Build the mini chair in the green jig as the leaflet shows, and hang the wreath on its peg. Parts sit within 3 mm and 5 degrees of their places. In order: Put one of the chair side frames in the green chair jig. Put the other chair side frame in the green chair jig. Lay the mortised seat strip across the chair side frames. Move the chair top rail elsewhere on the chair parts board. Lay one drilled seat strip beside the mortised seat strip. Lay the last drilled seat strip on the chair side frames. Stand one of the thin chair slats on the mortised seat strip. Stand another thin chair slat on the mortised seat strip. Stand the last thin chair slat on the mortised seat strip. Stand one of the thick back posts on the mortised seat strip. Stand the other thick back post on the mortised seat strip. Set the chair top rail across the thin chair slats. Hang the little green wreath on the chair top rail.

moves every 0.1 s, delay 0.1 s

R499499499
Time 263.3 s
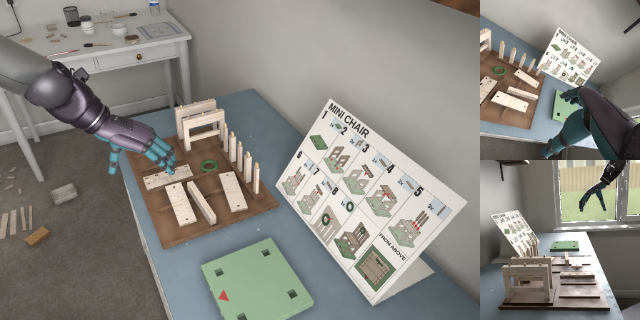C541 R450624388500600500598500518096t515488623i521606624m504606625r487607622l472604602e385507334

B503504505
B511513519
B520525537
B527536551
B531542558
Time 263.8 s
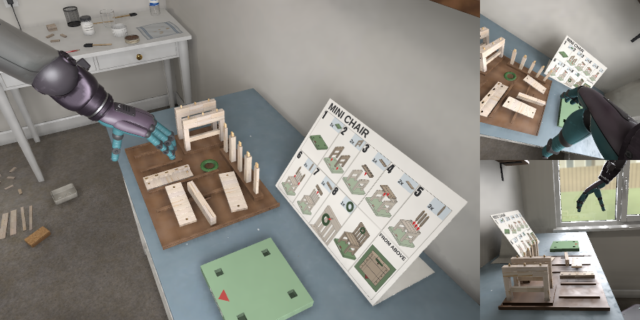C541 R448624407500600500596500528096t515488623i521606624m504606625r487607622l472604602e389507348

B532542558
B528537552
B522528541
B512516524
hold
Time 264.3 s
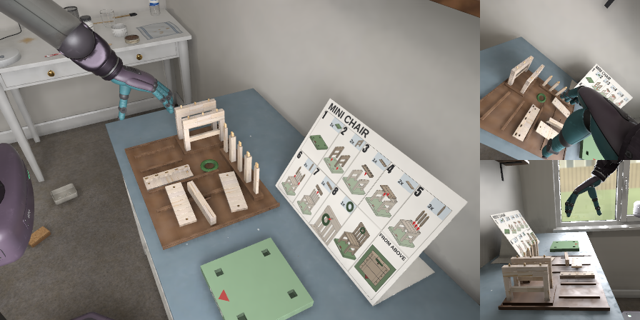C541 R440624444500600499590501544096t515488623i521606624m504606625r487607622l472604602e392506374

hold
hold
hold
hold
hold
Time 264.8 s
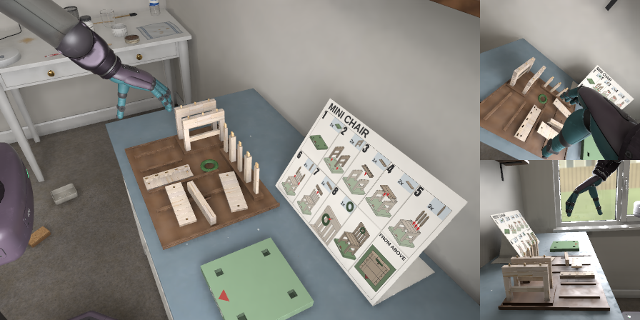C541 R440624443500600500590500544096t515488623i521606624m504606625r487607622l472604602e392507374

hold
hold
hold
Ri501500500r500494501l500499500
Ri502500500m501500500r500467498l502482507
Rm502500500r502438474l505451500
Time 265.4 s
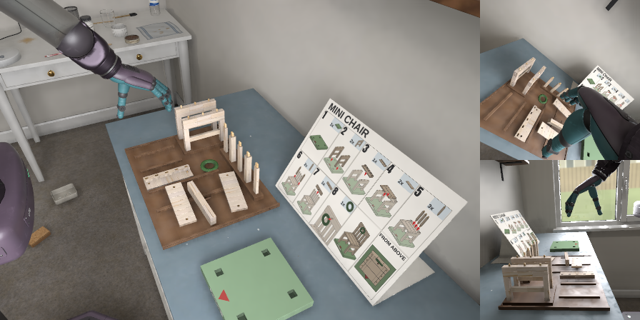C541 R440624443500600500590500544096t515488623i522605624m504606625r487596623l472600604e392507374

Ri502500500r502445453l507438474
Rr503469452l505456455
Rl503484459
Rr500499491
hold
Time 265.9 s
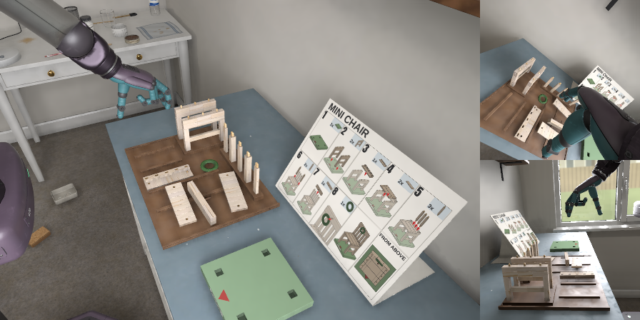C541 R440624443500600500590500544096t515488623i524605624m506606625r490539570l478539562e392507374

R501501501500498500500t500510501i500486501m500489500r500501496l500500497
R505504506500493500500t500512501i500485501m500488500
R509507512500487500500t500513501i500487500m500488500
R512510517500482500500t500512500i500489500m500488500
R514511520500479500500t500513500i500488500m500488500
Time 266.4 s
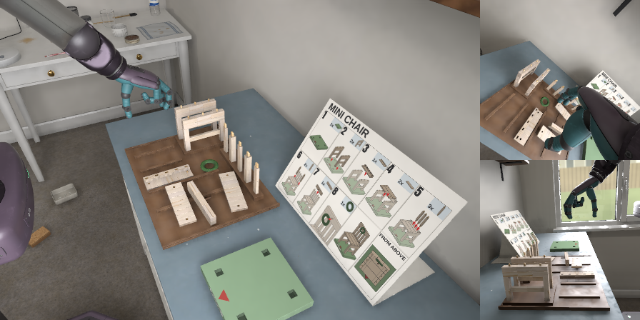C541 R443626447500600499583501555072t515503624i524588625m506591625r490540567l478539559e395508377

R515511521501478500500t500512500i500488500m500488500
R516512521501477500500t500511500i500488500m500488500
R516512521501477500500t500510500i500495500m500488500
R515512522500477500500t500509500i500495500m500495500
R516512522500478500500t500502500m500495500
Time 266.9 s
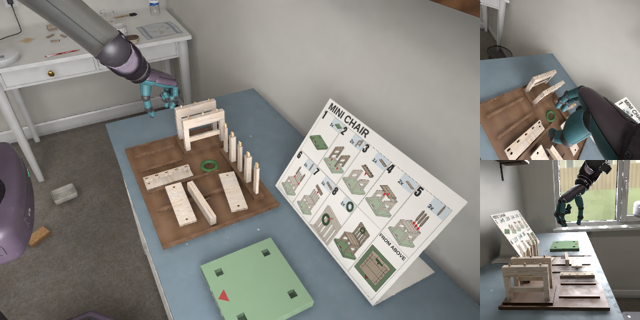C541 R450632457500600499559501581038t515520624i524573626m506573625r490540567l478539559e411514381

R516512522501478500500t500503500
R516512521501477500500t500504499i500497499m500496499r500500499
R515511521501477500500t500502500i500499500m501499500
R516511521501477500500
R516511522501477500500
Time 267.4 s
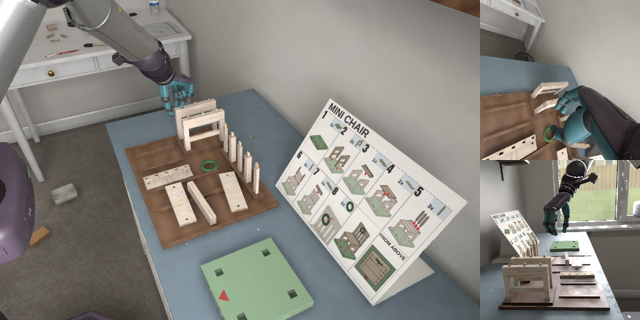C541 R457638468500600499527501596032t515523624i524570625m507571625r490540566l478539559e442533371

R516511522501477500500
R515512521501477500500
R515512521501477500500
R515513522501477500500
R515513522501478500500
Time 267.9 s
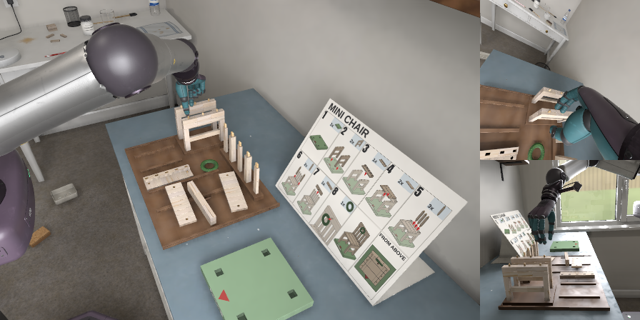C541 R464644478500600500492500600033t515522624i524570625m507571625r490540566l478539559e461563368

R514513522500478500500
R514512521500478500500e504549527
R512511518500480500500e500542529
R510509514501484500500
R506506510501489500500
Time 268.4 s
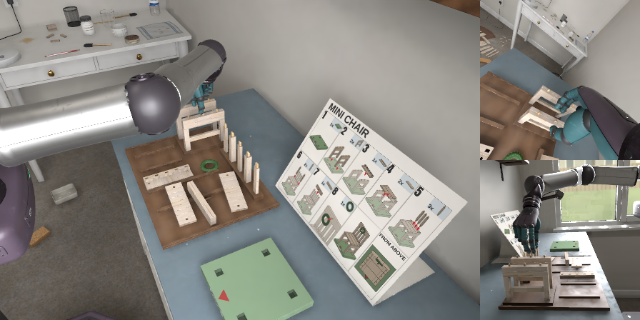C541 R471649487500600500461500592033t515522624i524570625m507571625r490540566l478539559e463583379

R503502505
R501500501500497500500
hold
hold
hold
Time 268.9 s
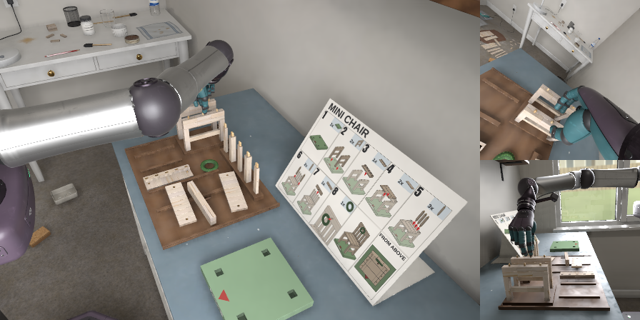C541 R471650489499600500456500590033t515522624i524570625m507571625r490540566l478539559e462585382

hold
hold
R500498498
R500498497
hold
R499498498
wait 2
R500508498500501499500
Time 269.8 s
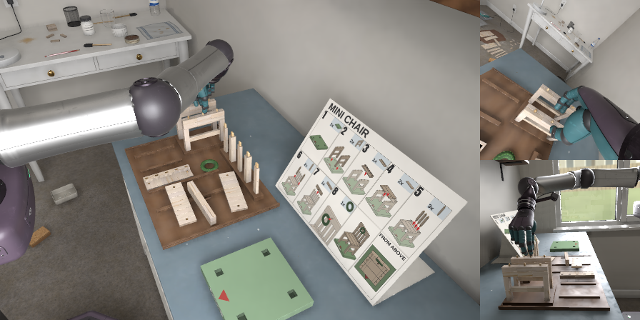C541 R471650489499600500456500590033t515522624i524570625m507571625r490540566l478539559e462585382

R500516498
R500520498
R500518498t500505500i500495500m500495500
R500516498
R500514498t500505500i500494500m500494500
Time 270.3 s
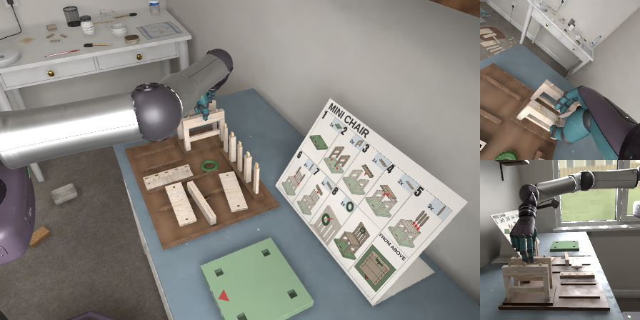C541 R472657488500600500457500590026t515526624i524567626m507567626r490540566l478539559e462589382

R499509499t500505500i500494500m500494500
R499504499t500504500i500494500m500494500
Rt500504500i500494500m500494500
Rt500505500i500494500m500494500
Rt500501500i500499500m499499500
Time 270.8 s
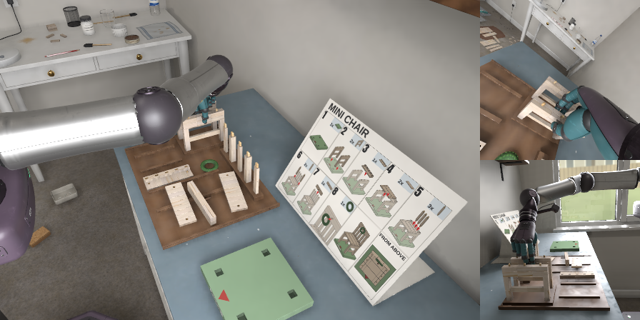C541 R472660488500600500457500590014t515530625i524559626m507559626r490540566l478539559e462590382

Rt500506498i499498498m499498498
Rt501511497i499496498m499497498r500500497l501501498
Rt501513496i499494498m500495497l501501497
Rr500500497
Ri499493498m500494498r500500497l501501498
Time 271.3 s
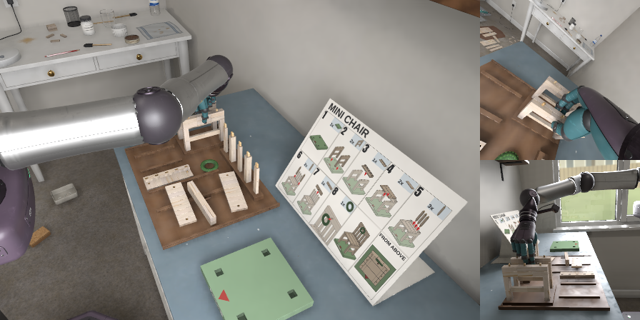C541 R472660488500600500457500590012t515532624i524559626m506559625r490540562l479540556e462590382

Rl501501498
R500497498r500500497l500500498
R500489498r500500497l500500498
R500478499
R499467499r500501497l500501498e500487497
R499460498
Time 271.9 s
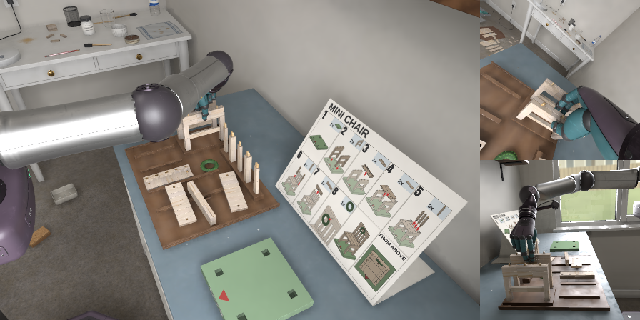C541 R472654488500600500457500590012t515531624i524559625m506559626r490540559l478540553e462587381

R500451496
R501443493r500501499l500501499
R502437488
R504437481e499470484
R508444469r500501499
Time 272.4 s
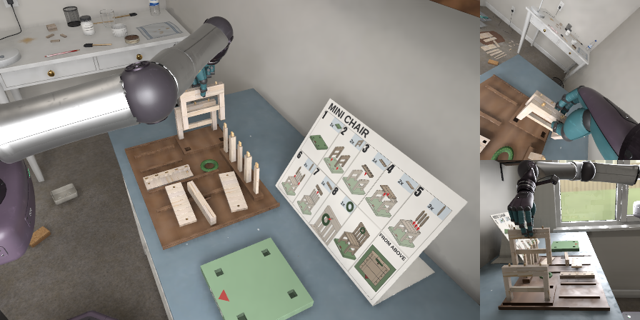C541 R473629485501600500457500590012t515531624i524559625m506559626r490542557l478542551e462573377

R511454458
R514474447
R515492441e504496448
R516507438e504505446
R516514437
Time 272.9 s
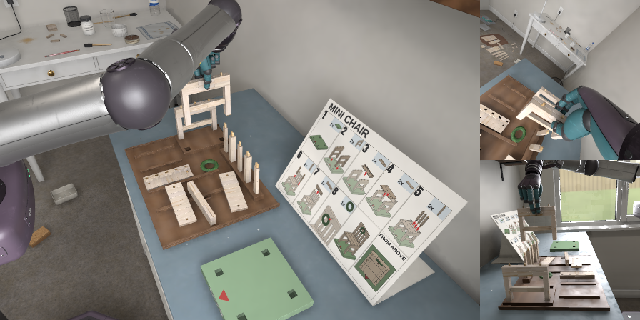C541 R479619462501600500457500590012t515531624i524559625m506559626r490542556l478542551e463568356

R516517437
R516518438
R516518438e494513451
R516518438
R516518438
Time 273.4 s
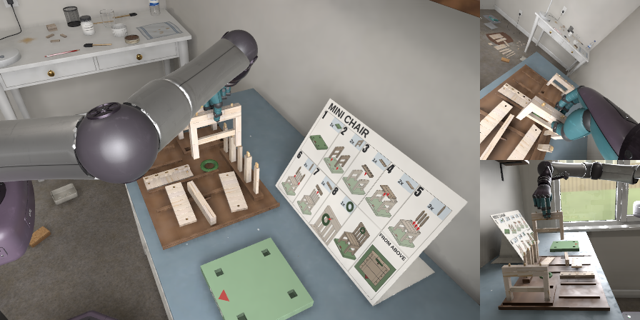C541 R486627434501600500457500590012t515531624i524559625m506559626r490542556l478542551e461572333

R516518438
R515518439e487515460
R516518439
R516518439500499501500
R516518438
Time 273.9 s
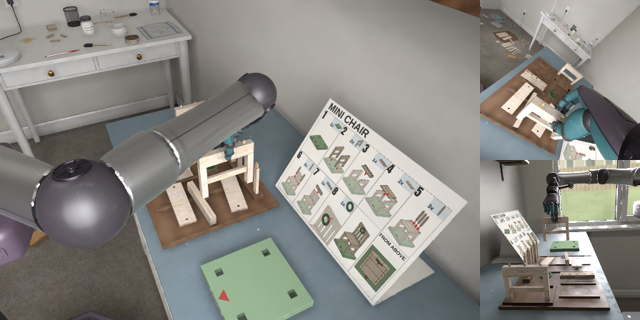C541 R494636407500600500456500590012t515531624i524559625m506559626r490542556l478542551e455578314

R515518439e484515470
R515519439e485516473
R515520441e485516476
R514521445
R511523457
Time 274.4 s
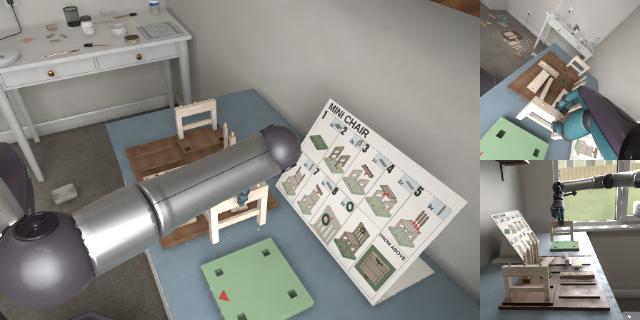C541 R501645380500600501456499590012t515531624i524559625m506559626r490542556l478542551e448585302

R507522470
R503516484
hold
R499501499
R499499500
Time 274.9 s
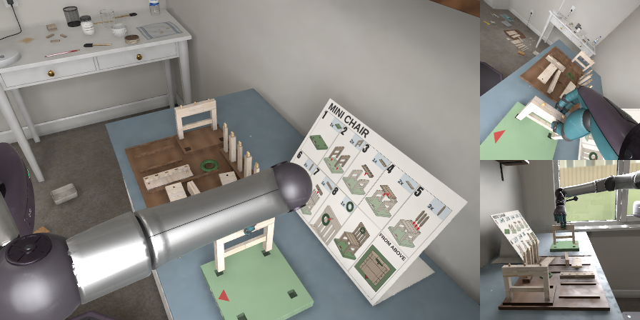C541 R503651372500600500456499590012t515531624i524559625m506559626r490542556l478542551e446588300

hold
hold
hold
R498499501
R498499502
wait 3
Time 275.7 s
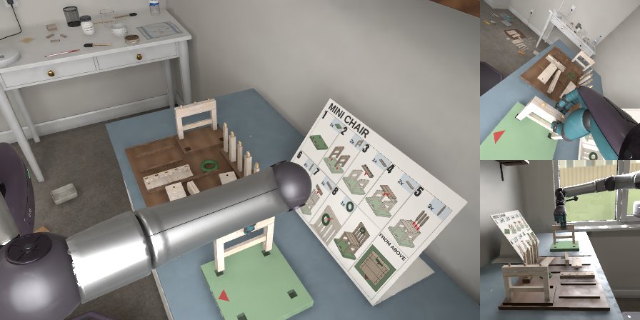C541 R503651372500600500456500590012t515531624i524559625m506559626r490542556l478542551e446588300

R498503500501501500500
R497507500502502499500
R497510499502502499500
R497510499
R498508500
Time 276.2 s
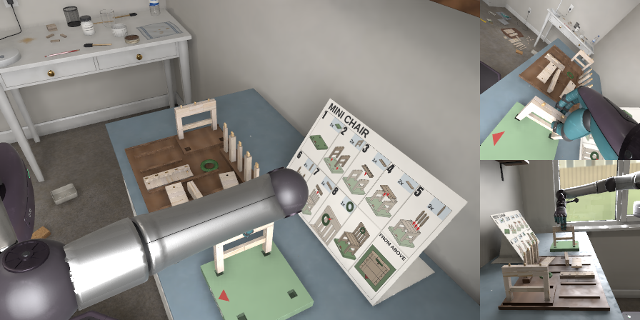C541 R502654372500600502458498591012t515531624i524559625m506559626r490542556l478542551e445590299

R498506501
R499504501
R499504500
hold
hold
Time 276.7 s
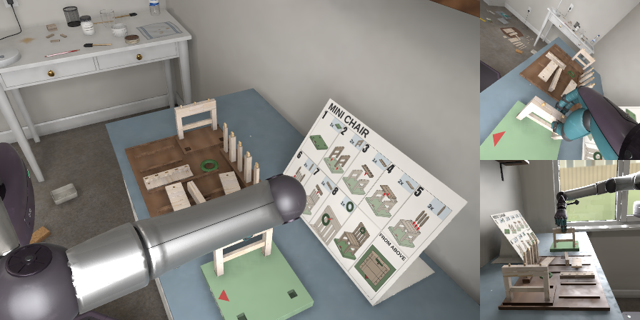C541 R502657372500600502458498591012t515531624i524559625m506559626r490542556l478542551e445591299

hold
R499501501
R499503501
R499505501
R499506500t501509498i498495499m500495498
Rt500503499i499498499m500498499
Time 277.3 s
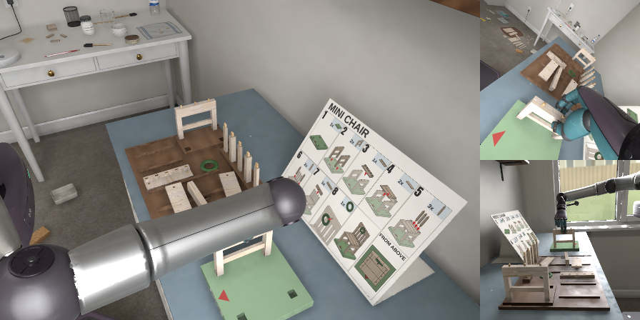C541 R503659372501600502458498591012t515531624i524559626m507559626r490542556l478542551e446592299

Rt500499500i500501500m500501500
Rt500497500i501503500m500503500
Rt500495500i501505500m500506500
Rt500491500i500511500m500511500r500500503l501498502
Rt500495500i499509500m500508500r500499504l500499503
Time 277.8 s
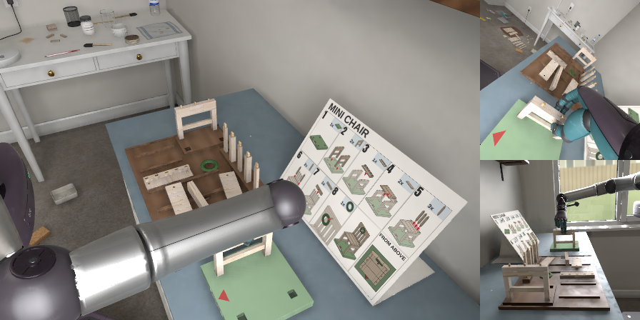C541 R503660372501600502458498591025t515525625i525565626m507565626r490542557l478541552e446592299

Rt500498500i499505500r500500505l501498505
Rt500501500r500500504l500499503
Rr500500504l500500502
Rr500500502l500500502
Rr500500502
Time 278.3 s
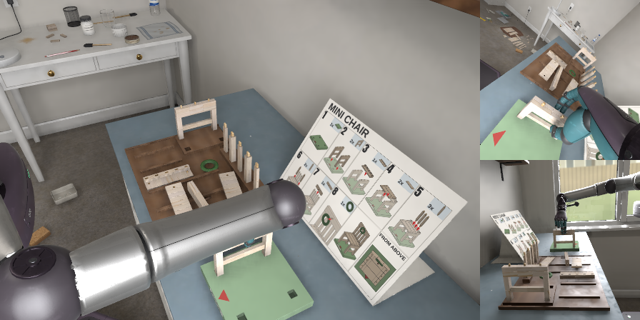C541 R502660372500600502458498591031t515523625i524570626m507570626r490542563l478540557e446592299

hold
Rr500499501l500500502
R498496500r500499501e499503499
R498484500
R498470502r500499501l501499501
R497459510500500500500
R494456520t500499500i500501500m500501500
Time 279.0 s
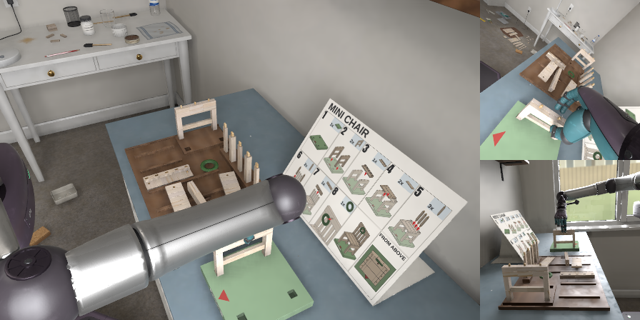C541 R502653372501600502458498591031t515523625i524570626m507570626r490540565l479539560e445588299

R489462536e507480511
R484471549e511485516
R481482557e515491521
R481489561e517493525
R480495562
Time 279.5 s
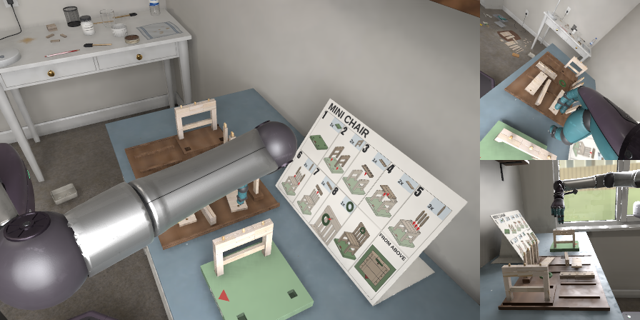C541 R497639391500600502458498591033t515523625i524571626m507571626r490540566l479539560e450581306

R480499562500500500500
R480501562
R480503562e519499538
R480504562500499500500e518502540
R480506562e517503543
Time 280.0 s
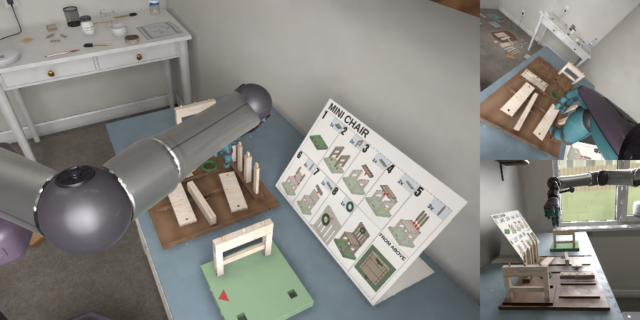C541 R489640419500600501458499591033t515523625i524571626m507571626r490540566l479539560e459579322

R481506562e515502545
R481507561500500499500e513500548
R481506561e511501550
R480506561e509502553
R481506561e506503553
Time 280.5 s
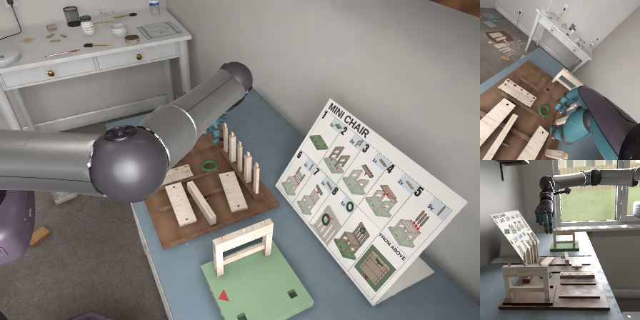C541 R481643447500600501457499590033t515523625i524571626m507571626r490540566l479539560e465580344

R481507561e503504555
R481507561500500500500e500507557
R480507561e497508560
R480506561e493508560
R481506560500500499500e489509560
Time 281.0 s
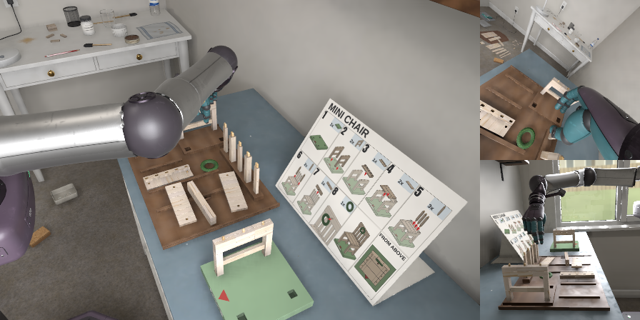C541 R473646475499600500457500590033t515523625i524571626m507571626r490540566l479539560e464582370

R482506559
R482506556
R484505548
R487503537
R493501521
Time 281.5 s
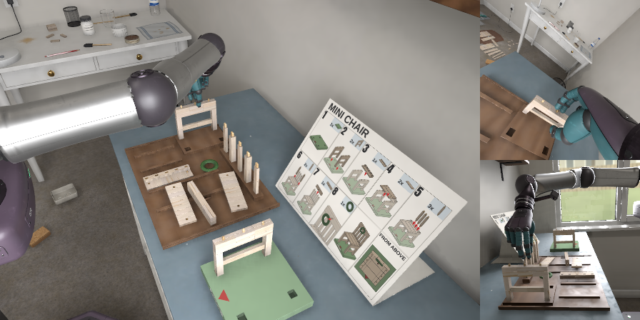C541 R465649501500600499457500590033t515523625i524571626m507571626r490540566l479539560e457586394

hold
hold
hold
hold
hold
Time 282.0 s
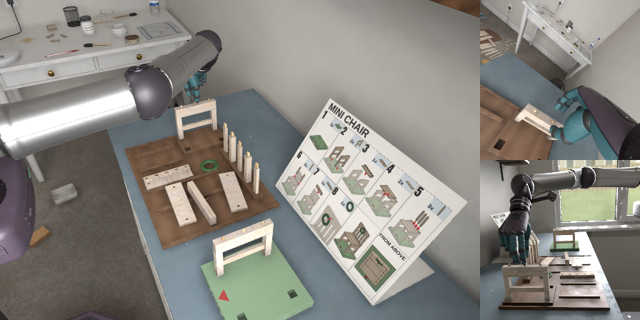C541 R464650504500600500457500590033t515523625i524571626m507571626r490540566l479539560e456586396

hold
R500499497
hold
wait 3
R499507499
R500515499500499500500
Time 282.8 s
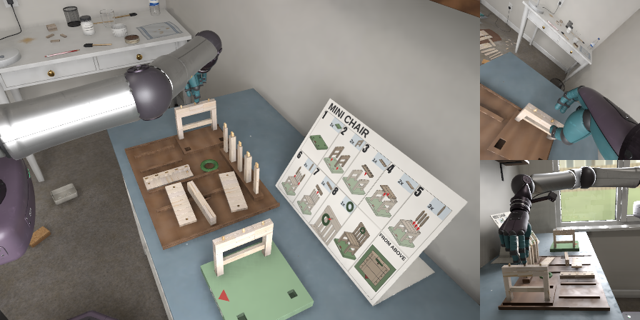C541 R464650504500600500457500590033t515523625i524571626m507571626r490540566l479539560e456586396

R500520498
R499518498t500506500i500494500m500494500
R499516498
R499515498t500506500i500494500m500494500
Rt500505500i500494500m500494500
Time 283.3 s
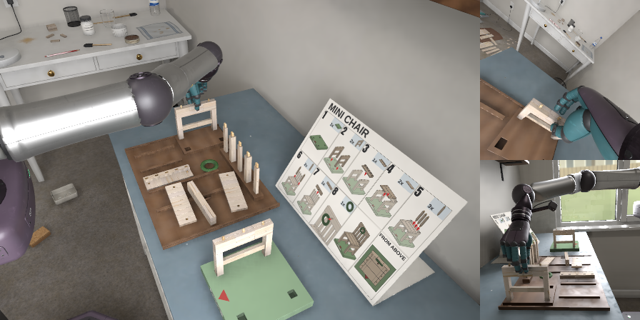C541 R464659504500600500456500590022t515528625i524565626m507565626r490540566l479539560e456591397

R500504499t500504500i500494500m500494500
Rt500504500i500494500m500494500
Rt500500499i500493500m500494500
Rt500504499i500498499m499498499
Rt501509497i499497498m499498498r500500499l500501498
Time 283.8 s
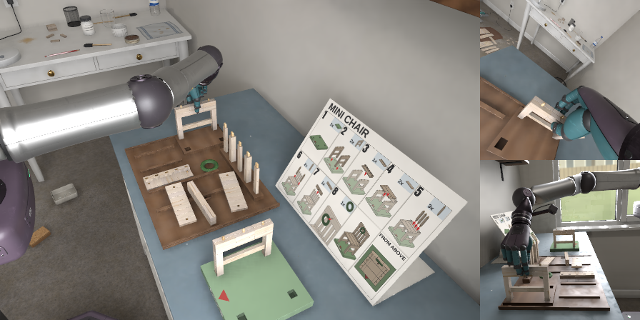C541 R464660504500600500456500590014t515529625i524558626m507558626r490540566l479539560e456592397

Rt501515496i499497498m499497498r500500497l501500497
Ri499495498m500496498l501500497
Rt501512497i499494498m500495498r500500497l501500497
Rr500500497
Rl500500498
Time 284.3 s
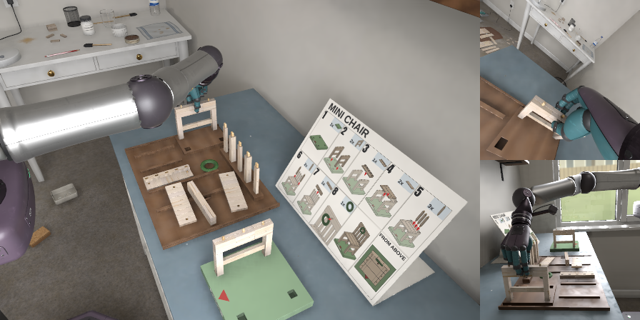C541 R464660504500600500456500590012t515532624i524559625m506560626r490540562l479539556e456592397

R499497498r500500497l500500498
R499488498e501498499
R499478498r500501497l500501498e501492498
R500467498e501486499
R500460497500500500500e501482498
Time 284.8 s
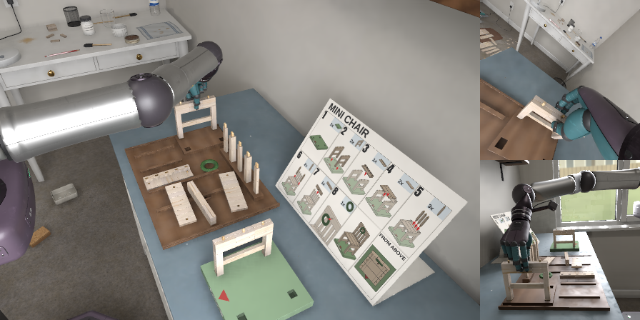C541 R464654504500600500456500590012t515532624i524559625m506560626r491541558l479540553e456589396

R502452492r499501498l500501499
R504445486
R507443475
R510446466r500502499l500501499
R513454456
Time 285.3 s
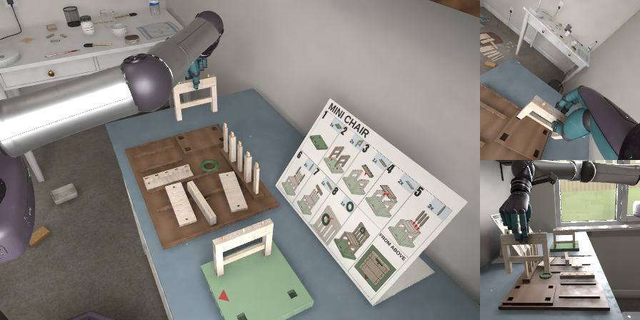C541 R467631496500600500456500590012t515532624i524559625m506560626r490542556l478541552e459576388

R516464449e511481454
R518475443e511489449
R519484439
R519490438
R519494437
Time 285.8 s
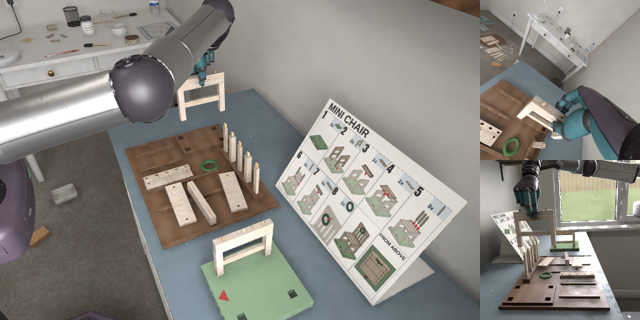C541 R475620472500600500456500590012t515532624i524559625m506560626r490543556l478542551e463569364

R520496437500500501500e501499446
R520497436e499503447
R520497437e496504448
R519497437e494503452
R519497438e492503455
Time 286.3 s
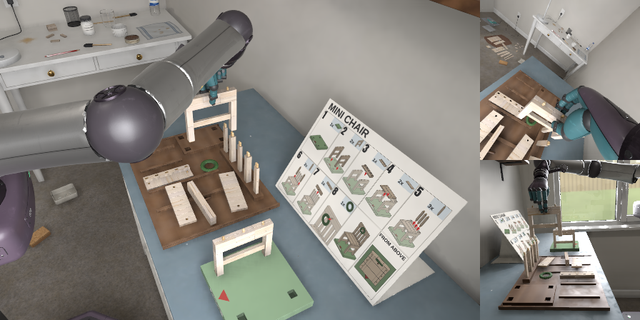C541 R484619444500600500457500590012t515532624i524559625m506560626r490543556l478542551e462569340

R519497438e490505456
R520497437
R520497437500500500500
R519497437
R519497438
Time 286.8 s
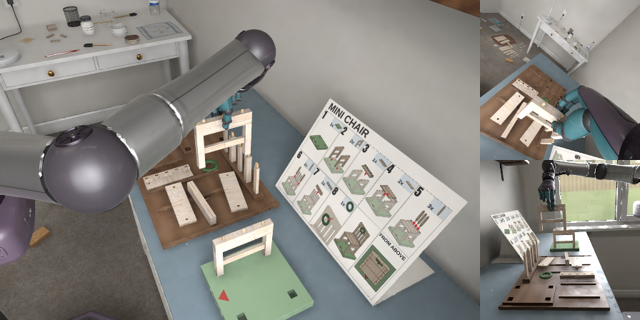C541 R493618415500600501456499590012t515532624i524559625m506560626r490543556l478542551e456570321

R519497438e486507469
R520498438
R519498438
R519497438
R519497438e489504482
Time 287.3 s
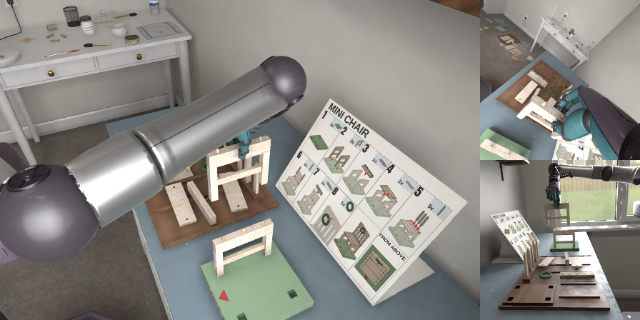C541 R502617387500600501456499590012t515532624i524559625m506560626r490543556l478542551e450572308

R519498438e490506484
R519503439
R518509440
R517519443
R516529448500500500500
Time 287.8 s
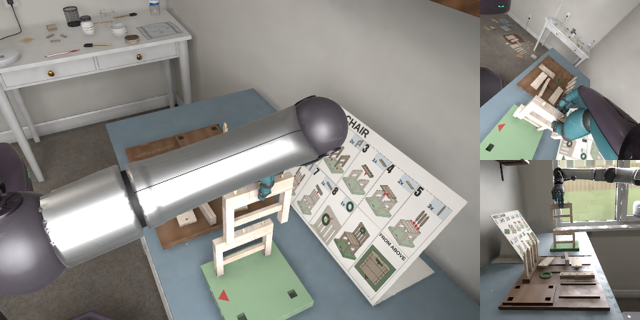C541 R511620360500600501457499590012t515532624i524559625m506560626r490543556l478542551e446575302

R513541457e501525495
R510550466e501530496
R506554477e502529498
R503553485e501527499
R501545493
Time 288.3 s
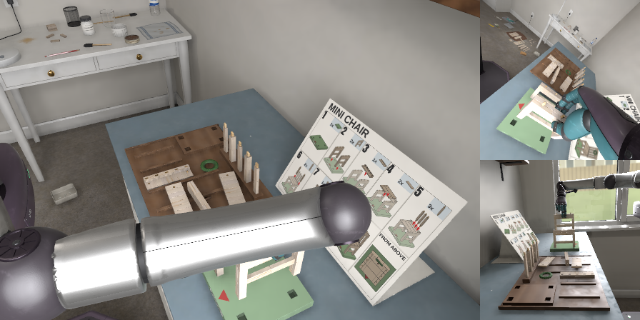C541 R515642345499600502457498590012t515532624i524559625m506560626r490543556l478542551e446587300

R499536497
R499521499
hold
R499501501
hold
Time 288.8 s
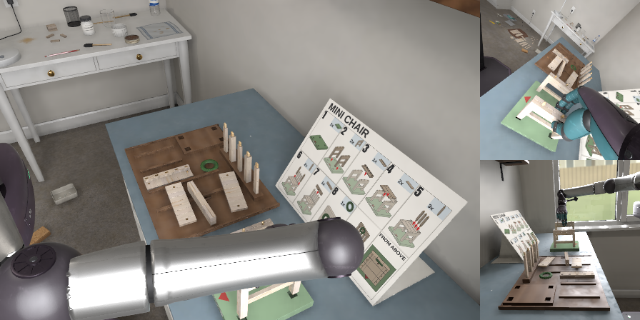C541 R516652344500600501457499590012t515532624i524559625m506560626r490543556l478542551e446592300

R498499501
hold
R498503501
R498506503500500499500
R498509503
R498509502
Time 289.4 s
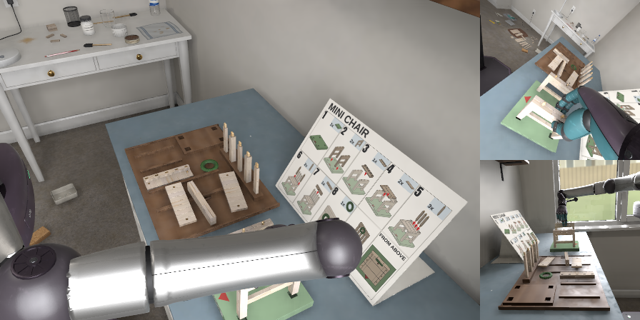C541 R515653345500600501456499590012t515532624i524559625m506560626r490543556l478542551e446593300

R498508500
R499506500
R499505500
R499504501
hold
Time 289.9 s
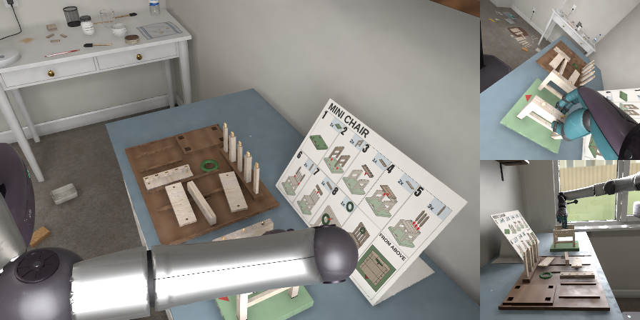C541 R515657345500600501457499590012t515532624i524559625m506560626r490543556l478542551e446594300

hold
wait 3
R498499501
R498499502
hold
hold
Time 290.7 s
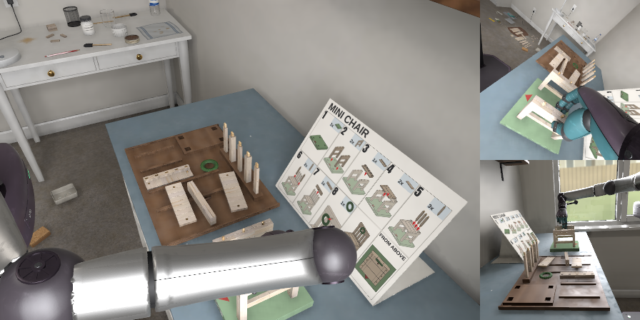C541 R515657345500600501457499590012t515532624i524559625m506560626r490543556l478542551e446594300

hold
R499501501
R498503500
R498505500
R498505500t500508498i499495498
R499503501t500503499i500498499m500498499
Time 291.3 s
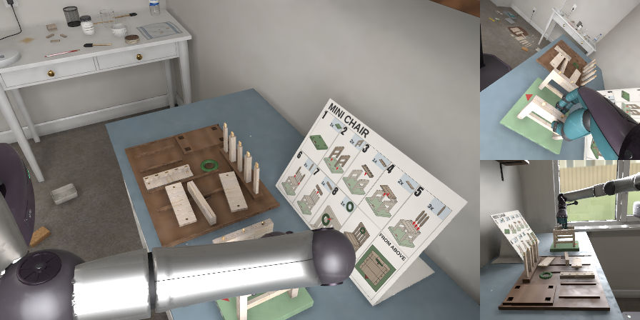C541 R515659345500600501457499590012t515532624i524559625m506560626r490543556l478542551e446595300

R499501501t500499500i500501500m500501500
Rt500497500i500503500m500504500
Rt500495500i500505500m500506500
Rt500491500i500510500m500510500r500498504l501498502
Rt500495500i500508500m500507500r500499504l501497503
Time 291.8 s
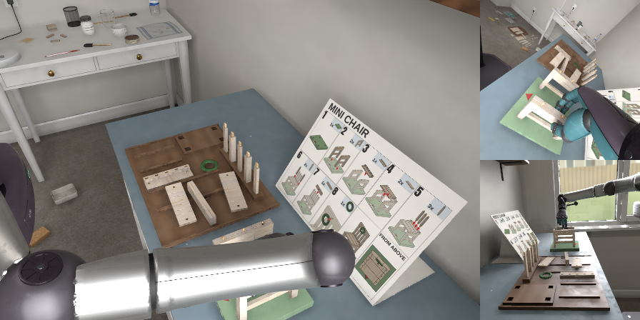C541 R515660345500600501457499590025t515526624i524565625m506566626r490543556l478541551e446595300

Rr500498507l501498506
Rr500500504l500499505
Rr500500504
Rr500500502l500500502
Rr500500502l500500502
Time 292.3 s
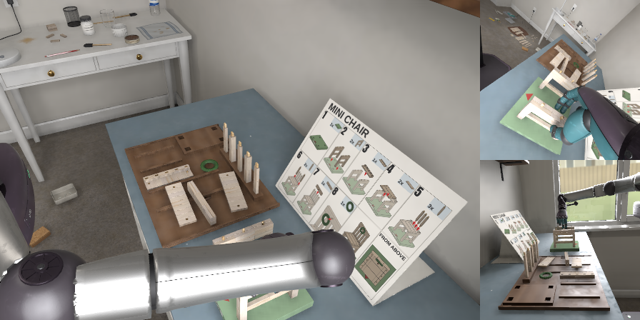C541 R515660345500600501457499590031t515523624i524570625m506570626r490541565l478539559e446595300

hold
Rr500499501
R499496500r500499501
R499484500e499495499
R498470501e497489497
R496457505e498482496
R492452510t500501500m500499500
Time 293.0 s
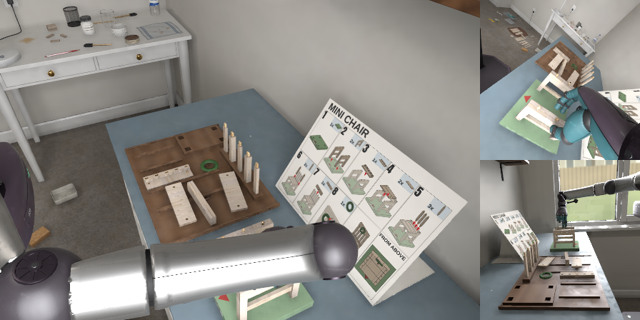C541 R515651346501600501457499590031t515523624i524570625m506570626r490540566l478539559e446592299

R483456523t500505499i499498500m500497499r500500499l501500499
R475465536t500501500i499500500m500499500r500500501l501500500
R468480547i500499500e491489492
R465493551r500500501l500500501e495497495
R463504552
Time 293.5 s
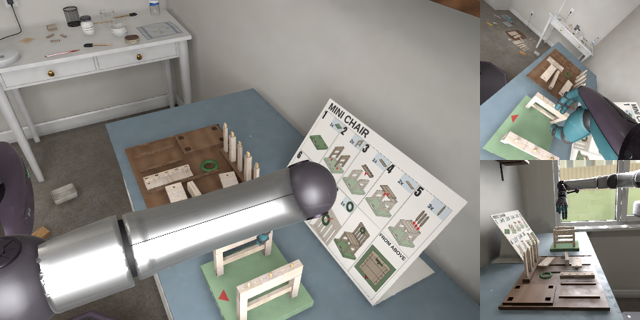C541 R505638362501600501457500590029t515525624i524569625m506569626r490540566l479539559e443584296

R464510553
R464515552
R464518551e506506506
R464520551e507508507
R465521550e511509512
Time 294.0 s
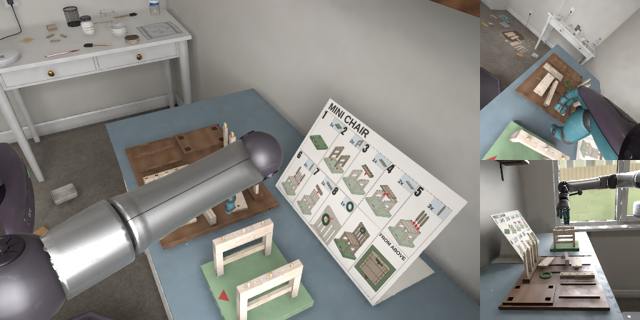C541 R489645385500600501456500590029t515525624i524569625m506569626r490540566l479539560e444585298

R465522550e513508515
R465522550500500500500e514507517
R465522550
R465522549
R465522549
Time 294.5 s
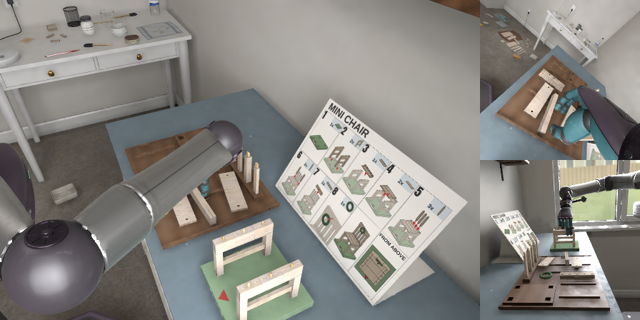C541 R474655408500600500457500590029t515525624i524569625m506569626r490540566l479539560e451587307

R466522549e519506531
R466522549e519508534
R466522550
R465523550
R465522549e518505546
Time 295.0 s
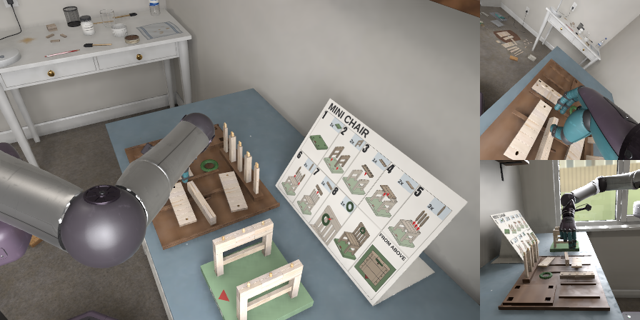C541 R459666430500600500457500590029t515525624i524569625m506569626r490540566l479539560e460589324

R466521547e515507547
R468520545
R473518539
R478513531
R487508518
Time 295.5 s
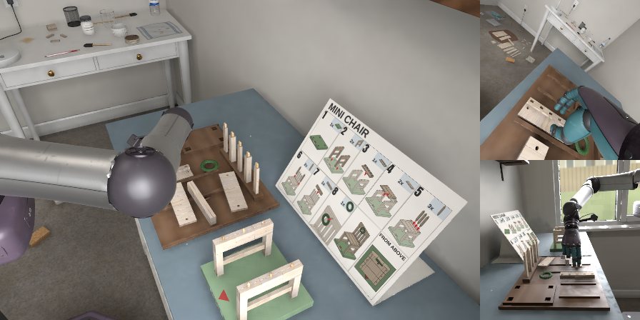C541 R446674449500600500456500590029t515525624i524569625m506569626r490540566l479539560e465591344

hold
R498500501500500500500
hold
hold
R500499499
hold
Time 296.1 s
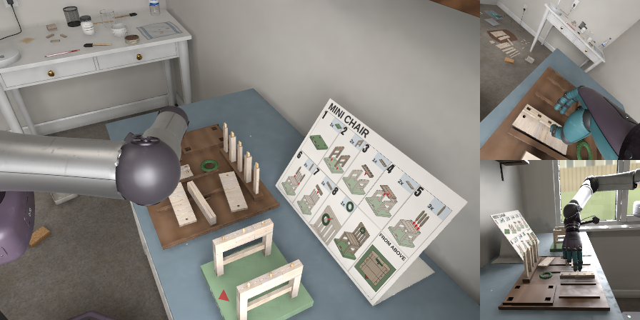C541 R445675452500600500457500590029t515525624i524569625m506569626r490540566l479539560e466591347

R500499498
R501500497
hold
hold
hold
R499509500
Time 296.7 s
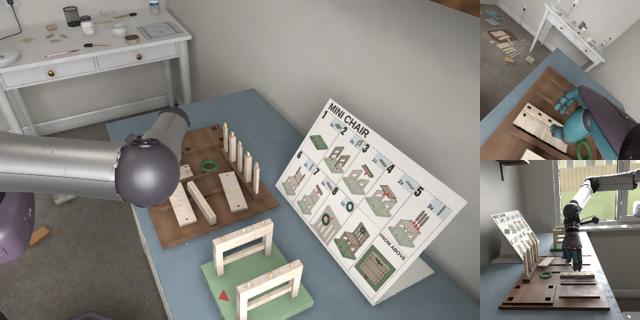C541 R445675451500600500457500590029t515525624i524569625m506569626r490540566l479539560e466591346

R499518500500501500500t500505500i500495500m500494500
R499524499e500516503
R499522499t500505500i500495500m500494500e499518502
R499514499t500504500i500495500m500494500e499514501
R499506499t500504500i500495500m500494500e500504501
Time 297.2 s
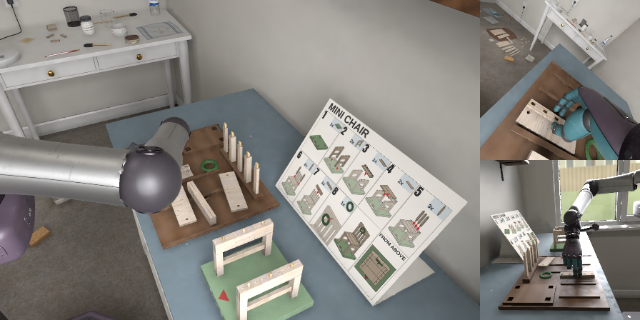C541 R445684451500600500457500590017t515530624i524563625m506562626r490540566l479539560e466597347

Rt500504500i500495500m500494500
Rt500505500i500495500m500499499
Rt500503500i500499500
Rt500505498i499498499m499495498r500500499l500500499
Rt500509497i499496498m499493498r500500497l500500498
Rt501513496i499494498m499491497l501500497
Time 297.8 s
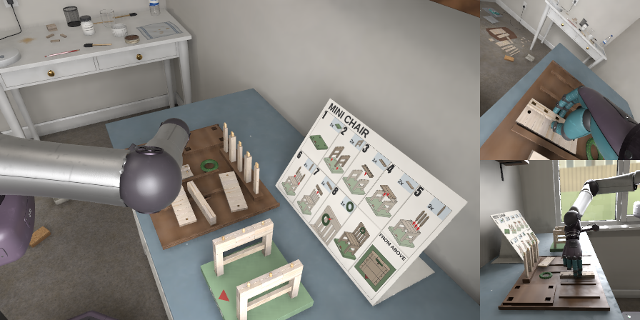C541 R445684451500600500457500590013t515532624i524559625m506559626r490540565l479539559e466596348

Rr500500497
Rm500493497r500500497l501501497
Rr500500497
R500501499
R500497499r500500497l500500498
R499492499
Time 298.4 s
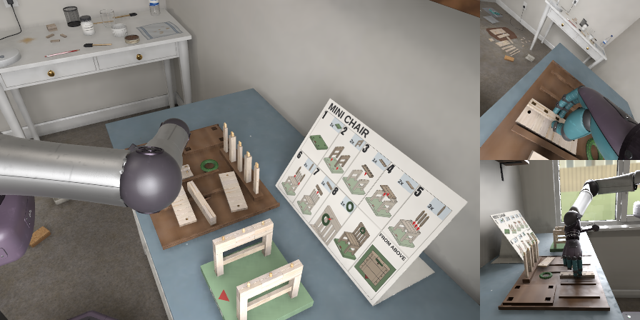C541 R445684451500600500457500590011t515532624i524559625m506559626r490540560l479540555e466596347

R499487499
R499486499r500501498l500501498
R499490499
hold
Rr499501499l500501499
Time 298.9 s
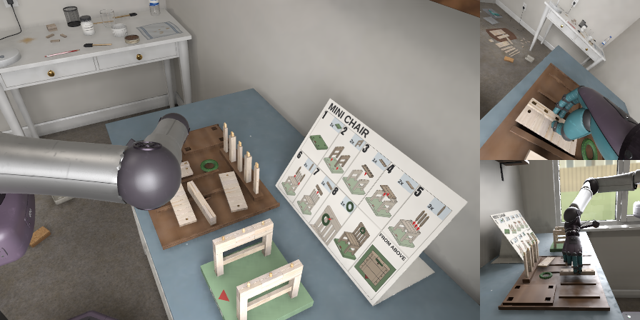C541 R445679451500600500457500590011t515532624i524559625m506559626r491541557l479541552e466593347

hold
hold
Ri499494498r500501499
hold
R499499500
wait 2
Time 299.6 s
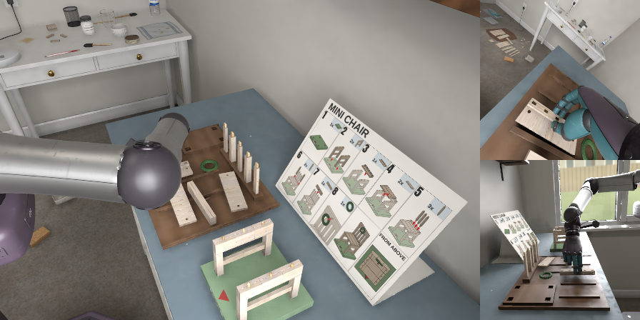C541 R445679451500600500457500590011t515532624i524559625m506558626r490542556l478542551e466593347

hold
R502485496500501500500
R507471491500504500500e498483485
R516461482500509500500e496473473
R524459473500514500500e492468464
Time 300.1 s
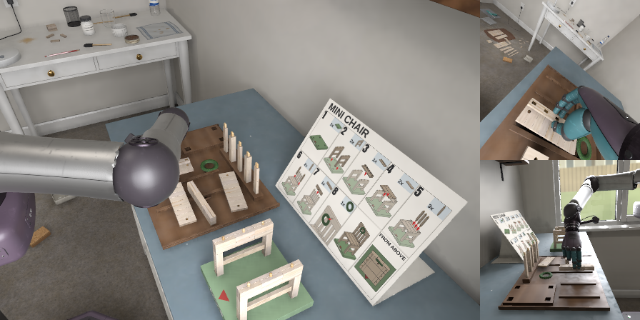C541 R448672448500600500462500592011t515532624i524559625m506558626r490542556l478542551e465588342

R531462465500518500500e488466459
R535468460500520500500e484468457
R537473458499521500500e482470459
R538477458499522500500e480471461
R538481458499522500500e479474465
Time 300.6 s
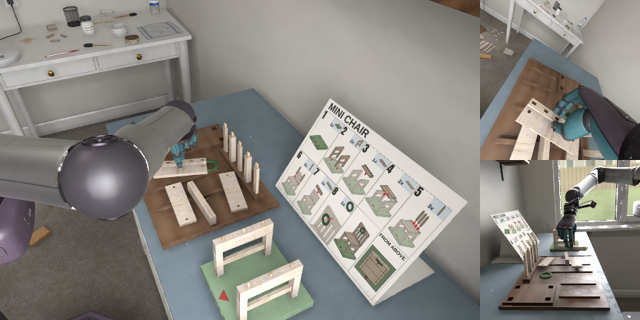C541 R463658431500600499491501600011t515532624i524559625m506558626r490542556l478542551e458573323

R539483458499522500500e478475467
R538485457499522500500t500512496r500501500e478477471
R538486457499522500500
R538487458499522500500
R538488458499522500500
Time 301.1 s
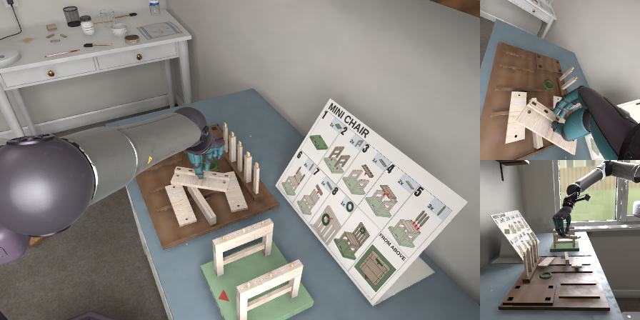C541 R481651412499600499526502597011t515532624i524559625m506558626r490543556l478542551e448562311

R538488458499522500500e481482484
R539487458500522499500
R538487457499522499500
R538488458499522500500
R538489458499522500500e488485496
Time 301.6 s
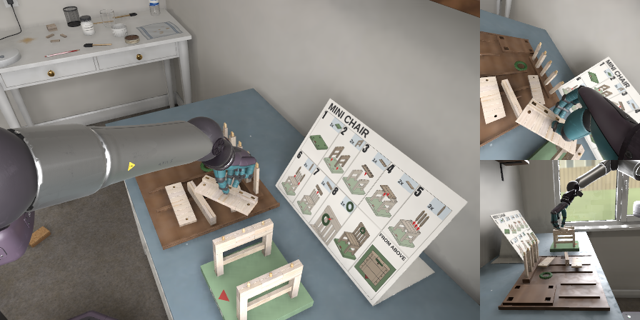C541 R498646393498600498557503582011t515532624i524559625m506558626r490543556l478542551e440554305

R538490458499522500500e490488498
R538491457499522500500e492488500
R538492458499522499500e495489503
R537495460499521499500e498491505
R534499462499520499500
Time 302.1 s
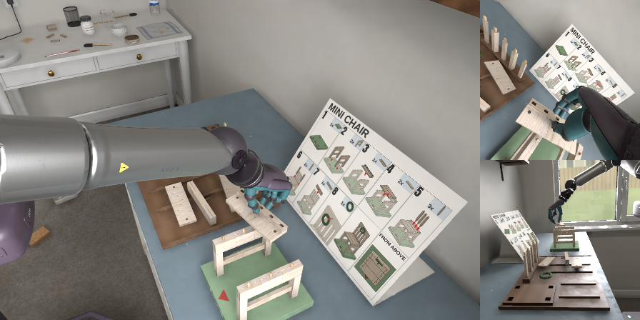C541 R516642374497600498581503558011t515532624i524559625m506558626r490543556l478542551e437549305

R527506470499516500500
R519512479499511500500
R510511488500506500500
hold
R499501499500501499500
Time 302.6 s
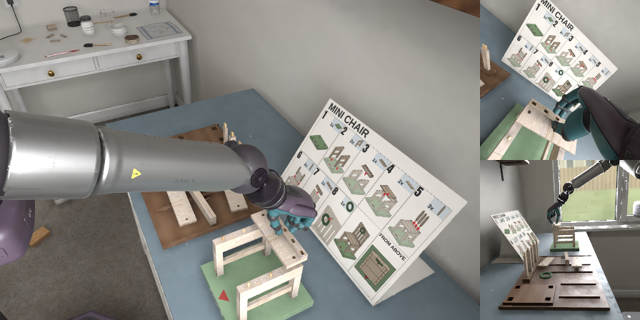C541 R524646365497600498590504544011t515532624i524559625m506558626r490543556l478542551e439550307

hold
hold
R499499500
hold
R499501500499501500500
R499504501
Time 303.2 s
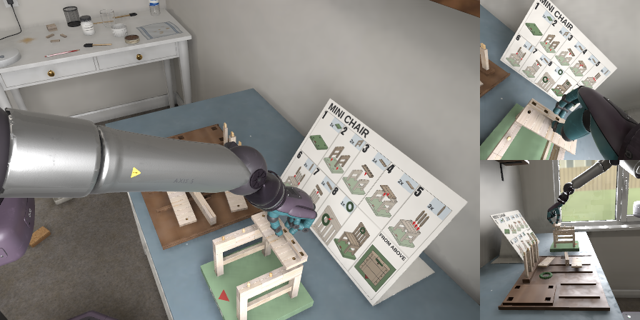C541 R524646365497600498590503543011t515532624i524559625m506558626r490543556l478542551e439549308

R499506502499501501500
R499507502
R499506501
R498504500
R498503500
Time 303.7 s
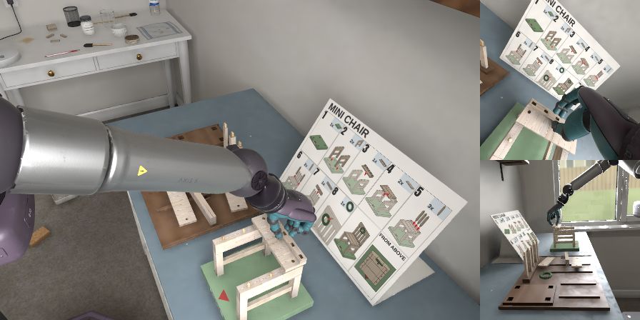C541 R524649365496600497590505543011t515532624i524559625m506558626r490543556l478542551e441550310

R498503500
hold
hold
Rm500494498
hold
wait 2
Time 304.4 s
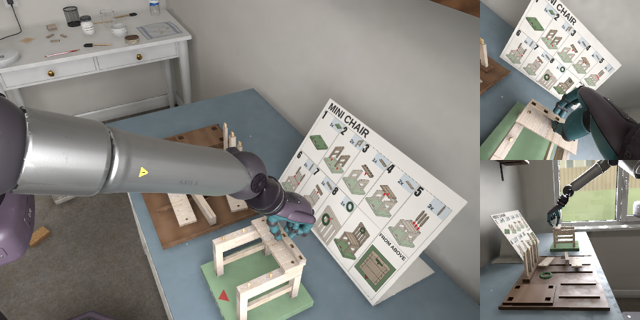C541 R524650365496600497590505543011t515532624i524559625m507559626r490543556l478542551e441550310

hold
R498499501
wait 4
R499500500
R499501500
R499502500
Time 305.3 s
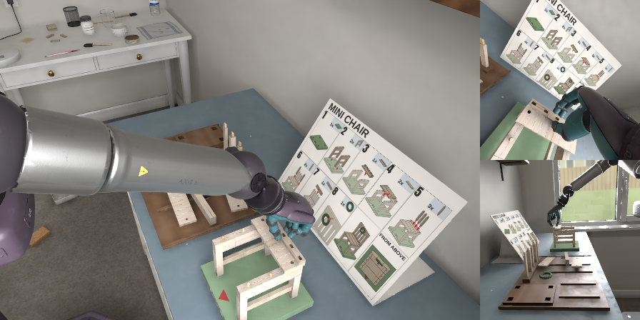C541 R524650366496600497590505543011t515532624i524559625m507559626r490543556l478542551e441550310

R499502500
hold
hold
hold
R499500500t501509498i499496498m499495498
Rt500503499i500498499m500498499
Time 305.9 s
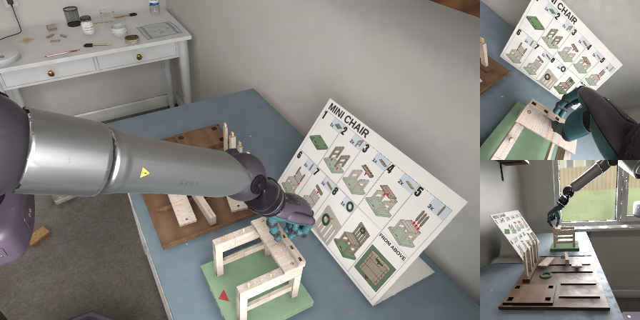C541 R524651366496600497590505543011t515532624i524559625m507559626r490543556l478542551e441550310

Rt500499500i500501500m500501500
Rt500497500i500504500m500504500
Rt500496500i500506500m500506500
Rt500493499i500508500m500510499r500498503l500500503
Rt500497500m500507500r500497504l500499503
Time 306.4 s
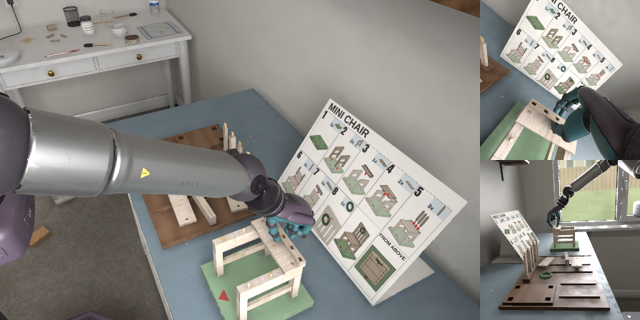C541 R524651365496600497590505543020t515528624i524563625m507563626r490543556l478542551e441550310

Rm500503499r500498506l501498506
hold
Rl500500503
Rr500500502l500500502
Rr500500502l500500502
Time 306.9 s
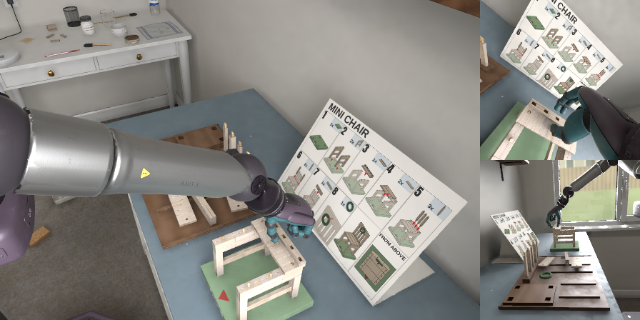C541 R524651365496600497590505543027t515526624i524568625m507568625r490540564l478540558e441550310

R498496501r500500502
R497483502r500500502e494495496
R493470506501500500500t500497500i500503500m500503500l500499501
R481470518502499499500
R467481532502498499500
R458498543502498500500e494469529
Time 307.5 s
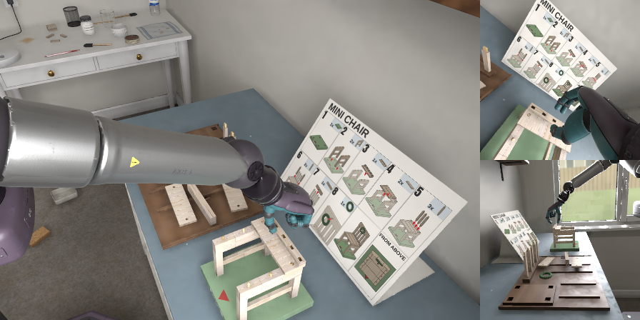C541 R520643369497600498590503543032t515523624i524570625m507570625r490540566l478539560e437543312

R455509546503498500500e499470539
R457517544503498500500e502473547
R458519541503497500500e506485536
R458521540503497501500e512507511
R457523541503498501500
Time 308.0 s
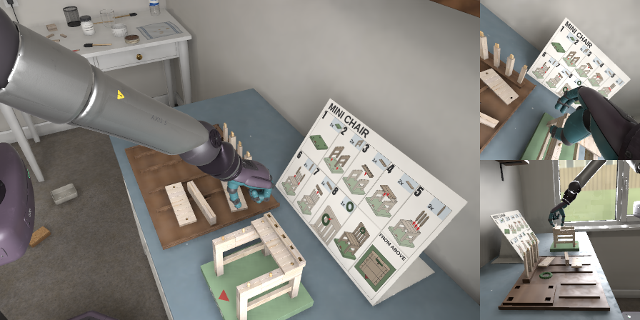C541 R501648389497600502588502547033t515523624i524571625m507571625r490540566l478539560e438534327

R458526542503498500500
R459528543503498499500
R462532540503498499500
R466537535503498499500
R474538525
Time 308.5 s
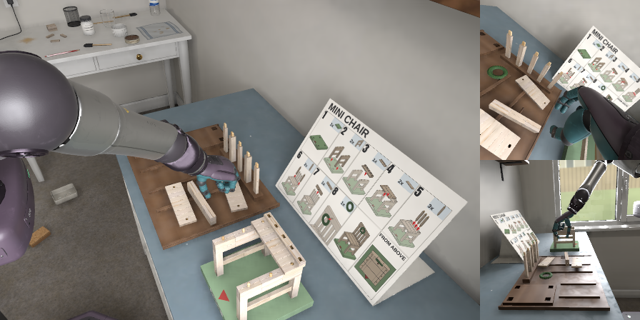C541 R484661408497600506587500550033t515523624i524571625m507571625r490540566l478539560e451555322

R482536516502499500500
R491526507
R496514502
R498504500
hold
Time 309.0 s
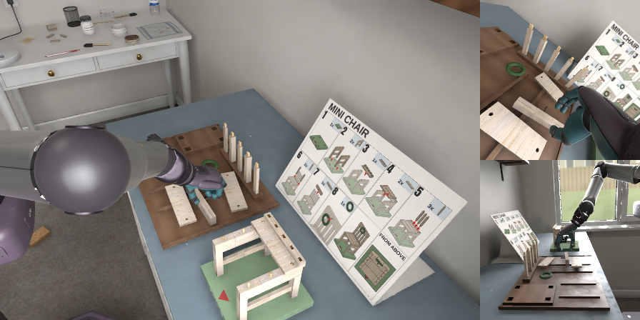C541 R478674413497600508586499551033t515523624i524571625m507571625r490540566l478539560e457569323

hold
R500509500
R500519500499499500500t500506500i500496500m499496500
R500524500
R500522499i500496500m500496500
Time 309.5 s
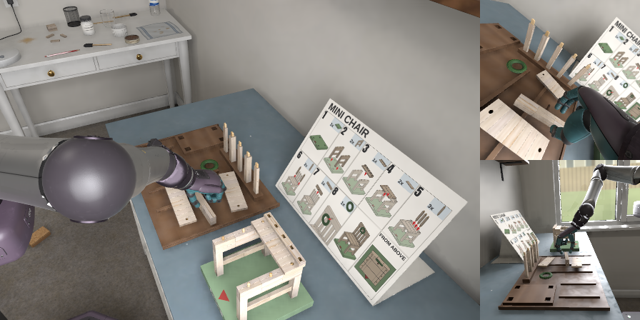C541 R478679414497600507586499551026t515527624i524568625m506568625r490540566l478539560e458574323

R499514499t500505500i500496500m500496500
Rt500504500i500496500m500496500
Rt500504500i500496500m500496500
Rt500504500i500496500m500496500
R499500500t500504500i500496500m500496500
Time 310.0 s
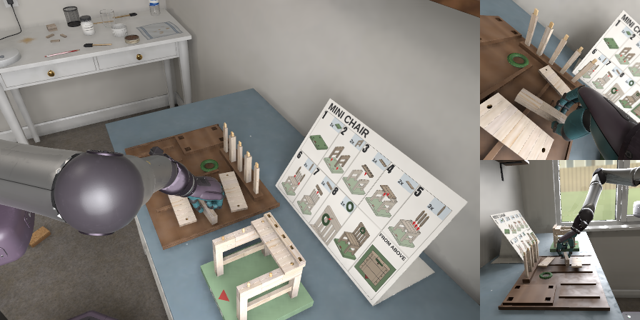C541 R478682413497600507586499551015t515532625i524562625m506563625r490540566l478539560e459578323

Rt500499500i500495500m500501500
Rt500503499i499499500m500499500
Rt501508498i499498499m500497499r500500499l501501498
Rt501513496i499497498m500495498r500500497
Rt502513496i499495498l501500497
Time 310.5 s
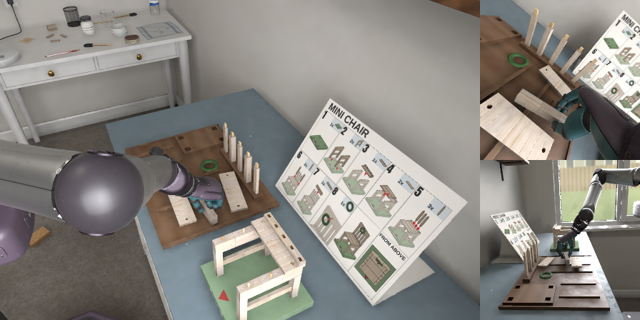C541 R478683413497600507586499551013t515533624i524561625m506562625r490540565l479539559e459578323

Rm500494498r500500497l501500497
R499497500t501511497r500500497
R498489502500498500500i499494498r500500497l500500498
R496480504500495499500r500500497l500500498e497477504
R493478510500490499500
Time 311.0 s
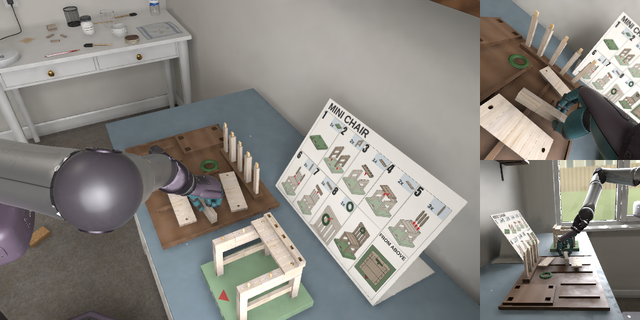C541 R478680414497600507585499553012t515534624i524561625m507561625r490540560l479539555e458574323

R490481516500484499500r500501497l500501498
R487487521500480499500
R485490523500478499500
R484493523500477499500r499501498l500501498
R485495523500477499500
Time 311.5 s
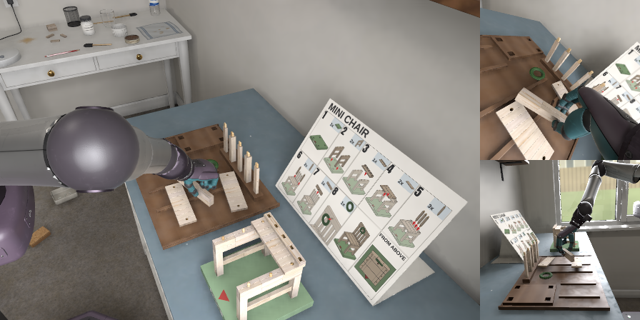C541 R472674423497600505565498576012t515534624i524561625m507561625r490541557l479541552e458565331

R485496523500477499500
R485496523500477499500r500502499l500501499
R484497523500477499500
R485497523500477498500
R485498523500477499500
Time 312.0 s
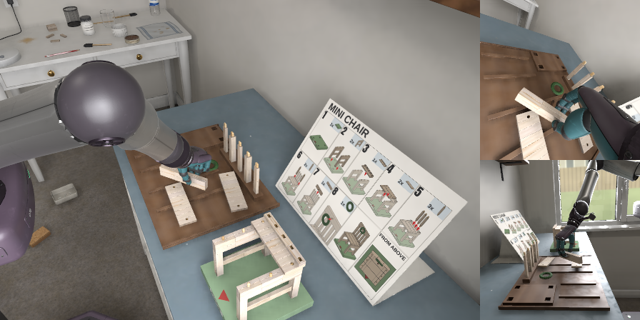C541 R466673434497600504534497594012t515534624i524561625m507561625r490543555l478542551e459557344

R485498522499477499500
R485498523499477499500
R484499523500477499500
R485501523500477499500
R485502522500477499500e491494544
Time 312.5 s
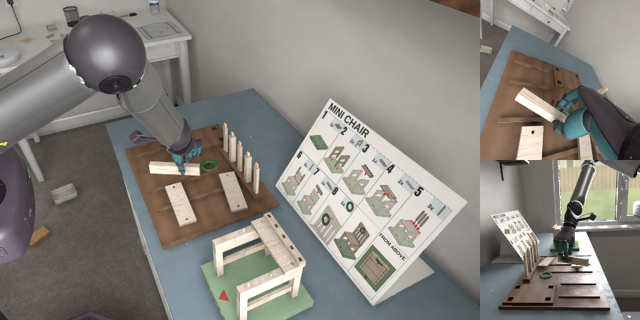C541 R459673444498600502499498600012t515534624i524561625m507561625r490543555l478542551e456551363

R485505522500478499500
R485508521500479499500
R488515516500483499500e496510535
R492519511500488499500e499515528
R496515506500494499500e501513516
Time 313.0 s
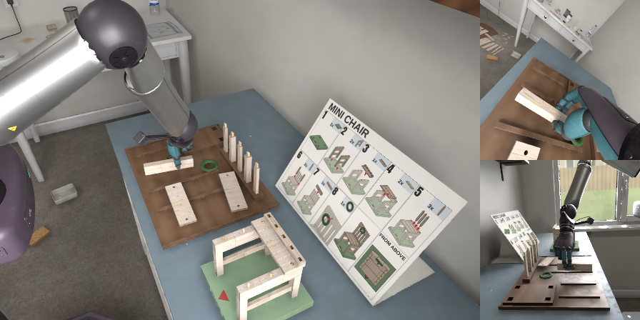C541 R454678453499600501469499595012t515534624i524561625m507561625r490543555l478542551e453553380

R498508502
hold
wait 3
R500499498
hold
R500499498
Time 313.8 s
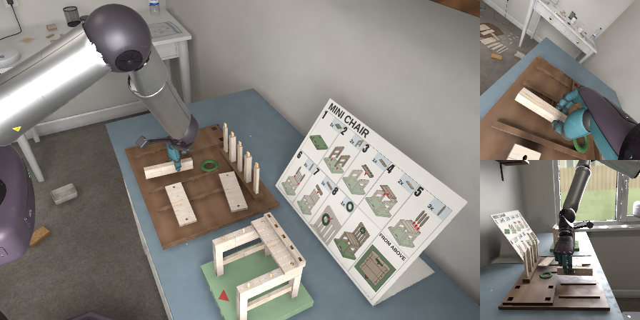C541 R453680454499600501468499595012t515534624i524561625m507561625r490543555l478542551e454555381

hold
hold
R500501499
R500504499
R500506499i500495499m499494497
R499506499501499500500
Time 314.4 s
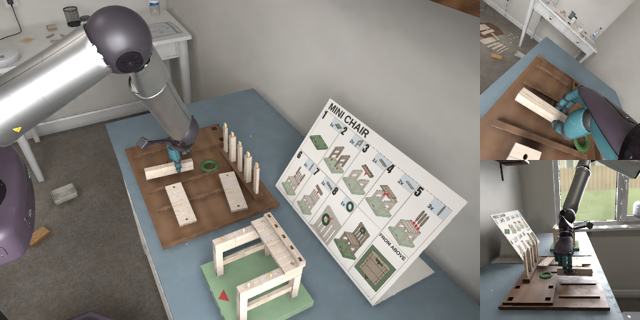C541 R454681453499600501468499595012t515534624i524561625m507561625r490543555l478542551e454556382

R499505499
R499505499t500508498i499496499m500496498
Rt500503499i499499499m500498499
Rt500499500i500501500m500501500
Rt500497500i500504500m500503500
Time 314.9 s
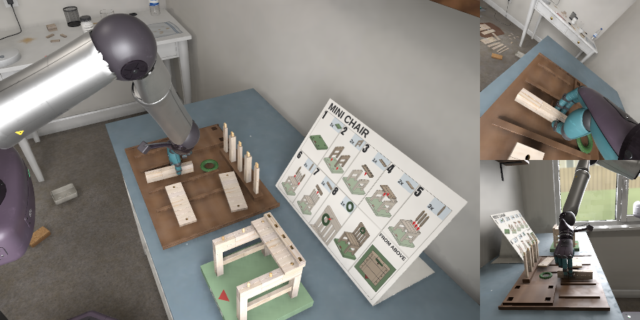C541 R454683453499600502467498594014t515532625i524562625m506562625r490543555l478542551e456558381

Rt500495500i500505500m500505500
Rt500490500i500509500m500509500r500498504l500498504
Rt500492500i500506500m500507500l500499503
Rt500495500r500498507l501498506
Rr500500504l500500503
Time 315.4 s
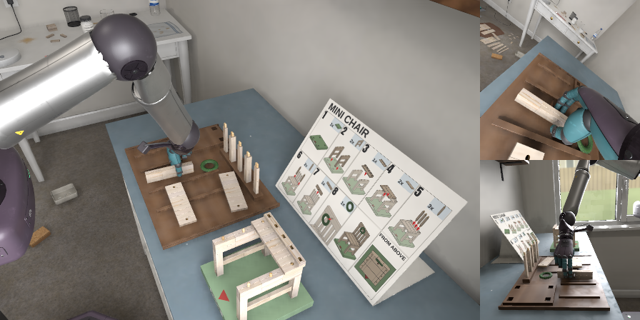C541 R454683453499600502467498594033t515523625i524570625m506571625r490541560l478540554e456558381

Rr500500503l500500503
Rr500500502l500500502
Rr500500502
Rr500500502
Rr500500502l501500501
hold
Rr500499501l500499501
Rl500499501
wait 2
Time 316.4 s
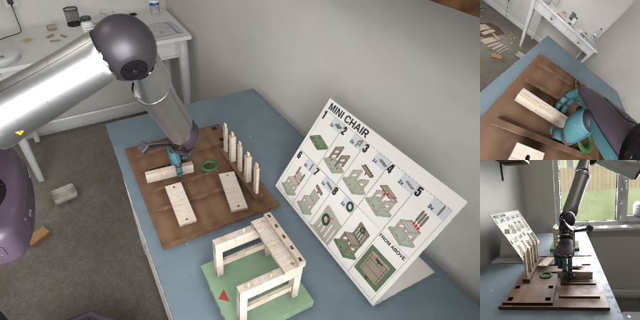C541 R454683453499600502467498594033t515522625i524570625m506571625r490540566l478539560e456558381

R500486498500502500500
R501474496500504500500
R502474490500510501500
R502483485501515501500t500494500i500506500m500506500
R503492481501520502500t500487500i500514500m500513500
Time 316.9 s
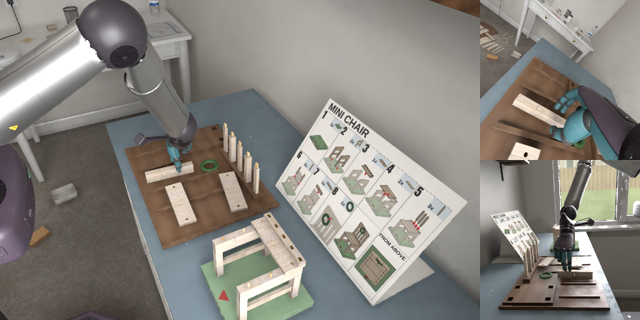C541 R454676451499600502477498597035t515521625i524572625m506572625r490540566l478539560e454551376

R504495480501522502500
R504497479500523502500
R503498479500523502500
R503498479500522502500e514530442
R503498479501522502500e511535443
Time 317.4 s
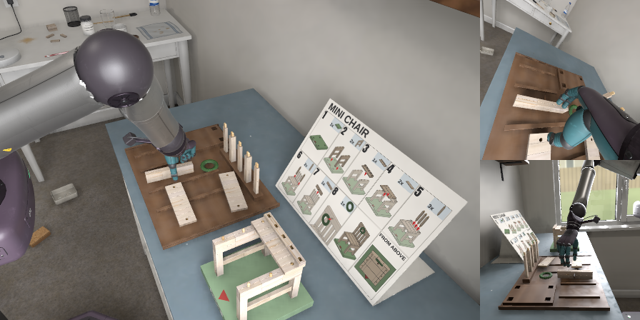C541 R456675442497600503512497599059t514510625i524584625m506584625r490540566l478539560e460559353

R504498480501522501500e507536447
R504498480501523501500e503537453
R504498481500523501500e501534457
R503498481500523502500e498532465
R503499480500522502500e497527468
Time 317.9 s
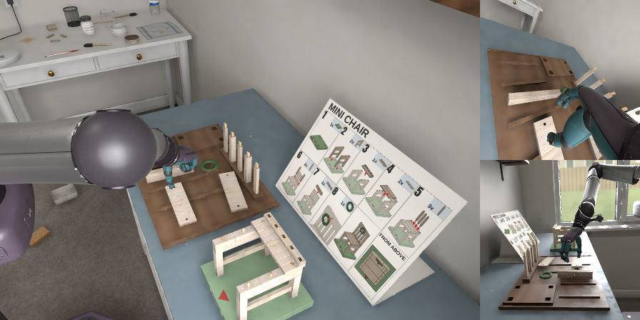C541 R458674433496600505546497589059t514510625i524584625m506584625r490540566l479539560e461574332

R503499480501522502500e495526474
R503499480501522501500e495523478
R503500480500523501500
R504500480500523501500
R503501481500522502500
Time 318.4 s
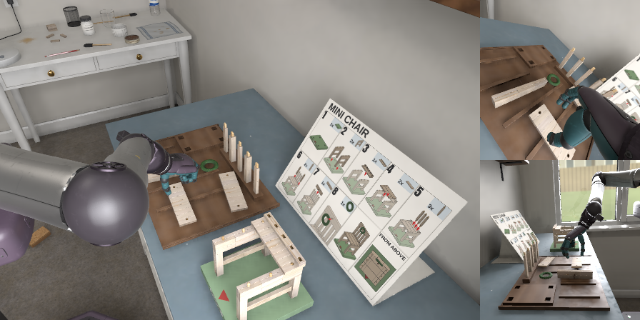C541 R460674425495600508574498567059t514510625i524584625m506584625r490540566l479539560e459584322

R503503481500521502500
R503504482500521502500
R502507485500518501500
R501508488500514501500
hold
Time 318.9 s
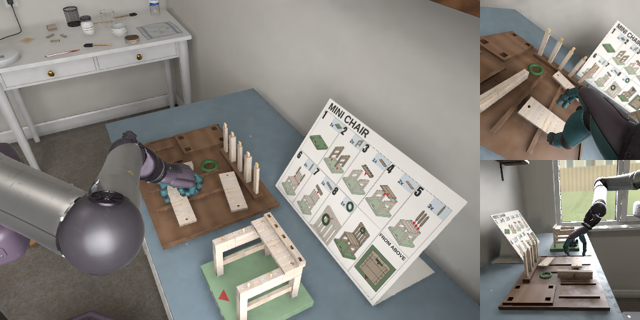C541 R461676417495599510590500543059t514510625i524584625m506584625r490540566l479539560e458592318

R500503496500504500500
hold
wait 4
R499499500
R499499501
hold
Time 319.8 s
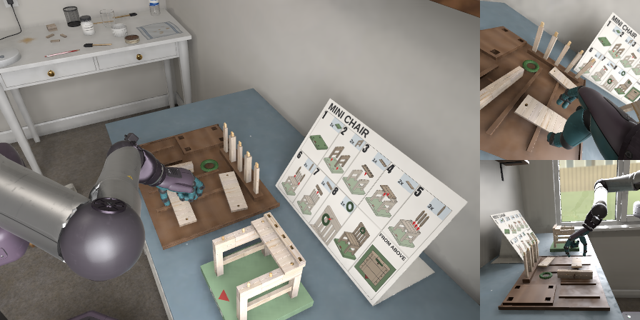C541 R461677417495599510592500540059t514510625i524584625m506584625r490540566l479539560e458593318

hold
hold
R499509500
R499517500500499500500t501506500i500495500m500495500
R499522499
R499519499t500506500i500495500m500495500
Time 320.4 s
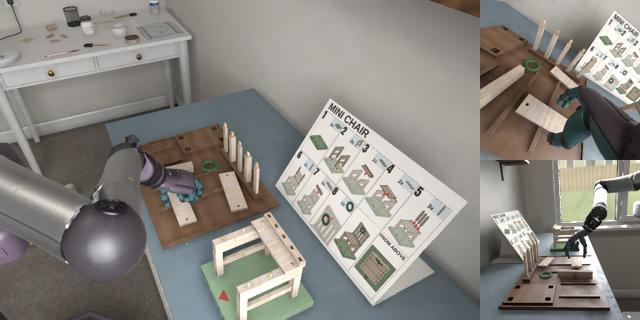C541 R461681417495599510592500540055t515512625i524582625m506582625r490540566l479539560e458597319

R500512499t500504500i500495500m500495500
R499506500t500504500i500495500
Rt500504500i500495500m500495500
Rt500501500i499500500m500500501
Rt500505499i499498500m500498500r500500499l500500499
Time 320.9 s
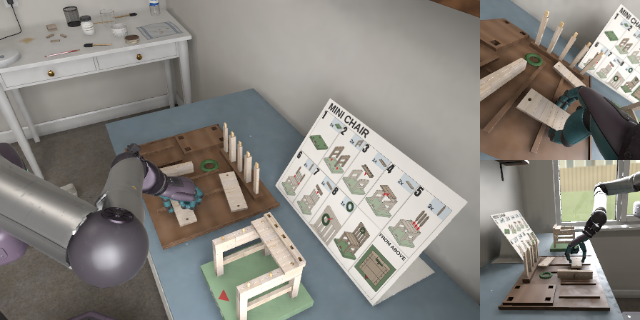C541 R461685417495599510592500540045t515516625i524577625m506577626r490540566l478539559e458599319

Rt501510499i499496500m500496499r500500497l501500497
Rt501511498i500494499m500495498
Rr500500497l501501497
Rt501512498i500493499m500493499r500500497l501501497
Rr500500497
Rr500500497l500500498
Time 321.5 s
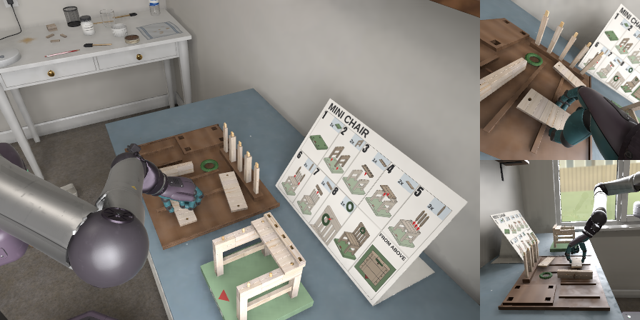C541 R461685417495599510592500540043t515518624i524576625m507576625r490540561l479540555e458599319

R499497500
R500488499r500501497l500500498
R500476499
R502462497500500499500
R503452494r499501499l500501499
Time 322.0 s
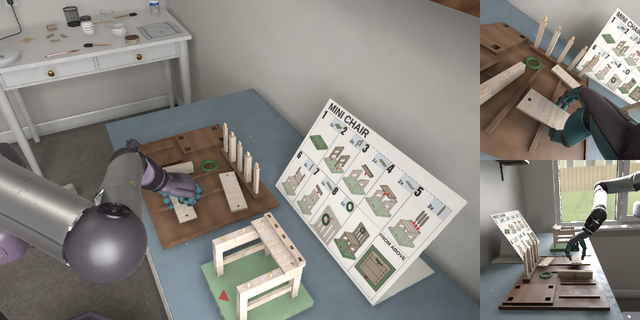C541 R462678417495599510591500540043t515517624i524575625m507576626r491541558l479540552e458593318

R508445488500500498500
R513443482500500498500e482450476
R520447473500500497500m499494498r500501499l500501499e473452468
R526453466500500496500e465455461
R532463458500500495500e459463459
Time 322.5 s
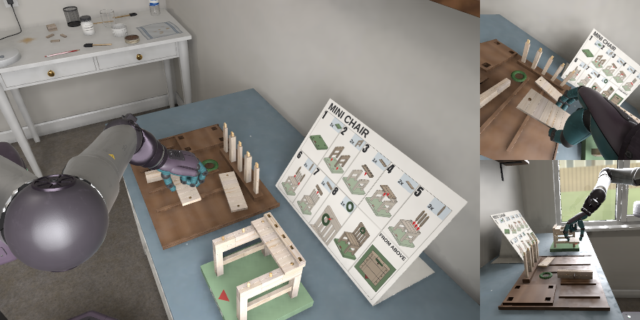C541 R469655407500600510591496540043t515517624i524575625m506575625r490542556l478542551e449572306

R535473453500500495500
R537483450500500495500
R539489449500500494500
R539493448501500494500
R539495447501500494500
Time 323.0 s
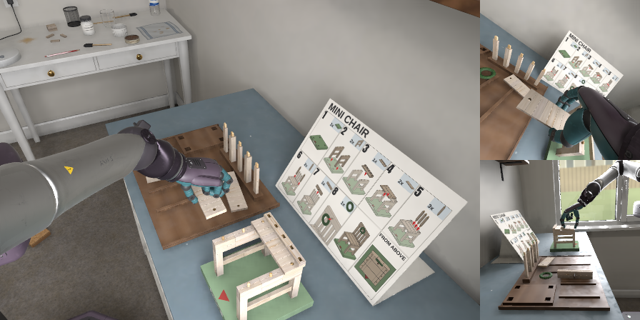C541 R486646385508599510591489540043t515517624i524575625m506575625r490542556l478542551e430562291

R539497447500500494500
R539497448500500493500
R538499449500500493500
R536501452500500494500
R529506461500500495500
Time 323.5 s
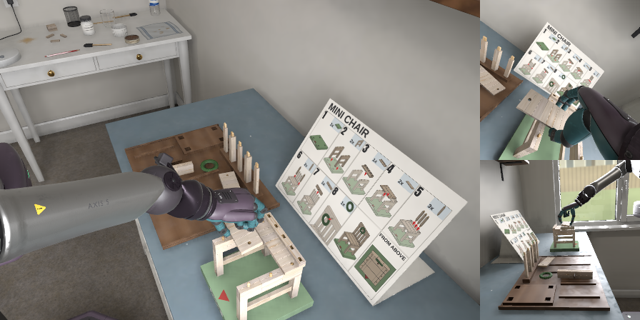C541 R504646362517598510589480541043t515517624i524575625m506575625r490542556l478542551e420559285

R521511471500500496500
R511510484
hold
hold
hold
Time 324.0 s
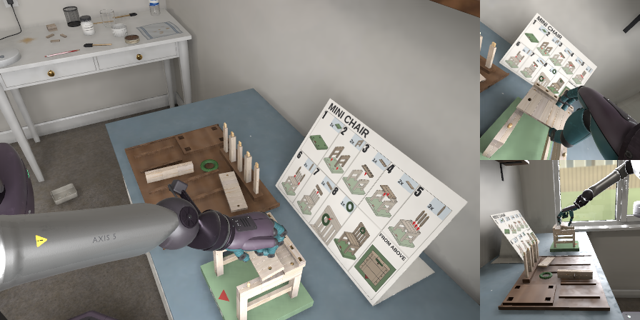C541 R510649354520597510588477541043t515517624i524575625m506575625r490542556l478542551e419562284

hold
hold
R499499501
R499499502
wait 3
R499501500500499500500
R499504500501498501500
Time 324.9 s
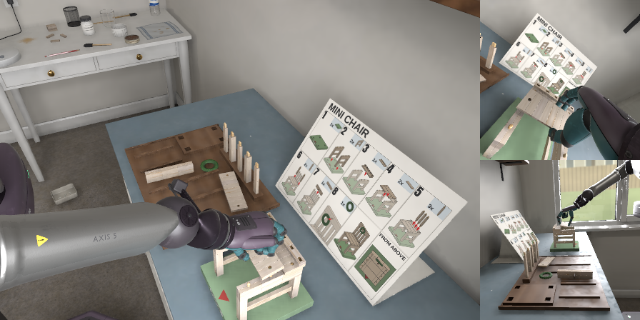C541 R510649355520597510588477541043t515517624i524575625m506575625r490542556l478542551e419562284

R499506500
R499507501
R499506500
R499505500
hold
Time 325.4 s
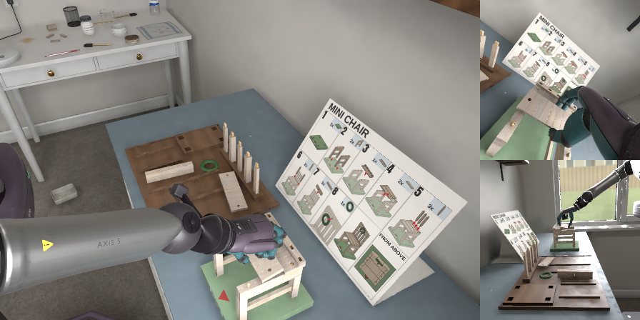C541 R510652355519597512588478542043t515517624i524575625m506575625r490542556l478542551e420564283

hold
hold
Rt500509499i499495499m500495499r500501500
Rt500503500i500498500m500498500
Rt500499500i500501500m500501500r500499500
Rt500497500i500504500m500503500r500499500
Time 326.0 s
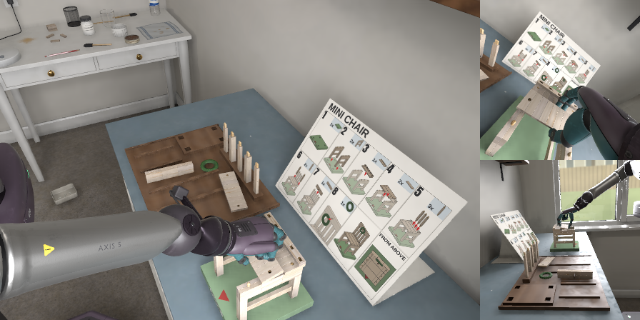C541 R510653355519597512588478542044t515516625i524576625m506576625r490543556l478542551e420565283

Rt500495500i500505500m500505500
Rt500494500i500507500m500507500r500499504l500499504
Rt500496500i500504500m500505500l500499503
Rr500499507l501498506
Rl500499503
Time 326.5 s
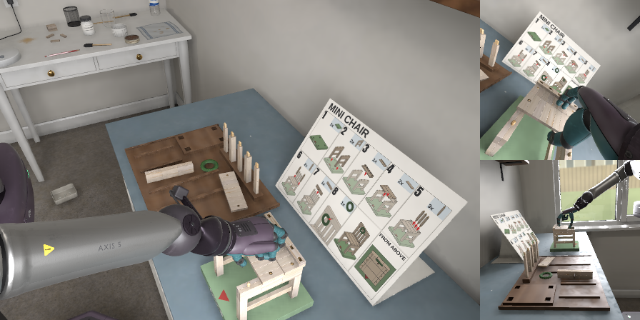C541 R510653355519597512588478542057t515510625i524583625m506583625r490541560l478541554e420565283

Rr500500504l500500503
Rr500500502l500500502
Rr500500502l501499502
R499497500l501499502
R499489501
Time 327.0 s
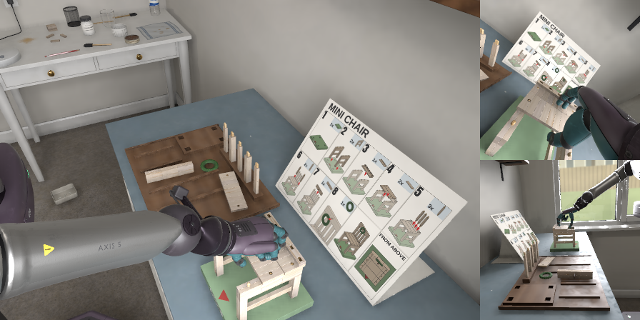C541 R510652355519597512588478542058t515510624i524583625m506583625r490540566l479539559e420564283

R499482501
R499483501
hold
hold
hold
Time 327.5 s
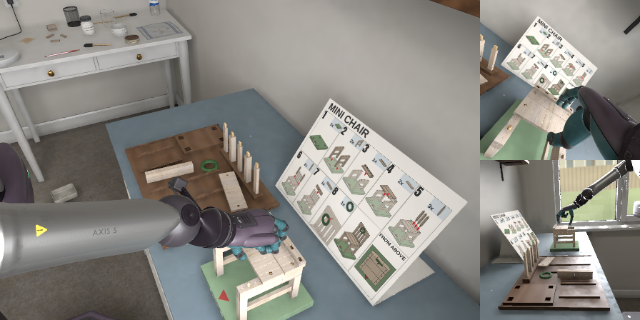C541 R510647355519597512588478542058t515510624i524583625m506583625r490540566l479539559e419558286

hold
hold
hold
R499500499
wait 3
R497492512500501501500
R494486525500501502500t500501500
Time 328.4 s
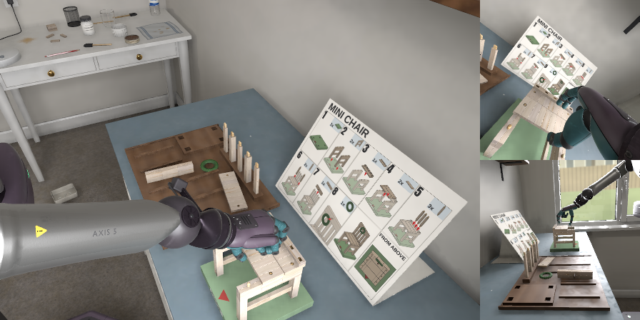C541 R510647355519597512588478542058t515510624i524583625m506583625r490540566l479539559e420558286

R491487542500502504500t500506500i500497500m500497500r500500499l500500499e517491515
R489494552500503506500t500501500i499500500m500499500r499500500l500501500
R488500559499504506500r500500501l500500501
R487505561499504506500i500501500r500500501l500500501
R487506561499504506500t500499500
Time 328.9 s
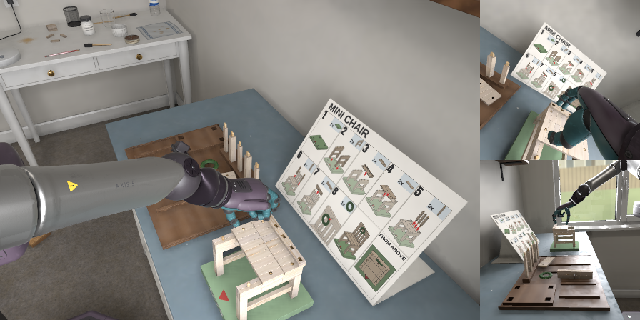C541 R505645378512599510592485537055t515512624i523582625m506582625r490540566l479539560e431558294

R487508560500504507500
R487509560500504506500
R487512559500504506500
R488518557499504506500
R488525554499503506500
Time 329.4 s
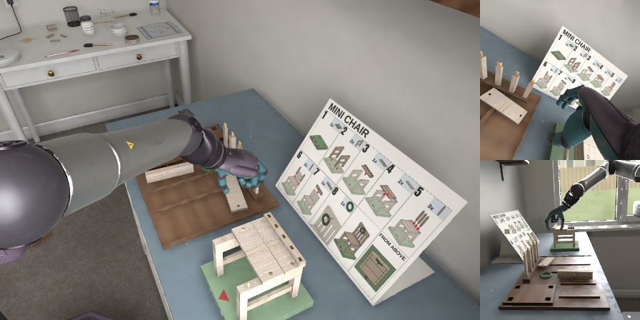C541 R500650404502600510595495532056t515511624i524582625m506582625r490540566l479539560e449564311

R490534548500503505500
R491541540500502504500e527538538
R493547529500502503500
R494548520
R496542511
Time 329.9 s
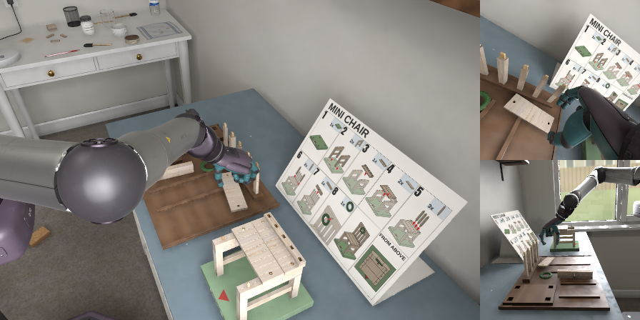C541 R497669421496599509596502528056t515511624i524582625m506582625r490540567l479539560e461579327

R497533505
R499519501
R499508500500500500500
hold
hold
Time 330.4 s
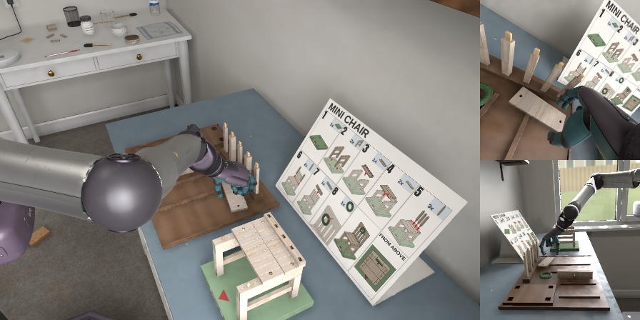C541 R496678423496599509596502528056t515511624i524582625m506582625r490540566l479539560e462585330

hold
hold
R500499499
hold
R500499499
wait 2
R502507501
R505516502t500505500i500495500m500495500
R504521502
R502519501t500505500i500495500m500495500
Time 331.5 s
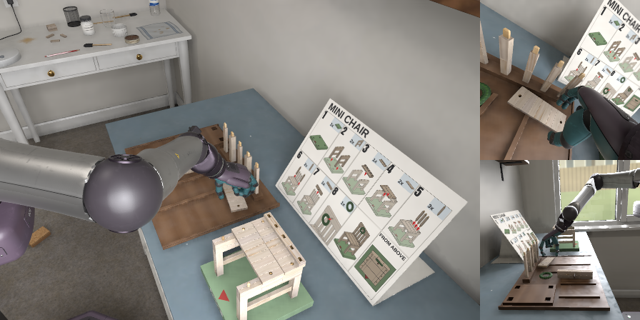C541 R498681423495599509596502528051t515513625i524580625m506580625r490540566l479539560e463588331

R500512500t500504500i500495500m500495500
Rt500504500i500495500m500499500
Rt500501500i500499500
Rt500505499i500498499m500498499r500500499l500500499
Rt501510498i499496499m500495498r500500497l501500497
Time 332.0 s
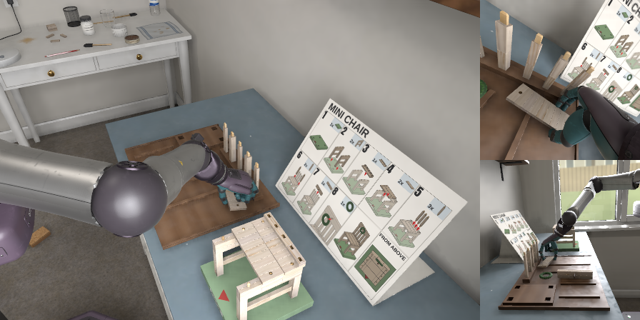C541 R498685423496599509596502528046t515516625i524577626m506577626r490540566l479539560e463590332

R499500500t501512498i499494499m500494498
R499500500m500495499r500500497l501501497
Ri500493499m500494499r500500497l501500497
Rr500500497
Rr500500497l500500498
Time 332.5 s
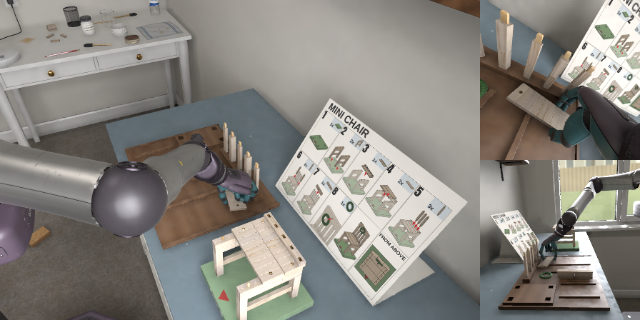C541 R498685423496599509596502528043t515517624i524576625m506576625r490540561l479539555e463590332

hold
R499498500r500501497l500500498
R499488500e499495497
R499476499r500501497l500501498
R500461496
R499452492t500508499i499496500m500495500r499501498
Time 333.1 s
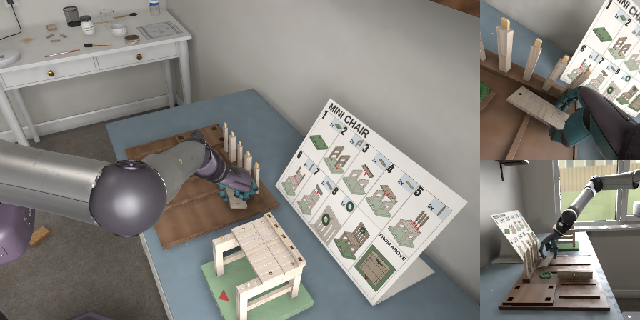C541 R498680423496599509596502528030t516526623i524571624m506571624r490541557l479540552e462586330

R500444484500499499500t500505499i500496500m500496500r499501499l500501499
R500449481500499498500t499498501i500498501m500498501r500499509l500499508e486464478
R500468486t499498502i501498501m500497501e490479484
R499487494i500498501m500497501r500499508
Rt500502501i500496500m500496500
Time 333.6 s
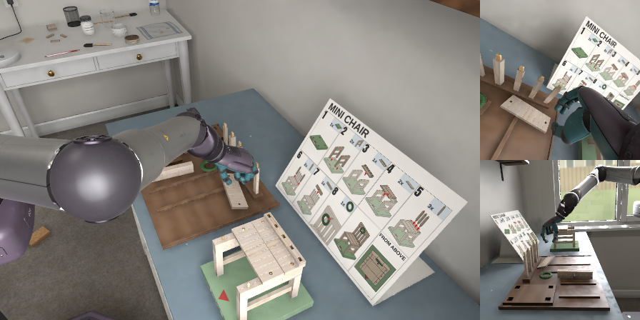C541 R498661418498600509596500529024t515528624i524567625m506566625r490540565l478539559e458573323

Rt500504500i500495500m500495500
Rt500505500i500495500m500495500
Rt500504500i500495500m500496500
Rt500504500i500495500m500495500
Rt500504500i500495500m500495500
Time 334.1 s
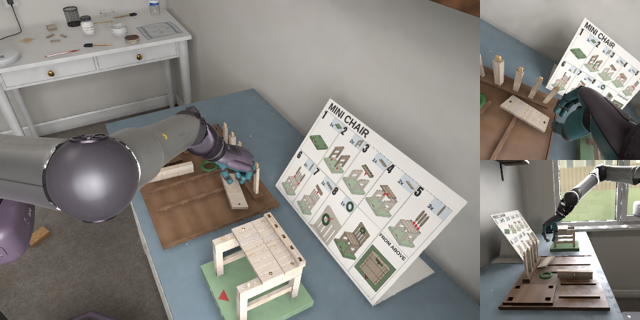C541 R498661418497600509596500529012t515533624i524560625m506560625r490540566l478539560e458572323

Rt500504500i500495500m500495500
Rt500504500i500495500m500495500
R499500500t500496500i500502500m500506500
R499508502499500499500t500483500i500520500m500520500
R498518504497501499500t500471500i500527500m500529500
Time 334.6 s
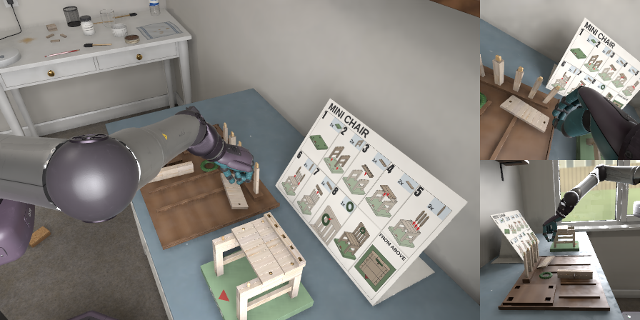C541 R498661418498600509596500529006t515535624i524556626m506557625r490540566l478539560e458573324

R498526506496501499500t500473500i500528500m500523501
R498528506496501499500i500517500m500516500
R499528506496501499500
R498527506496501499500
R498524505496501499500
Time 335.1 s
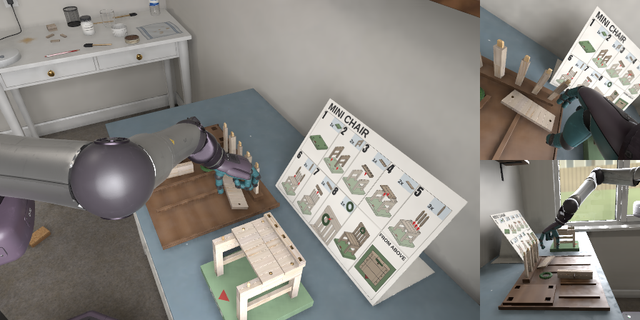C541 R498673420499600503596500528067t515505625i524587626m506587626r490540566l478539560e462580332

R499520504497501499500e505517512
R499516502
R499513500
R499510500
R499508500
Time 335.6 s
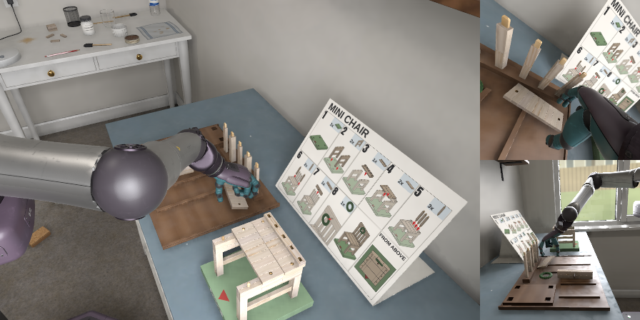C541 R498681421500600500596500527068t515505625i524588626m506588626r490540566l478539560e464586335

R499508500
R499508499
R499508499
R499507499
hold
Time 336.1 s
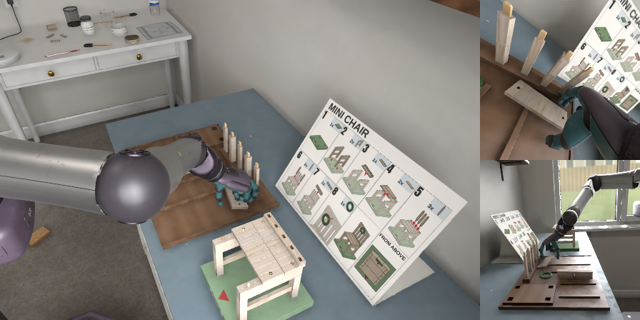C541 R498685421500600500596500527068t515505625i524588626m506588626r490540566l478539560e464588336

R499502500
R496501499
R492500498
R489500497m501500500
R488499496
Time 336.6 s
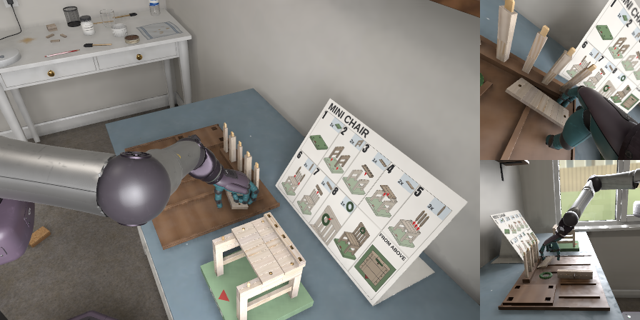C541 R496686421500600500596500526068t515505625i524588626m506588625r490540566l478539560e464589335

R489500496
R488500497
R488499497
R488499497m499499500
R492494498
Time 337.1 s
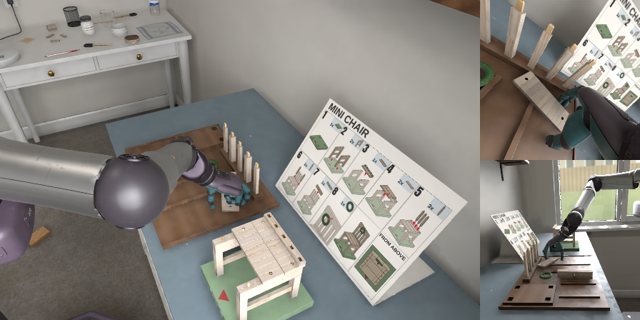C541 R491686420500600500596500527068t515505625i524588626m507589625r490540566l478539560e463588334

R497489499500501500500t500504500i500498500m500497500
R500486503501503500500m500497500
R501488506501505501500t500499500i500502500m501500500
R502490510502508501500t500504500i500499500m500497500r500500499l501500499
R502491514503511502500t500501500m500499500r500500501l501500500e503506513
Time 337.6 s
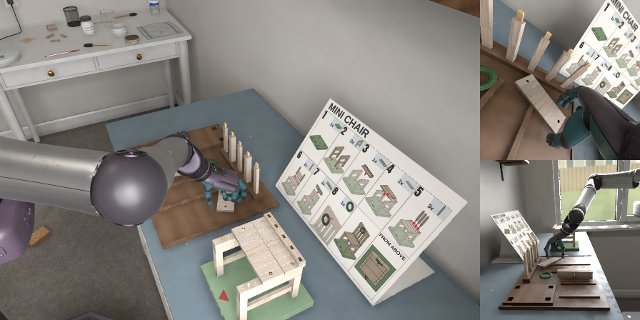C541 R490682421499600501597501522065t515507625i524588626m507586625r490540566l478539560e464586335

R502491518503514502500t500503500i500500499m500498500r501500500e504508516
R502491519503515503500t500499500i500499500m500501500r500500501
R502491518503514502500i500499500
R502493514503511502500
R500496509502507501500
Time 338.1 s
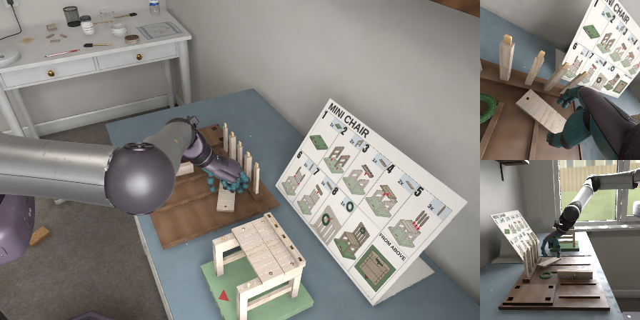C541 R492678429497600506600503502062t515509625i524586626m507585625r490540566l479539560e465589342

hold
hold
R500499499
hold
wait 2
R499508496500502499500
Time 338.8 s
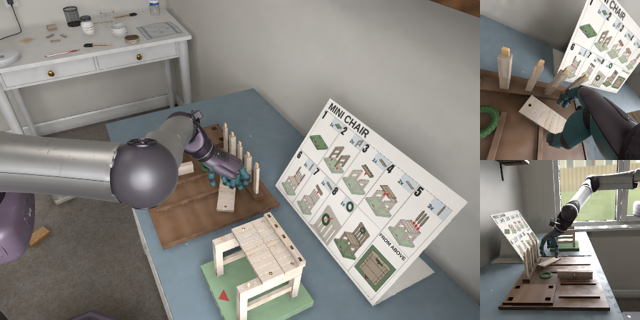C541 R492677430496600508600504498062t515508625i524585626m507586625r490540566l479539560e465589343

R499516494501503499500t500504500i500496500m500495500
R499521494
R500520496t500504500i500496500m500495500e500514502
R500513498t500504500i500495500m500495500e500511502
Rt500504500i500495500m500495500e500506502
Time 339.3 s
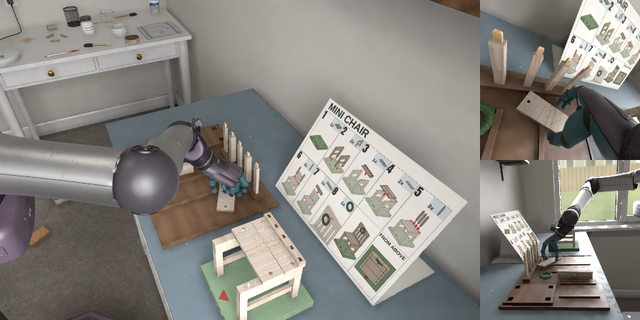C541 R492685429497600509600504495053t515512625i524581626m506580625r490540566l479539560e465594344

Rt500504500i500495500m500495500
Rt500504500i500494500m500495500
Rt499500500i500494500m500495500
Rt500501500i500499500m500499500
Rt500507499i499498499m500498499r500500499l500500499
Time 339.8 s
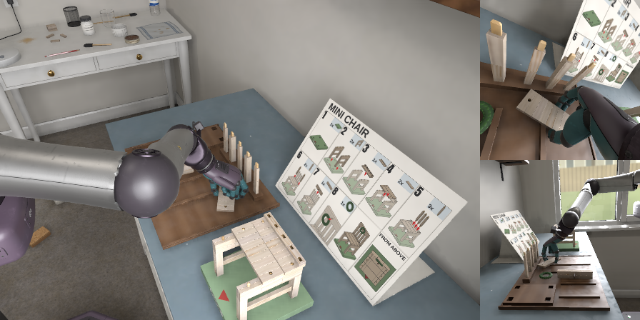C541 R492685429497600509600503495045t515514625i524574626m507574626r490540566l479539560e465594344

Rt501512499i499497499m500497499r500500497l500500497
Rt501514498i499495499m500495498
Rt501512498r500500497
Rt501513498i500493499m500493498r500500497l501500498
R499498499t501512498l501501498
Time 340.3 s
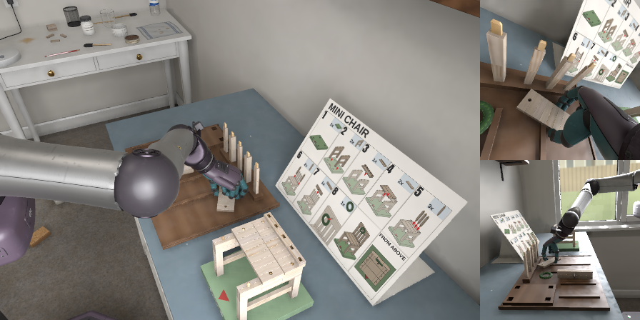C541 R492685429497600509600503495043t515516624i523575625m507575625r490540563l479539557e465594344

R499488499r500500497l501501498
R499476499r500500497l500500498
R500461497500500499500e499478491
R499452493500499499500m499494499r500501497l500500498e496472485
R501445484500498498500e493465476
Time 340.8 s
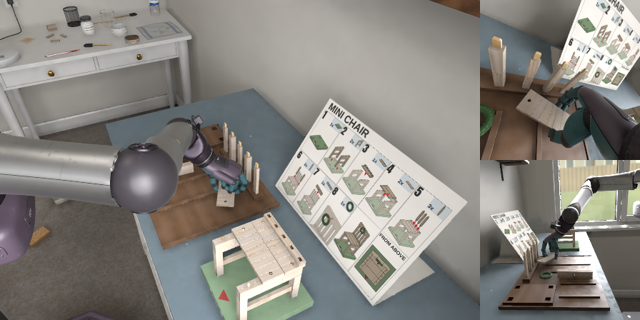C541 R492676428498600509600503495043t515516624i524574625m507574625r490540559l479540554e465587341

R501444476499496498500e489463468
R502445465499494497500r500501499l500501499e483461457
R503452455499492496500e477465449
R504463446500491495500
R505473440500490494500r499501499l500501499
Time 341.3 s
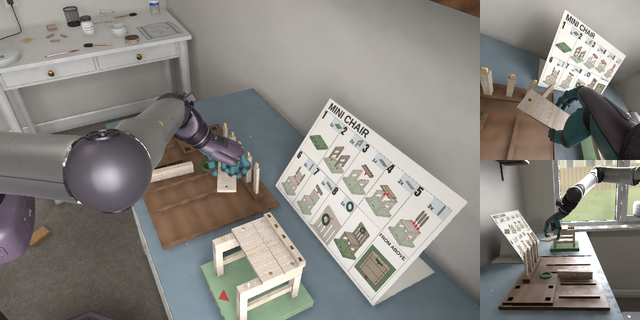C541 R494653414502600508600498503043t515516624i524574625m506574625r490541557l478541552e456571321

R505483437500489494500e457481437
R504489435499488494500e452487438
R504493434499488494500
R504495433499488493500
R504496433500488493500
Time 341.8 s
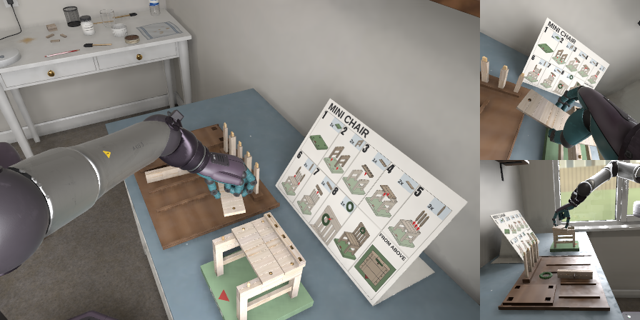C541 R496646386510599508597488521043t515516624i524574625m506574625r490542556l478542551e435564294

R504497434500489493500
R504498435500489493500
R504501439499489494500
R503506449499491495500
R502510463500494496500
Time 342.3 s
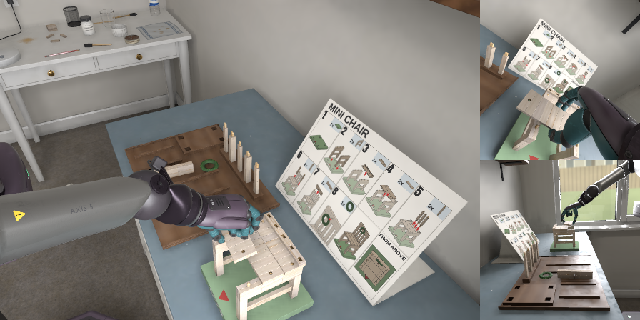C541 R499646357519598509590479538043t515516624i524574625m506574625r490542556l478542551e412558281

R501509480
R500505491500499499500
hold
hold
hold
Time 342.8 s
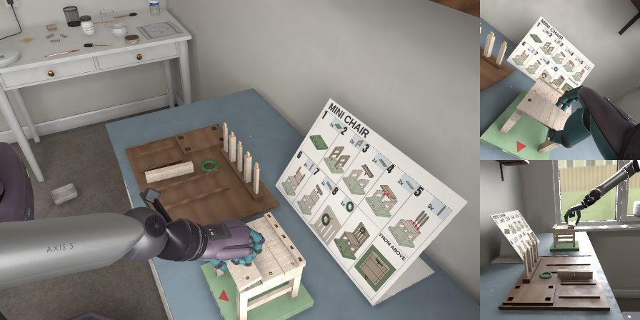C541 R499649349521597510588477541043t515516624i524574625m506574625r490542556l478542551e409560279

hold
hold
R499500502
hold
R499500502
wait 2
R500502501
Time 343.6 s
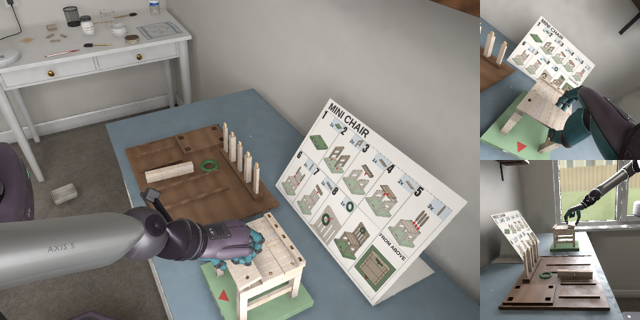C541 R499649350521597510588477541043t515516624i524574625m506574625r490542556l478542551e409560279

R500505501
R500507501
R499507501
R499506501500499500500
R499505500
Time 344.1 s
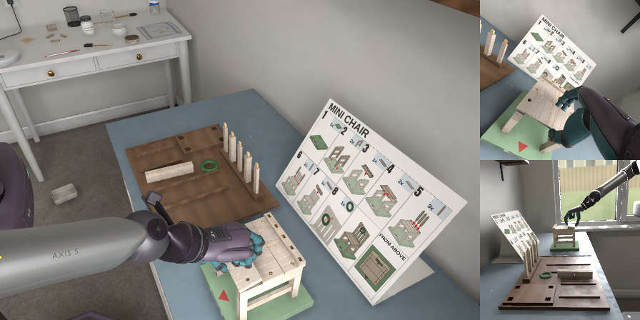C541 R499652350521597510588477542043t515516624i524574625m506574625r490542556l478542551e410564278

hold
hold
hold
R498500500
hold
R498500500500501500500
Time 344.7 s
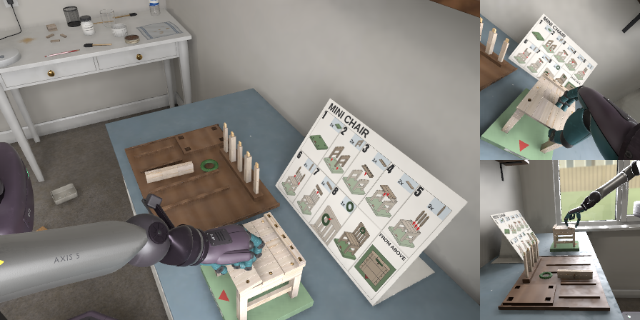C541 R499653350521597510588477542043t516516624i524574625m506574625r490542556l478542551e410565278

Rt500509499i499495499m500495499r500501500
Rt500503500i500498500m500498500
Rt500499500i500501500m500501500r500499500
Rt500497500i500503500m500503500r500499500
Rt500495500i500505500m500505500
Rt500493500i500509500m500509500r500500503l500498504
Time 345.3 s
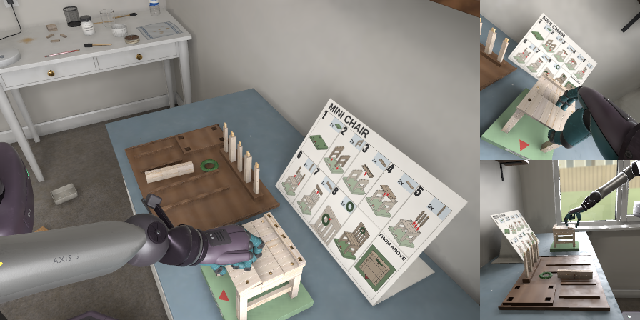C541 R499653350521597510588477541049t515513624i524578626m506578626r490542556l478542551e410565278

Rt500497500i500506500m500506500r500499503l500499503
Rr500499507l501498506
Rl500500503
Rl500500503
Rr500500502l500500502
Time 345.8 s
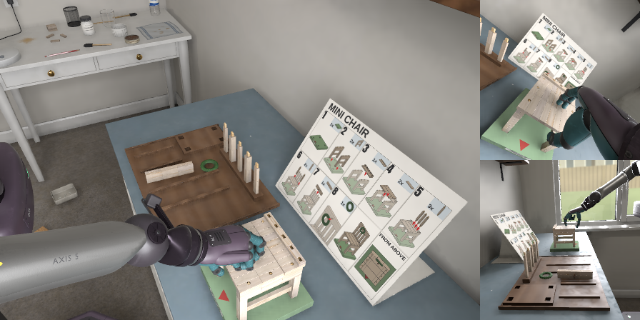C541 R499653350521597510588477541058t515510624i524583626m506584626r490540564l478540557e410565278

Rr500500502
R499497501r500500502
R499489501l501500501
R499482501
R499484501l501499501
R499491501
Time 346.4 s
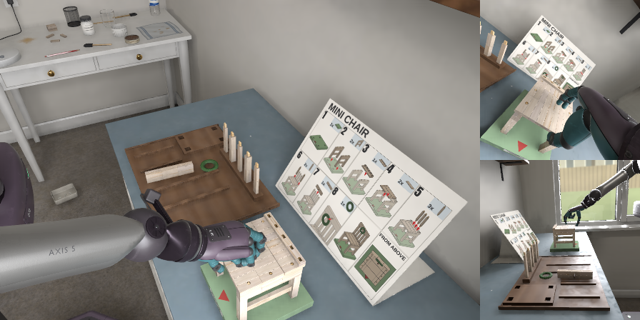C541 R499648350521597510588477541058t515510624i524583626m506584626r490540566l479540559e409560279

hold
hold
hold
R501493514497500499500e510493507
R504487529493501499500t500506500i500494500m500494500e522491514
R506488548488501498500t500512500i500488500m500488500e540495522
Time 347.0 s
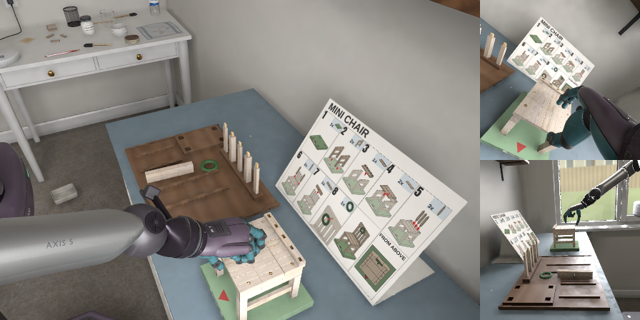C541 R499646352521597508588477542058t515510624i524583626m506583626r490540566l479539560e412557282

R508495558485502498500t500512500i500488500m500487500
R508501565483502497500t500511500i500489500m500489500
R509504567483502497500t500503500
R508506568482502497500t500503500
R508508568482502497500t500500499i500498499m500498499
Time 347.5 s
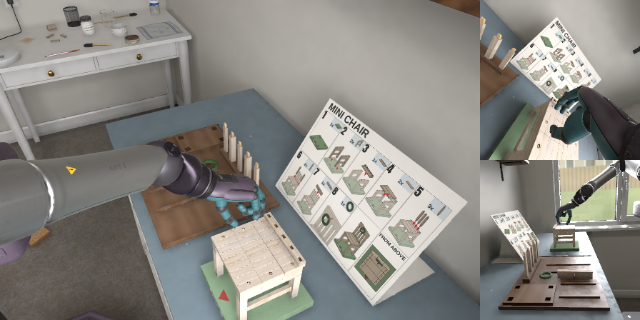C541 R504646378524596485589485544028t515524625i524568626m506568626r490540566l479539560e440558302

R507509568482502497500t500506499i499497499m500497499r500500499l500500499
R508509567483502497500t500502500i500499500m500499500r500500501l500501500e546511587
R508509567483502497500t500505499i500498500m500498499r500500499l500500499e537515588
R508509566483502497500t500499500i500502500m500502500r500500501l500500501e528519589
R507509565483502497500e519520588
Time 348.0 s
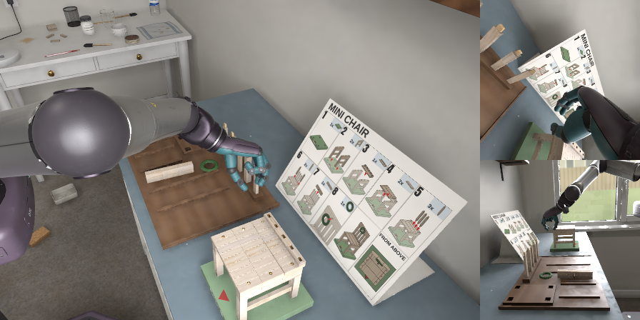C541 R509650407527587459590493544021t515528624i524565625m506565625r490540566l479539559e460563341

R506509561484501497500e511523584
R505508553486501497500t500499501
R504506541489501498500
R503503525
R501501510497500499500
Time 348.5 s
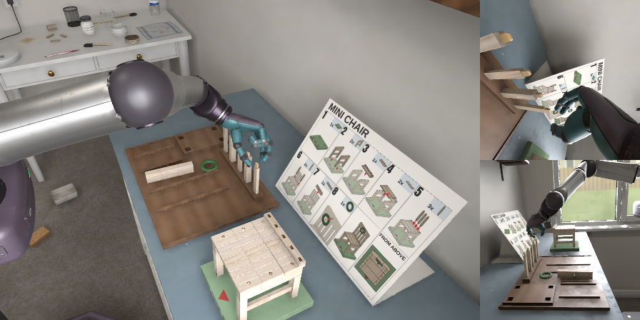C541 R512653430528575440591500542025t515526624i523567625m506567625r490540566l479539560e463571371

hold
hold
hold
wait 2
R500499498
R500498497
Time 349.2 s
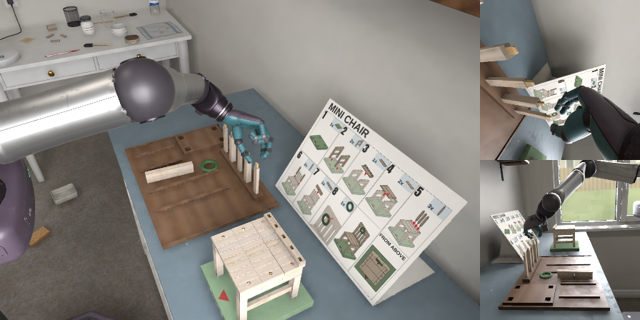C541 R512653432528574439591500542025t515527625i523567625m506567625r490540566l479539560e462571372

hold
hold
hold
R499508498
R499516498501500500500
R499519498e503515501
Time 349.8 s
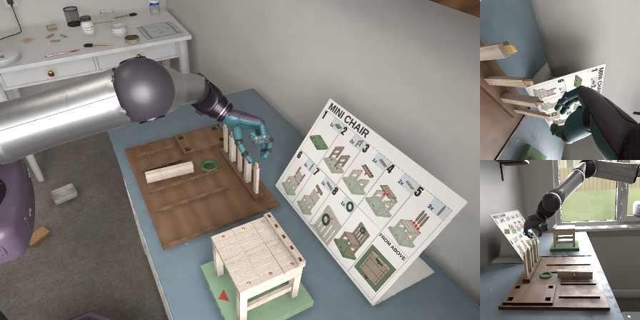C541 R512655431528574439591500542025t515527625i523567625m506567625r490540566l479539560e463572372

R499517499t500506500i500496500m500496500
R499516499
R499514499m500495500
R499510499t500505499i500496500m500495500
Rt500505500m500495500
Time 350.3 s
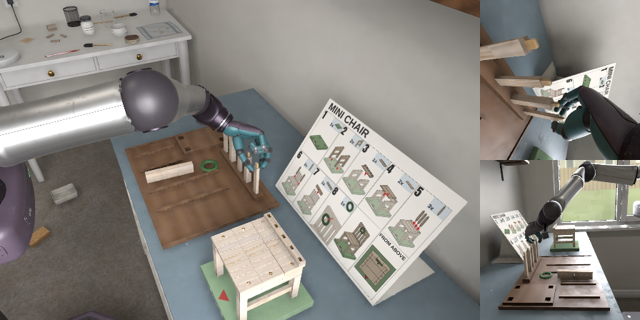C541 R512663431528575440591500542015t515532625i523563625m506562625r490540566l479539560e463577373

Ri500496500m500495500
Rt500503500i500496500m500495500
Rt500505500i500496500m500495500
Rt499500500i500496500m500500499
Rt500502499i500500499m500499499
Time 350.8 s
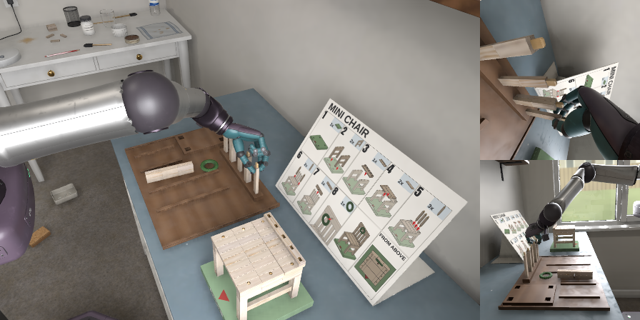C541 R512663431528575440591500542006t515536625i524558625m506556626r490540566l479539560e463577373

Rt500506497i500499499m500497498r500500499l500500499
Rt501511496i499498499m500494498r500500497l500500497
Rt501513496i499495499m499493498l501500497
Rt501511497r500500497
R499497499r500500497l501501497
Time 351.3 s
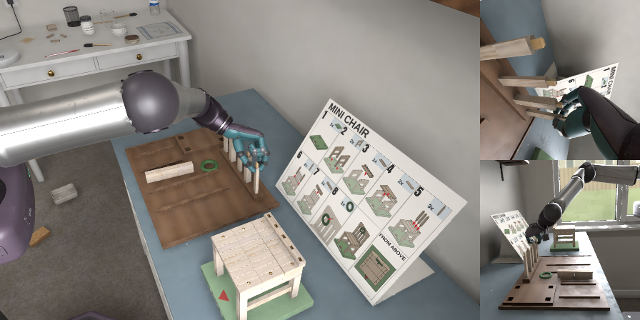C541 R512663431528575440591500542004t515538624i523558625m506556625r490540564l479539557e463577373

R499489499
R500479499r500500497
R500469497r500500497l500500498e498483492
R500462495e497478489
R502454488r500501497l500500498e496472481
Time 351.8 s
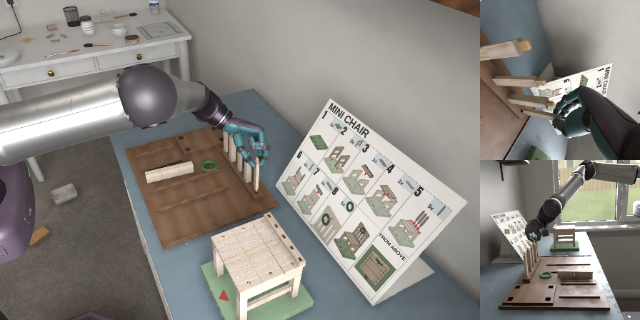C541 R512656431529575440591499542004t515537624i524558625m506556626r490540560l479540554e463571370

R504448480500499500500e494466473
R506449468e493466464
R507454458i499495498r500501499l500501499e490466457
R509462450500499500500e488469452
R511469445e486473449
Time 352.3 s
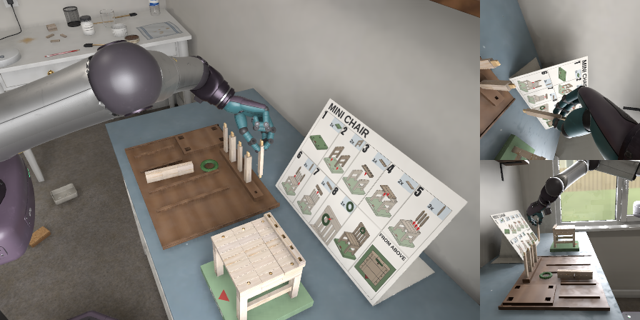C541 R514634418529575440590499543004t515537624i523557625m506556626r490541557l478541552e459556354

R512476441500498501500r499501499l500501499e484477448
R512482439e481480449
R511485438499498500500e479483450
R511486438e477485453
R511486438500498500500e474486454
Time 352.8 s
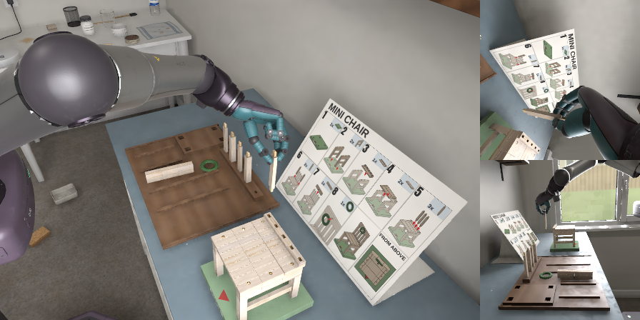C541 R520625392531574441589500546004t515537624i523557625m506556626r490542556l478542551e450547331

R512486439e472487457
R511486440500498500500e471489460
R510488443e473491465
R508492453e478494472
R506496465500499500500e484497480
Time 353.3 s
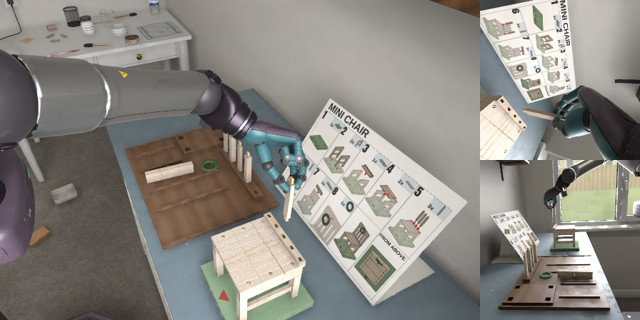C541 R525619365532574441588500548004t515537624i523557625m506556626r490542556l478542551e438542314

R503498480
hold
hold
R499499500
hold
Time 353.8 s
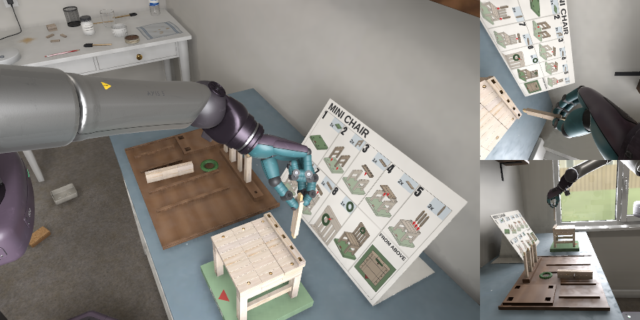C541 R527619358533574442587500549004t515537624i523557625m506556626r490542556l478542551e435542311

hold
hold
hold
R498499501
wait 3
R499507500499497500500
R499513500499495500500
R499516500499495500500
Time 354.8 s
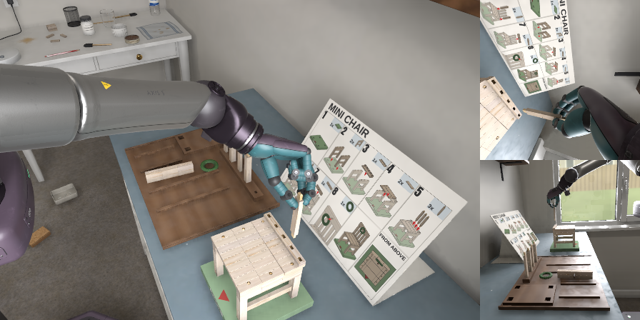C541 R527620359534574442586500551004t515537624i523557625m506556626r490542556l478542551e436542310

R498513499
R498511500
R499509500t500511496m500494497r500501500
R499508500
R499506500
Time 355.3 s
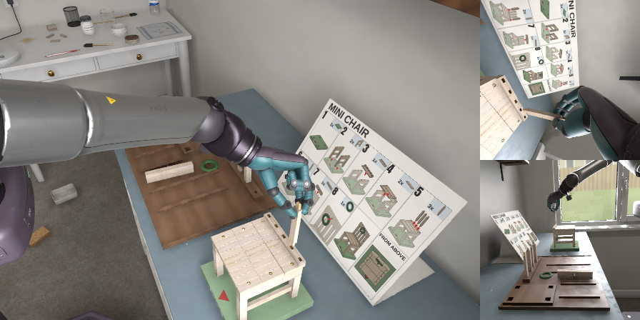C541 R527626359536574443585501553004t515537624i523557625m506556625r490543556l478542551e438545310

R499505500
R499504500
hold
hold
hold
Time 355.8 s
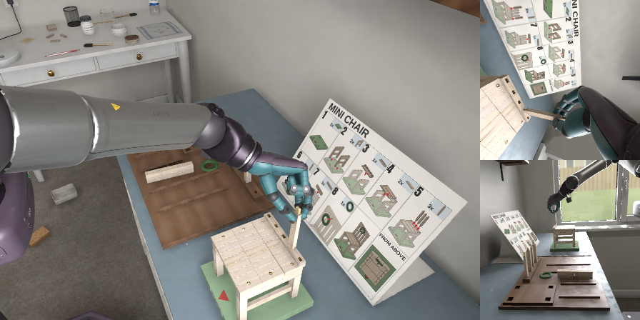C541 R527628359536574443585501553004t515537624i523557625m506556625r490543556l478542551e438546310

R499502500
R499504500e503506498
R499506500
R499506500t500508498i499497499m500496498
Rt500503499i500499499m500499499
Rt500499500i500501500m500501500
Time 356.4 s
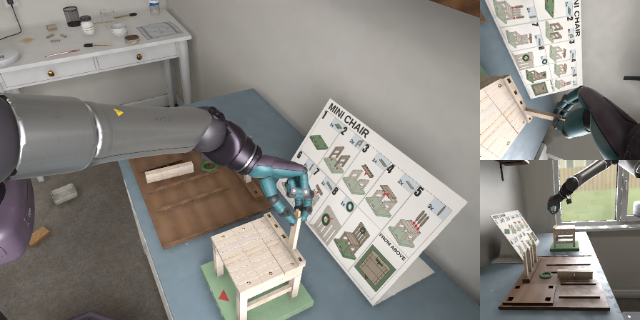C541 R527630359536574443585501553004t515537624i523557625m506556625r490543556l478542551e439548309

Rt500497500i500503500m500503500
Rt500495500i500505500m500505500
Rt500491500i500509501m500510500r500498503l500498504
Rt500493500i500505501m500507500r500499503l500499503
Rt500496500r500498507l501498506
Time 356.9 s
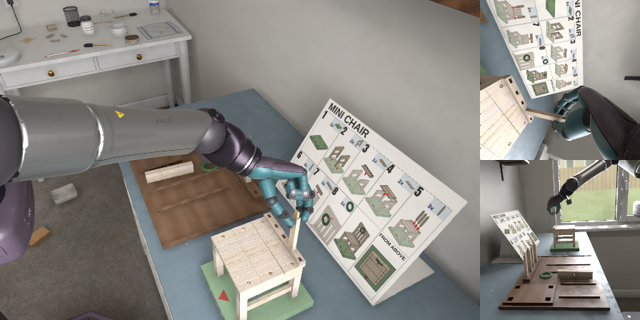C541 R527631359536574443585501553019t515530624i523565625m506564625r490542558l478541553e439548309

Rr500500504l501500503
Rr500500504l500500503
Rr500500502l500500502
Rr500500502
hold
Rr500500501l501500501
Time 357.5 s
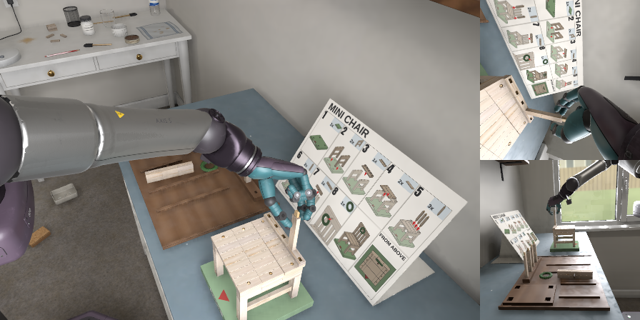C541 R527631359536574443585501553023t515527624i523565626m506566625r490541565l478540558e439548309

R498496500r500499501
R498485500
R498474503r500499501l500499501
R494477517500501500500e499488511
R490489533500502500500t500499500i500501500m500501500e510496519
R486503547500502500500e522505527
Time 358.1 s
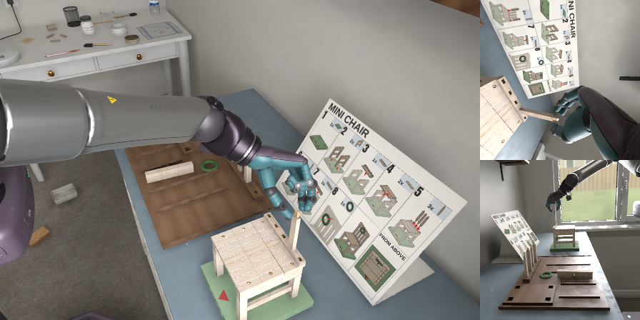C541 R526624362535574442585501553023t515527624i523565626m506566625r490540566l479539560e439544312

R485511554500502500500e527510534
R483516557500502500500e530513539
R483518558500502500500e530516542
R483518557500502499500e528517545
R483519557500502500500e526519547
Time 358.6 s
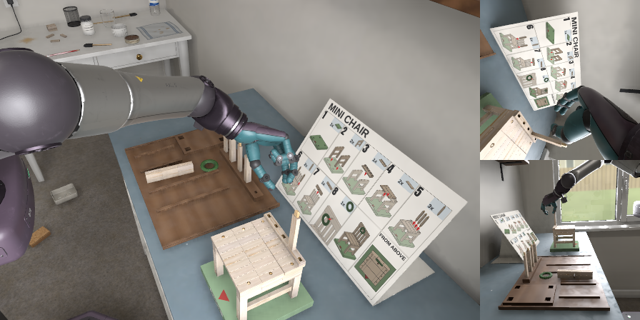C541 R519630386533574441587501550025t515526624i523566626m506567625r490540566l478539560e451550329

R483519557500502500500e523520549
R483519557500502500500e520522551
R483519557500502500500e517523553
R483519557501502500500e514524554
R483519557501502499500e510524555
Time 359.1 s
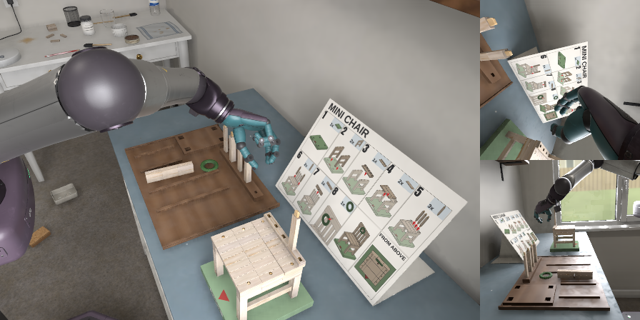C541 R512638412531574440588501547025t515526624i523566626m506567625r490540566l478539560e460559352

R483519556500502499500e506526556
R483519556500502500500e502526556
R484519556500502500500e498526556
R484518554501502500500e495526554
R485517551501502500500e492526551
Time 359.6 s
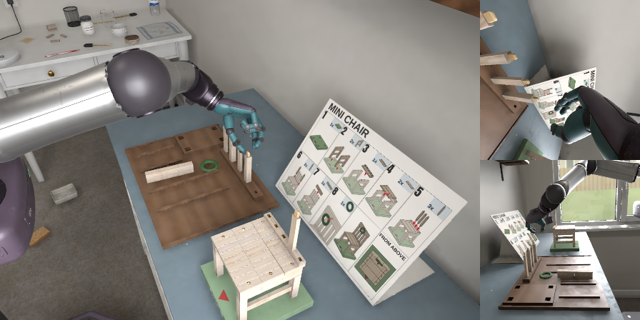C541 R505647438529574439590501544025t515526624i523566626m506567625r490540566l478539560e461571377

R486515543e491524543
R489512534501501499500
R493506520
R497502508
R500499501500500500500
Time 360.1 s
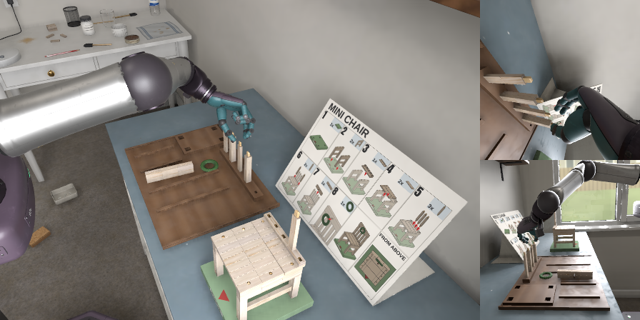C541 R501653455528574439591500542025t515526624i523566626m506567625r490540566l478539560e458577391

R500499499
hold
R499501499
R500508498
R500515498
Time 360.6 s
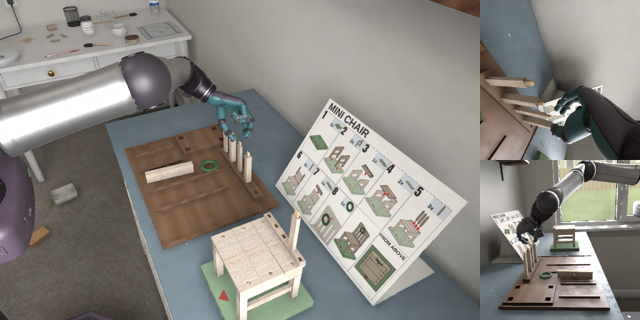C541 R501654455528574439591500542025t515526624i523566626m506567625r490540566l478539560e458578391

R500518498
R500517498t500506500i500494500m500495500
R500515498
R499514498i500493500m500495500
R499510498t500505500i500493500m500494500
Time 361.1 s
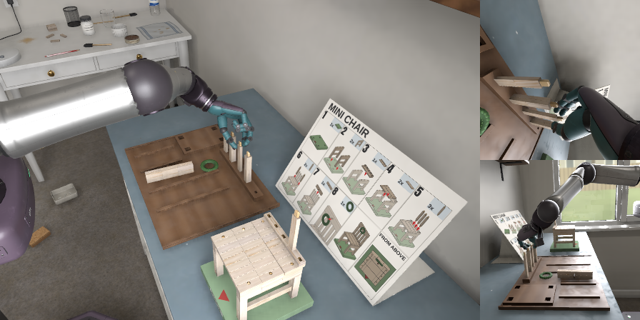C541 R501662454528574439591500542014t515532624i523560626m506562625r490540566l478539560e457582393

Rt500504500i500493500m500495500e501507499
R500500499t500505500i500493500m500494500
Rt500505500i500495499m500494500
Rt500500499i500498499m500494500
Rt501505498i499495498m500498498
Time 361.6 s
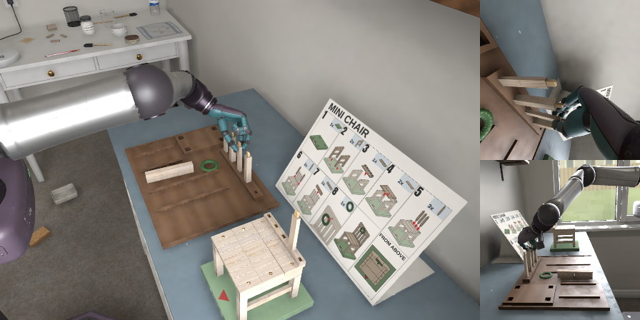C541 R501663454528574439591500542005t515534625i524554626m507555626r490540566l478539560e458584392

Rt501511497i499494498m499498498r500500498l500501498
Rt501516495i499492497m499497497r500500497l501500497
Rl501501497
Ri498492497r500500497l501501497
Rt502513496m500495498r500500497
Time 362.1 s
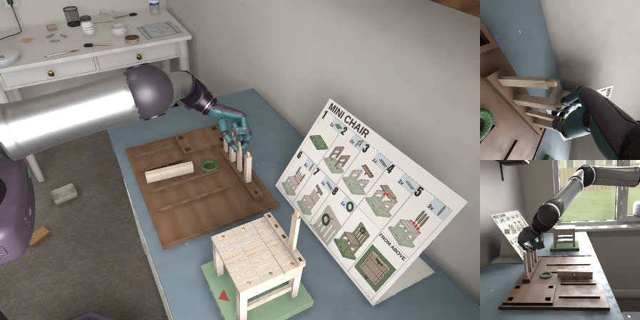C541 R501663454528574439591500542004t515535624i525553626m506555625r490540563l479540556e458584392

Rl500500498
Rr500500497l500500498
R500499498
Rr500501497l500501498
hold
R500499498
Rr500501498l500501498
hold
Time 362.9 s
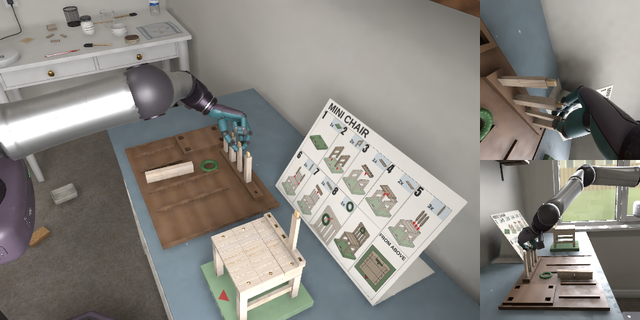C541 R501663454528574439591500542004t515535625i525553626m506555625r490541557l478542551e458584392

hold
R499489498i497491497r499502499
R499478498
R499467498
R500461498e500479492
R501452495e500474489
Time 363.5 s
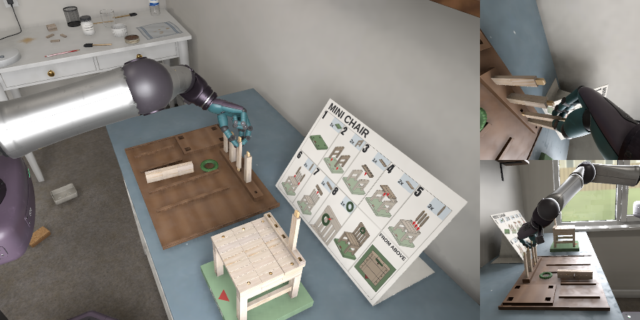C541 R501656454528574439591500542004t515535625i524553626m506555626r490543556l478542551e458577390

R502445491e500470484
R504440484e500466479
R505442477e500466473
R509449465500501500500e501468465
R512460454500502501500e501471458
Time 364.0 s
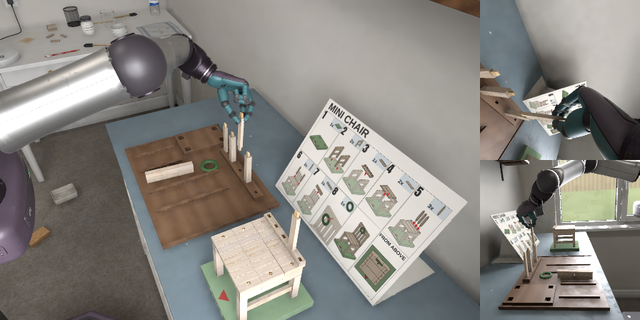C541 R503631448528574440591500542004t515535625i524553626m506555626r490543556l478542551e458562379

R515474445499502501500e501476452
R516485440499502500500e501481450
R516492437499502500500e499485448
R517494437500502500500e497487448
R516495437500502501500e494488449
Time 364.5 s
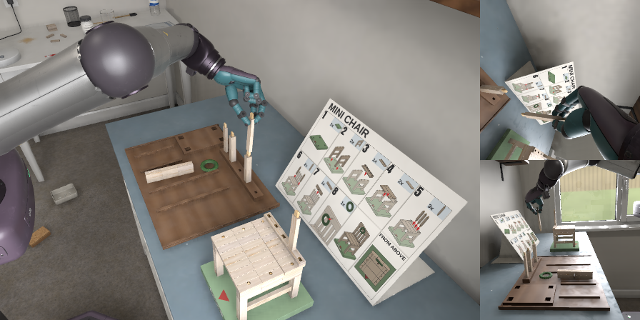C541 R509622423526574438592500540004t515535625i524553626m506555626r490543556l478542551e458553356

R517495437500502500500e491488450
R516495437499502500500e488489452
R517495437499502500500e486490453
R516494437e484491455
R516494437500502500500e482492456
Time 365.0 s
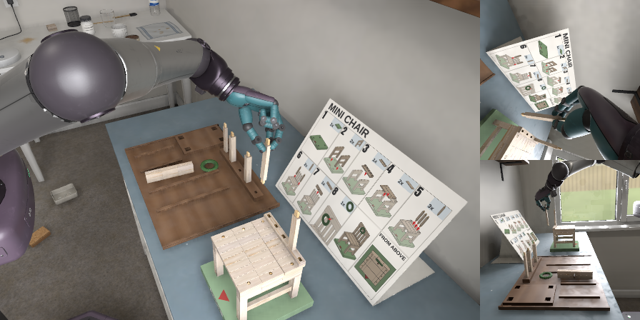C541 R517620395524574437593501537004t515535625i524553626m506555626r490543556l478542551e452548334

R516494439500502500500e481494459
R515496443500502500500e482496464
R512498452e485498471
R509500463500501500500e489499479
R505500479e494500489
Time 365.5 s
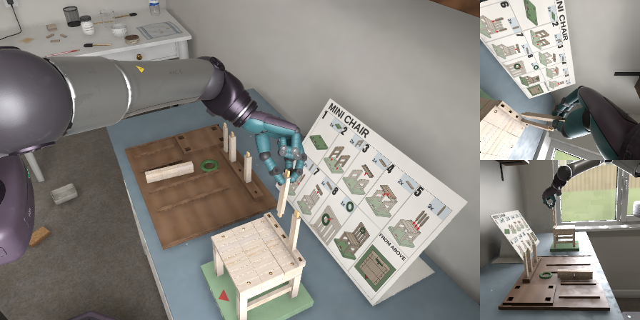C541 R524618370523574436594501535004t514535625i524553626m506555626r490543556l478542551e444546319

R502500491
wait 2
R498499500
hold
R498501500500500499500
R497504499502500498500
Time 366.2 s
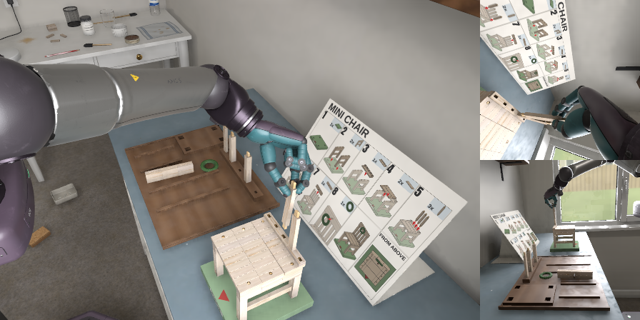C541 R525619366523574436594501534004t514535625i524553626m506555626r490543556l478542551e444546318

R496508499504499497500
R495509498505499496500
R496509499504499496500
R497510500
R499510500
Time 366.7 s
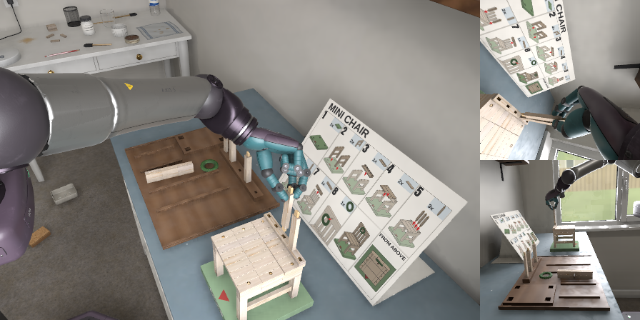C541 R524622366527576441593495535004t514535625i524553626m506555626r490543556l478542551e443548315

R499510500
R499509500
R499507500
R499505500t503513496i498492497m500494497
R499504500
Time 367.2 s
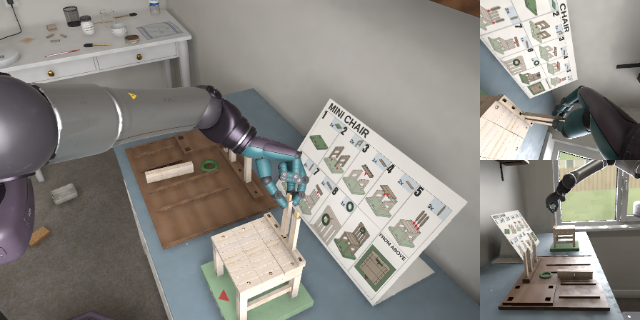C541 R524627366527576441593494535004t514535625i524553626m506555626r490543556l478542551e444550315

R498503500e502505499
hold
hold
hold
hold
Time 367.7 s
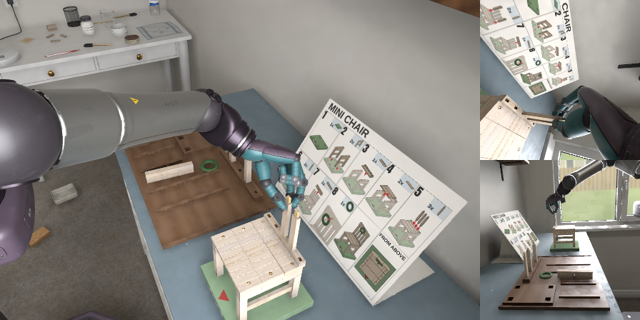C541 R524628366527576441593494535004t515535625i524553626m507555625r490543556l478542551e445551315

hold
hold
R499499501
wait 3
R499502500
R499504500
R499506500
R499506499t503510497i499494498m499496498
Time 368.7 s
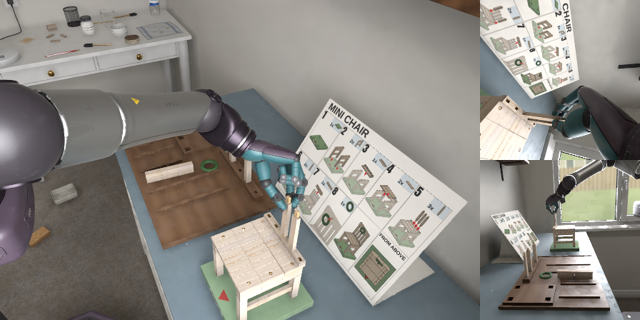C541 R524629366527576441593494535004t515535625i524553626m507555625r490543556l478542551e446551315

Rt501503499i500498499m500499499
Rt500499500i500501500m500501500
R498500500t500497500i500503500m500503500
Rt500495500i499505500m500505500
Rt500490500i499514500m500510500r500498504l500498504
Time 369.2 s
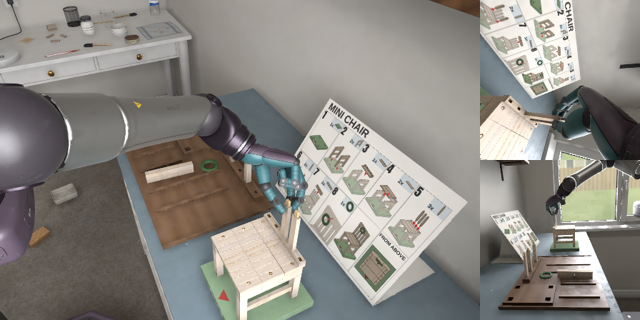C541 R524630366527576441593494535008t515533625i525555626m507557625r490543556l478542551e446552315

R499499500t500494500i499511499r500499504l500499503
Rt500498500i500507499m499505500r500498507l501498506
Rt500502500l501500503
Rr500500504l500500503
Ri500499500r500500502l500500502
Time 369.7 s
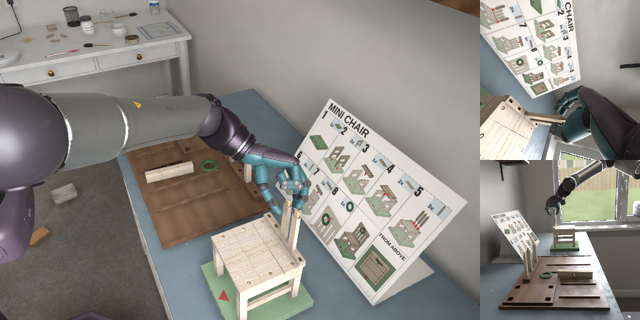C541 R524630366527576441593494535024t515527625i524566625m506566625r490541563l478540556e446552315

Rr500500502
hold
Rr500500502l501500501
R499496500
R499484500
R498473503l500499501e492487500
R493476518e499490509
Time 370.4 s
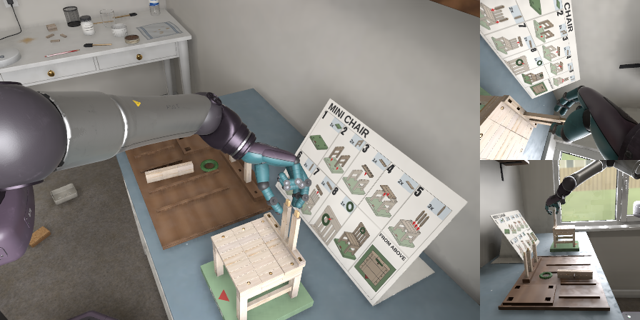C541 R524627366527576441593494535023t515528625i524566625m506566625r490541566l479540559e444549315

R487489536499499500500t500499500i500501500m500501500e511498522
R483503551e520504533
R482511558499499501500e524509540
R480515559499499501500e525513544
R480516560499498501500e523514547
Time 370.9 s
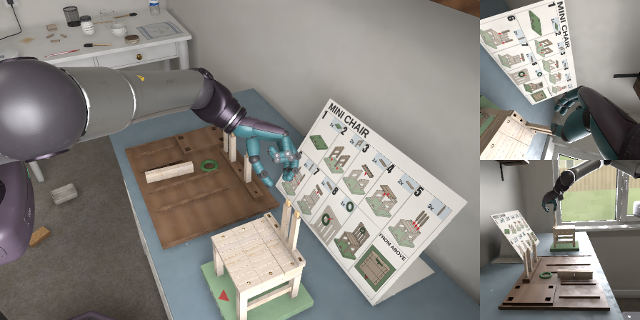C541 R518626385527575440593495537025t515527625i524566625m506567625r490541566l478539560e452551329

R480516560e521516549
R480516560e519518551
R480517559499499501500e516519553
R480518559e512519554
R480517559499498501500e509522555
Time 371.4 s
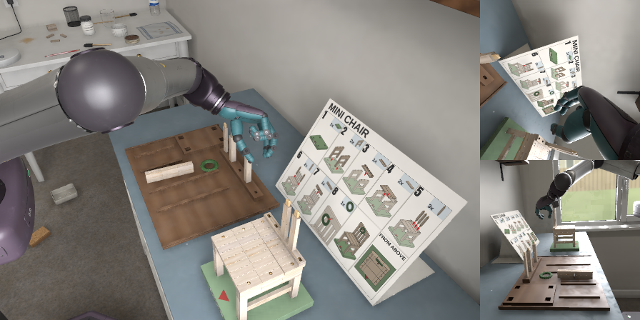C541 R510633412528575440592497539025t515527625i524566625m506567625r490541566l478539560e460559352

R480517559e505522555
R480517559e502523555
R480517559500498500500e498523556
R481517559e494524556
R481517558499498501500e490525556
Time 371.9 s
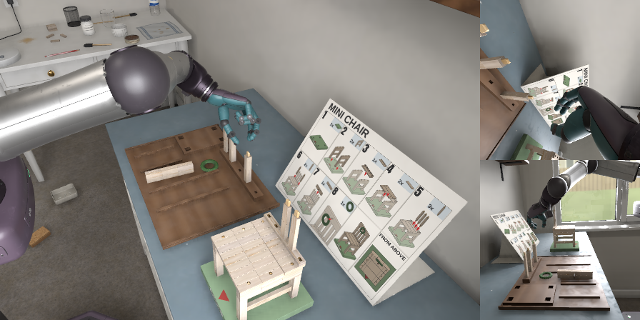C541 R501641439528575440591498541025t515527625i524566625m506567625r490541566l478539560e461569377

R481517558e486526555
R480517558e481525556
R481517557500498500500e477524554
R482516554e474525552
R485513545500498500500e475522544
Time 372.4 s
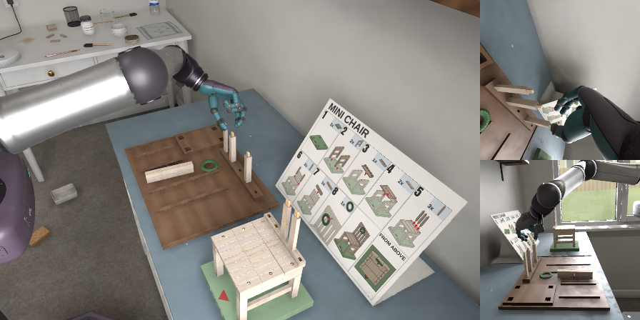C541 R493649466528574439591500542025t515527625i524566625m506567625r490541566l478539560e452580402

R487510535e478519534
R492505521
R496502509
hold
hold
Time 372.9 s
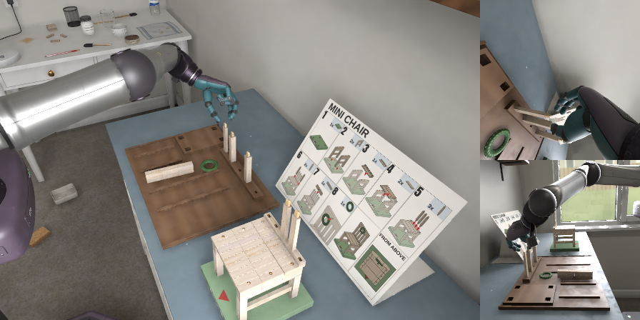C541 R489653478529574439590500543025t515527625i524566625m506567625r490541566l478539560e446585411

hold
hold
hold
R500499497
hold
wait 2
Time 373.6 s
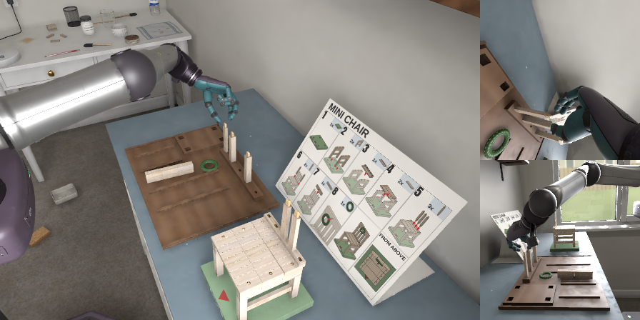C541 R490653478529574440590500543025t515527625i524566625m506567625r490541566l478539560e447585410

R500498499
hold
R500500499
R499508499
R499515498
R499518499
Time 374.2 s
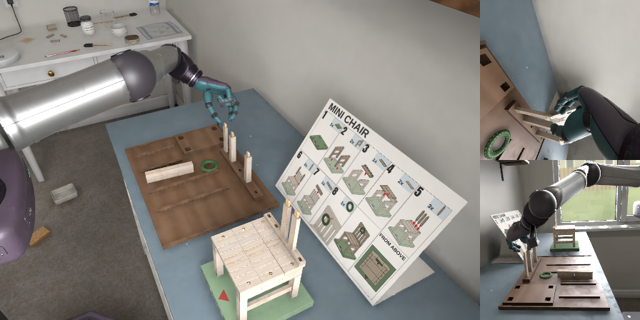C541 R490656478529574439590500543025t515527625i524566625m506567625r490541566l478539560e446586411

R500517499t500507500i500496500m500495500
R499516499
R499514498i500495500m500495500
R499509498t500506500i500495500m500494500
Rt500506500i500495500m500495500
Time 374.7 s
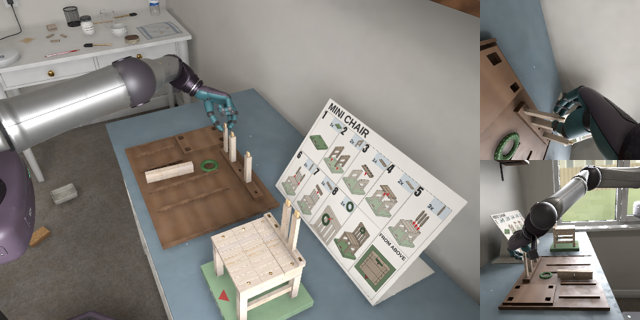C541 R490663478529574439590500543012t515534625i524561625m506561626r490541566l478539560e445590412

Rt500506500i500495500m500494500
Rt500506500i500495500m500494500
Rt500504499i500499500m500498499
Rt501509497i499498499m500497498r500500498l501500499
Rt502513495i499496498m500496497r500500497l501500497
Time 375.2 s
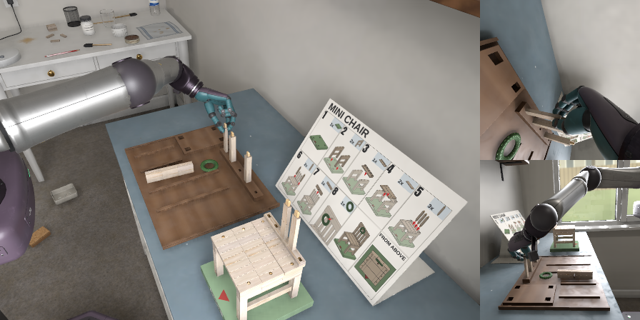C541 R490663478529574439590500543005t515537625i524558626m506557626r490541566l479539560e445590412

Rt502513495i499495498m500494497
Ri499494498r500500497l501500497
Rr500500497l501501497
hold
R499497499r500500497l500500498
R499489499m499494497l500500498e501497498
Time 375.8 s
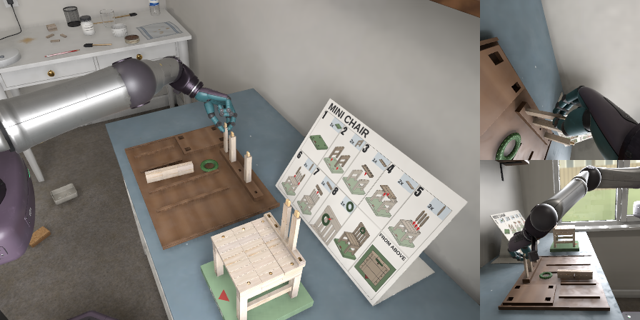C541 R490663478529574439590500543004t515539625i524558625m507557626r490540561l479540555e445590412

R500478499e502490496
R500467498r500501497l500501498e503483495
R500458497e504479493
R501449493e506473489
R503442488e507467484
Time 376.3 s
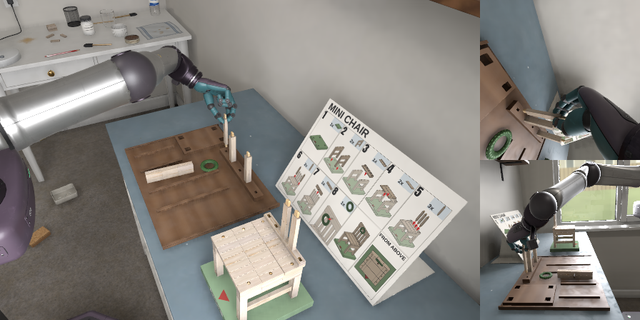C541 R490651477529574440590500544004t515538625i524558625m506557625r490541557l479540552e447582409

R506439480t501512496r500501499l500501499e510463475
R508442470
R512452458500499500500
R515464448r500501499e518469450
R517477440e518475444
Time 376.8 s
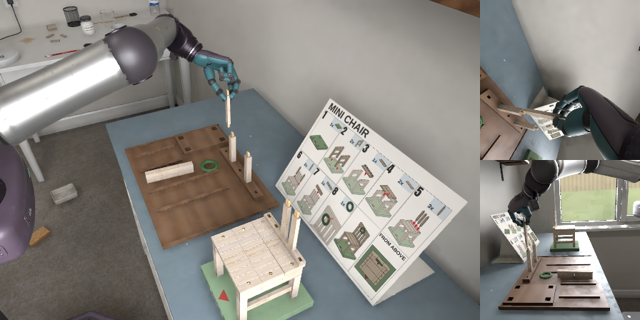C541 R493627466530574440590500544004t515538625i524558625m506557625r490542556l478541551e453565393

R518487437e516481442
R518492435e512482441
R518495435e508483440
R518495435500499500500e504484440
R519495434e500485440
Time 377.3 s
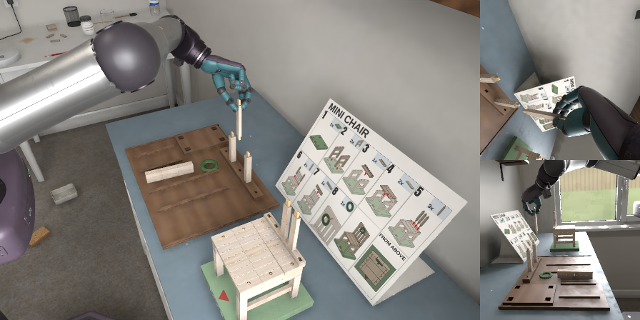C541 R501622438530574440589499545004t515538625i524558625m506557625r490543556l478541551e459556366

R519495434e496487440
R519495434e492488441
R518495435e489489442
R518495435e486490445
R518496435500499500500e482491445
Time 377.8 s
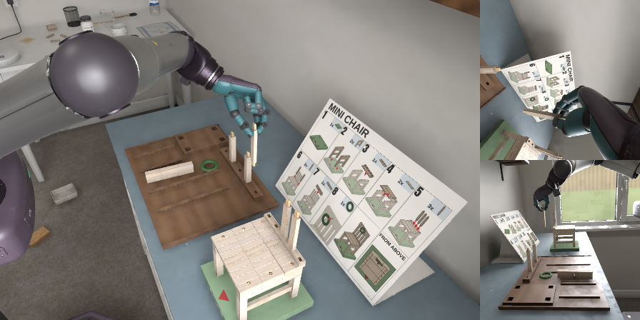C541 R510620408531574441589499546004t515538625i524558625m506557625r490543556l478541551e455551339

R519496435e479492447
R518495437e477494450
R517495440e477495455
R514498450e480497463
R510500461e485500473
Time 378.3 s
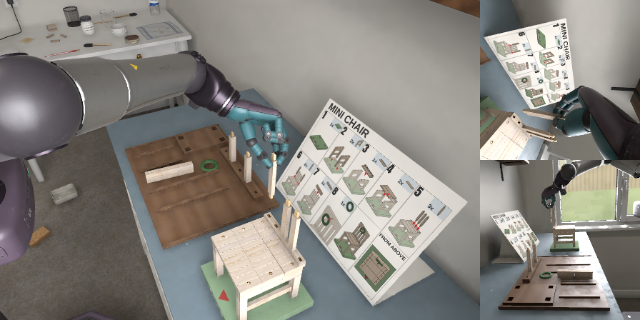C541 R518618380532574441588499547004t515538625i524558625m506557625r490543556l478541551e445548318

R506501478500499500500e491501484
R502501490
hold
hold
hold
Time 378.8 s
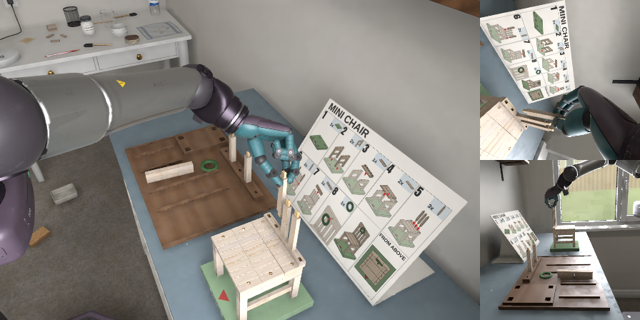C541 R521619373532574441588499547004t515538625i524558625m506557625r490543556l478541551e442548314

Rt500511496
hold
R498499501
hold
hold
hold
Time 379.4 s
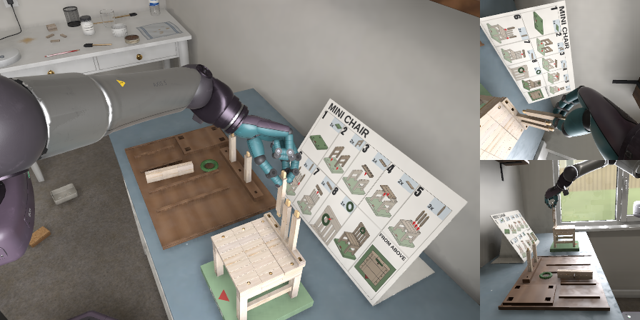C541 R520619373532574441588499547004t515538624i524557625m506557625r490543556l478541551e443548314

hold
R497506500501500500500
R496513499502499499500
R496516499
R498513499
R499510500
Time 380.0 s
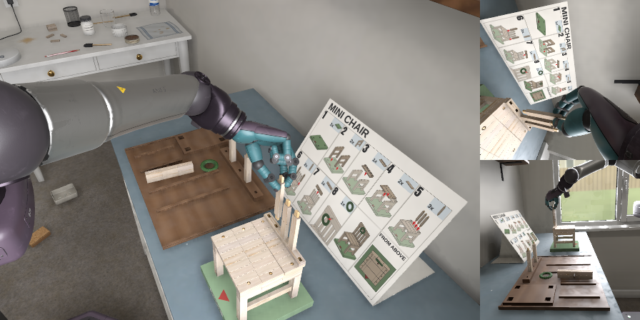C541 R520623373533575443588498548004t515538624i524557625m506557625r490543556l478541551e443550313

R499510500
R499508500
R498506499
R499504499
R499504499
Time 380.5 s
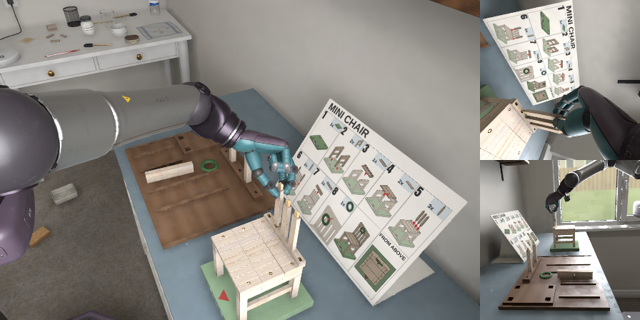C541 R520627373533575443588498548004t515538624i524557625m506557625r490543556l478541551e444552313

hold
hold
hold
R498502500
R498504500e503506499
R499506500
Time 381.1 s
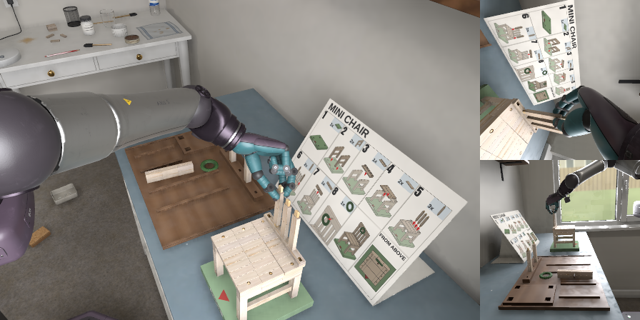C541 R520628373533575443588498548004t515538624i524557625m506557625r490543556l478541551e445553313

R499506500t501509497i499496498m500496498
R499504500t500503499i500499499m500499499
Rt500499500i500501500m500501500
Rt500497500i500503500m500503500
Rt500495500i500505500m500505500
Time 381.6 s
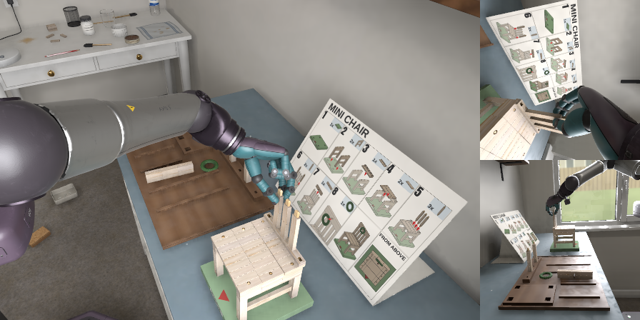C541 R520630373533575443588498548006t514537625i524558625m506558625r490543556l478541551e446554313

Rt500490500i500509500m500509500r500500503l500500503
Rt500492500i500506500m500506500r500499504l500499503
Ri500503500r500498507l501498506
Rt501499500r500499504l500499504
Rr500500504l500500503
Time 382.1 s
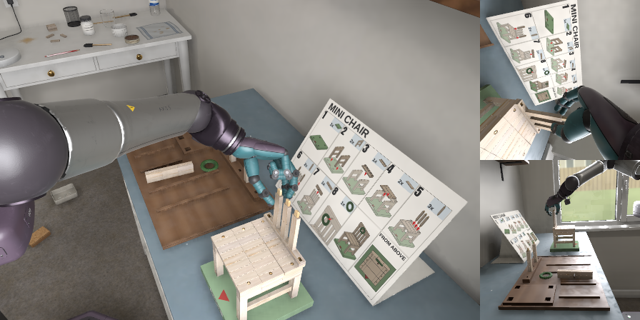C541 R520630373533575443588498548024t514527625i524566625m506566625r490541561l479540556e446554313

Rr500500502l500500502
Rr500500502
Rr500500502
Rr500500502l501500501
R499496500r500499501
R499483500
R499472503t500496500i500504500m500504500
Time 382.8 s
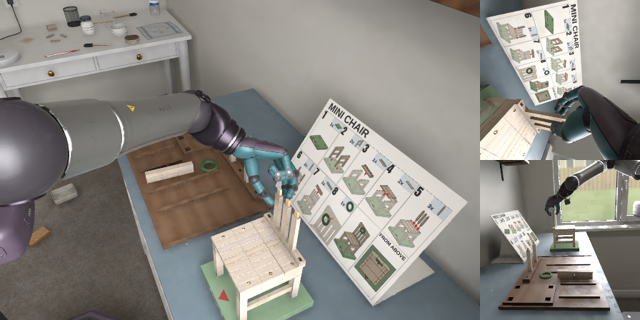C541 R520630373533575443588498548023t515528625i524566625m506566625r490541566l479540559e445553313

R495479519500501500500e503491513
R491497539e518504528
R489514555500501501500e529514542
R488522560499502500500e532518551
R487526561e530521554
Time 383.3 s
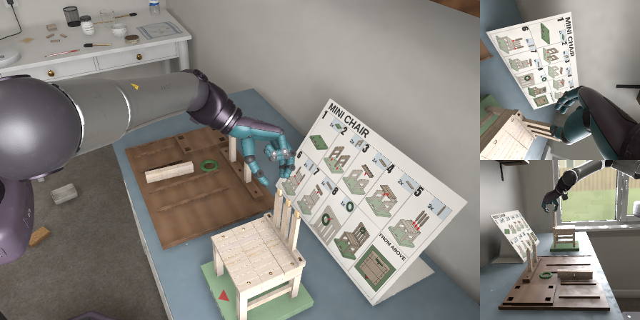C541 R517627387532575443588499547031t515524625i524570625m506570625r490540566l479540559e452554326

R486527561e527524557
R487528561499501500500e523526558
R487528560e519528560
R487528560500502500500e514529561
R487528560500502500500e509529561
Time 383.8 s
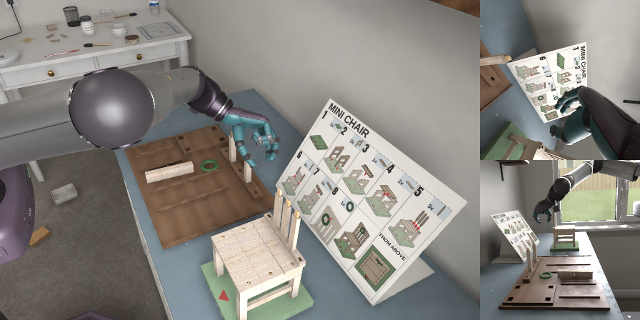C541 R512639414530575441589499545031t515524625i524570625m506570625r490540566l479540559e462566352

R487527559e504529562
R488526556499501500500e500530558
R489523548
R492518538
R495510522
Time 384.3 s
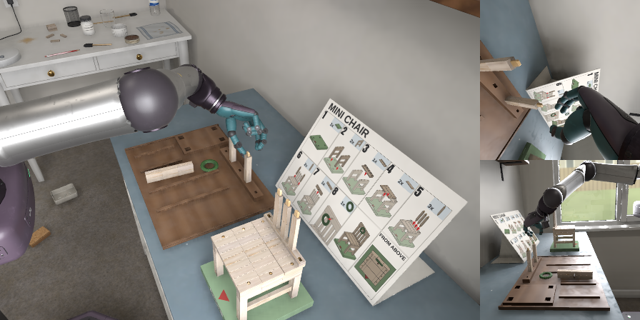C541 R507651439529574439590500543031t515524625i524570625m506570625r490540566l479540559e463578376

hold
hold
hold
hold
hold
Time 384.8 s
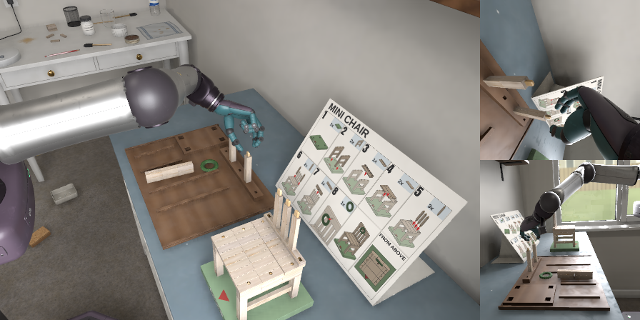C541 R506653443529574440590500543031t515524625i524570625m506570625r490540566l479540559e462578379

hold
R500499498
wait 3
R500507498
R500515498
R499519498
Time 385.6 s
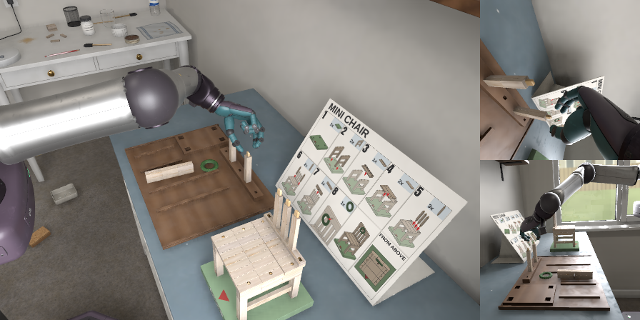C541 R507656443529574439590500543031t515524625i524570625m506570625r490540566l479540559e462580379

R499518499t500507500i500496500m500495500e501515502
R499516498e501514502
R500515498i500496500m500495500
R500509499t500505500i500496500m500495500
Rt500505500i500496500m500495500
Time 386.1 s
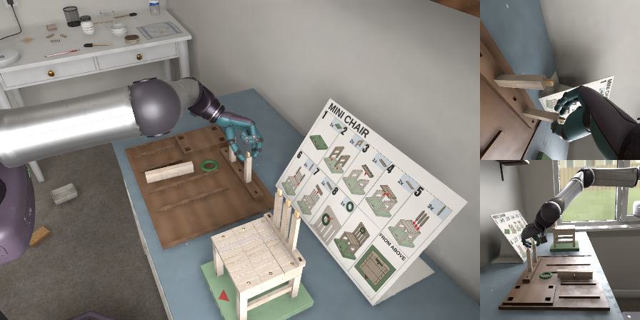C541 R507663443529574439590500543019t515531625i524565625m506564625r490540566l479540559e462584380

Rt500505500i500496500m500495500
Rt500505500i500496501m500494500
Rt500500499i500496500m500500499
Rt500503499i500499500m500498499
Rt500508498i499498499m500496498
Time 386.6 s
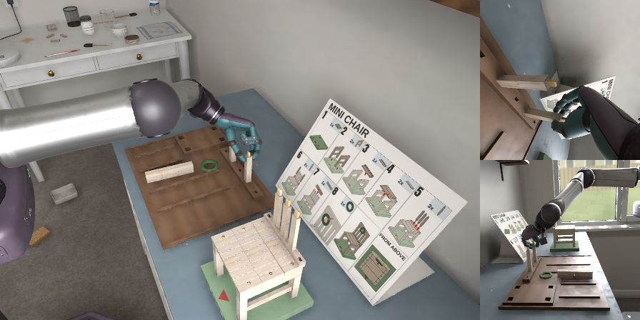C541 R507663443529574440590500543014t515532625i524561626m506561625r490540566l479540559e462585380

Rt501513496i499497498m500494498r500500497l500500498
Rt501515495i499495498m499493497
Rt501514496r500500497l500500497
Rt501513496i499494498r500500497
R500497498l501501498
R500489498r500500497l501501498
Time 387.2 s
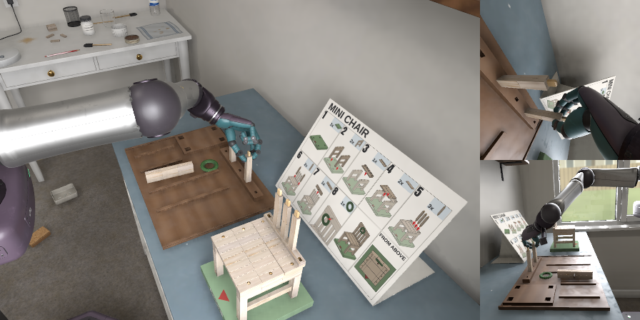C541 R507663443529574439590500543011t515535624i524561625m506561626r490540562l479540556e462584380

R500478498
R500467498r500500497l500500498
R500458497e499477492
R501450491r499501498l500500498e500475485
R503445483
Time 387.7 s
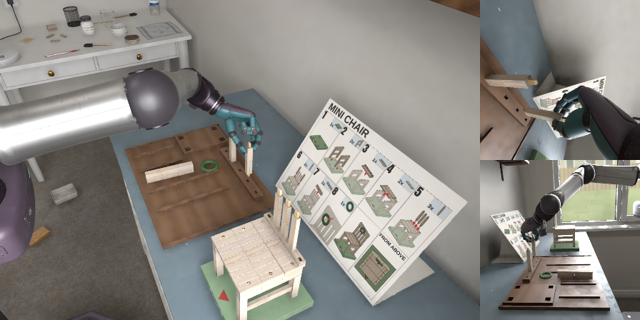C541 R507651442529574440590500543011t515535624i524561625m506561626r491540558l479540553e462576377

R507448469
R511455457r500501499l500501499e499469456
R513461449500499501500e497472448
R514464445e494474446
R513465445500499500500r500501499e490473446
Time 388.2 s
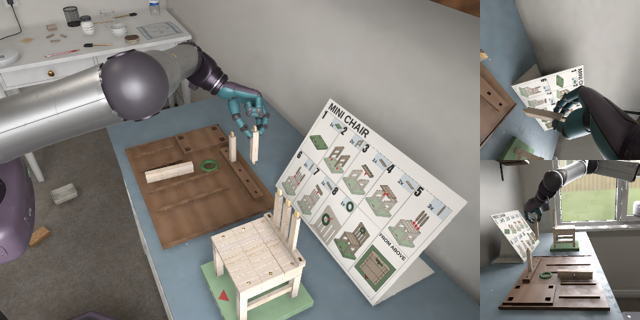C541 R511630426529574440590500544011t515535624i524561625m506561625r490541557l478542551e461561357

R513465445e487475448
R513465445e483476449
R513465445500499500500e480478450
R513465445e477479451
R513465445e475481453
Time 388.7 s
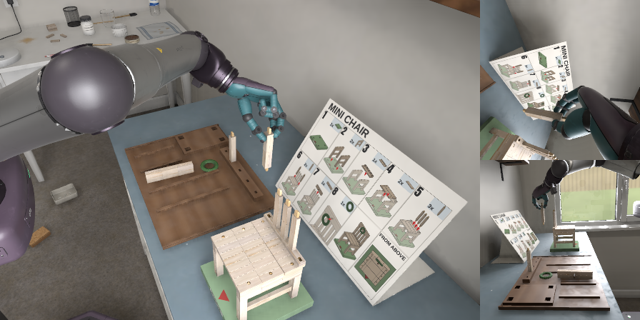C541 R517615402531574441589500545011t515535624i524561625m506561625r490542556l478542551e453551333

R513465446e473483456
R513465446501499500500e472486458
R513465446e471488460
R513465445e470490463
R513465445500499499500e471492467
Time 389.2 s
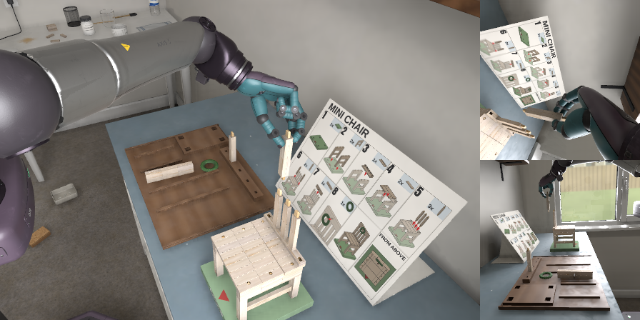C541 R523599377531575442589499547011t515535624i524561625m506561625r490542556l478542551e440544315

R513468446t500512496r500501500e472495469
R512481449e477500472
R510500455500499500500e484507475
R507527468e494515480
R504547481e503521486
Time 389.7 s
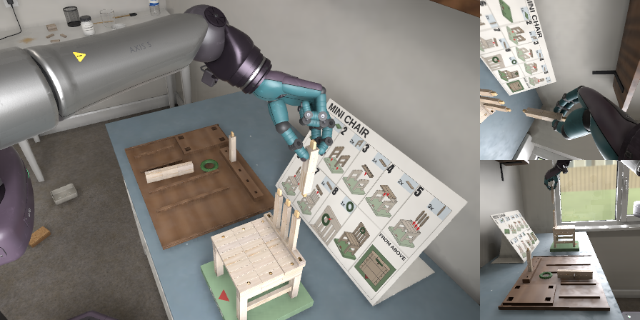C541 R529591355532575442588499548011t515534624i524561625m506560625r490543556l478542551e431545302

R501557492e509525490
R499556497e511525493
R498548499e511522496
R498537499e509517497
R498522500
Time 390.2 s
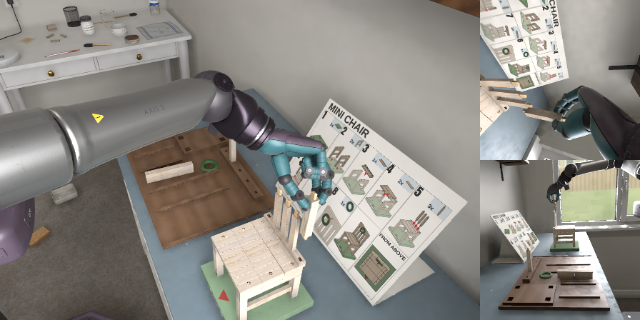C541 R530615351532575442588499548011t515534624i524561625m506560625r490543556l478542551e435555299

hold
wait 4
R499499501
hold
hold
hold
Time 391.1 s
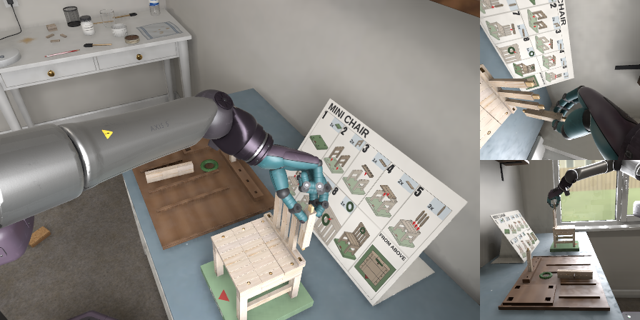C541 R530619352533575442588499548011t515534624i524561625m506560625r490543556l478542551e436556299

R498506501
R498512501499500500500
R498515501
R498513501
R498511500
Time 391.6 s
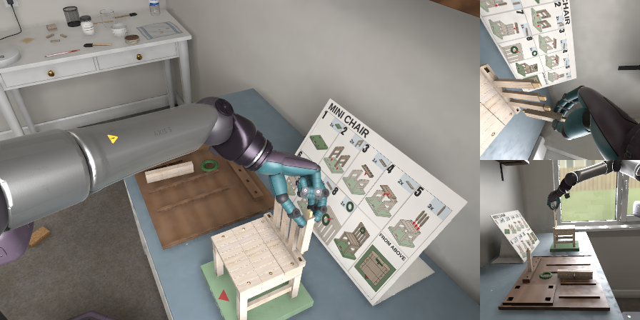C541 R530623352532574442588499548011t515534624i524561625m506560625r490543556l478542551e438558300

R499510500
R499508500
R499506500
R499504500e502506499
R498504501
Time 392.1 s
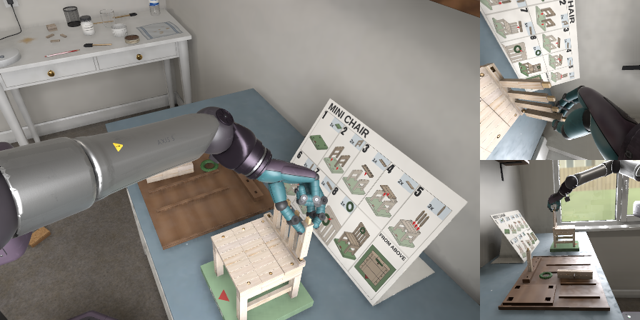C541 R530627352532574442588499548011t515534624i524561625m506560625r490543556l478542551e439560300

hold
hold
R499499500
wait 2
R499501500
R499504500
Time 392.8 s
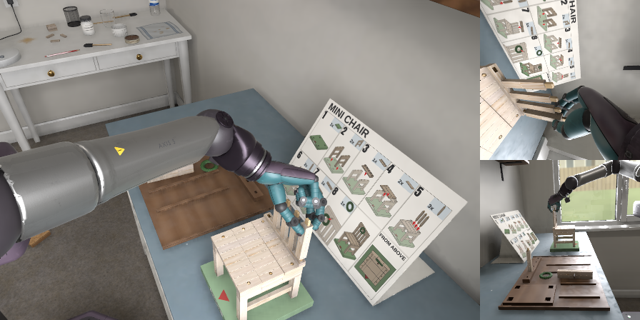C541 R530628352532574442588499548011t515534624i524561625m506560625r490543556l478542551e439561299

R499506500
R499506500t500509497i499496499m500495498
Rt500503499i500499499m500498499
Rt500499500i500501500m500501500
Rt500497500i500503500m500503500
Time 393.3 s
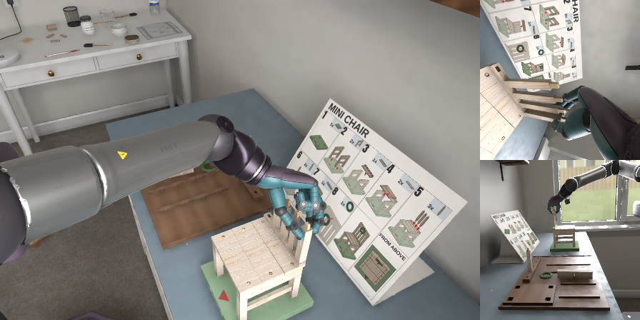C541 R530630352532574442588499548013t515533625i524562625m506561626r490543556l478542551e439562299

Rt500495500i500505500m500505500
Rt500490500i500509501m500508500r500499502l500499501
Rt500493500i500505501m500506500r500498506l501498505
Ri500502500r500499504l500499504
Rr500499503l500499503
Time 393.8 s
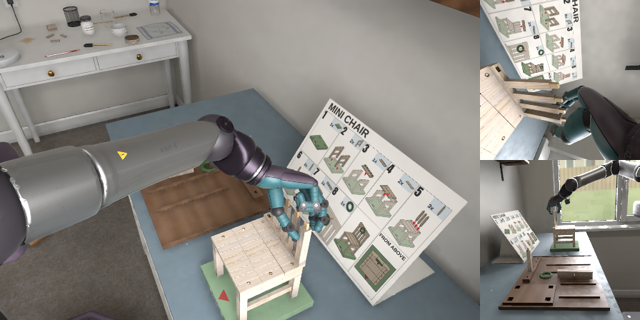C541 R530630352532574442588499548030t514524625i524569626m506569626r490541561l479540555e439562299

Rr500500502l500500502
hold
Rr500500502l500500502
Rr500500502l500500502
hold
R498497500r500500502
R498484500l501500501
R498470502e493485501
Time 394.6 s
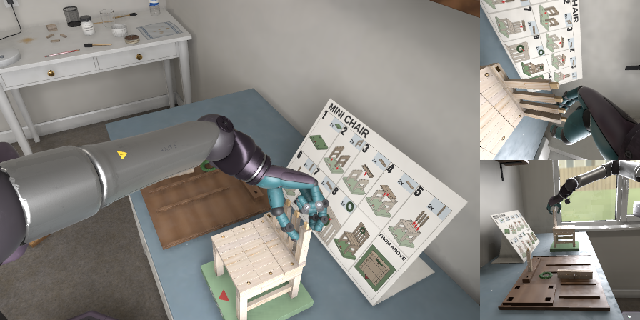C541 R530629352532574442588499548030t514524624i524569625m506569626r490541565l478540559e439561299

R496459510r500499501e494480506
R493458520t501499500i500502500m500501500l500499501e498479512
R488469536e508483521
R484485550i500501500e518489529
R481500559500501500500e526497536
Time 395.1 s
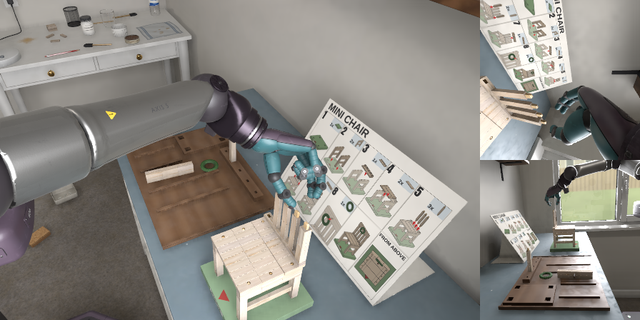C541 R527615363532574442588499548032t515523625i524570625m506570626r490540566l479539560e440553306

R480508561e529502540
R480514560e529507543
R480517559e528509545
R481520558499501500500e528513548
R481522557e526515550
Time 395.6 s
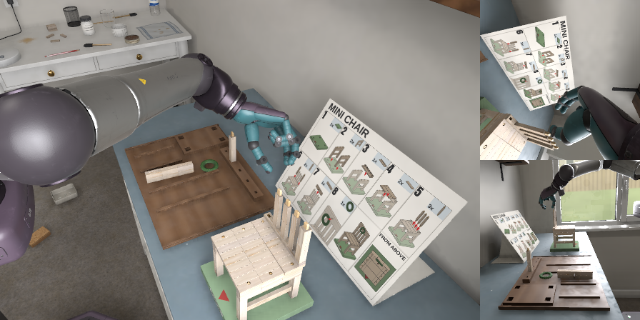C541 R518621390532574441588499547032t515523625i524570625m506570626r490540566l479539560e453556324

R481523557e523516550
R481524557e520518552
R481523557e517519554
R482524557500501500500e514521556
R482523557e510521557
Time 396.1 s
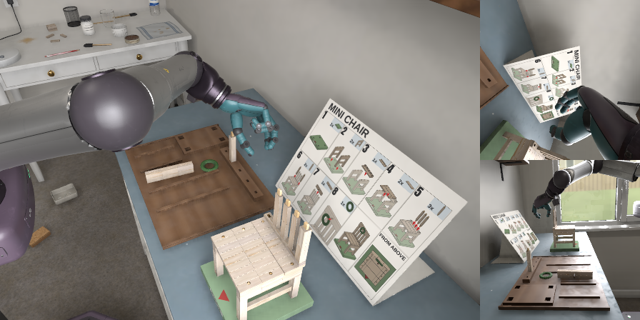C541 R511632416531574440589500546032t515523625i524570625m506570626r490540566l479539560e462564348

R481524556e507524556
R481524556e503525556
R481524556e499525556
R482523557501501500500e494524558
R482523556e490524557
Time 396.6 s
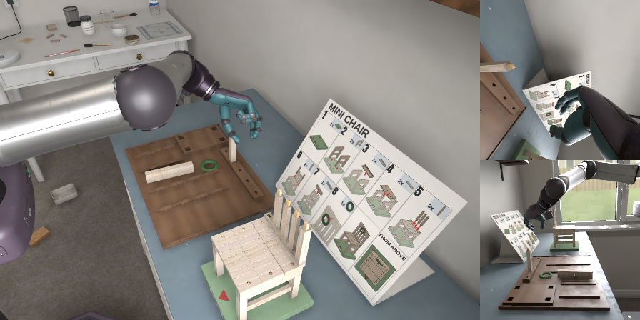C541 R503643442530574440589500545032t515523625i524570625m506570626r490540566l479539560e463575374

R482522554e486523556
R483521551e483523554
R485518544e483521544
R488514534e485519536
R493508520
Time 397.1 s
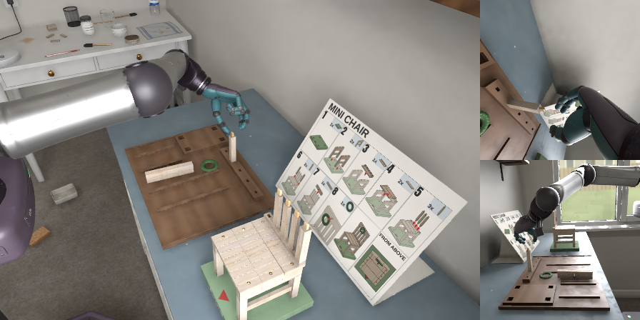C541 R496652464529574440590500544032t515523625i524570625m506570626r490540566l479539560e456584396

R496503508500500500500
hold
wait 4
R500499498
R501499498
hold
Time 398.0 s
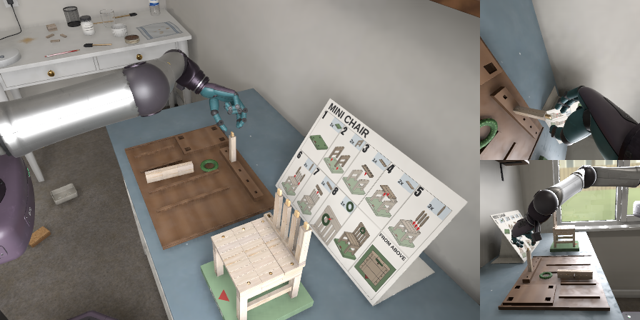C541 R495653466529574440590501544032t515523625i524570625m506570626r490540566l479539560e455586398

R500499498
hold
hold
R499507498
R499515498
R499520499
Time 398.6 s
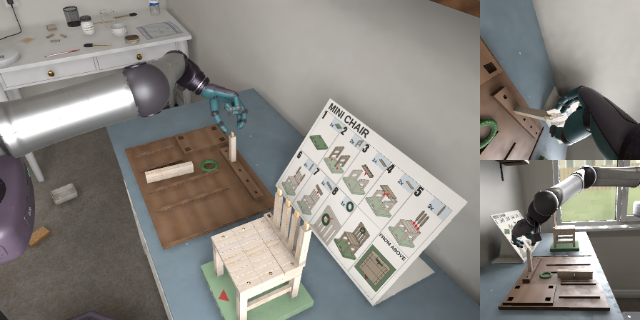C541 R495655466529574440590501544032t515523625i524570625m506570626r490540566l479539560e455587399

R500518499t500506500i500496500m500494500
R500515499
R500514498i500496500m500494500
R499510498t500505500i500496500m500494500
Rt500504500i500496500m500494500
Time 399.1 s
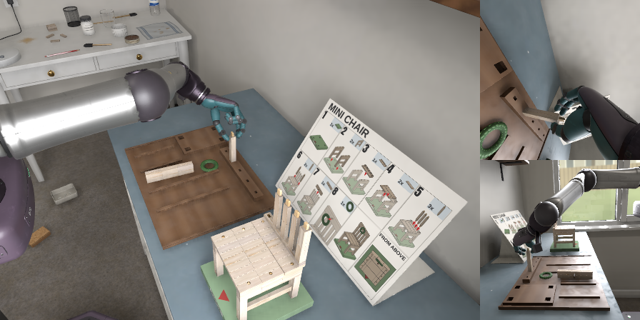C541 R495663466529574440590501544020t515529625i524565625m506563626r490540566l479539560e454590400

Rt500504500i500496500m500494500
Rt500505500i500496501m500494500
Rt499500499i500496500m500499499
Ri500495500
Rt500503499i500498499m500497498
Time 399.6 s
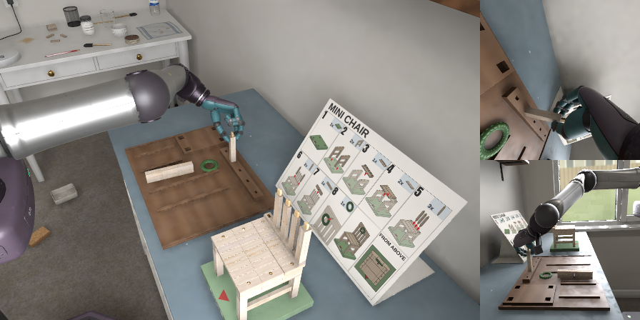C541 R495663466529574440590501544014t515530624i524560626m506559626r490540566l479539560e454590400

Rt501509498i500498499m500495498r500500499l500500499
Rt501514497i499497499m500493498r500500497l501500497
Rt501515496i499495498m500493498
Ri499494498r500500497l501501497
R500497499m499492497r500500497l501500497
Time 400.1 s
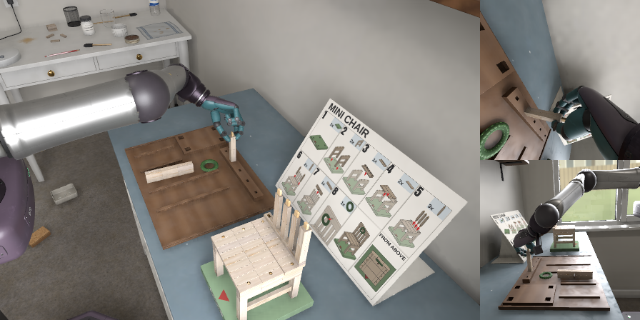C541 R495663466529574440590501544011t516533624i524560625m507559626r491540563l479539557e454590400

R500489499e501498498
R500479498r500500497l500500498e502491496
R500469495e504485492
R501463491r499500497l500500498e505478488
R504458480e510475476
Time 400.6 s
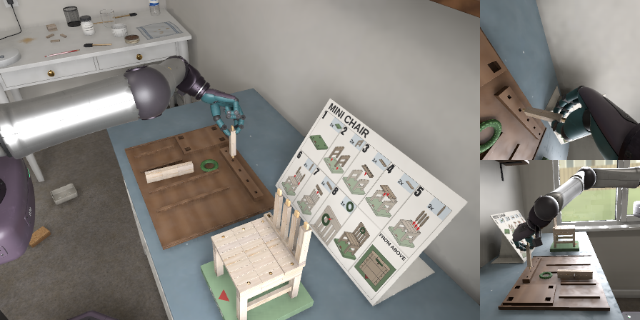C541 R496654465529574440590500544011t515533624i524560625m506558626r491540559l479539554e455585397

R508457469r500501498l500501498
R511459457500500500500
R513464450e513470450
R513470445r499501499l500501499e512476445
R514475443500500501500e509479444
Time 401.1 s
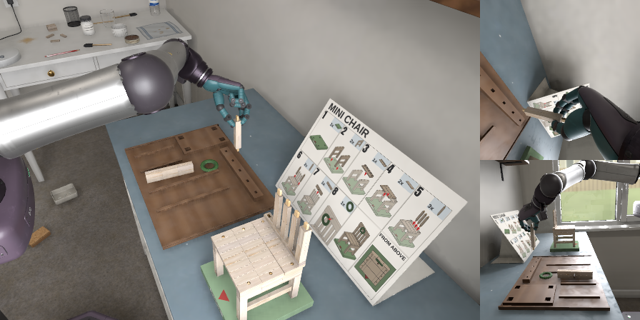C541 R500637447530574440589500545011t515533624i524560625m506558626r490541557l479540552e461572378

R515478441e505479443
R515481440500499501500r500502499l500501500e501479443
R515482440e498481442
R515483440e495484443
R515484440e491485444
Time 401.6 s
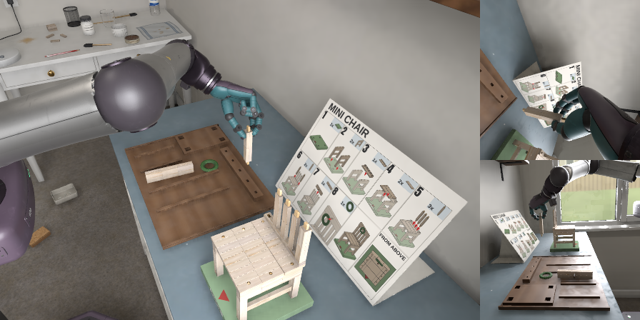C541 R507628421530575441589501546011t515533624i524560625m506558626r490543556l478542551e462563351

R515484440e487485445
R514484440499500501500e484485446
R514483440e481486447
R514484442e479488450
R514485446500499500500e477490454
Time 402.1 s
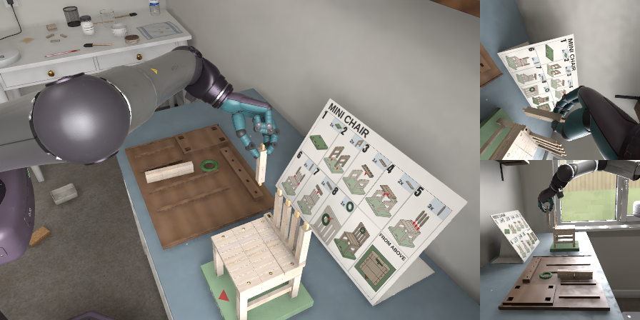C541 R514621394530575440589502546011t515533624i524560625m506558626r490543556l478542551e454557327

R511489455e480493463
R508494466e485496473
R504498481
R501499492
hold
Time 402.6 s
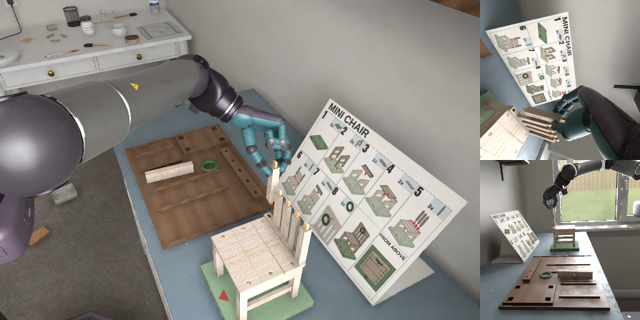C541 R518619380530575441588502547011t515533624i524560625m506558626r490543556l478542551e448555316

hold
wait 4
R498500501
hold
hold
hold
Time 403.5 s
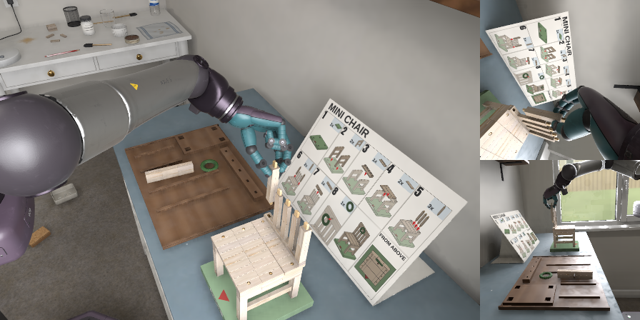C541 R517619381530575441588502547011t515533624i524560625m506558626r490543556l478542551e448555316

R497506499498498499500
R496513498497497498500
R496516498497497498500
R497513498
R498510499
R499509500e504508500
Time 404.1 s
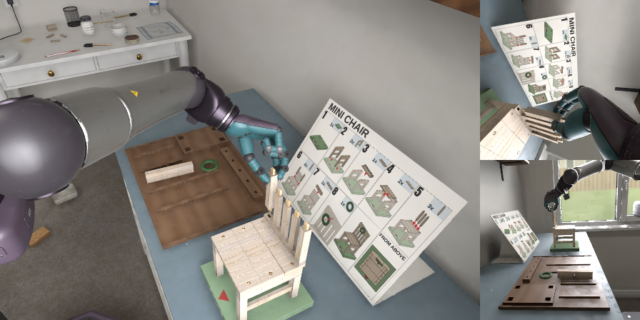C541 R517624380533572439587502550011t515533624i524560625m506558626r490543556l478542551e449556316

R499508500
R499507500
R499505500
R499504500
hold
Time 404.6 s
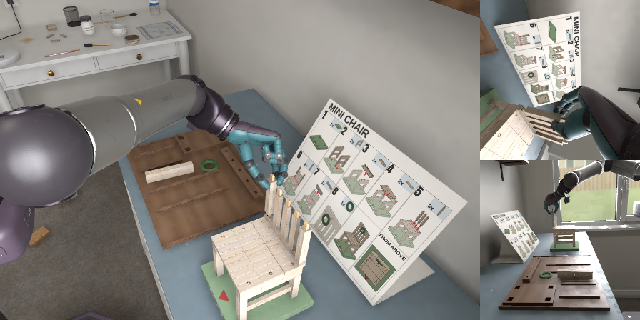C541 R517628380533572439587502550011t515533624i524560625m506558626r490543556l478542551e450559316

hold
hold
R499502500
R499504500
R499506500
R499506500t501510498i499495499m500494498
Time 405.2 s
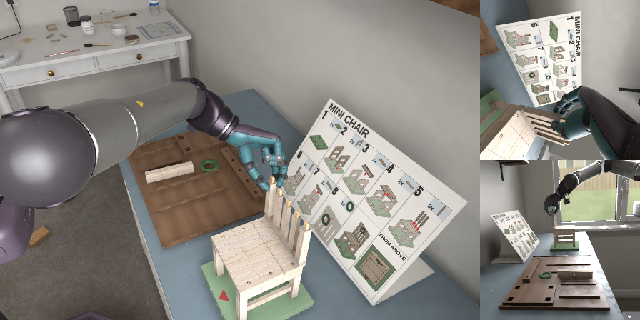C541 R517629380533572439587502550011t515533624i524560625m506558626r490543556l478542551e451559317

Rt500503499i500498499m500498499
Rt500499500i500501500m500501500
Rt500497500i500504500m500503500
Rt500496500i500506500m500505500
Rt500491499i500509500m500512499r500500503l501498502
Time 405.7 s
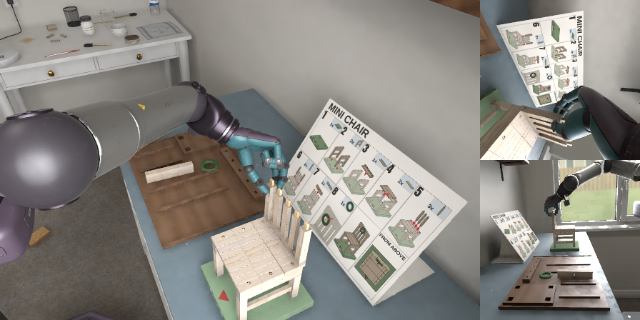C541 R517631380533572439587502550016t515530625i524562625m506560626r490543556l478542551e451560317

Rt500494500i500506500m500509499r500499504l500499503
Rt500497500m500505499r500498507l501498506
Rr500499504l500500504
Rr500501503l500500502
Rr500500502l500500502
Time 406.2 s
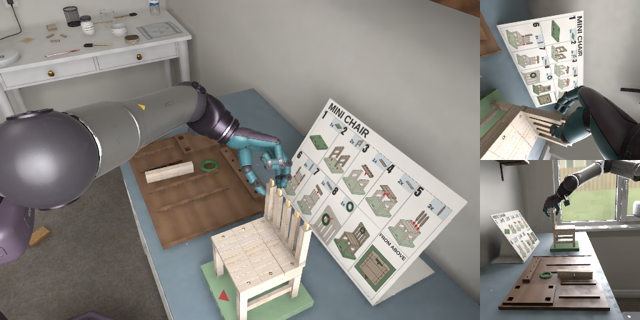C541 R517631380533572439587502550030t515524625i524569625m506570625r490541563l478540557e451560317

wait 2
Rr500500502l500500501
R499497499r500500502
R499484499r500499501
R497473501500501500500l501499501e494488499
R491477509503506499500r500499500e500492507
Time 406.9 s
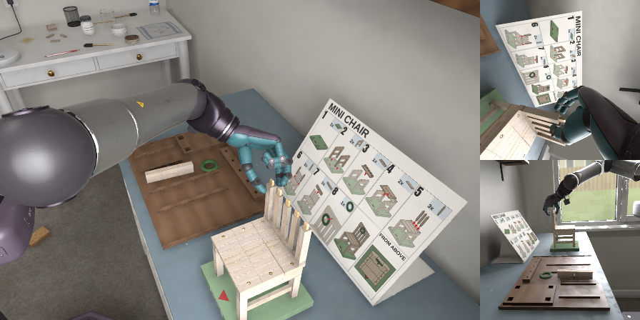C541 R517626380533572439587502549030t515524625i524569625m506570625r490540566l478539559e450557317

R484492517506512498500t500499500i500502500m500501500e509501518
R478507525508516497500e517509528
R475515529509519497500e521515534
R473518530509520496500e522519538
R473519530509520496500e520519539
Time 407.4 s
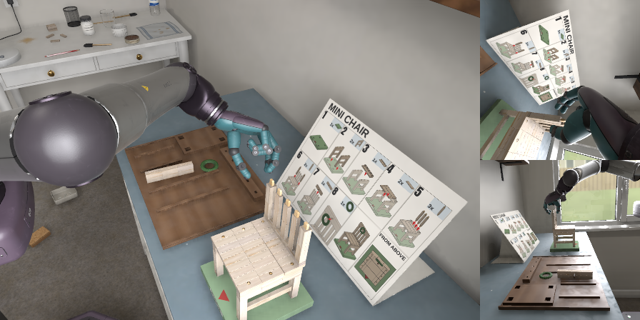C541 R507628391522578442596493527032t515523625i524571625m506571625r490540566l479539560e456561328

R472520529509520496500e517516541
R473521529509520496500e513507544
R473521529509520496500e509500548
R473521529510520496500e504493550
R473520529510520496500e501492550
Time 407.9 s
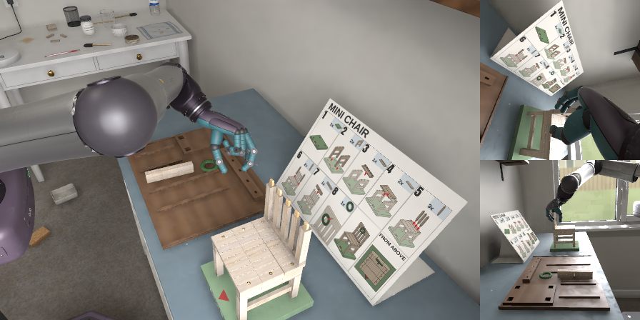C541 R495638404510585449599485495033t515523625i524571625m506571625r490540566l479539560e462564348

R473520529510520496500e498492550
R473520529510519497500e497496548
R473521528510519497500e495497547
R473521528510520497500e492497547
R473521528510520496500e490497547
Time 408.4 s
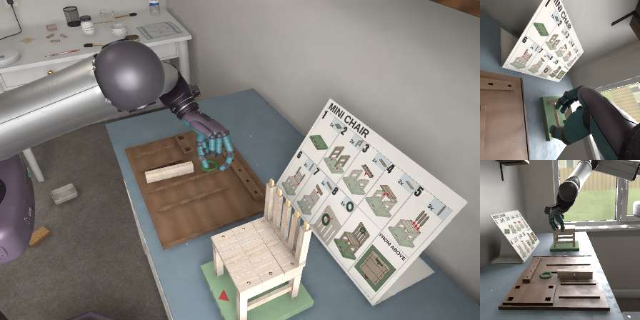C541 R483648418501592461591483463033t515523625i524571625m506571625r490540566l479539560e460561369

R473521528510520496500e488498545
R472520528510520496500e489503541
R472521528510520496500e489506538
R473521527510520497500e490509534
R473521527510519497500e493515529
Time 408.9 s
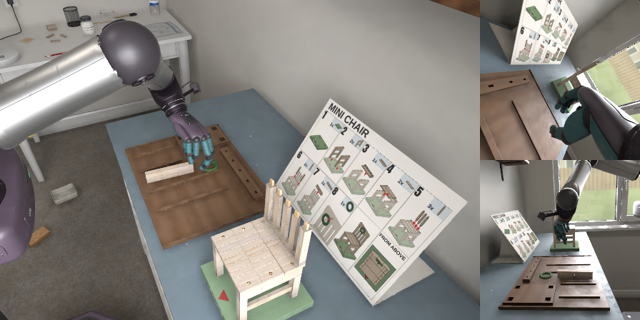C541 R471658432497597475574486434033t515523625i524571625m506571625r490540566l479539560e455563388

R472522527510519497500e495521526
R472522527510520496500e496524523
R472522527510520496500e495524522
R473521526510519496500e495523520
R474519525509518497500e494521519
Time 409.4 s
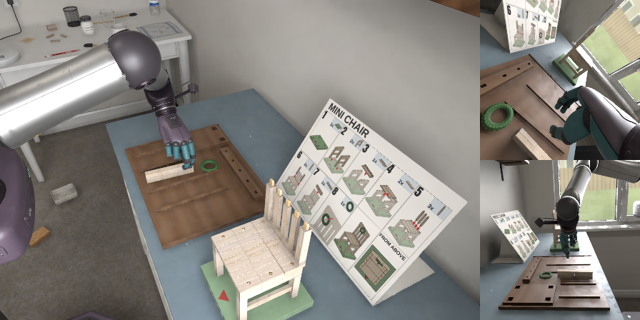C541 R459669445498600491550494414033t515523625i524571625m506571625r490540566l479539560e453572398

R478516521508515498500e494518517
R483513516506512498500e495514512
R489508509504507499500
hold
hold
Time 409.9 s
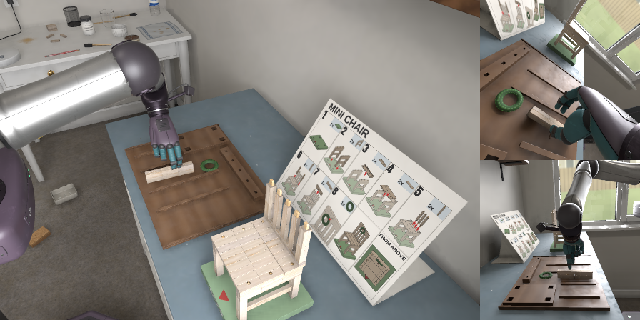C541 R452674452500600500535500406033t515523625i524571625m506571625r490540566l479539560e451578403

R500499499
hold
hold
hold
R500499498
R501499498
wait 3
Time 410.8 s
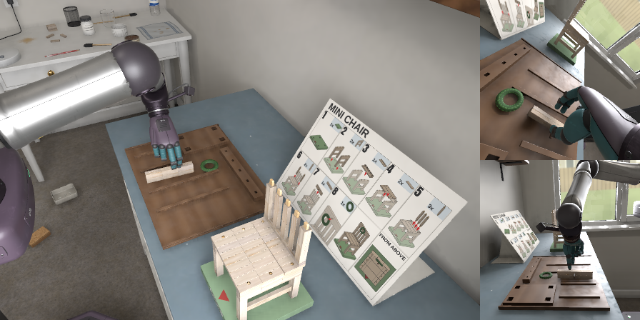C541 R452674452500600500535500406033t515523625i524571625m506571625r490540566l479539560e451578403

R499509499
R499518499t500506500i500495500m500495500
R499524499
R499522498500501499500t500506500i500495500m500495500e500518503
R500514499t500505500i500494500m500495500e500513502
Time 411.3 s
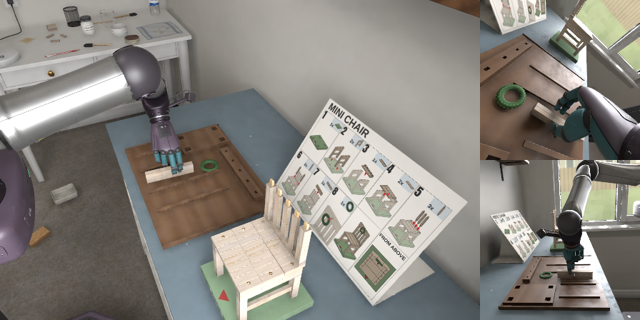C541 R452681452500600500535500406022t515529625i524566625m506566625r490540566l479539560e450582405

Rt500505500i500495500m500495500e500507501
R500500499501500500500t500505500i500494500m500495500
Rt500505500i500494500m500495500
Rt500502499i499499500m500499500
Rt500507498i499498499m500499499r500500499l500500499
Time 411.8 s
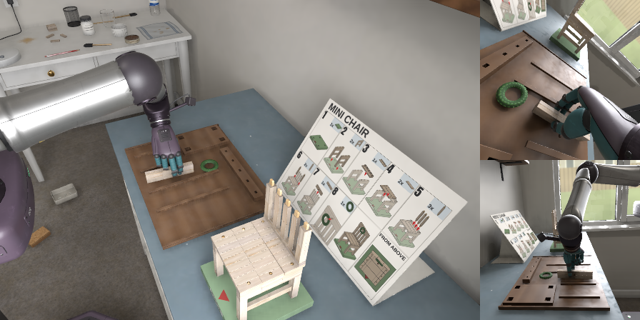C541 R452683452500600500534500406014t515531625i524560626m506560626r490540566l479539560e451584405

Rt501512496i499496498m500497498r500500497l500500498
Rt501513496i499494498m500495498l501500497
Rr500500497
Ri499493498m499494498r500500497l501501497
Rr500500497
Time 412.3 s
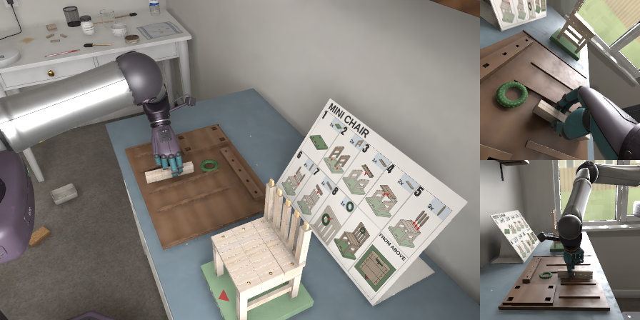C541 R452683452500600500534500406012t515533624i524561626m507561625r490540562l479539556e451584405

R499498499r500500497l500500498
R499489499r500500497l500500498
R500477498500499500500
R502462496500498500500r500501498l500501498
R505452493500497500500e498459490
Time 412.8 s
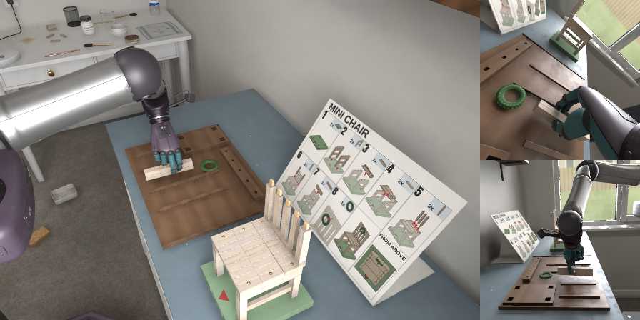C541 R452676452500600500535500406012t515533624i524560626m506561625r491540558l479540553e451578403

R509445488500494500500
R513442482500491500500r499501499l500501499
R519444476499487500500
R524447470499484499500e501455460
R528452466499481499500r500501499l500501499e501458454
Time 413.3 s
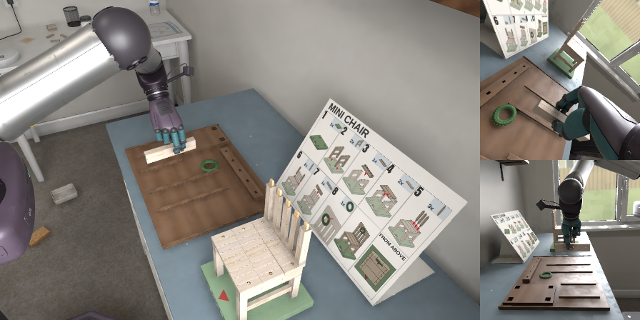C541 R459652444501600500549500413012t515533624i524560626m506561625r490541557l478541552e451556391

R530457462500479499500e499460449
R531463461500478499500e496462448
R531468460499478499500e493466447
R532472460499478499500e490470447
R532475460499478499500e487473446
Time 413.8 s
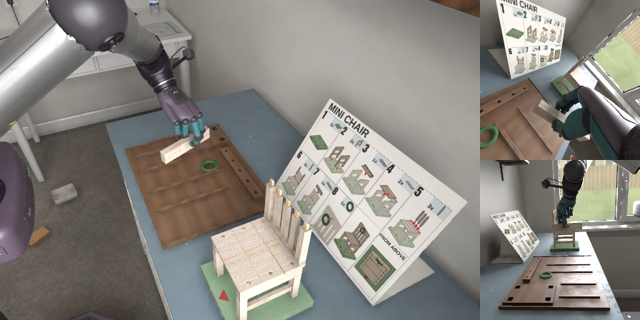C541 R473636427502600500575499434012t515533624i524560626m506561625r490542556l478542551e448539368

R532478459500478498500e485476445
R532480459500478498500e482479446
R532481459500478499500e480481447
R532481460499477499500e478484448
R532481460499477499500e476487449
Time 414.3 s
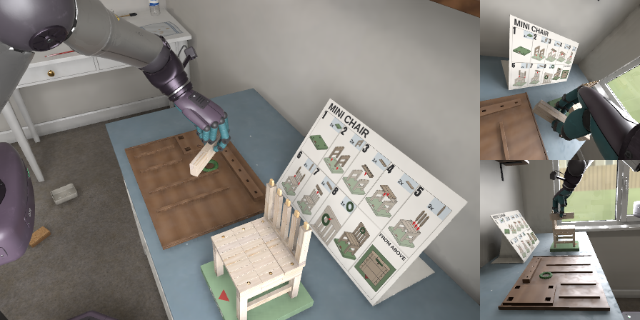C541 R488627409503600500593497464012t515533624i524560626m506561625r490542556l478542551e440530343

R532481460500478498500e475491451
R532481460500478498500e475495452
R532481460500478499500e477499454
R532482460500477499500e479504455
R532483460500477499500e483510456
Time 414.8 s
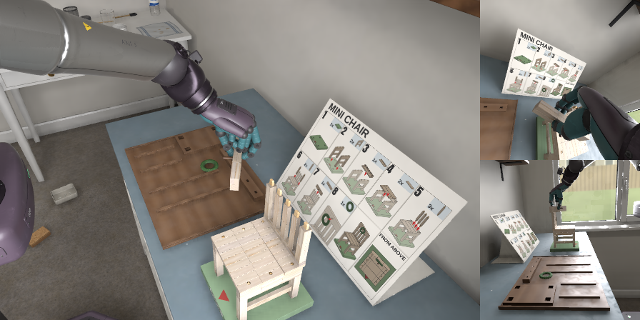C541 R503619392504600501600496499012t515533624i524560626m506561625r490542556l478542551e430528322

R532485459500478498500e487517456
R532486460500478498500e492526455
R531489461500478498500e497534456
R529493463500479499500e502540459
R523502470500483499500e505538468
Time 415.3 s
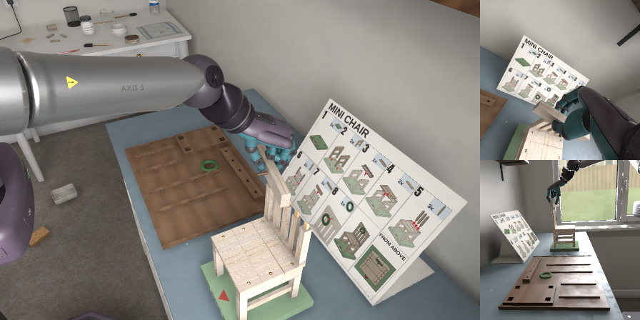C541 R517613374505600503595494532012t515533624i524560626m506561625r490542556l478542551e427540303

R516510479500488499500e506532478
R507510489499493499500
R502505495
R499501499
hold
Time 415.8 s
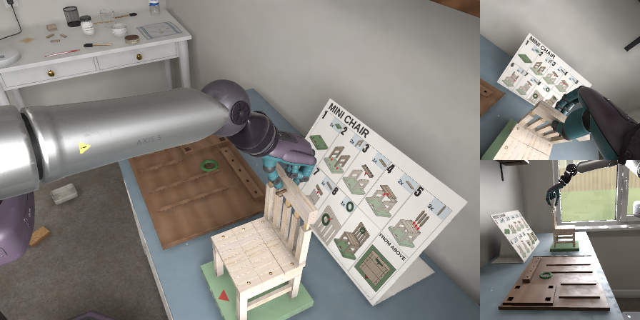C541 R522616369506600503590493542012t515533624i524560626m506561625r490542556l478542551e428548297

hold
hold
hold
R498499501
R497499502
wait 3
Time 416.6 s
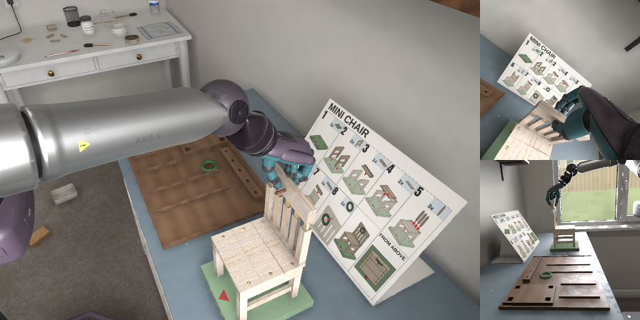C541 R521616369506600503590493542012t515533624i524560626m506561625r490542556l478542551e428548298

R499500501
R499502501499500499500
R499504501
R498505501m500494497r500501499
R498505500
R498504500
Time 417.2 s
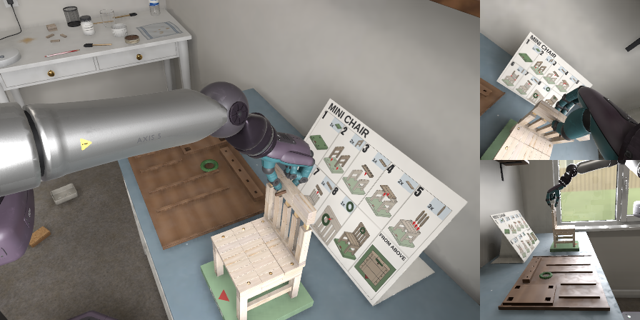C541 R521618369507600502590493543012t515533624i524560626m506561625r490542556l478542551e429548298

R499504500
R499503500
R499502500
hold
hold
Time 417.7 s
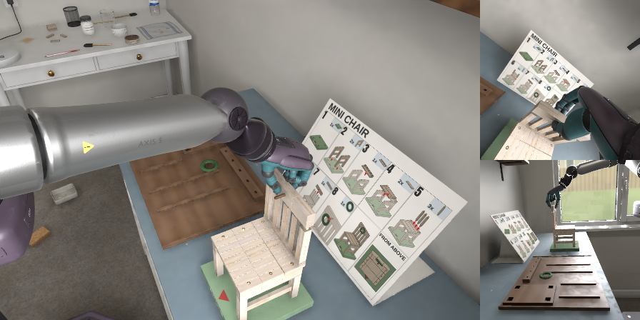C541 R521620369507600502590493542012t515533624i524560626m506560625r490543556l478542551e429548298

hold
R499501500
R499504500
R499506500
R498506501t501509498i499495498m500496498
Rt500503499i500498499m500498499
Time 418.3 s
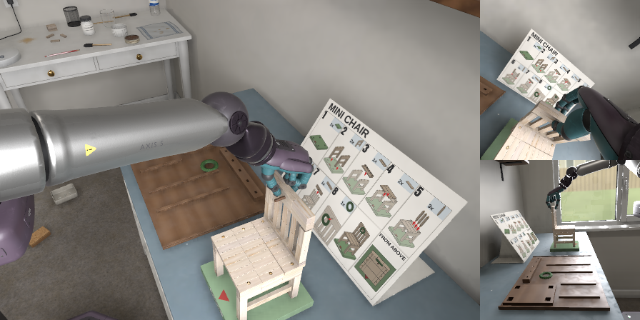C541 R522622369507600502590493542012t515533625i524560626m506560625r490543556l478542551e430548298

R498501500t500499500i500501500m500501500
Rt500497500i500504500m500503500
Rt500496500i500506500m500505500
Rt500491500i500509500m500509500r500499504l500498504
Rt500494500m500506500l500499503
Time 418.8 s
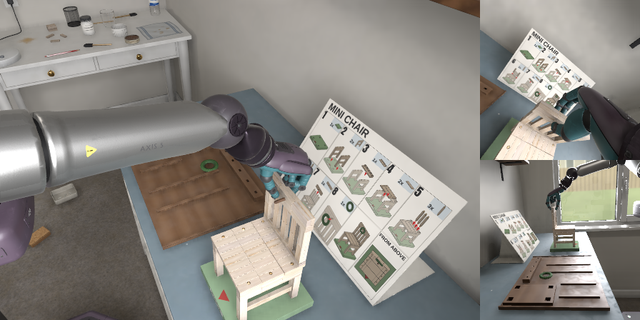C541 R521622369507600502590493542024t515527625i524566625m506566625r490542556l478541551e430548298

Ri500504500r500498507l501498506
Rm500501500r500499503l500500503
Rl500500503
Rr500500502l500500502
hold
hold
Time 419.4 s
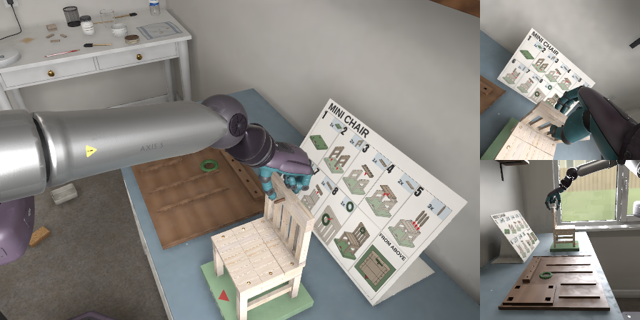C541 R521622369507600502590493542031t515523625i524570625m506570625r490541564l478540558e430548298

Rr500500502l501500501
R499498501r500500502
R496490506500501500500l500499501e500497502
R492484515500502500500t500495500i500505500m500506500l500499501
R484490530500504501500t500483500i500517500m500518500
R477503545500507501500t500481500i500519500m500519500e509474532
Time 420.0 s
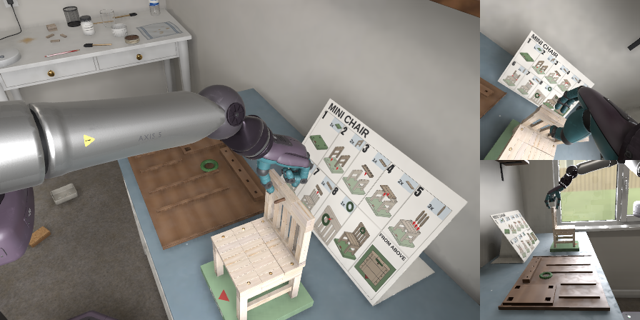C541 R519619374506600502591493540043t515518625i524576626m506577625r490541566l479539560e430545301

R473513554500508501500e515476540
R472518557500509501500e518481543
R472519557500509501500e522488544
R471520557500509501500e524495545
R471520556500509501500e526501545
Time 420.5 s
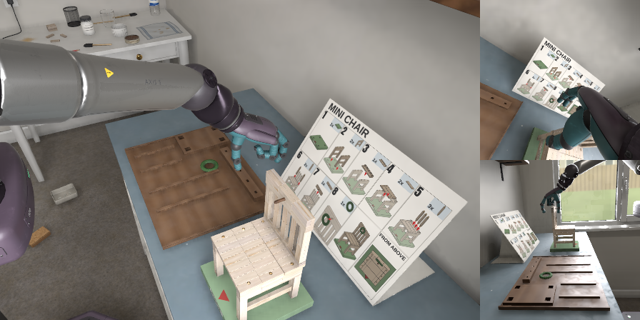C541 R507627399504600501596495528071t515504625i524590625m506590625r490541566l479539560e438537320

R472520556500509501500e527506547
R472520556500509501500e528511550
R472521556500509501500e527514553
R472521556500509501500e525517555
R472522555500509501500e522520558
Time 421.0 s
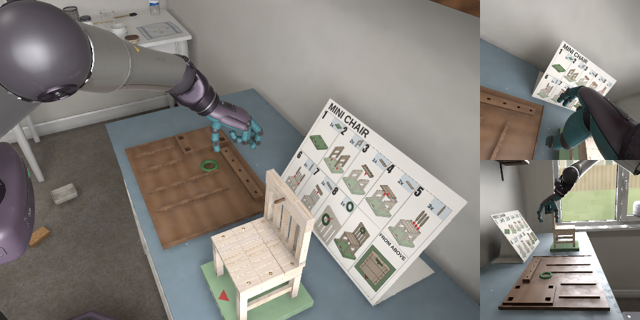C541 R495636424503600500599497514071t515504625i524590625m506590625r490541566l479539560e450542342

R472524554500509501500e519523559
R473527553500509501500e515526561
R474532551500508501500e512530561
R475536548500508501500e509534559
R477542543500507501500e506538556
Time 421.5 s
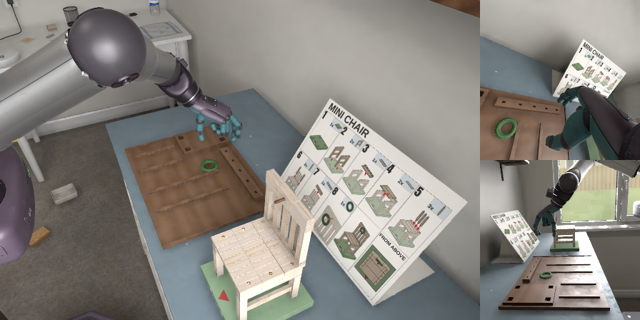C541 R484650448501600500600499500071t515504625i524590625m506590625r490541566l479539560e457554369

R480546538500506500500e504542552
R484550530500505500500
R488551522500504500500
R493545512
R496535506
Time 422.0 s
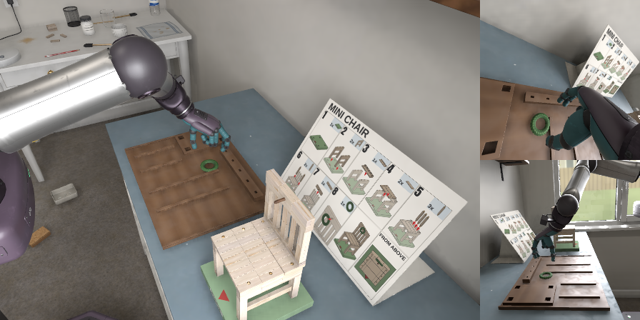C541 R477672462500600499600500493071t515504625i524590625m506590625r490541566l479539560e458571388

R498521501
hold
hold
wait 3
R501499498
R501499497
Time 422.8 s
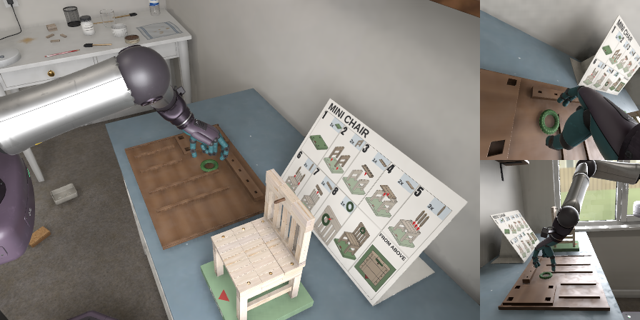C541 R477677462500600500600500493071t515504625i524590625m506590625r490541566l479539560e457574390

hold
hold
hold
R500508498e502510500
R500517498t500504500i500495500m500495500
R500523498
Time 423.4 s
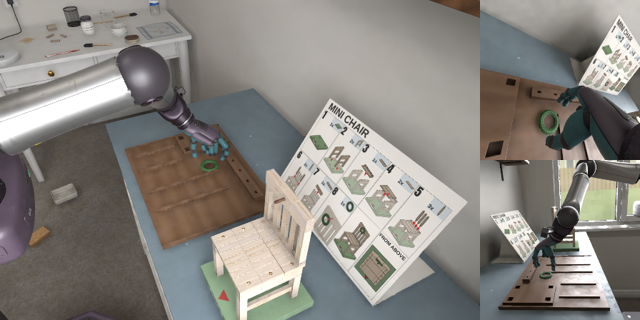C541 R477679462500600500600500493071t515504625i524590625m506590625r490541566l479539560e458577390

R499521499i500495500m500495500
R499513499t500503500i500495500m500495500
R499506499t500503500i500495500m500495500
Rt500503500i500495500m500495500
Rt500503500i500495500m500495500
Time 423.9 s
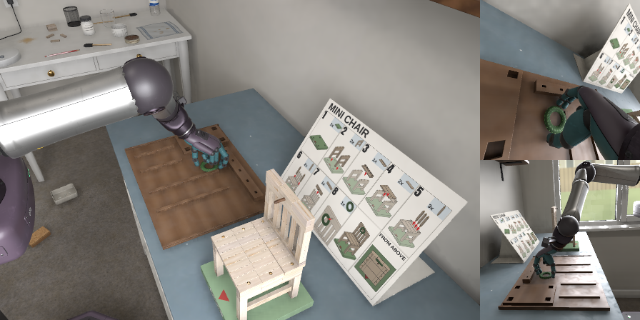C541 R477686462500600500600500493057t515509625i524581625m506581625r490541566l479539560e458580391

Rt500504500i500495500m500495500
Rt500499500i500495500m500495500
Rt500502500i499499500m500499500
Rt501508499i499498499m500499499r500500499l500500498
Rt501514499i499497499m500498499r500500497l501500497
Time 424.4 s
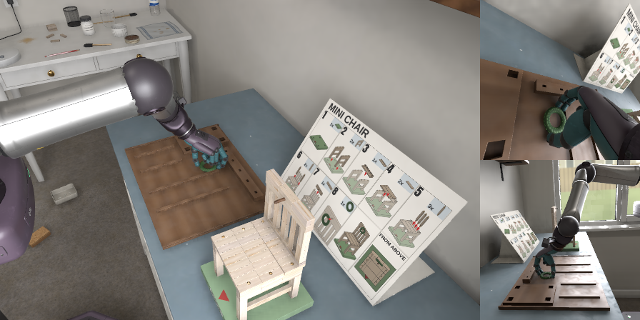C541 R477686462500600500600500493053t515509625i524577626m506577625r490541566l479539560e458580391

Rm500496499
Rt500512499i500493500m500493499r500500497l501501497
Ri500492500r500500497
Rl500500498e493487510
Rt501512499i499493499r500500497l500500498e484473522
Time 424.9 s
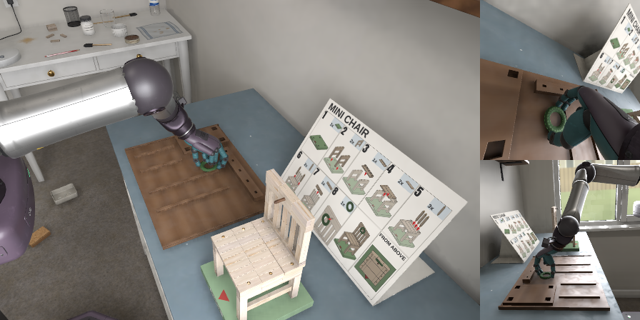C541 R477686462500600500600500493051t515511624i524578626m506578625r490540561l479540555e457579392

Re476465531
Rr500501497l500501498e472466533
Re468469534
Re466474534
Rr499501498l500501498e464478533
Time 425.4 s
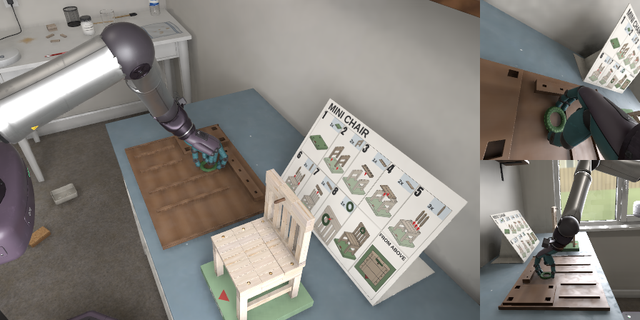C541 R477686462500600500600500493051t515511624i524577625m506577625r491541558l479540553e445565407

Re463482532
Re462487531
Re461491530
Re461495529
Re461498527
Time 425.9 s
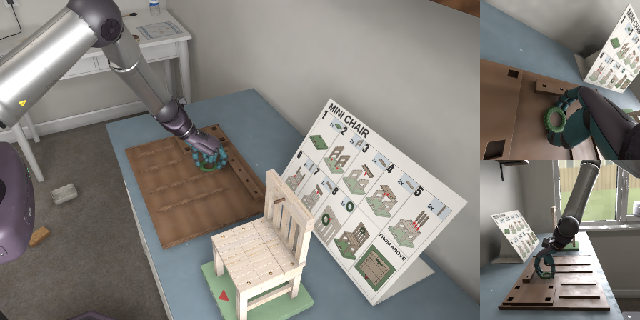C541 R477686461500600500600500493051t515511624i524577625m506577625r490542556l478541551e428559420

R500498499e462501525
Re464504523
Re466507521
Re468508518
Re470510516
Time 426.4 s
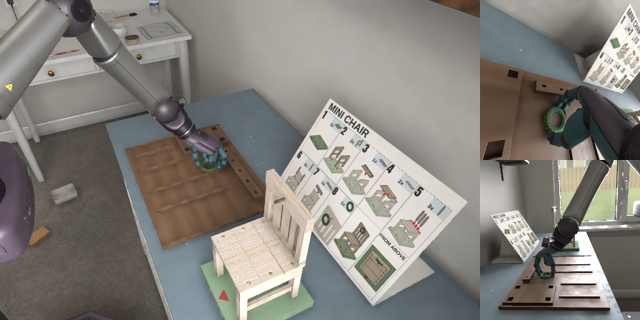C541 R477686461500600500600500493051t515511624i524577625m506577625r490542556l478541551e412560431

R499499499e473510514
Re475511513
Re477511511
Re479512510
Re480512509
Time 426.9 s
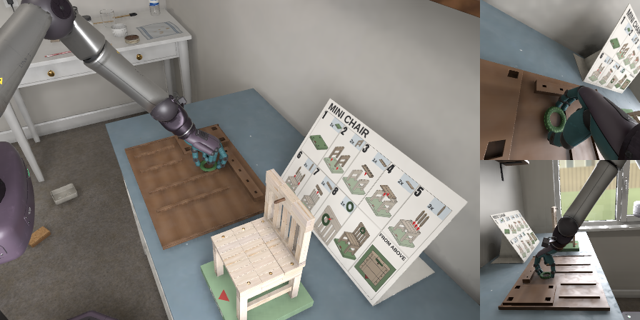C541 R477686461500600500600500493051t515511624i524577625m506577625r490542556l478541551e400565436

R500498500501500500500e481512508
R500495498e482508506
R500482495501500498500e484496502
R501468489503501496500
R503457476506501492500
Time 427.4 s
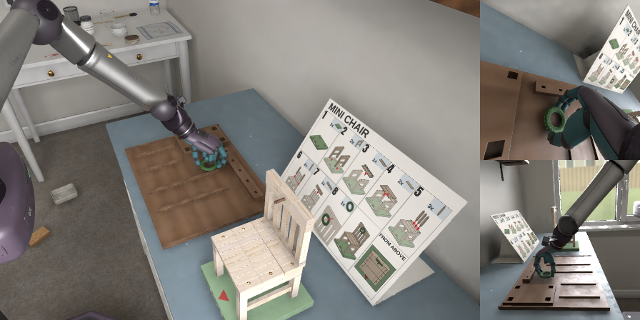C541 R478682461501600501600499493051t515511624i524577625m506577625r490542556l478541551e392564438

R505455462508502488500
R506458451510502485500
R507462446512503483500
R508467444513503481500
R508471443513503481500
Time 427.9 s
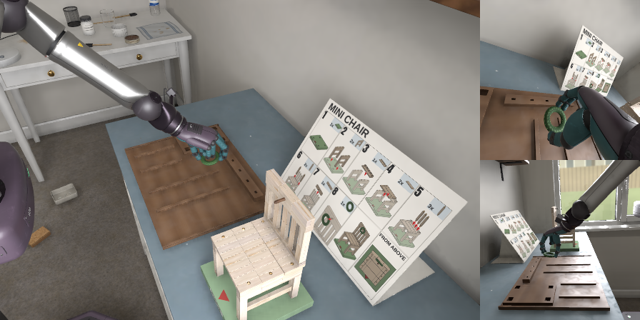C541 R481664443521597514597480488051t515511624i524577625m506577625r490542556l478541551e374564439

R508474443513503481500
R509476443513503481500
R509477442513503480500e487562507
R509478442513502480500
R508478443513502480500e505565502
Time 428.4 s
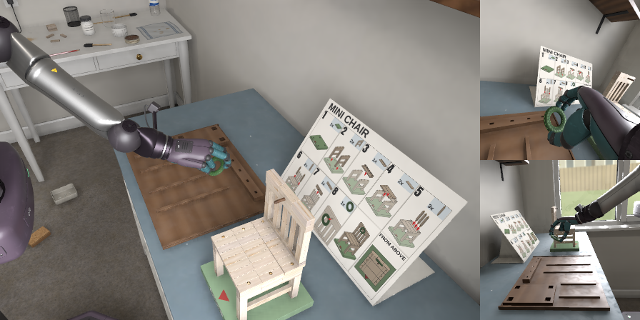C541 R486652419549582530587456477051t515511624i524577625m506577625r490542556l478541551e366587442

R509479442513502481500e519559500
R509480442513503481500e528552498
R509481442513503481500e536548495
R509481442513503481500e547537494
R509481443513503481500e563519493
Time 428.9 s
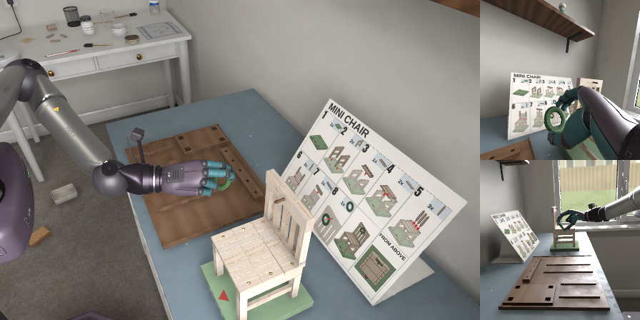C541 R490641394571556542570438464051t515511624i524577625m506577625r490542556l478541551e379609441

R510480443514503481500e571512489
R511480443513503481500
R512480444513502481500
R515480447513502481500
R522480452513502481500e550520474
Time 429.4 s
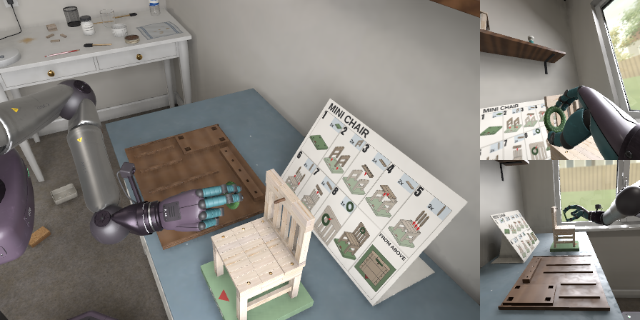C541 R496631370585524547548429448051t515511624i524577625m506577625r490542556l478541551e408618433

R528482461512503483500e543513475
R532486477509502488500
R530491491505501492500
R520495499503501496500
hold
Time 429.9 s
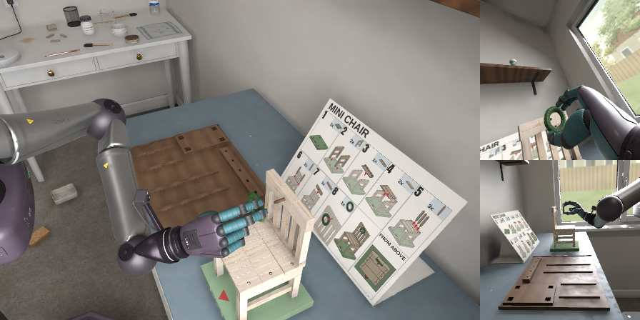C541 R509624358589499546532429438051t515511624i524577625m506577625r490542556l478541551e422621426

hold
hold
hold
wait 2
R499501498
Rt502512499r500501500
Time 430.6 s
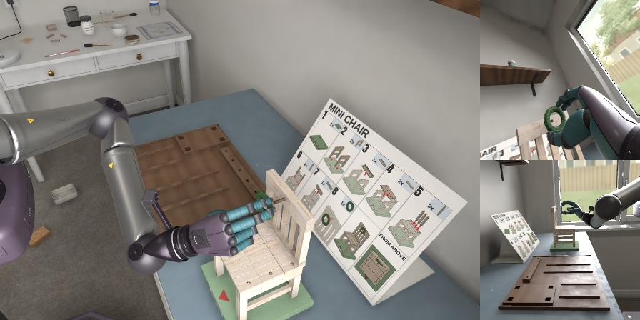C541 R510624358589498546531429437051t515511624i524577625m506577625r490542556l478541551e422620426

hold
hold
R506500502
R512501505500501500500
R517501507
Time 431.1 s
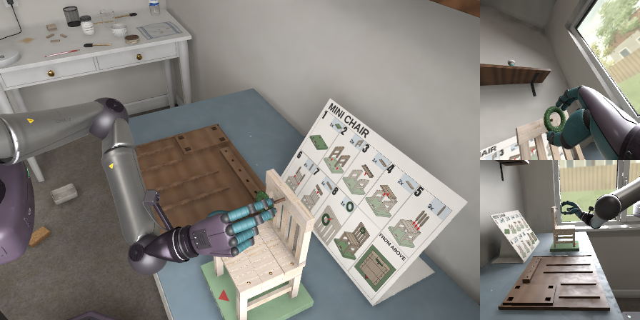C541 R512624359589498545531429436051t515511624i524577625m506577625r490543556l478541551e423620426

R517501507500501500500
R514502506500501500500
R511503504e500500500
R507505502
R503506500
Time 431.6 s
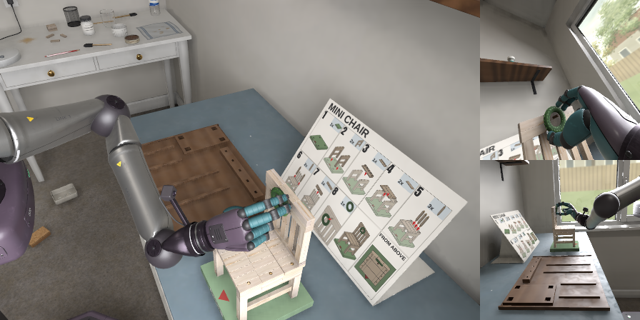C541 R518626361590498544530429436051t516511624i524577625m506577625r490543556l478541551e423619425

hold
hold
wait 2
Rt500506500i500497500m500497500
Rt501500500i500499500m500499500
Rt500498500i500502500m500502500
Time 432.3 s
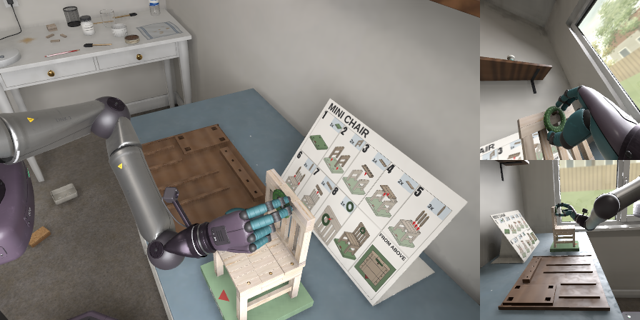C541 R518627362590498544530429436052t515511624i524578626m506577625r490543556l478541551e423619425

Rt500496500i500504500m500504500
Rt500491500i500513500m500513500r500499502l500499501
Rt500492500i500511500r500497503l500498505
Rt500497500m500507500r500498506l500499504
Rr500499504
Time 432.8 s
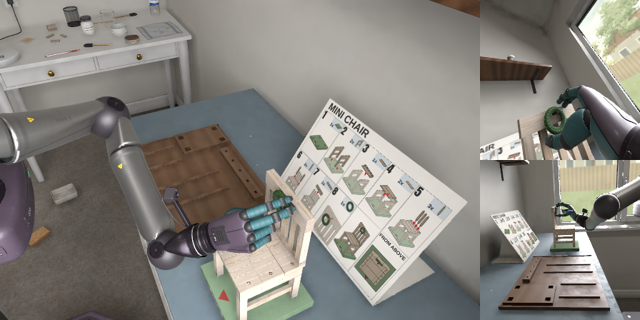C541 R518627362590498544530429436073t516502625i524590626m506589626r490540559l478540554e423619425

Rt499502500l501500502
Rr500500502
Ri499500500r500500502
Rr500500502l500500502
R492500495r500500502
R481500490r500500502l500500502
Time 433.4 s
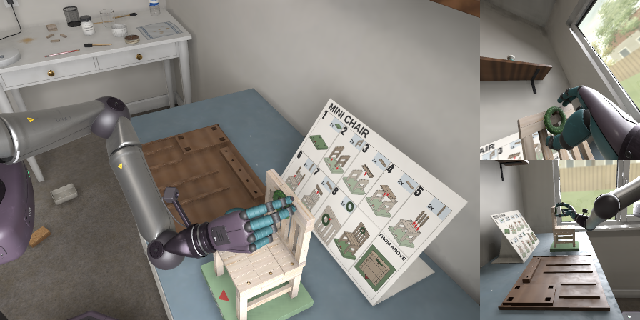C541 R518627361590498544530429436071t515503624i523590626m507590626r490540564l478539558e423619425

R470498484r500500502
R465493482e493507502
R463486481l501500501e493506502
R462477480e495503502
R463473480e497501502
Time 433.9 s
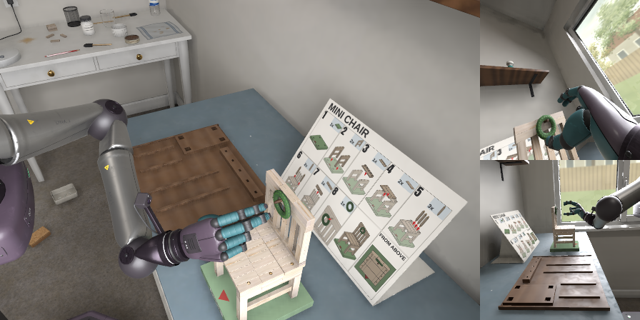C541 R503623354590499544530429436071t515503624i523590626m507590626r490540566l479539559e421621426

R467473483e499500501
R476480488
R487488493
hold
hold
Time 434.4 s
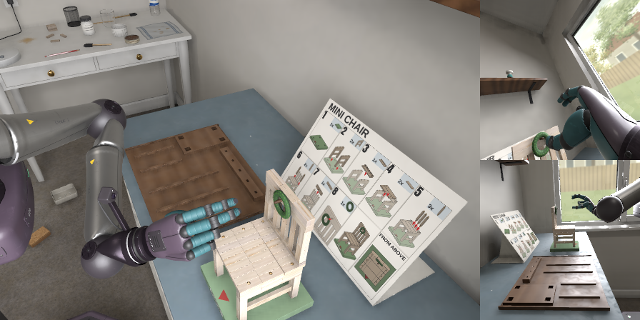C541 R493615349590499544530429436071t515503624i523590626m507590626r490540566l479539559e421621426

hold
hold
hold
hold
hold
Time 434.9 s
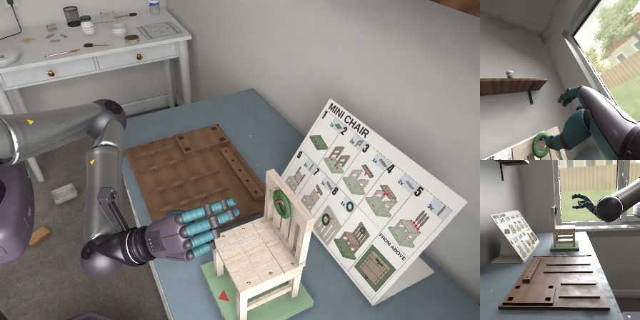C541 R493615349590498544530429436071t515503624i523590626m507590626r490540566l479539559e421621426

hold
hold
hold
hold
hold
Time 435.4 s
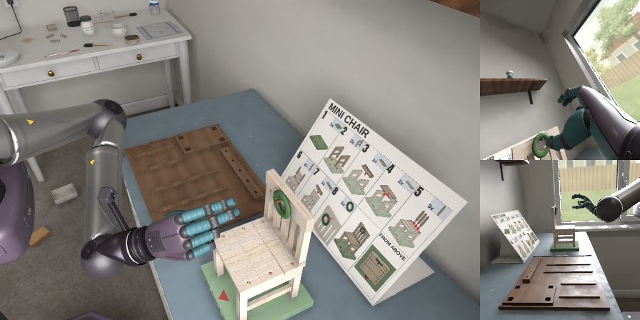C541 R493615349590498544530429436071t515503624i523590626m507590626r490540566l479539559e421621426

done
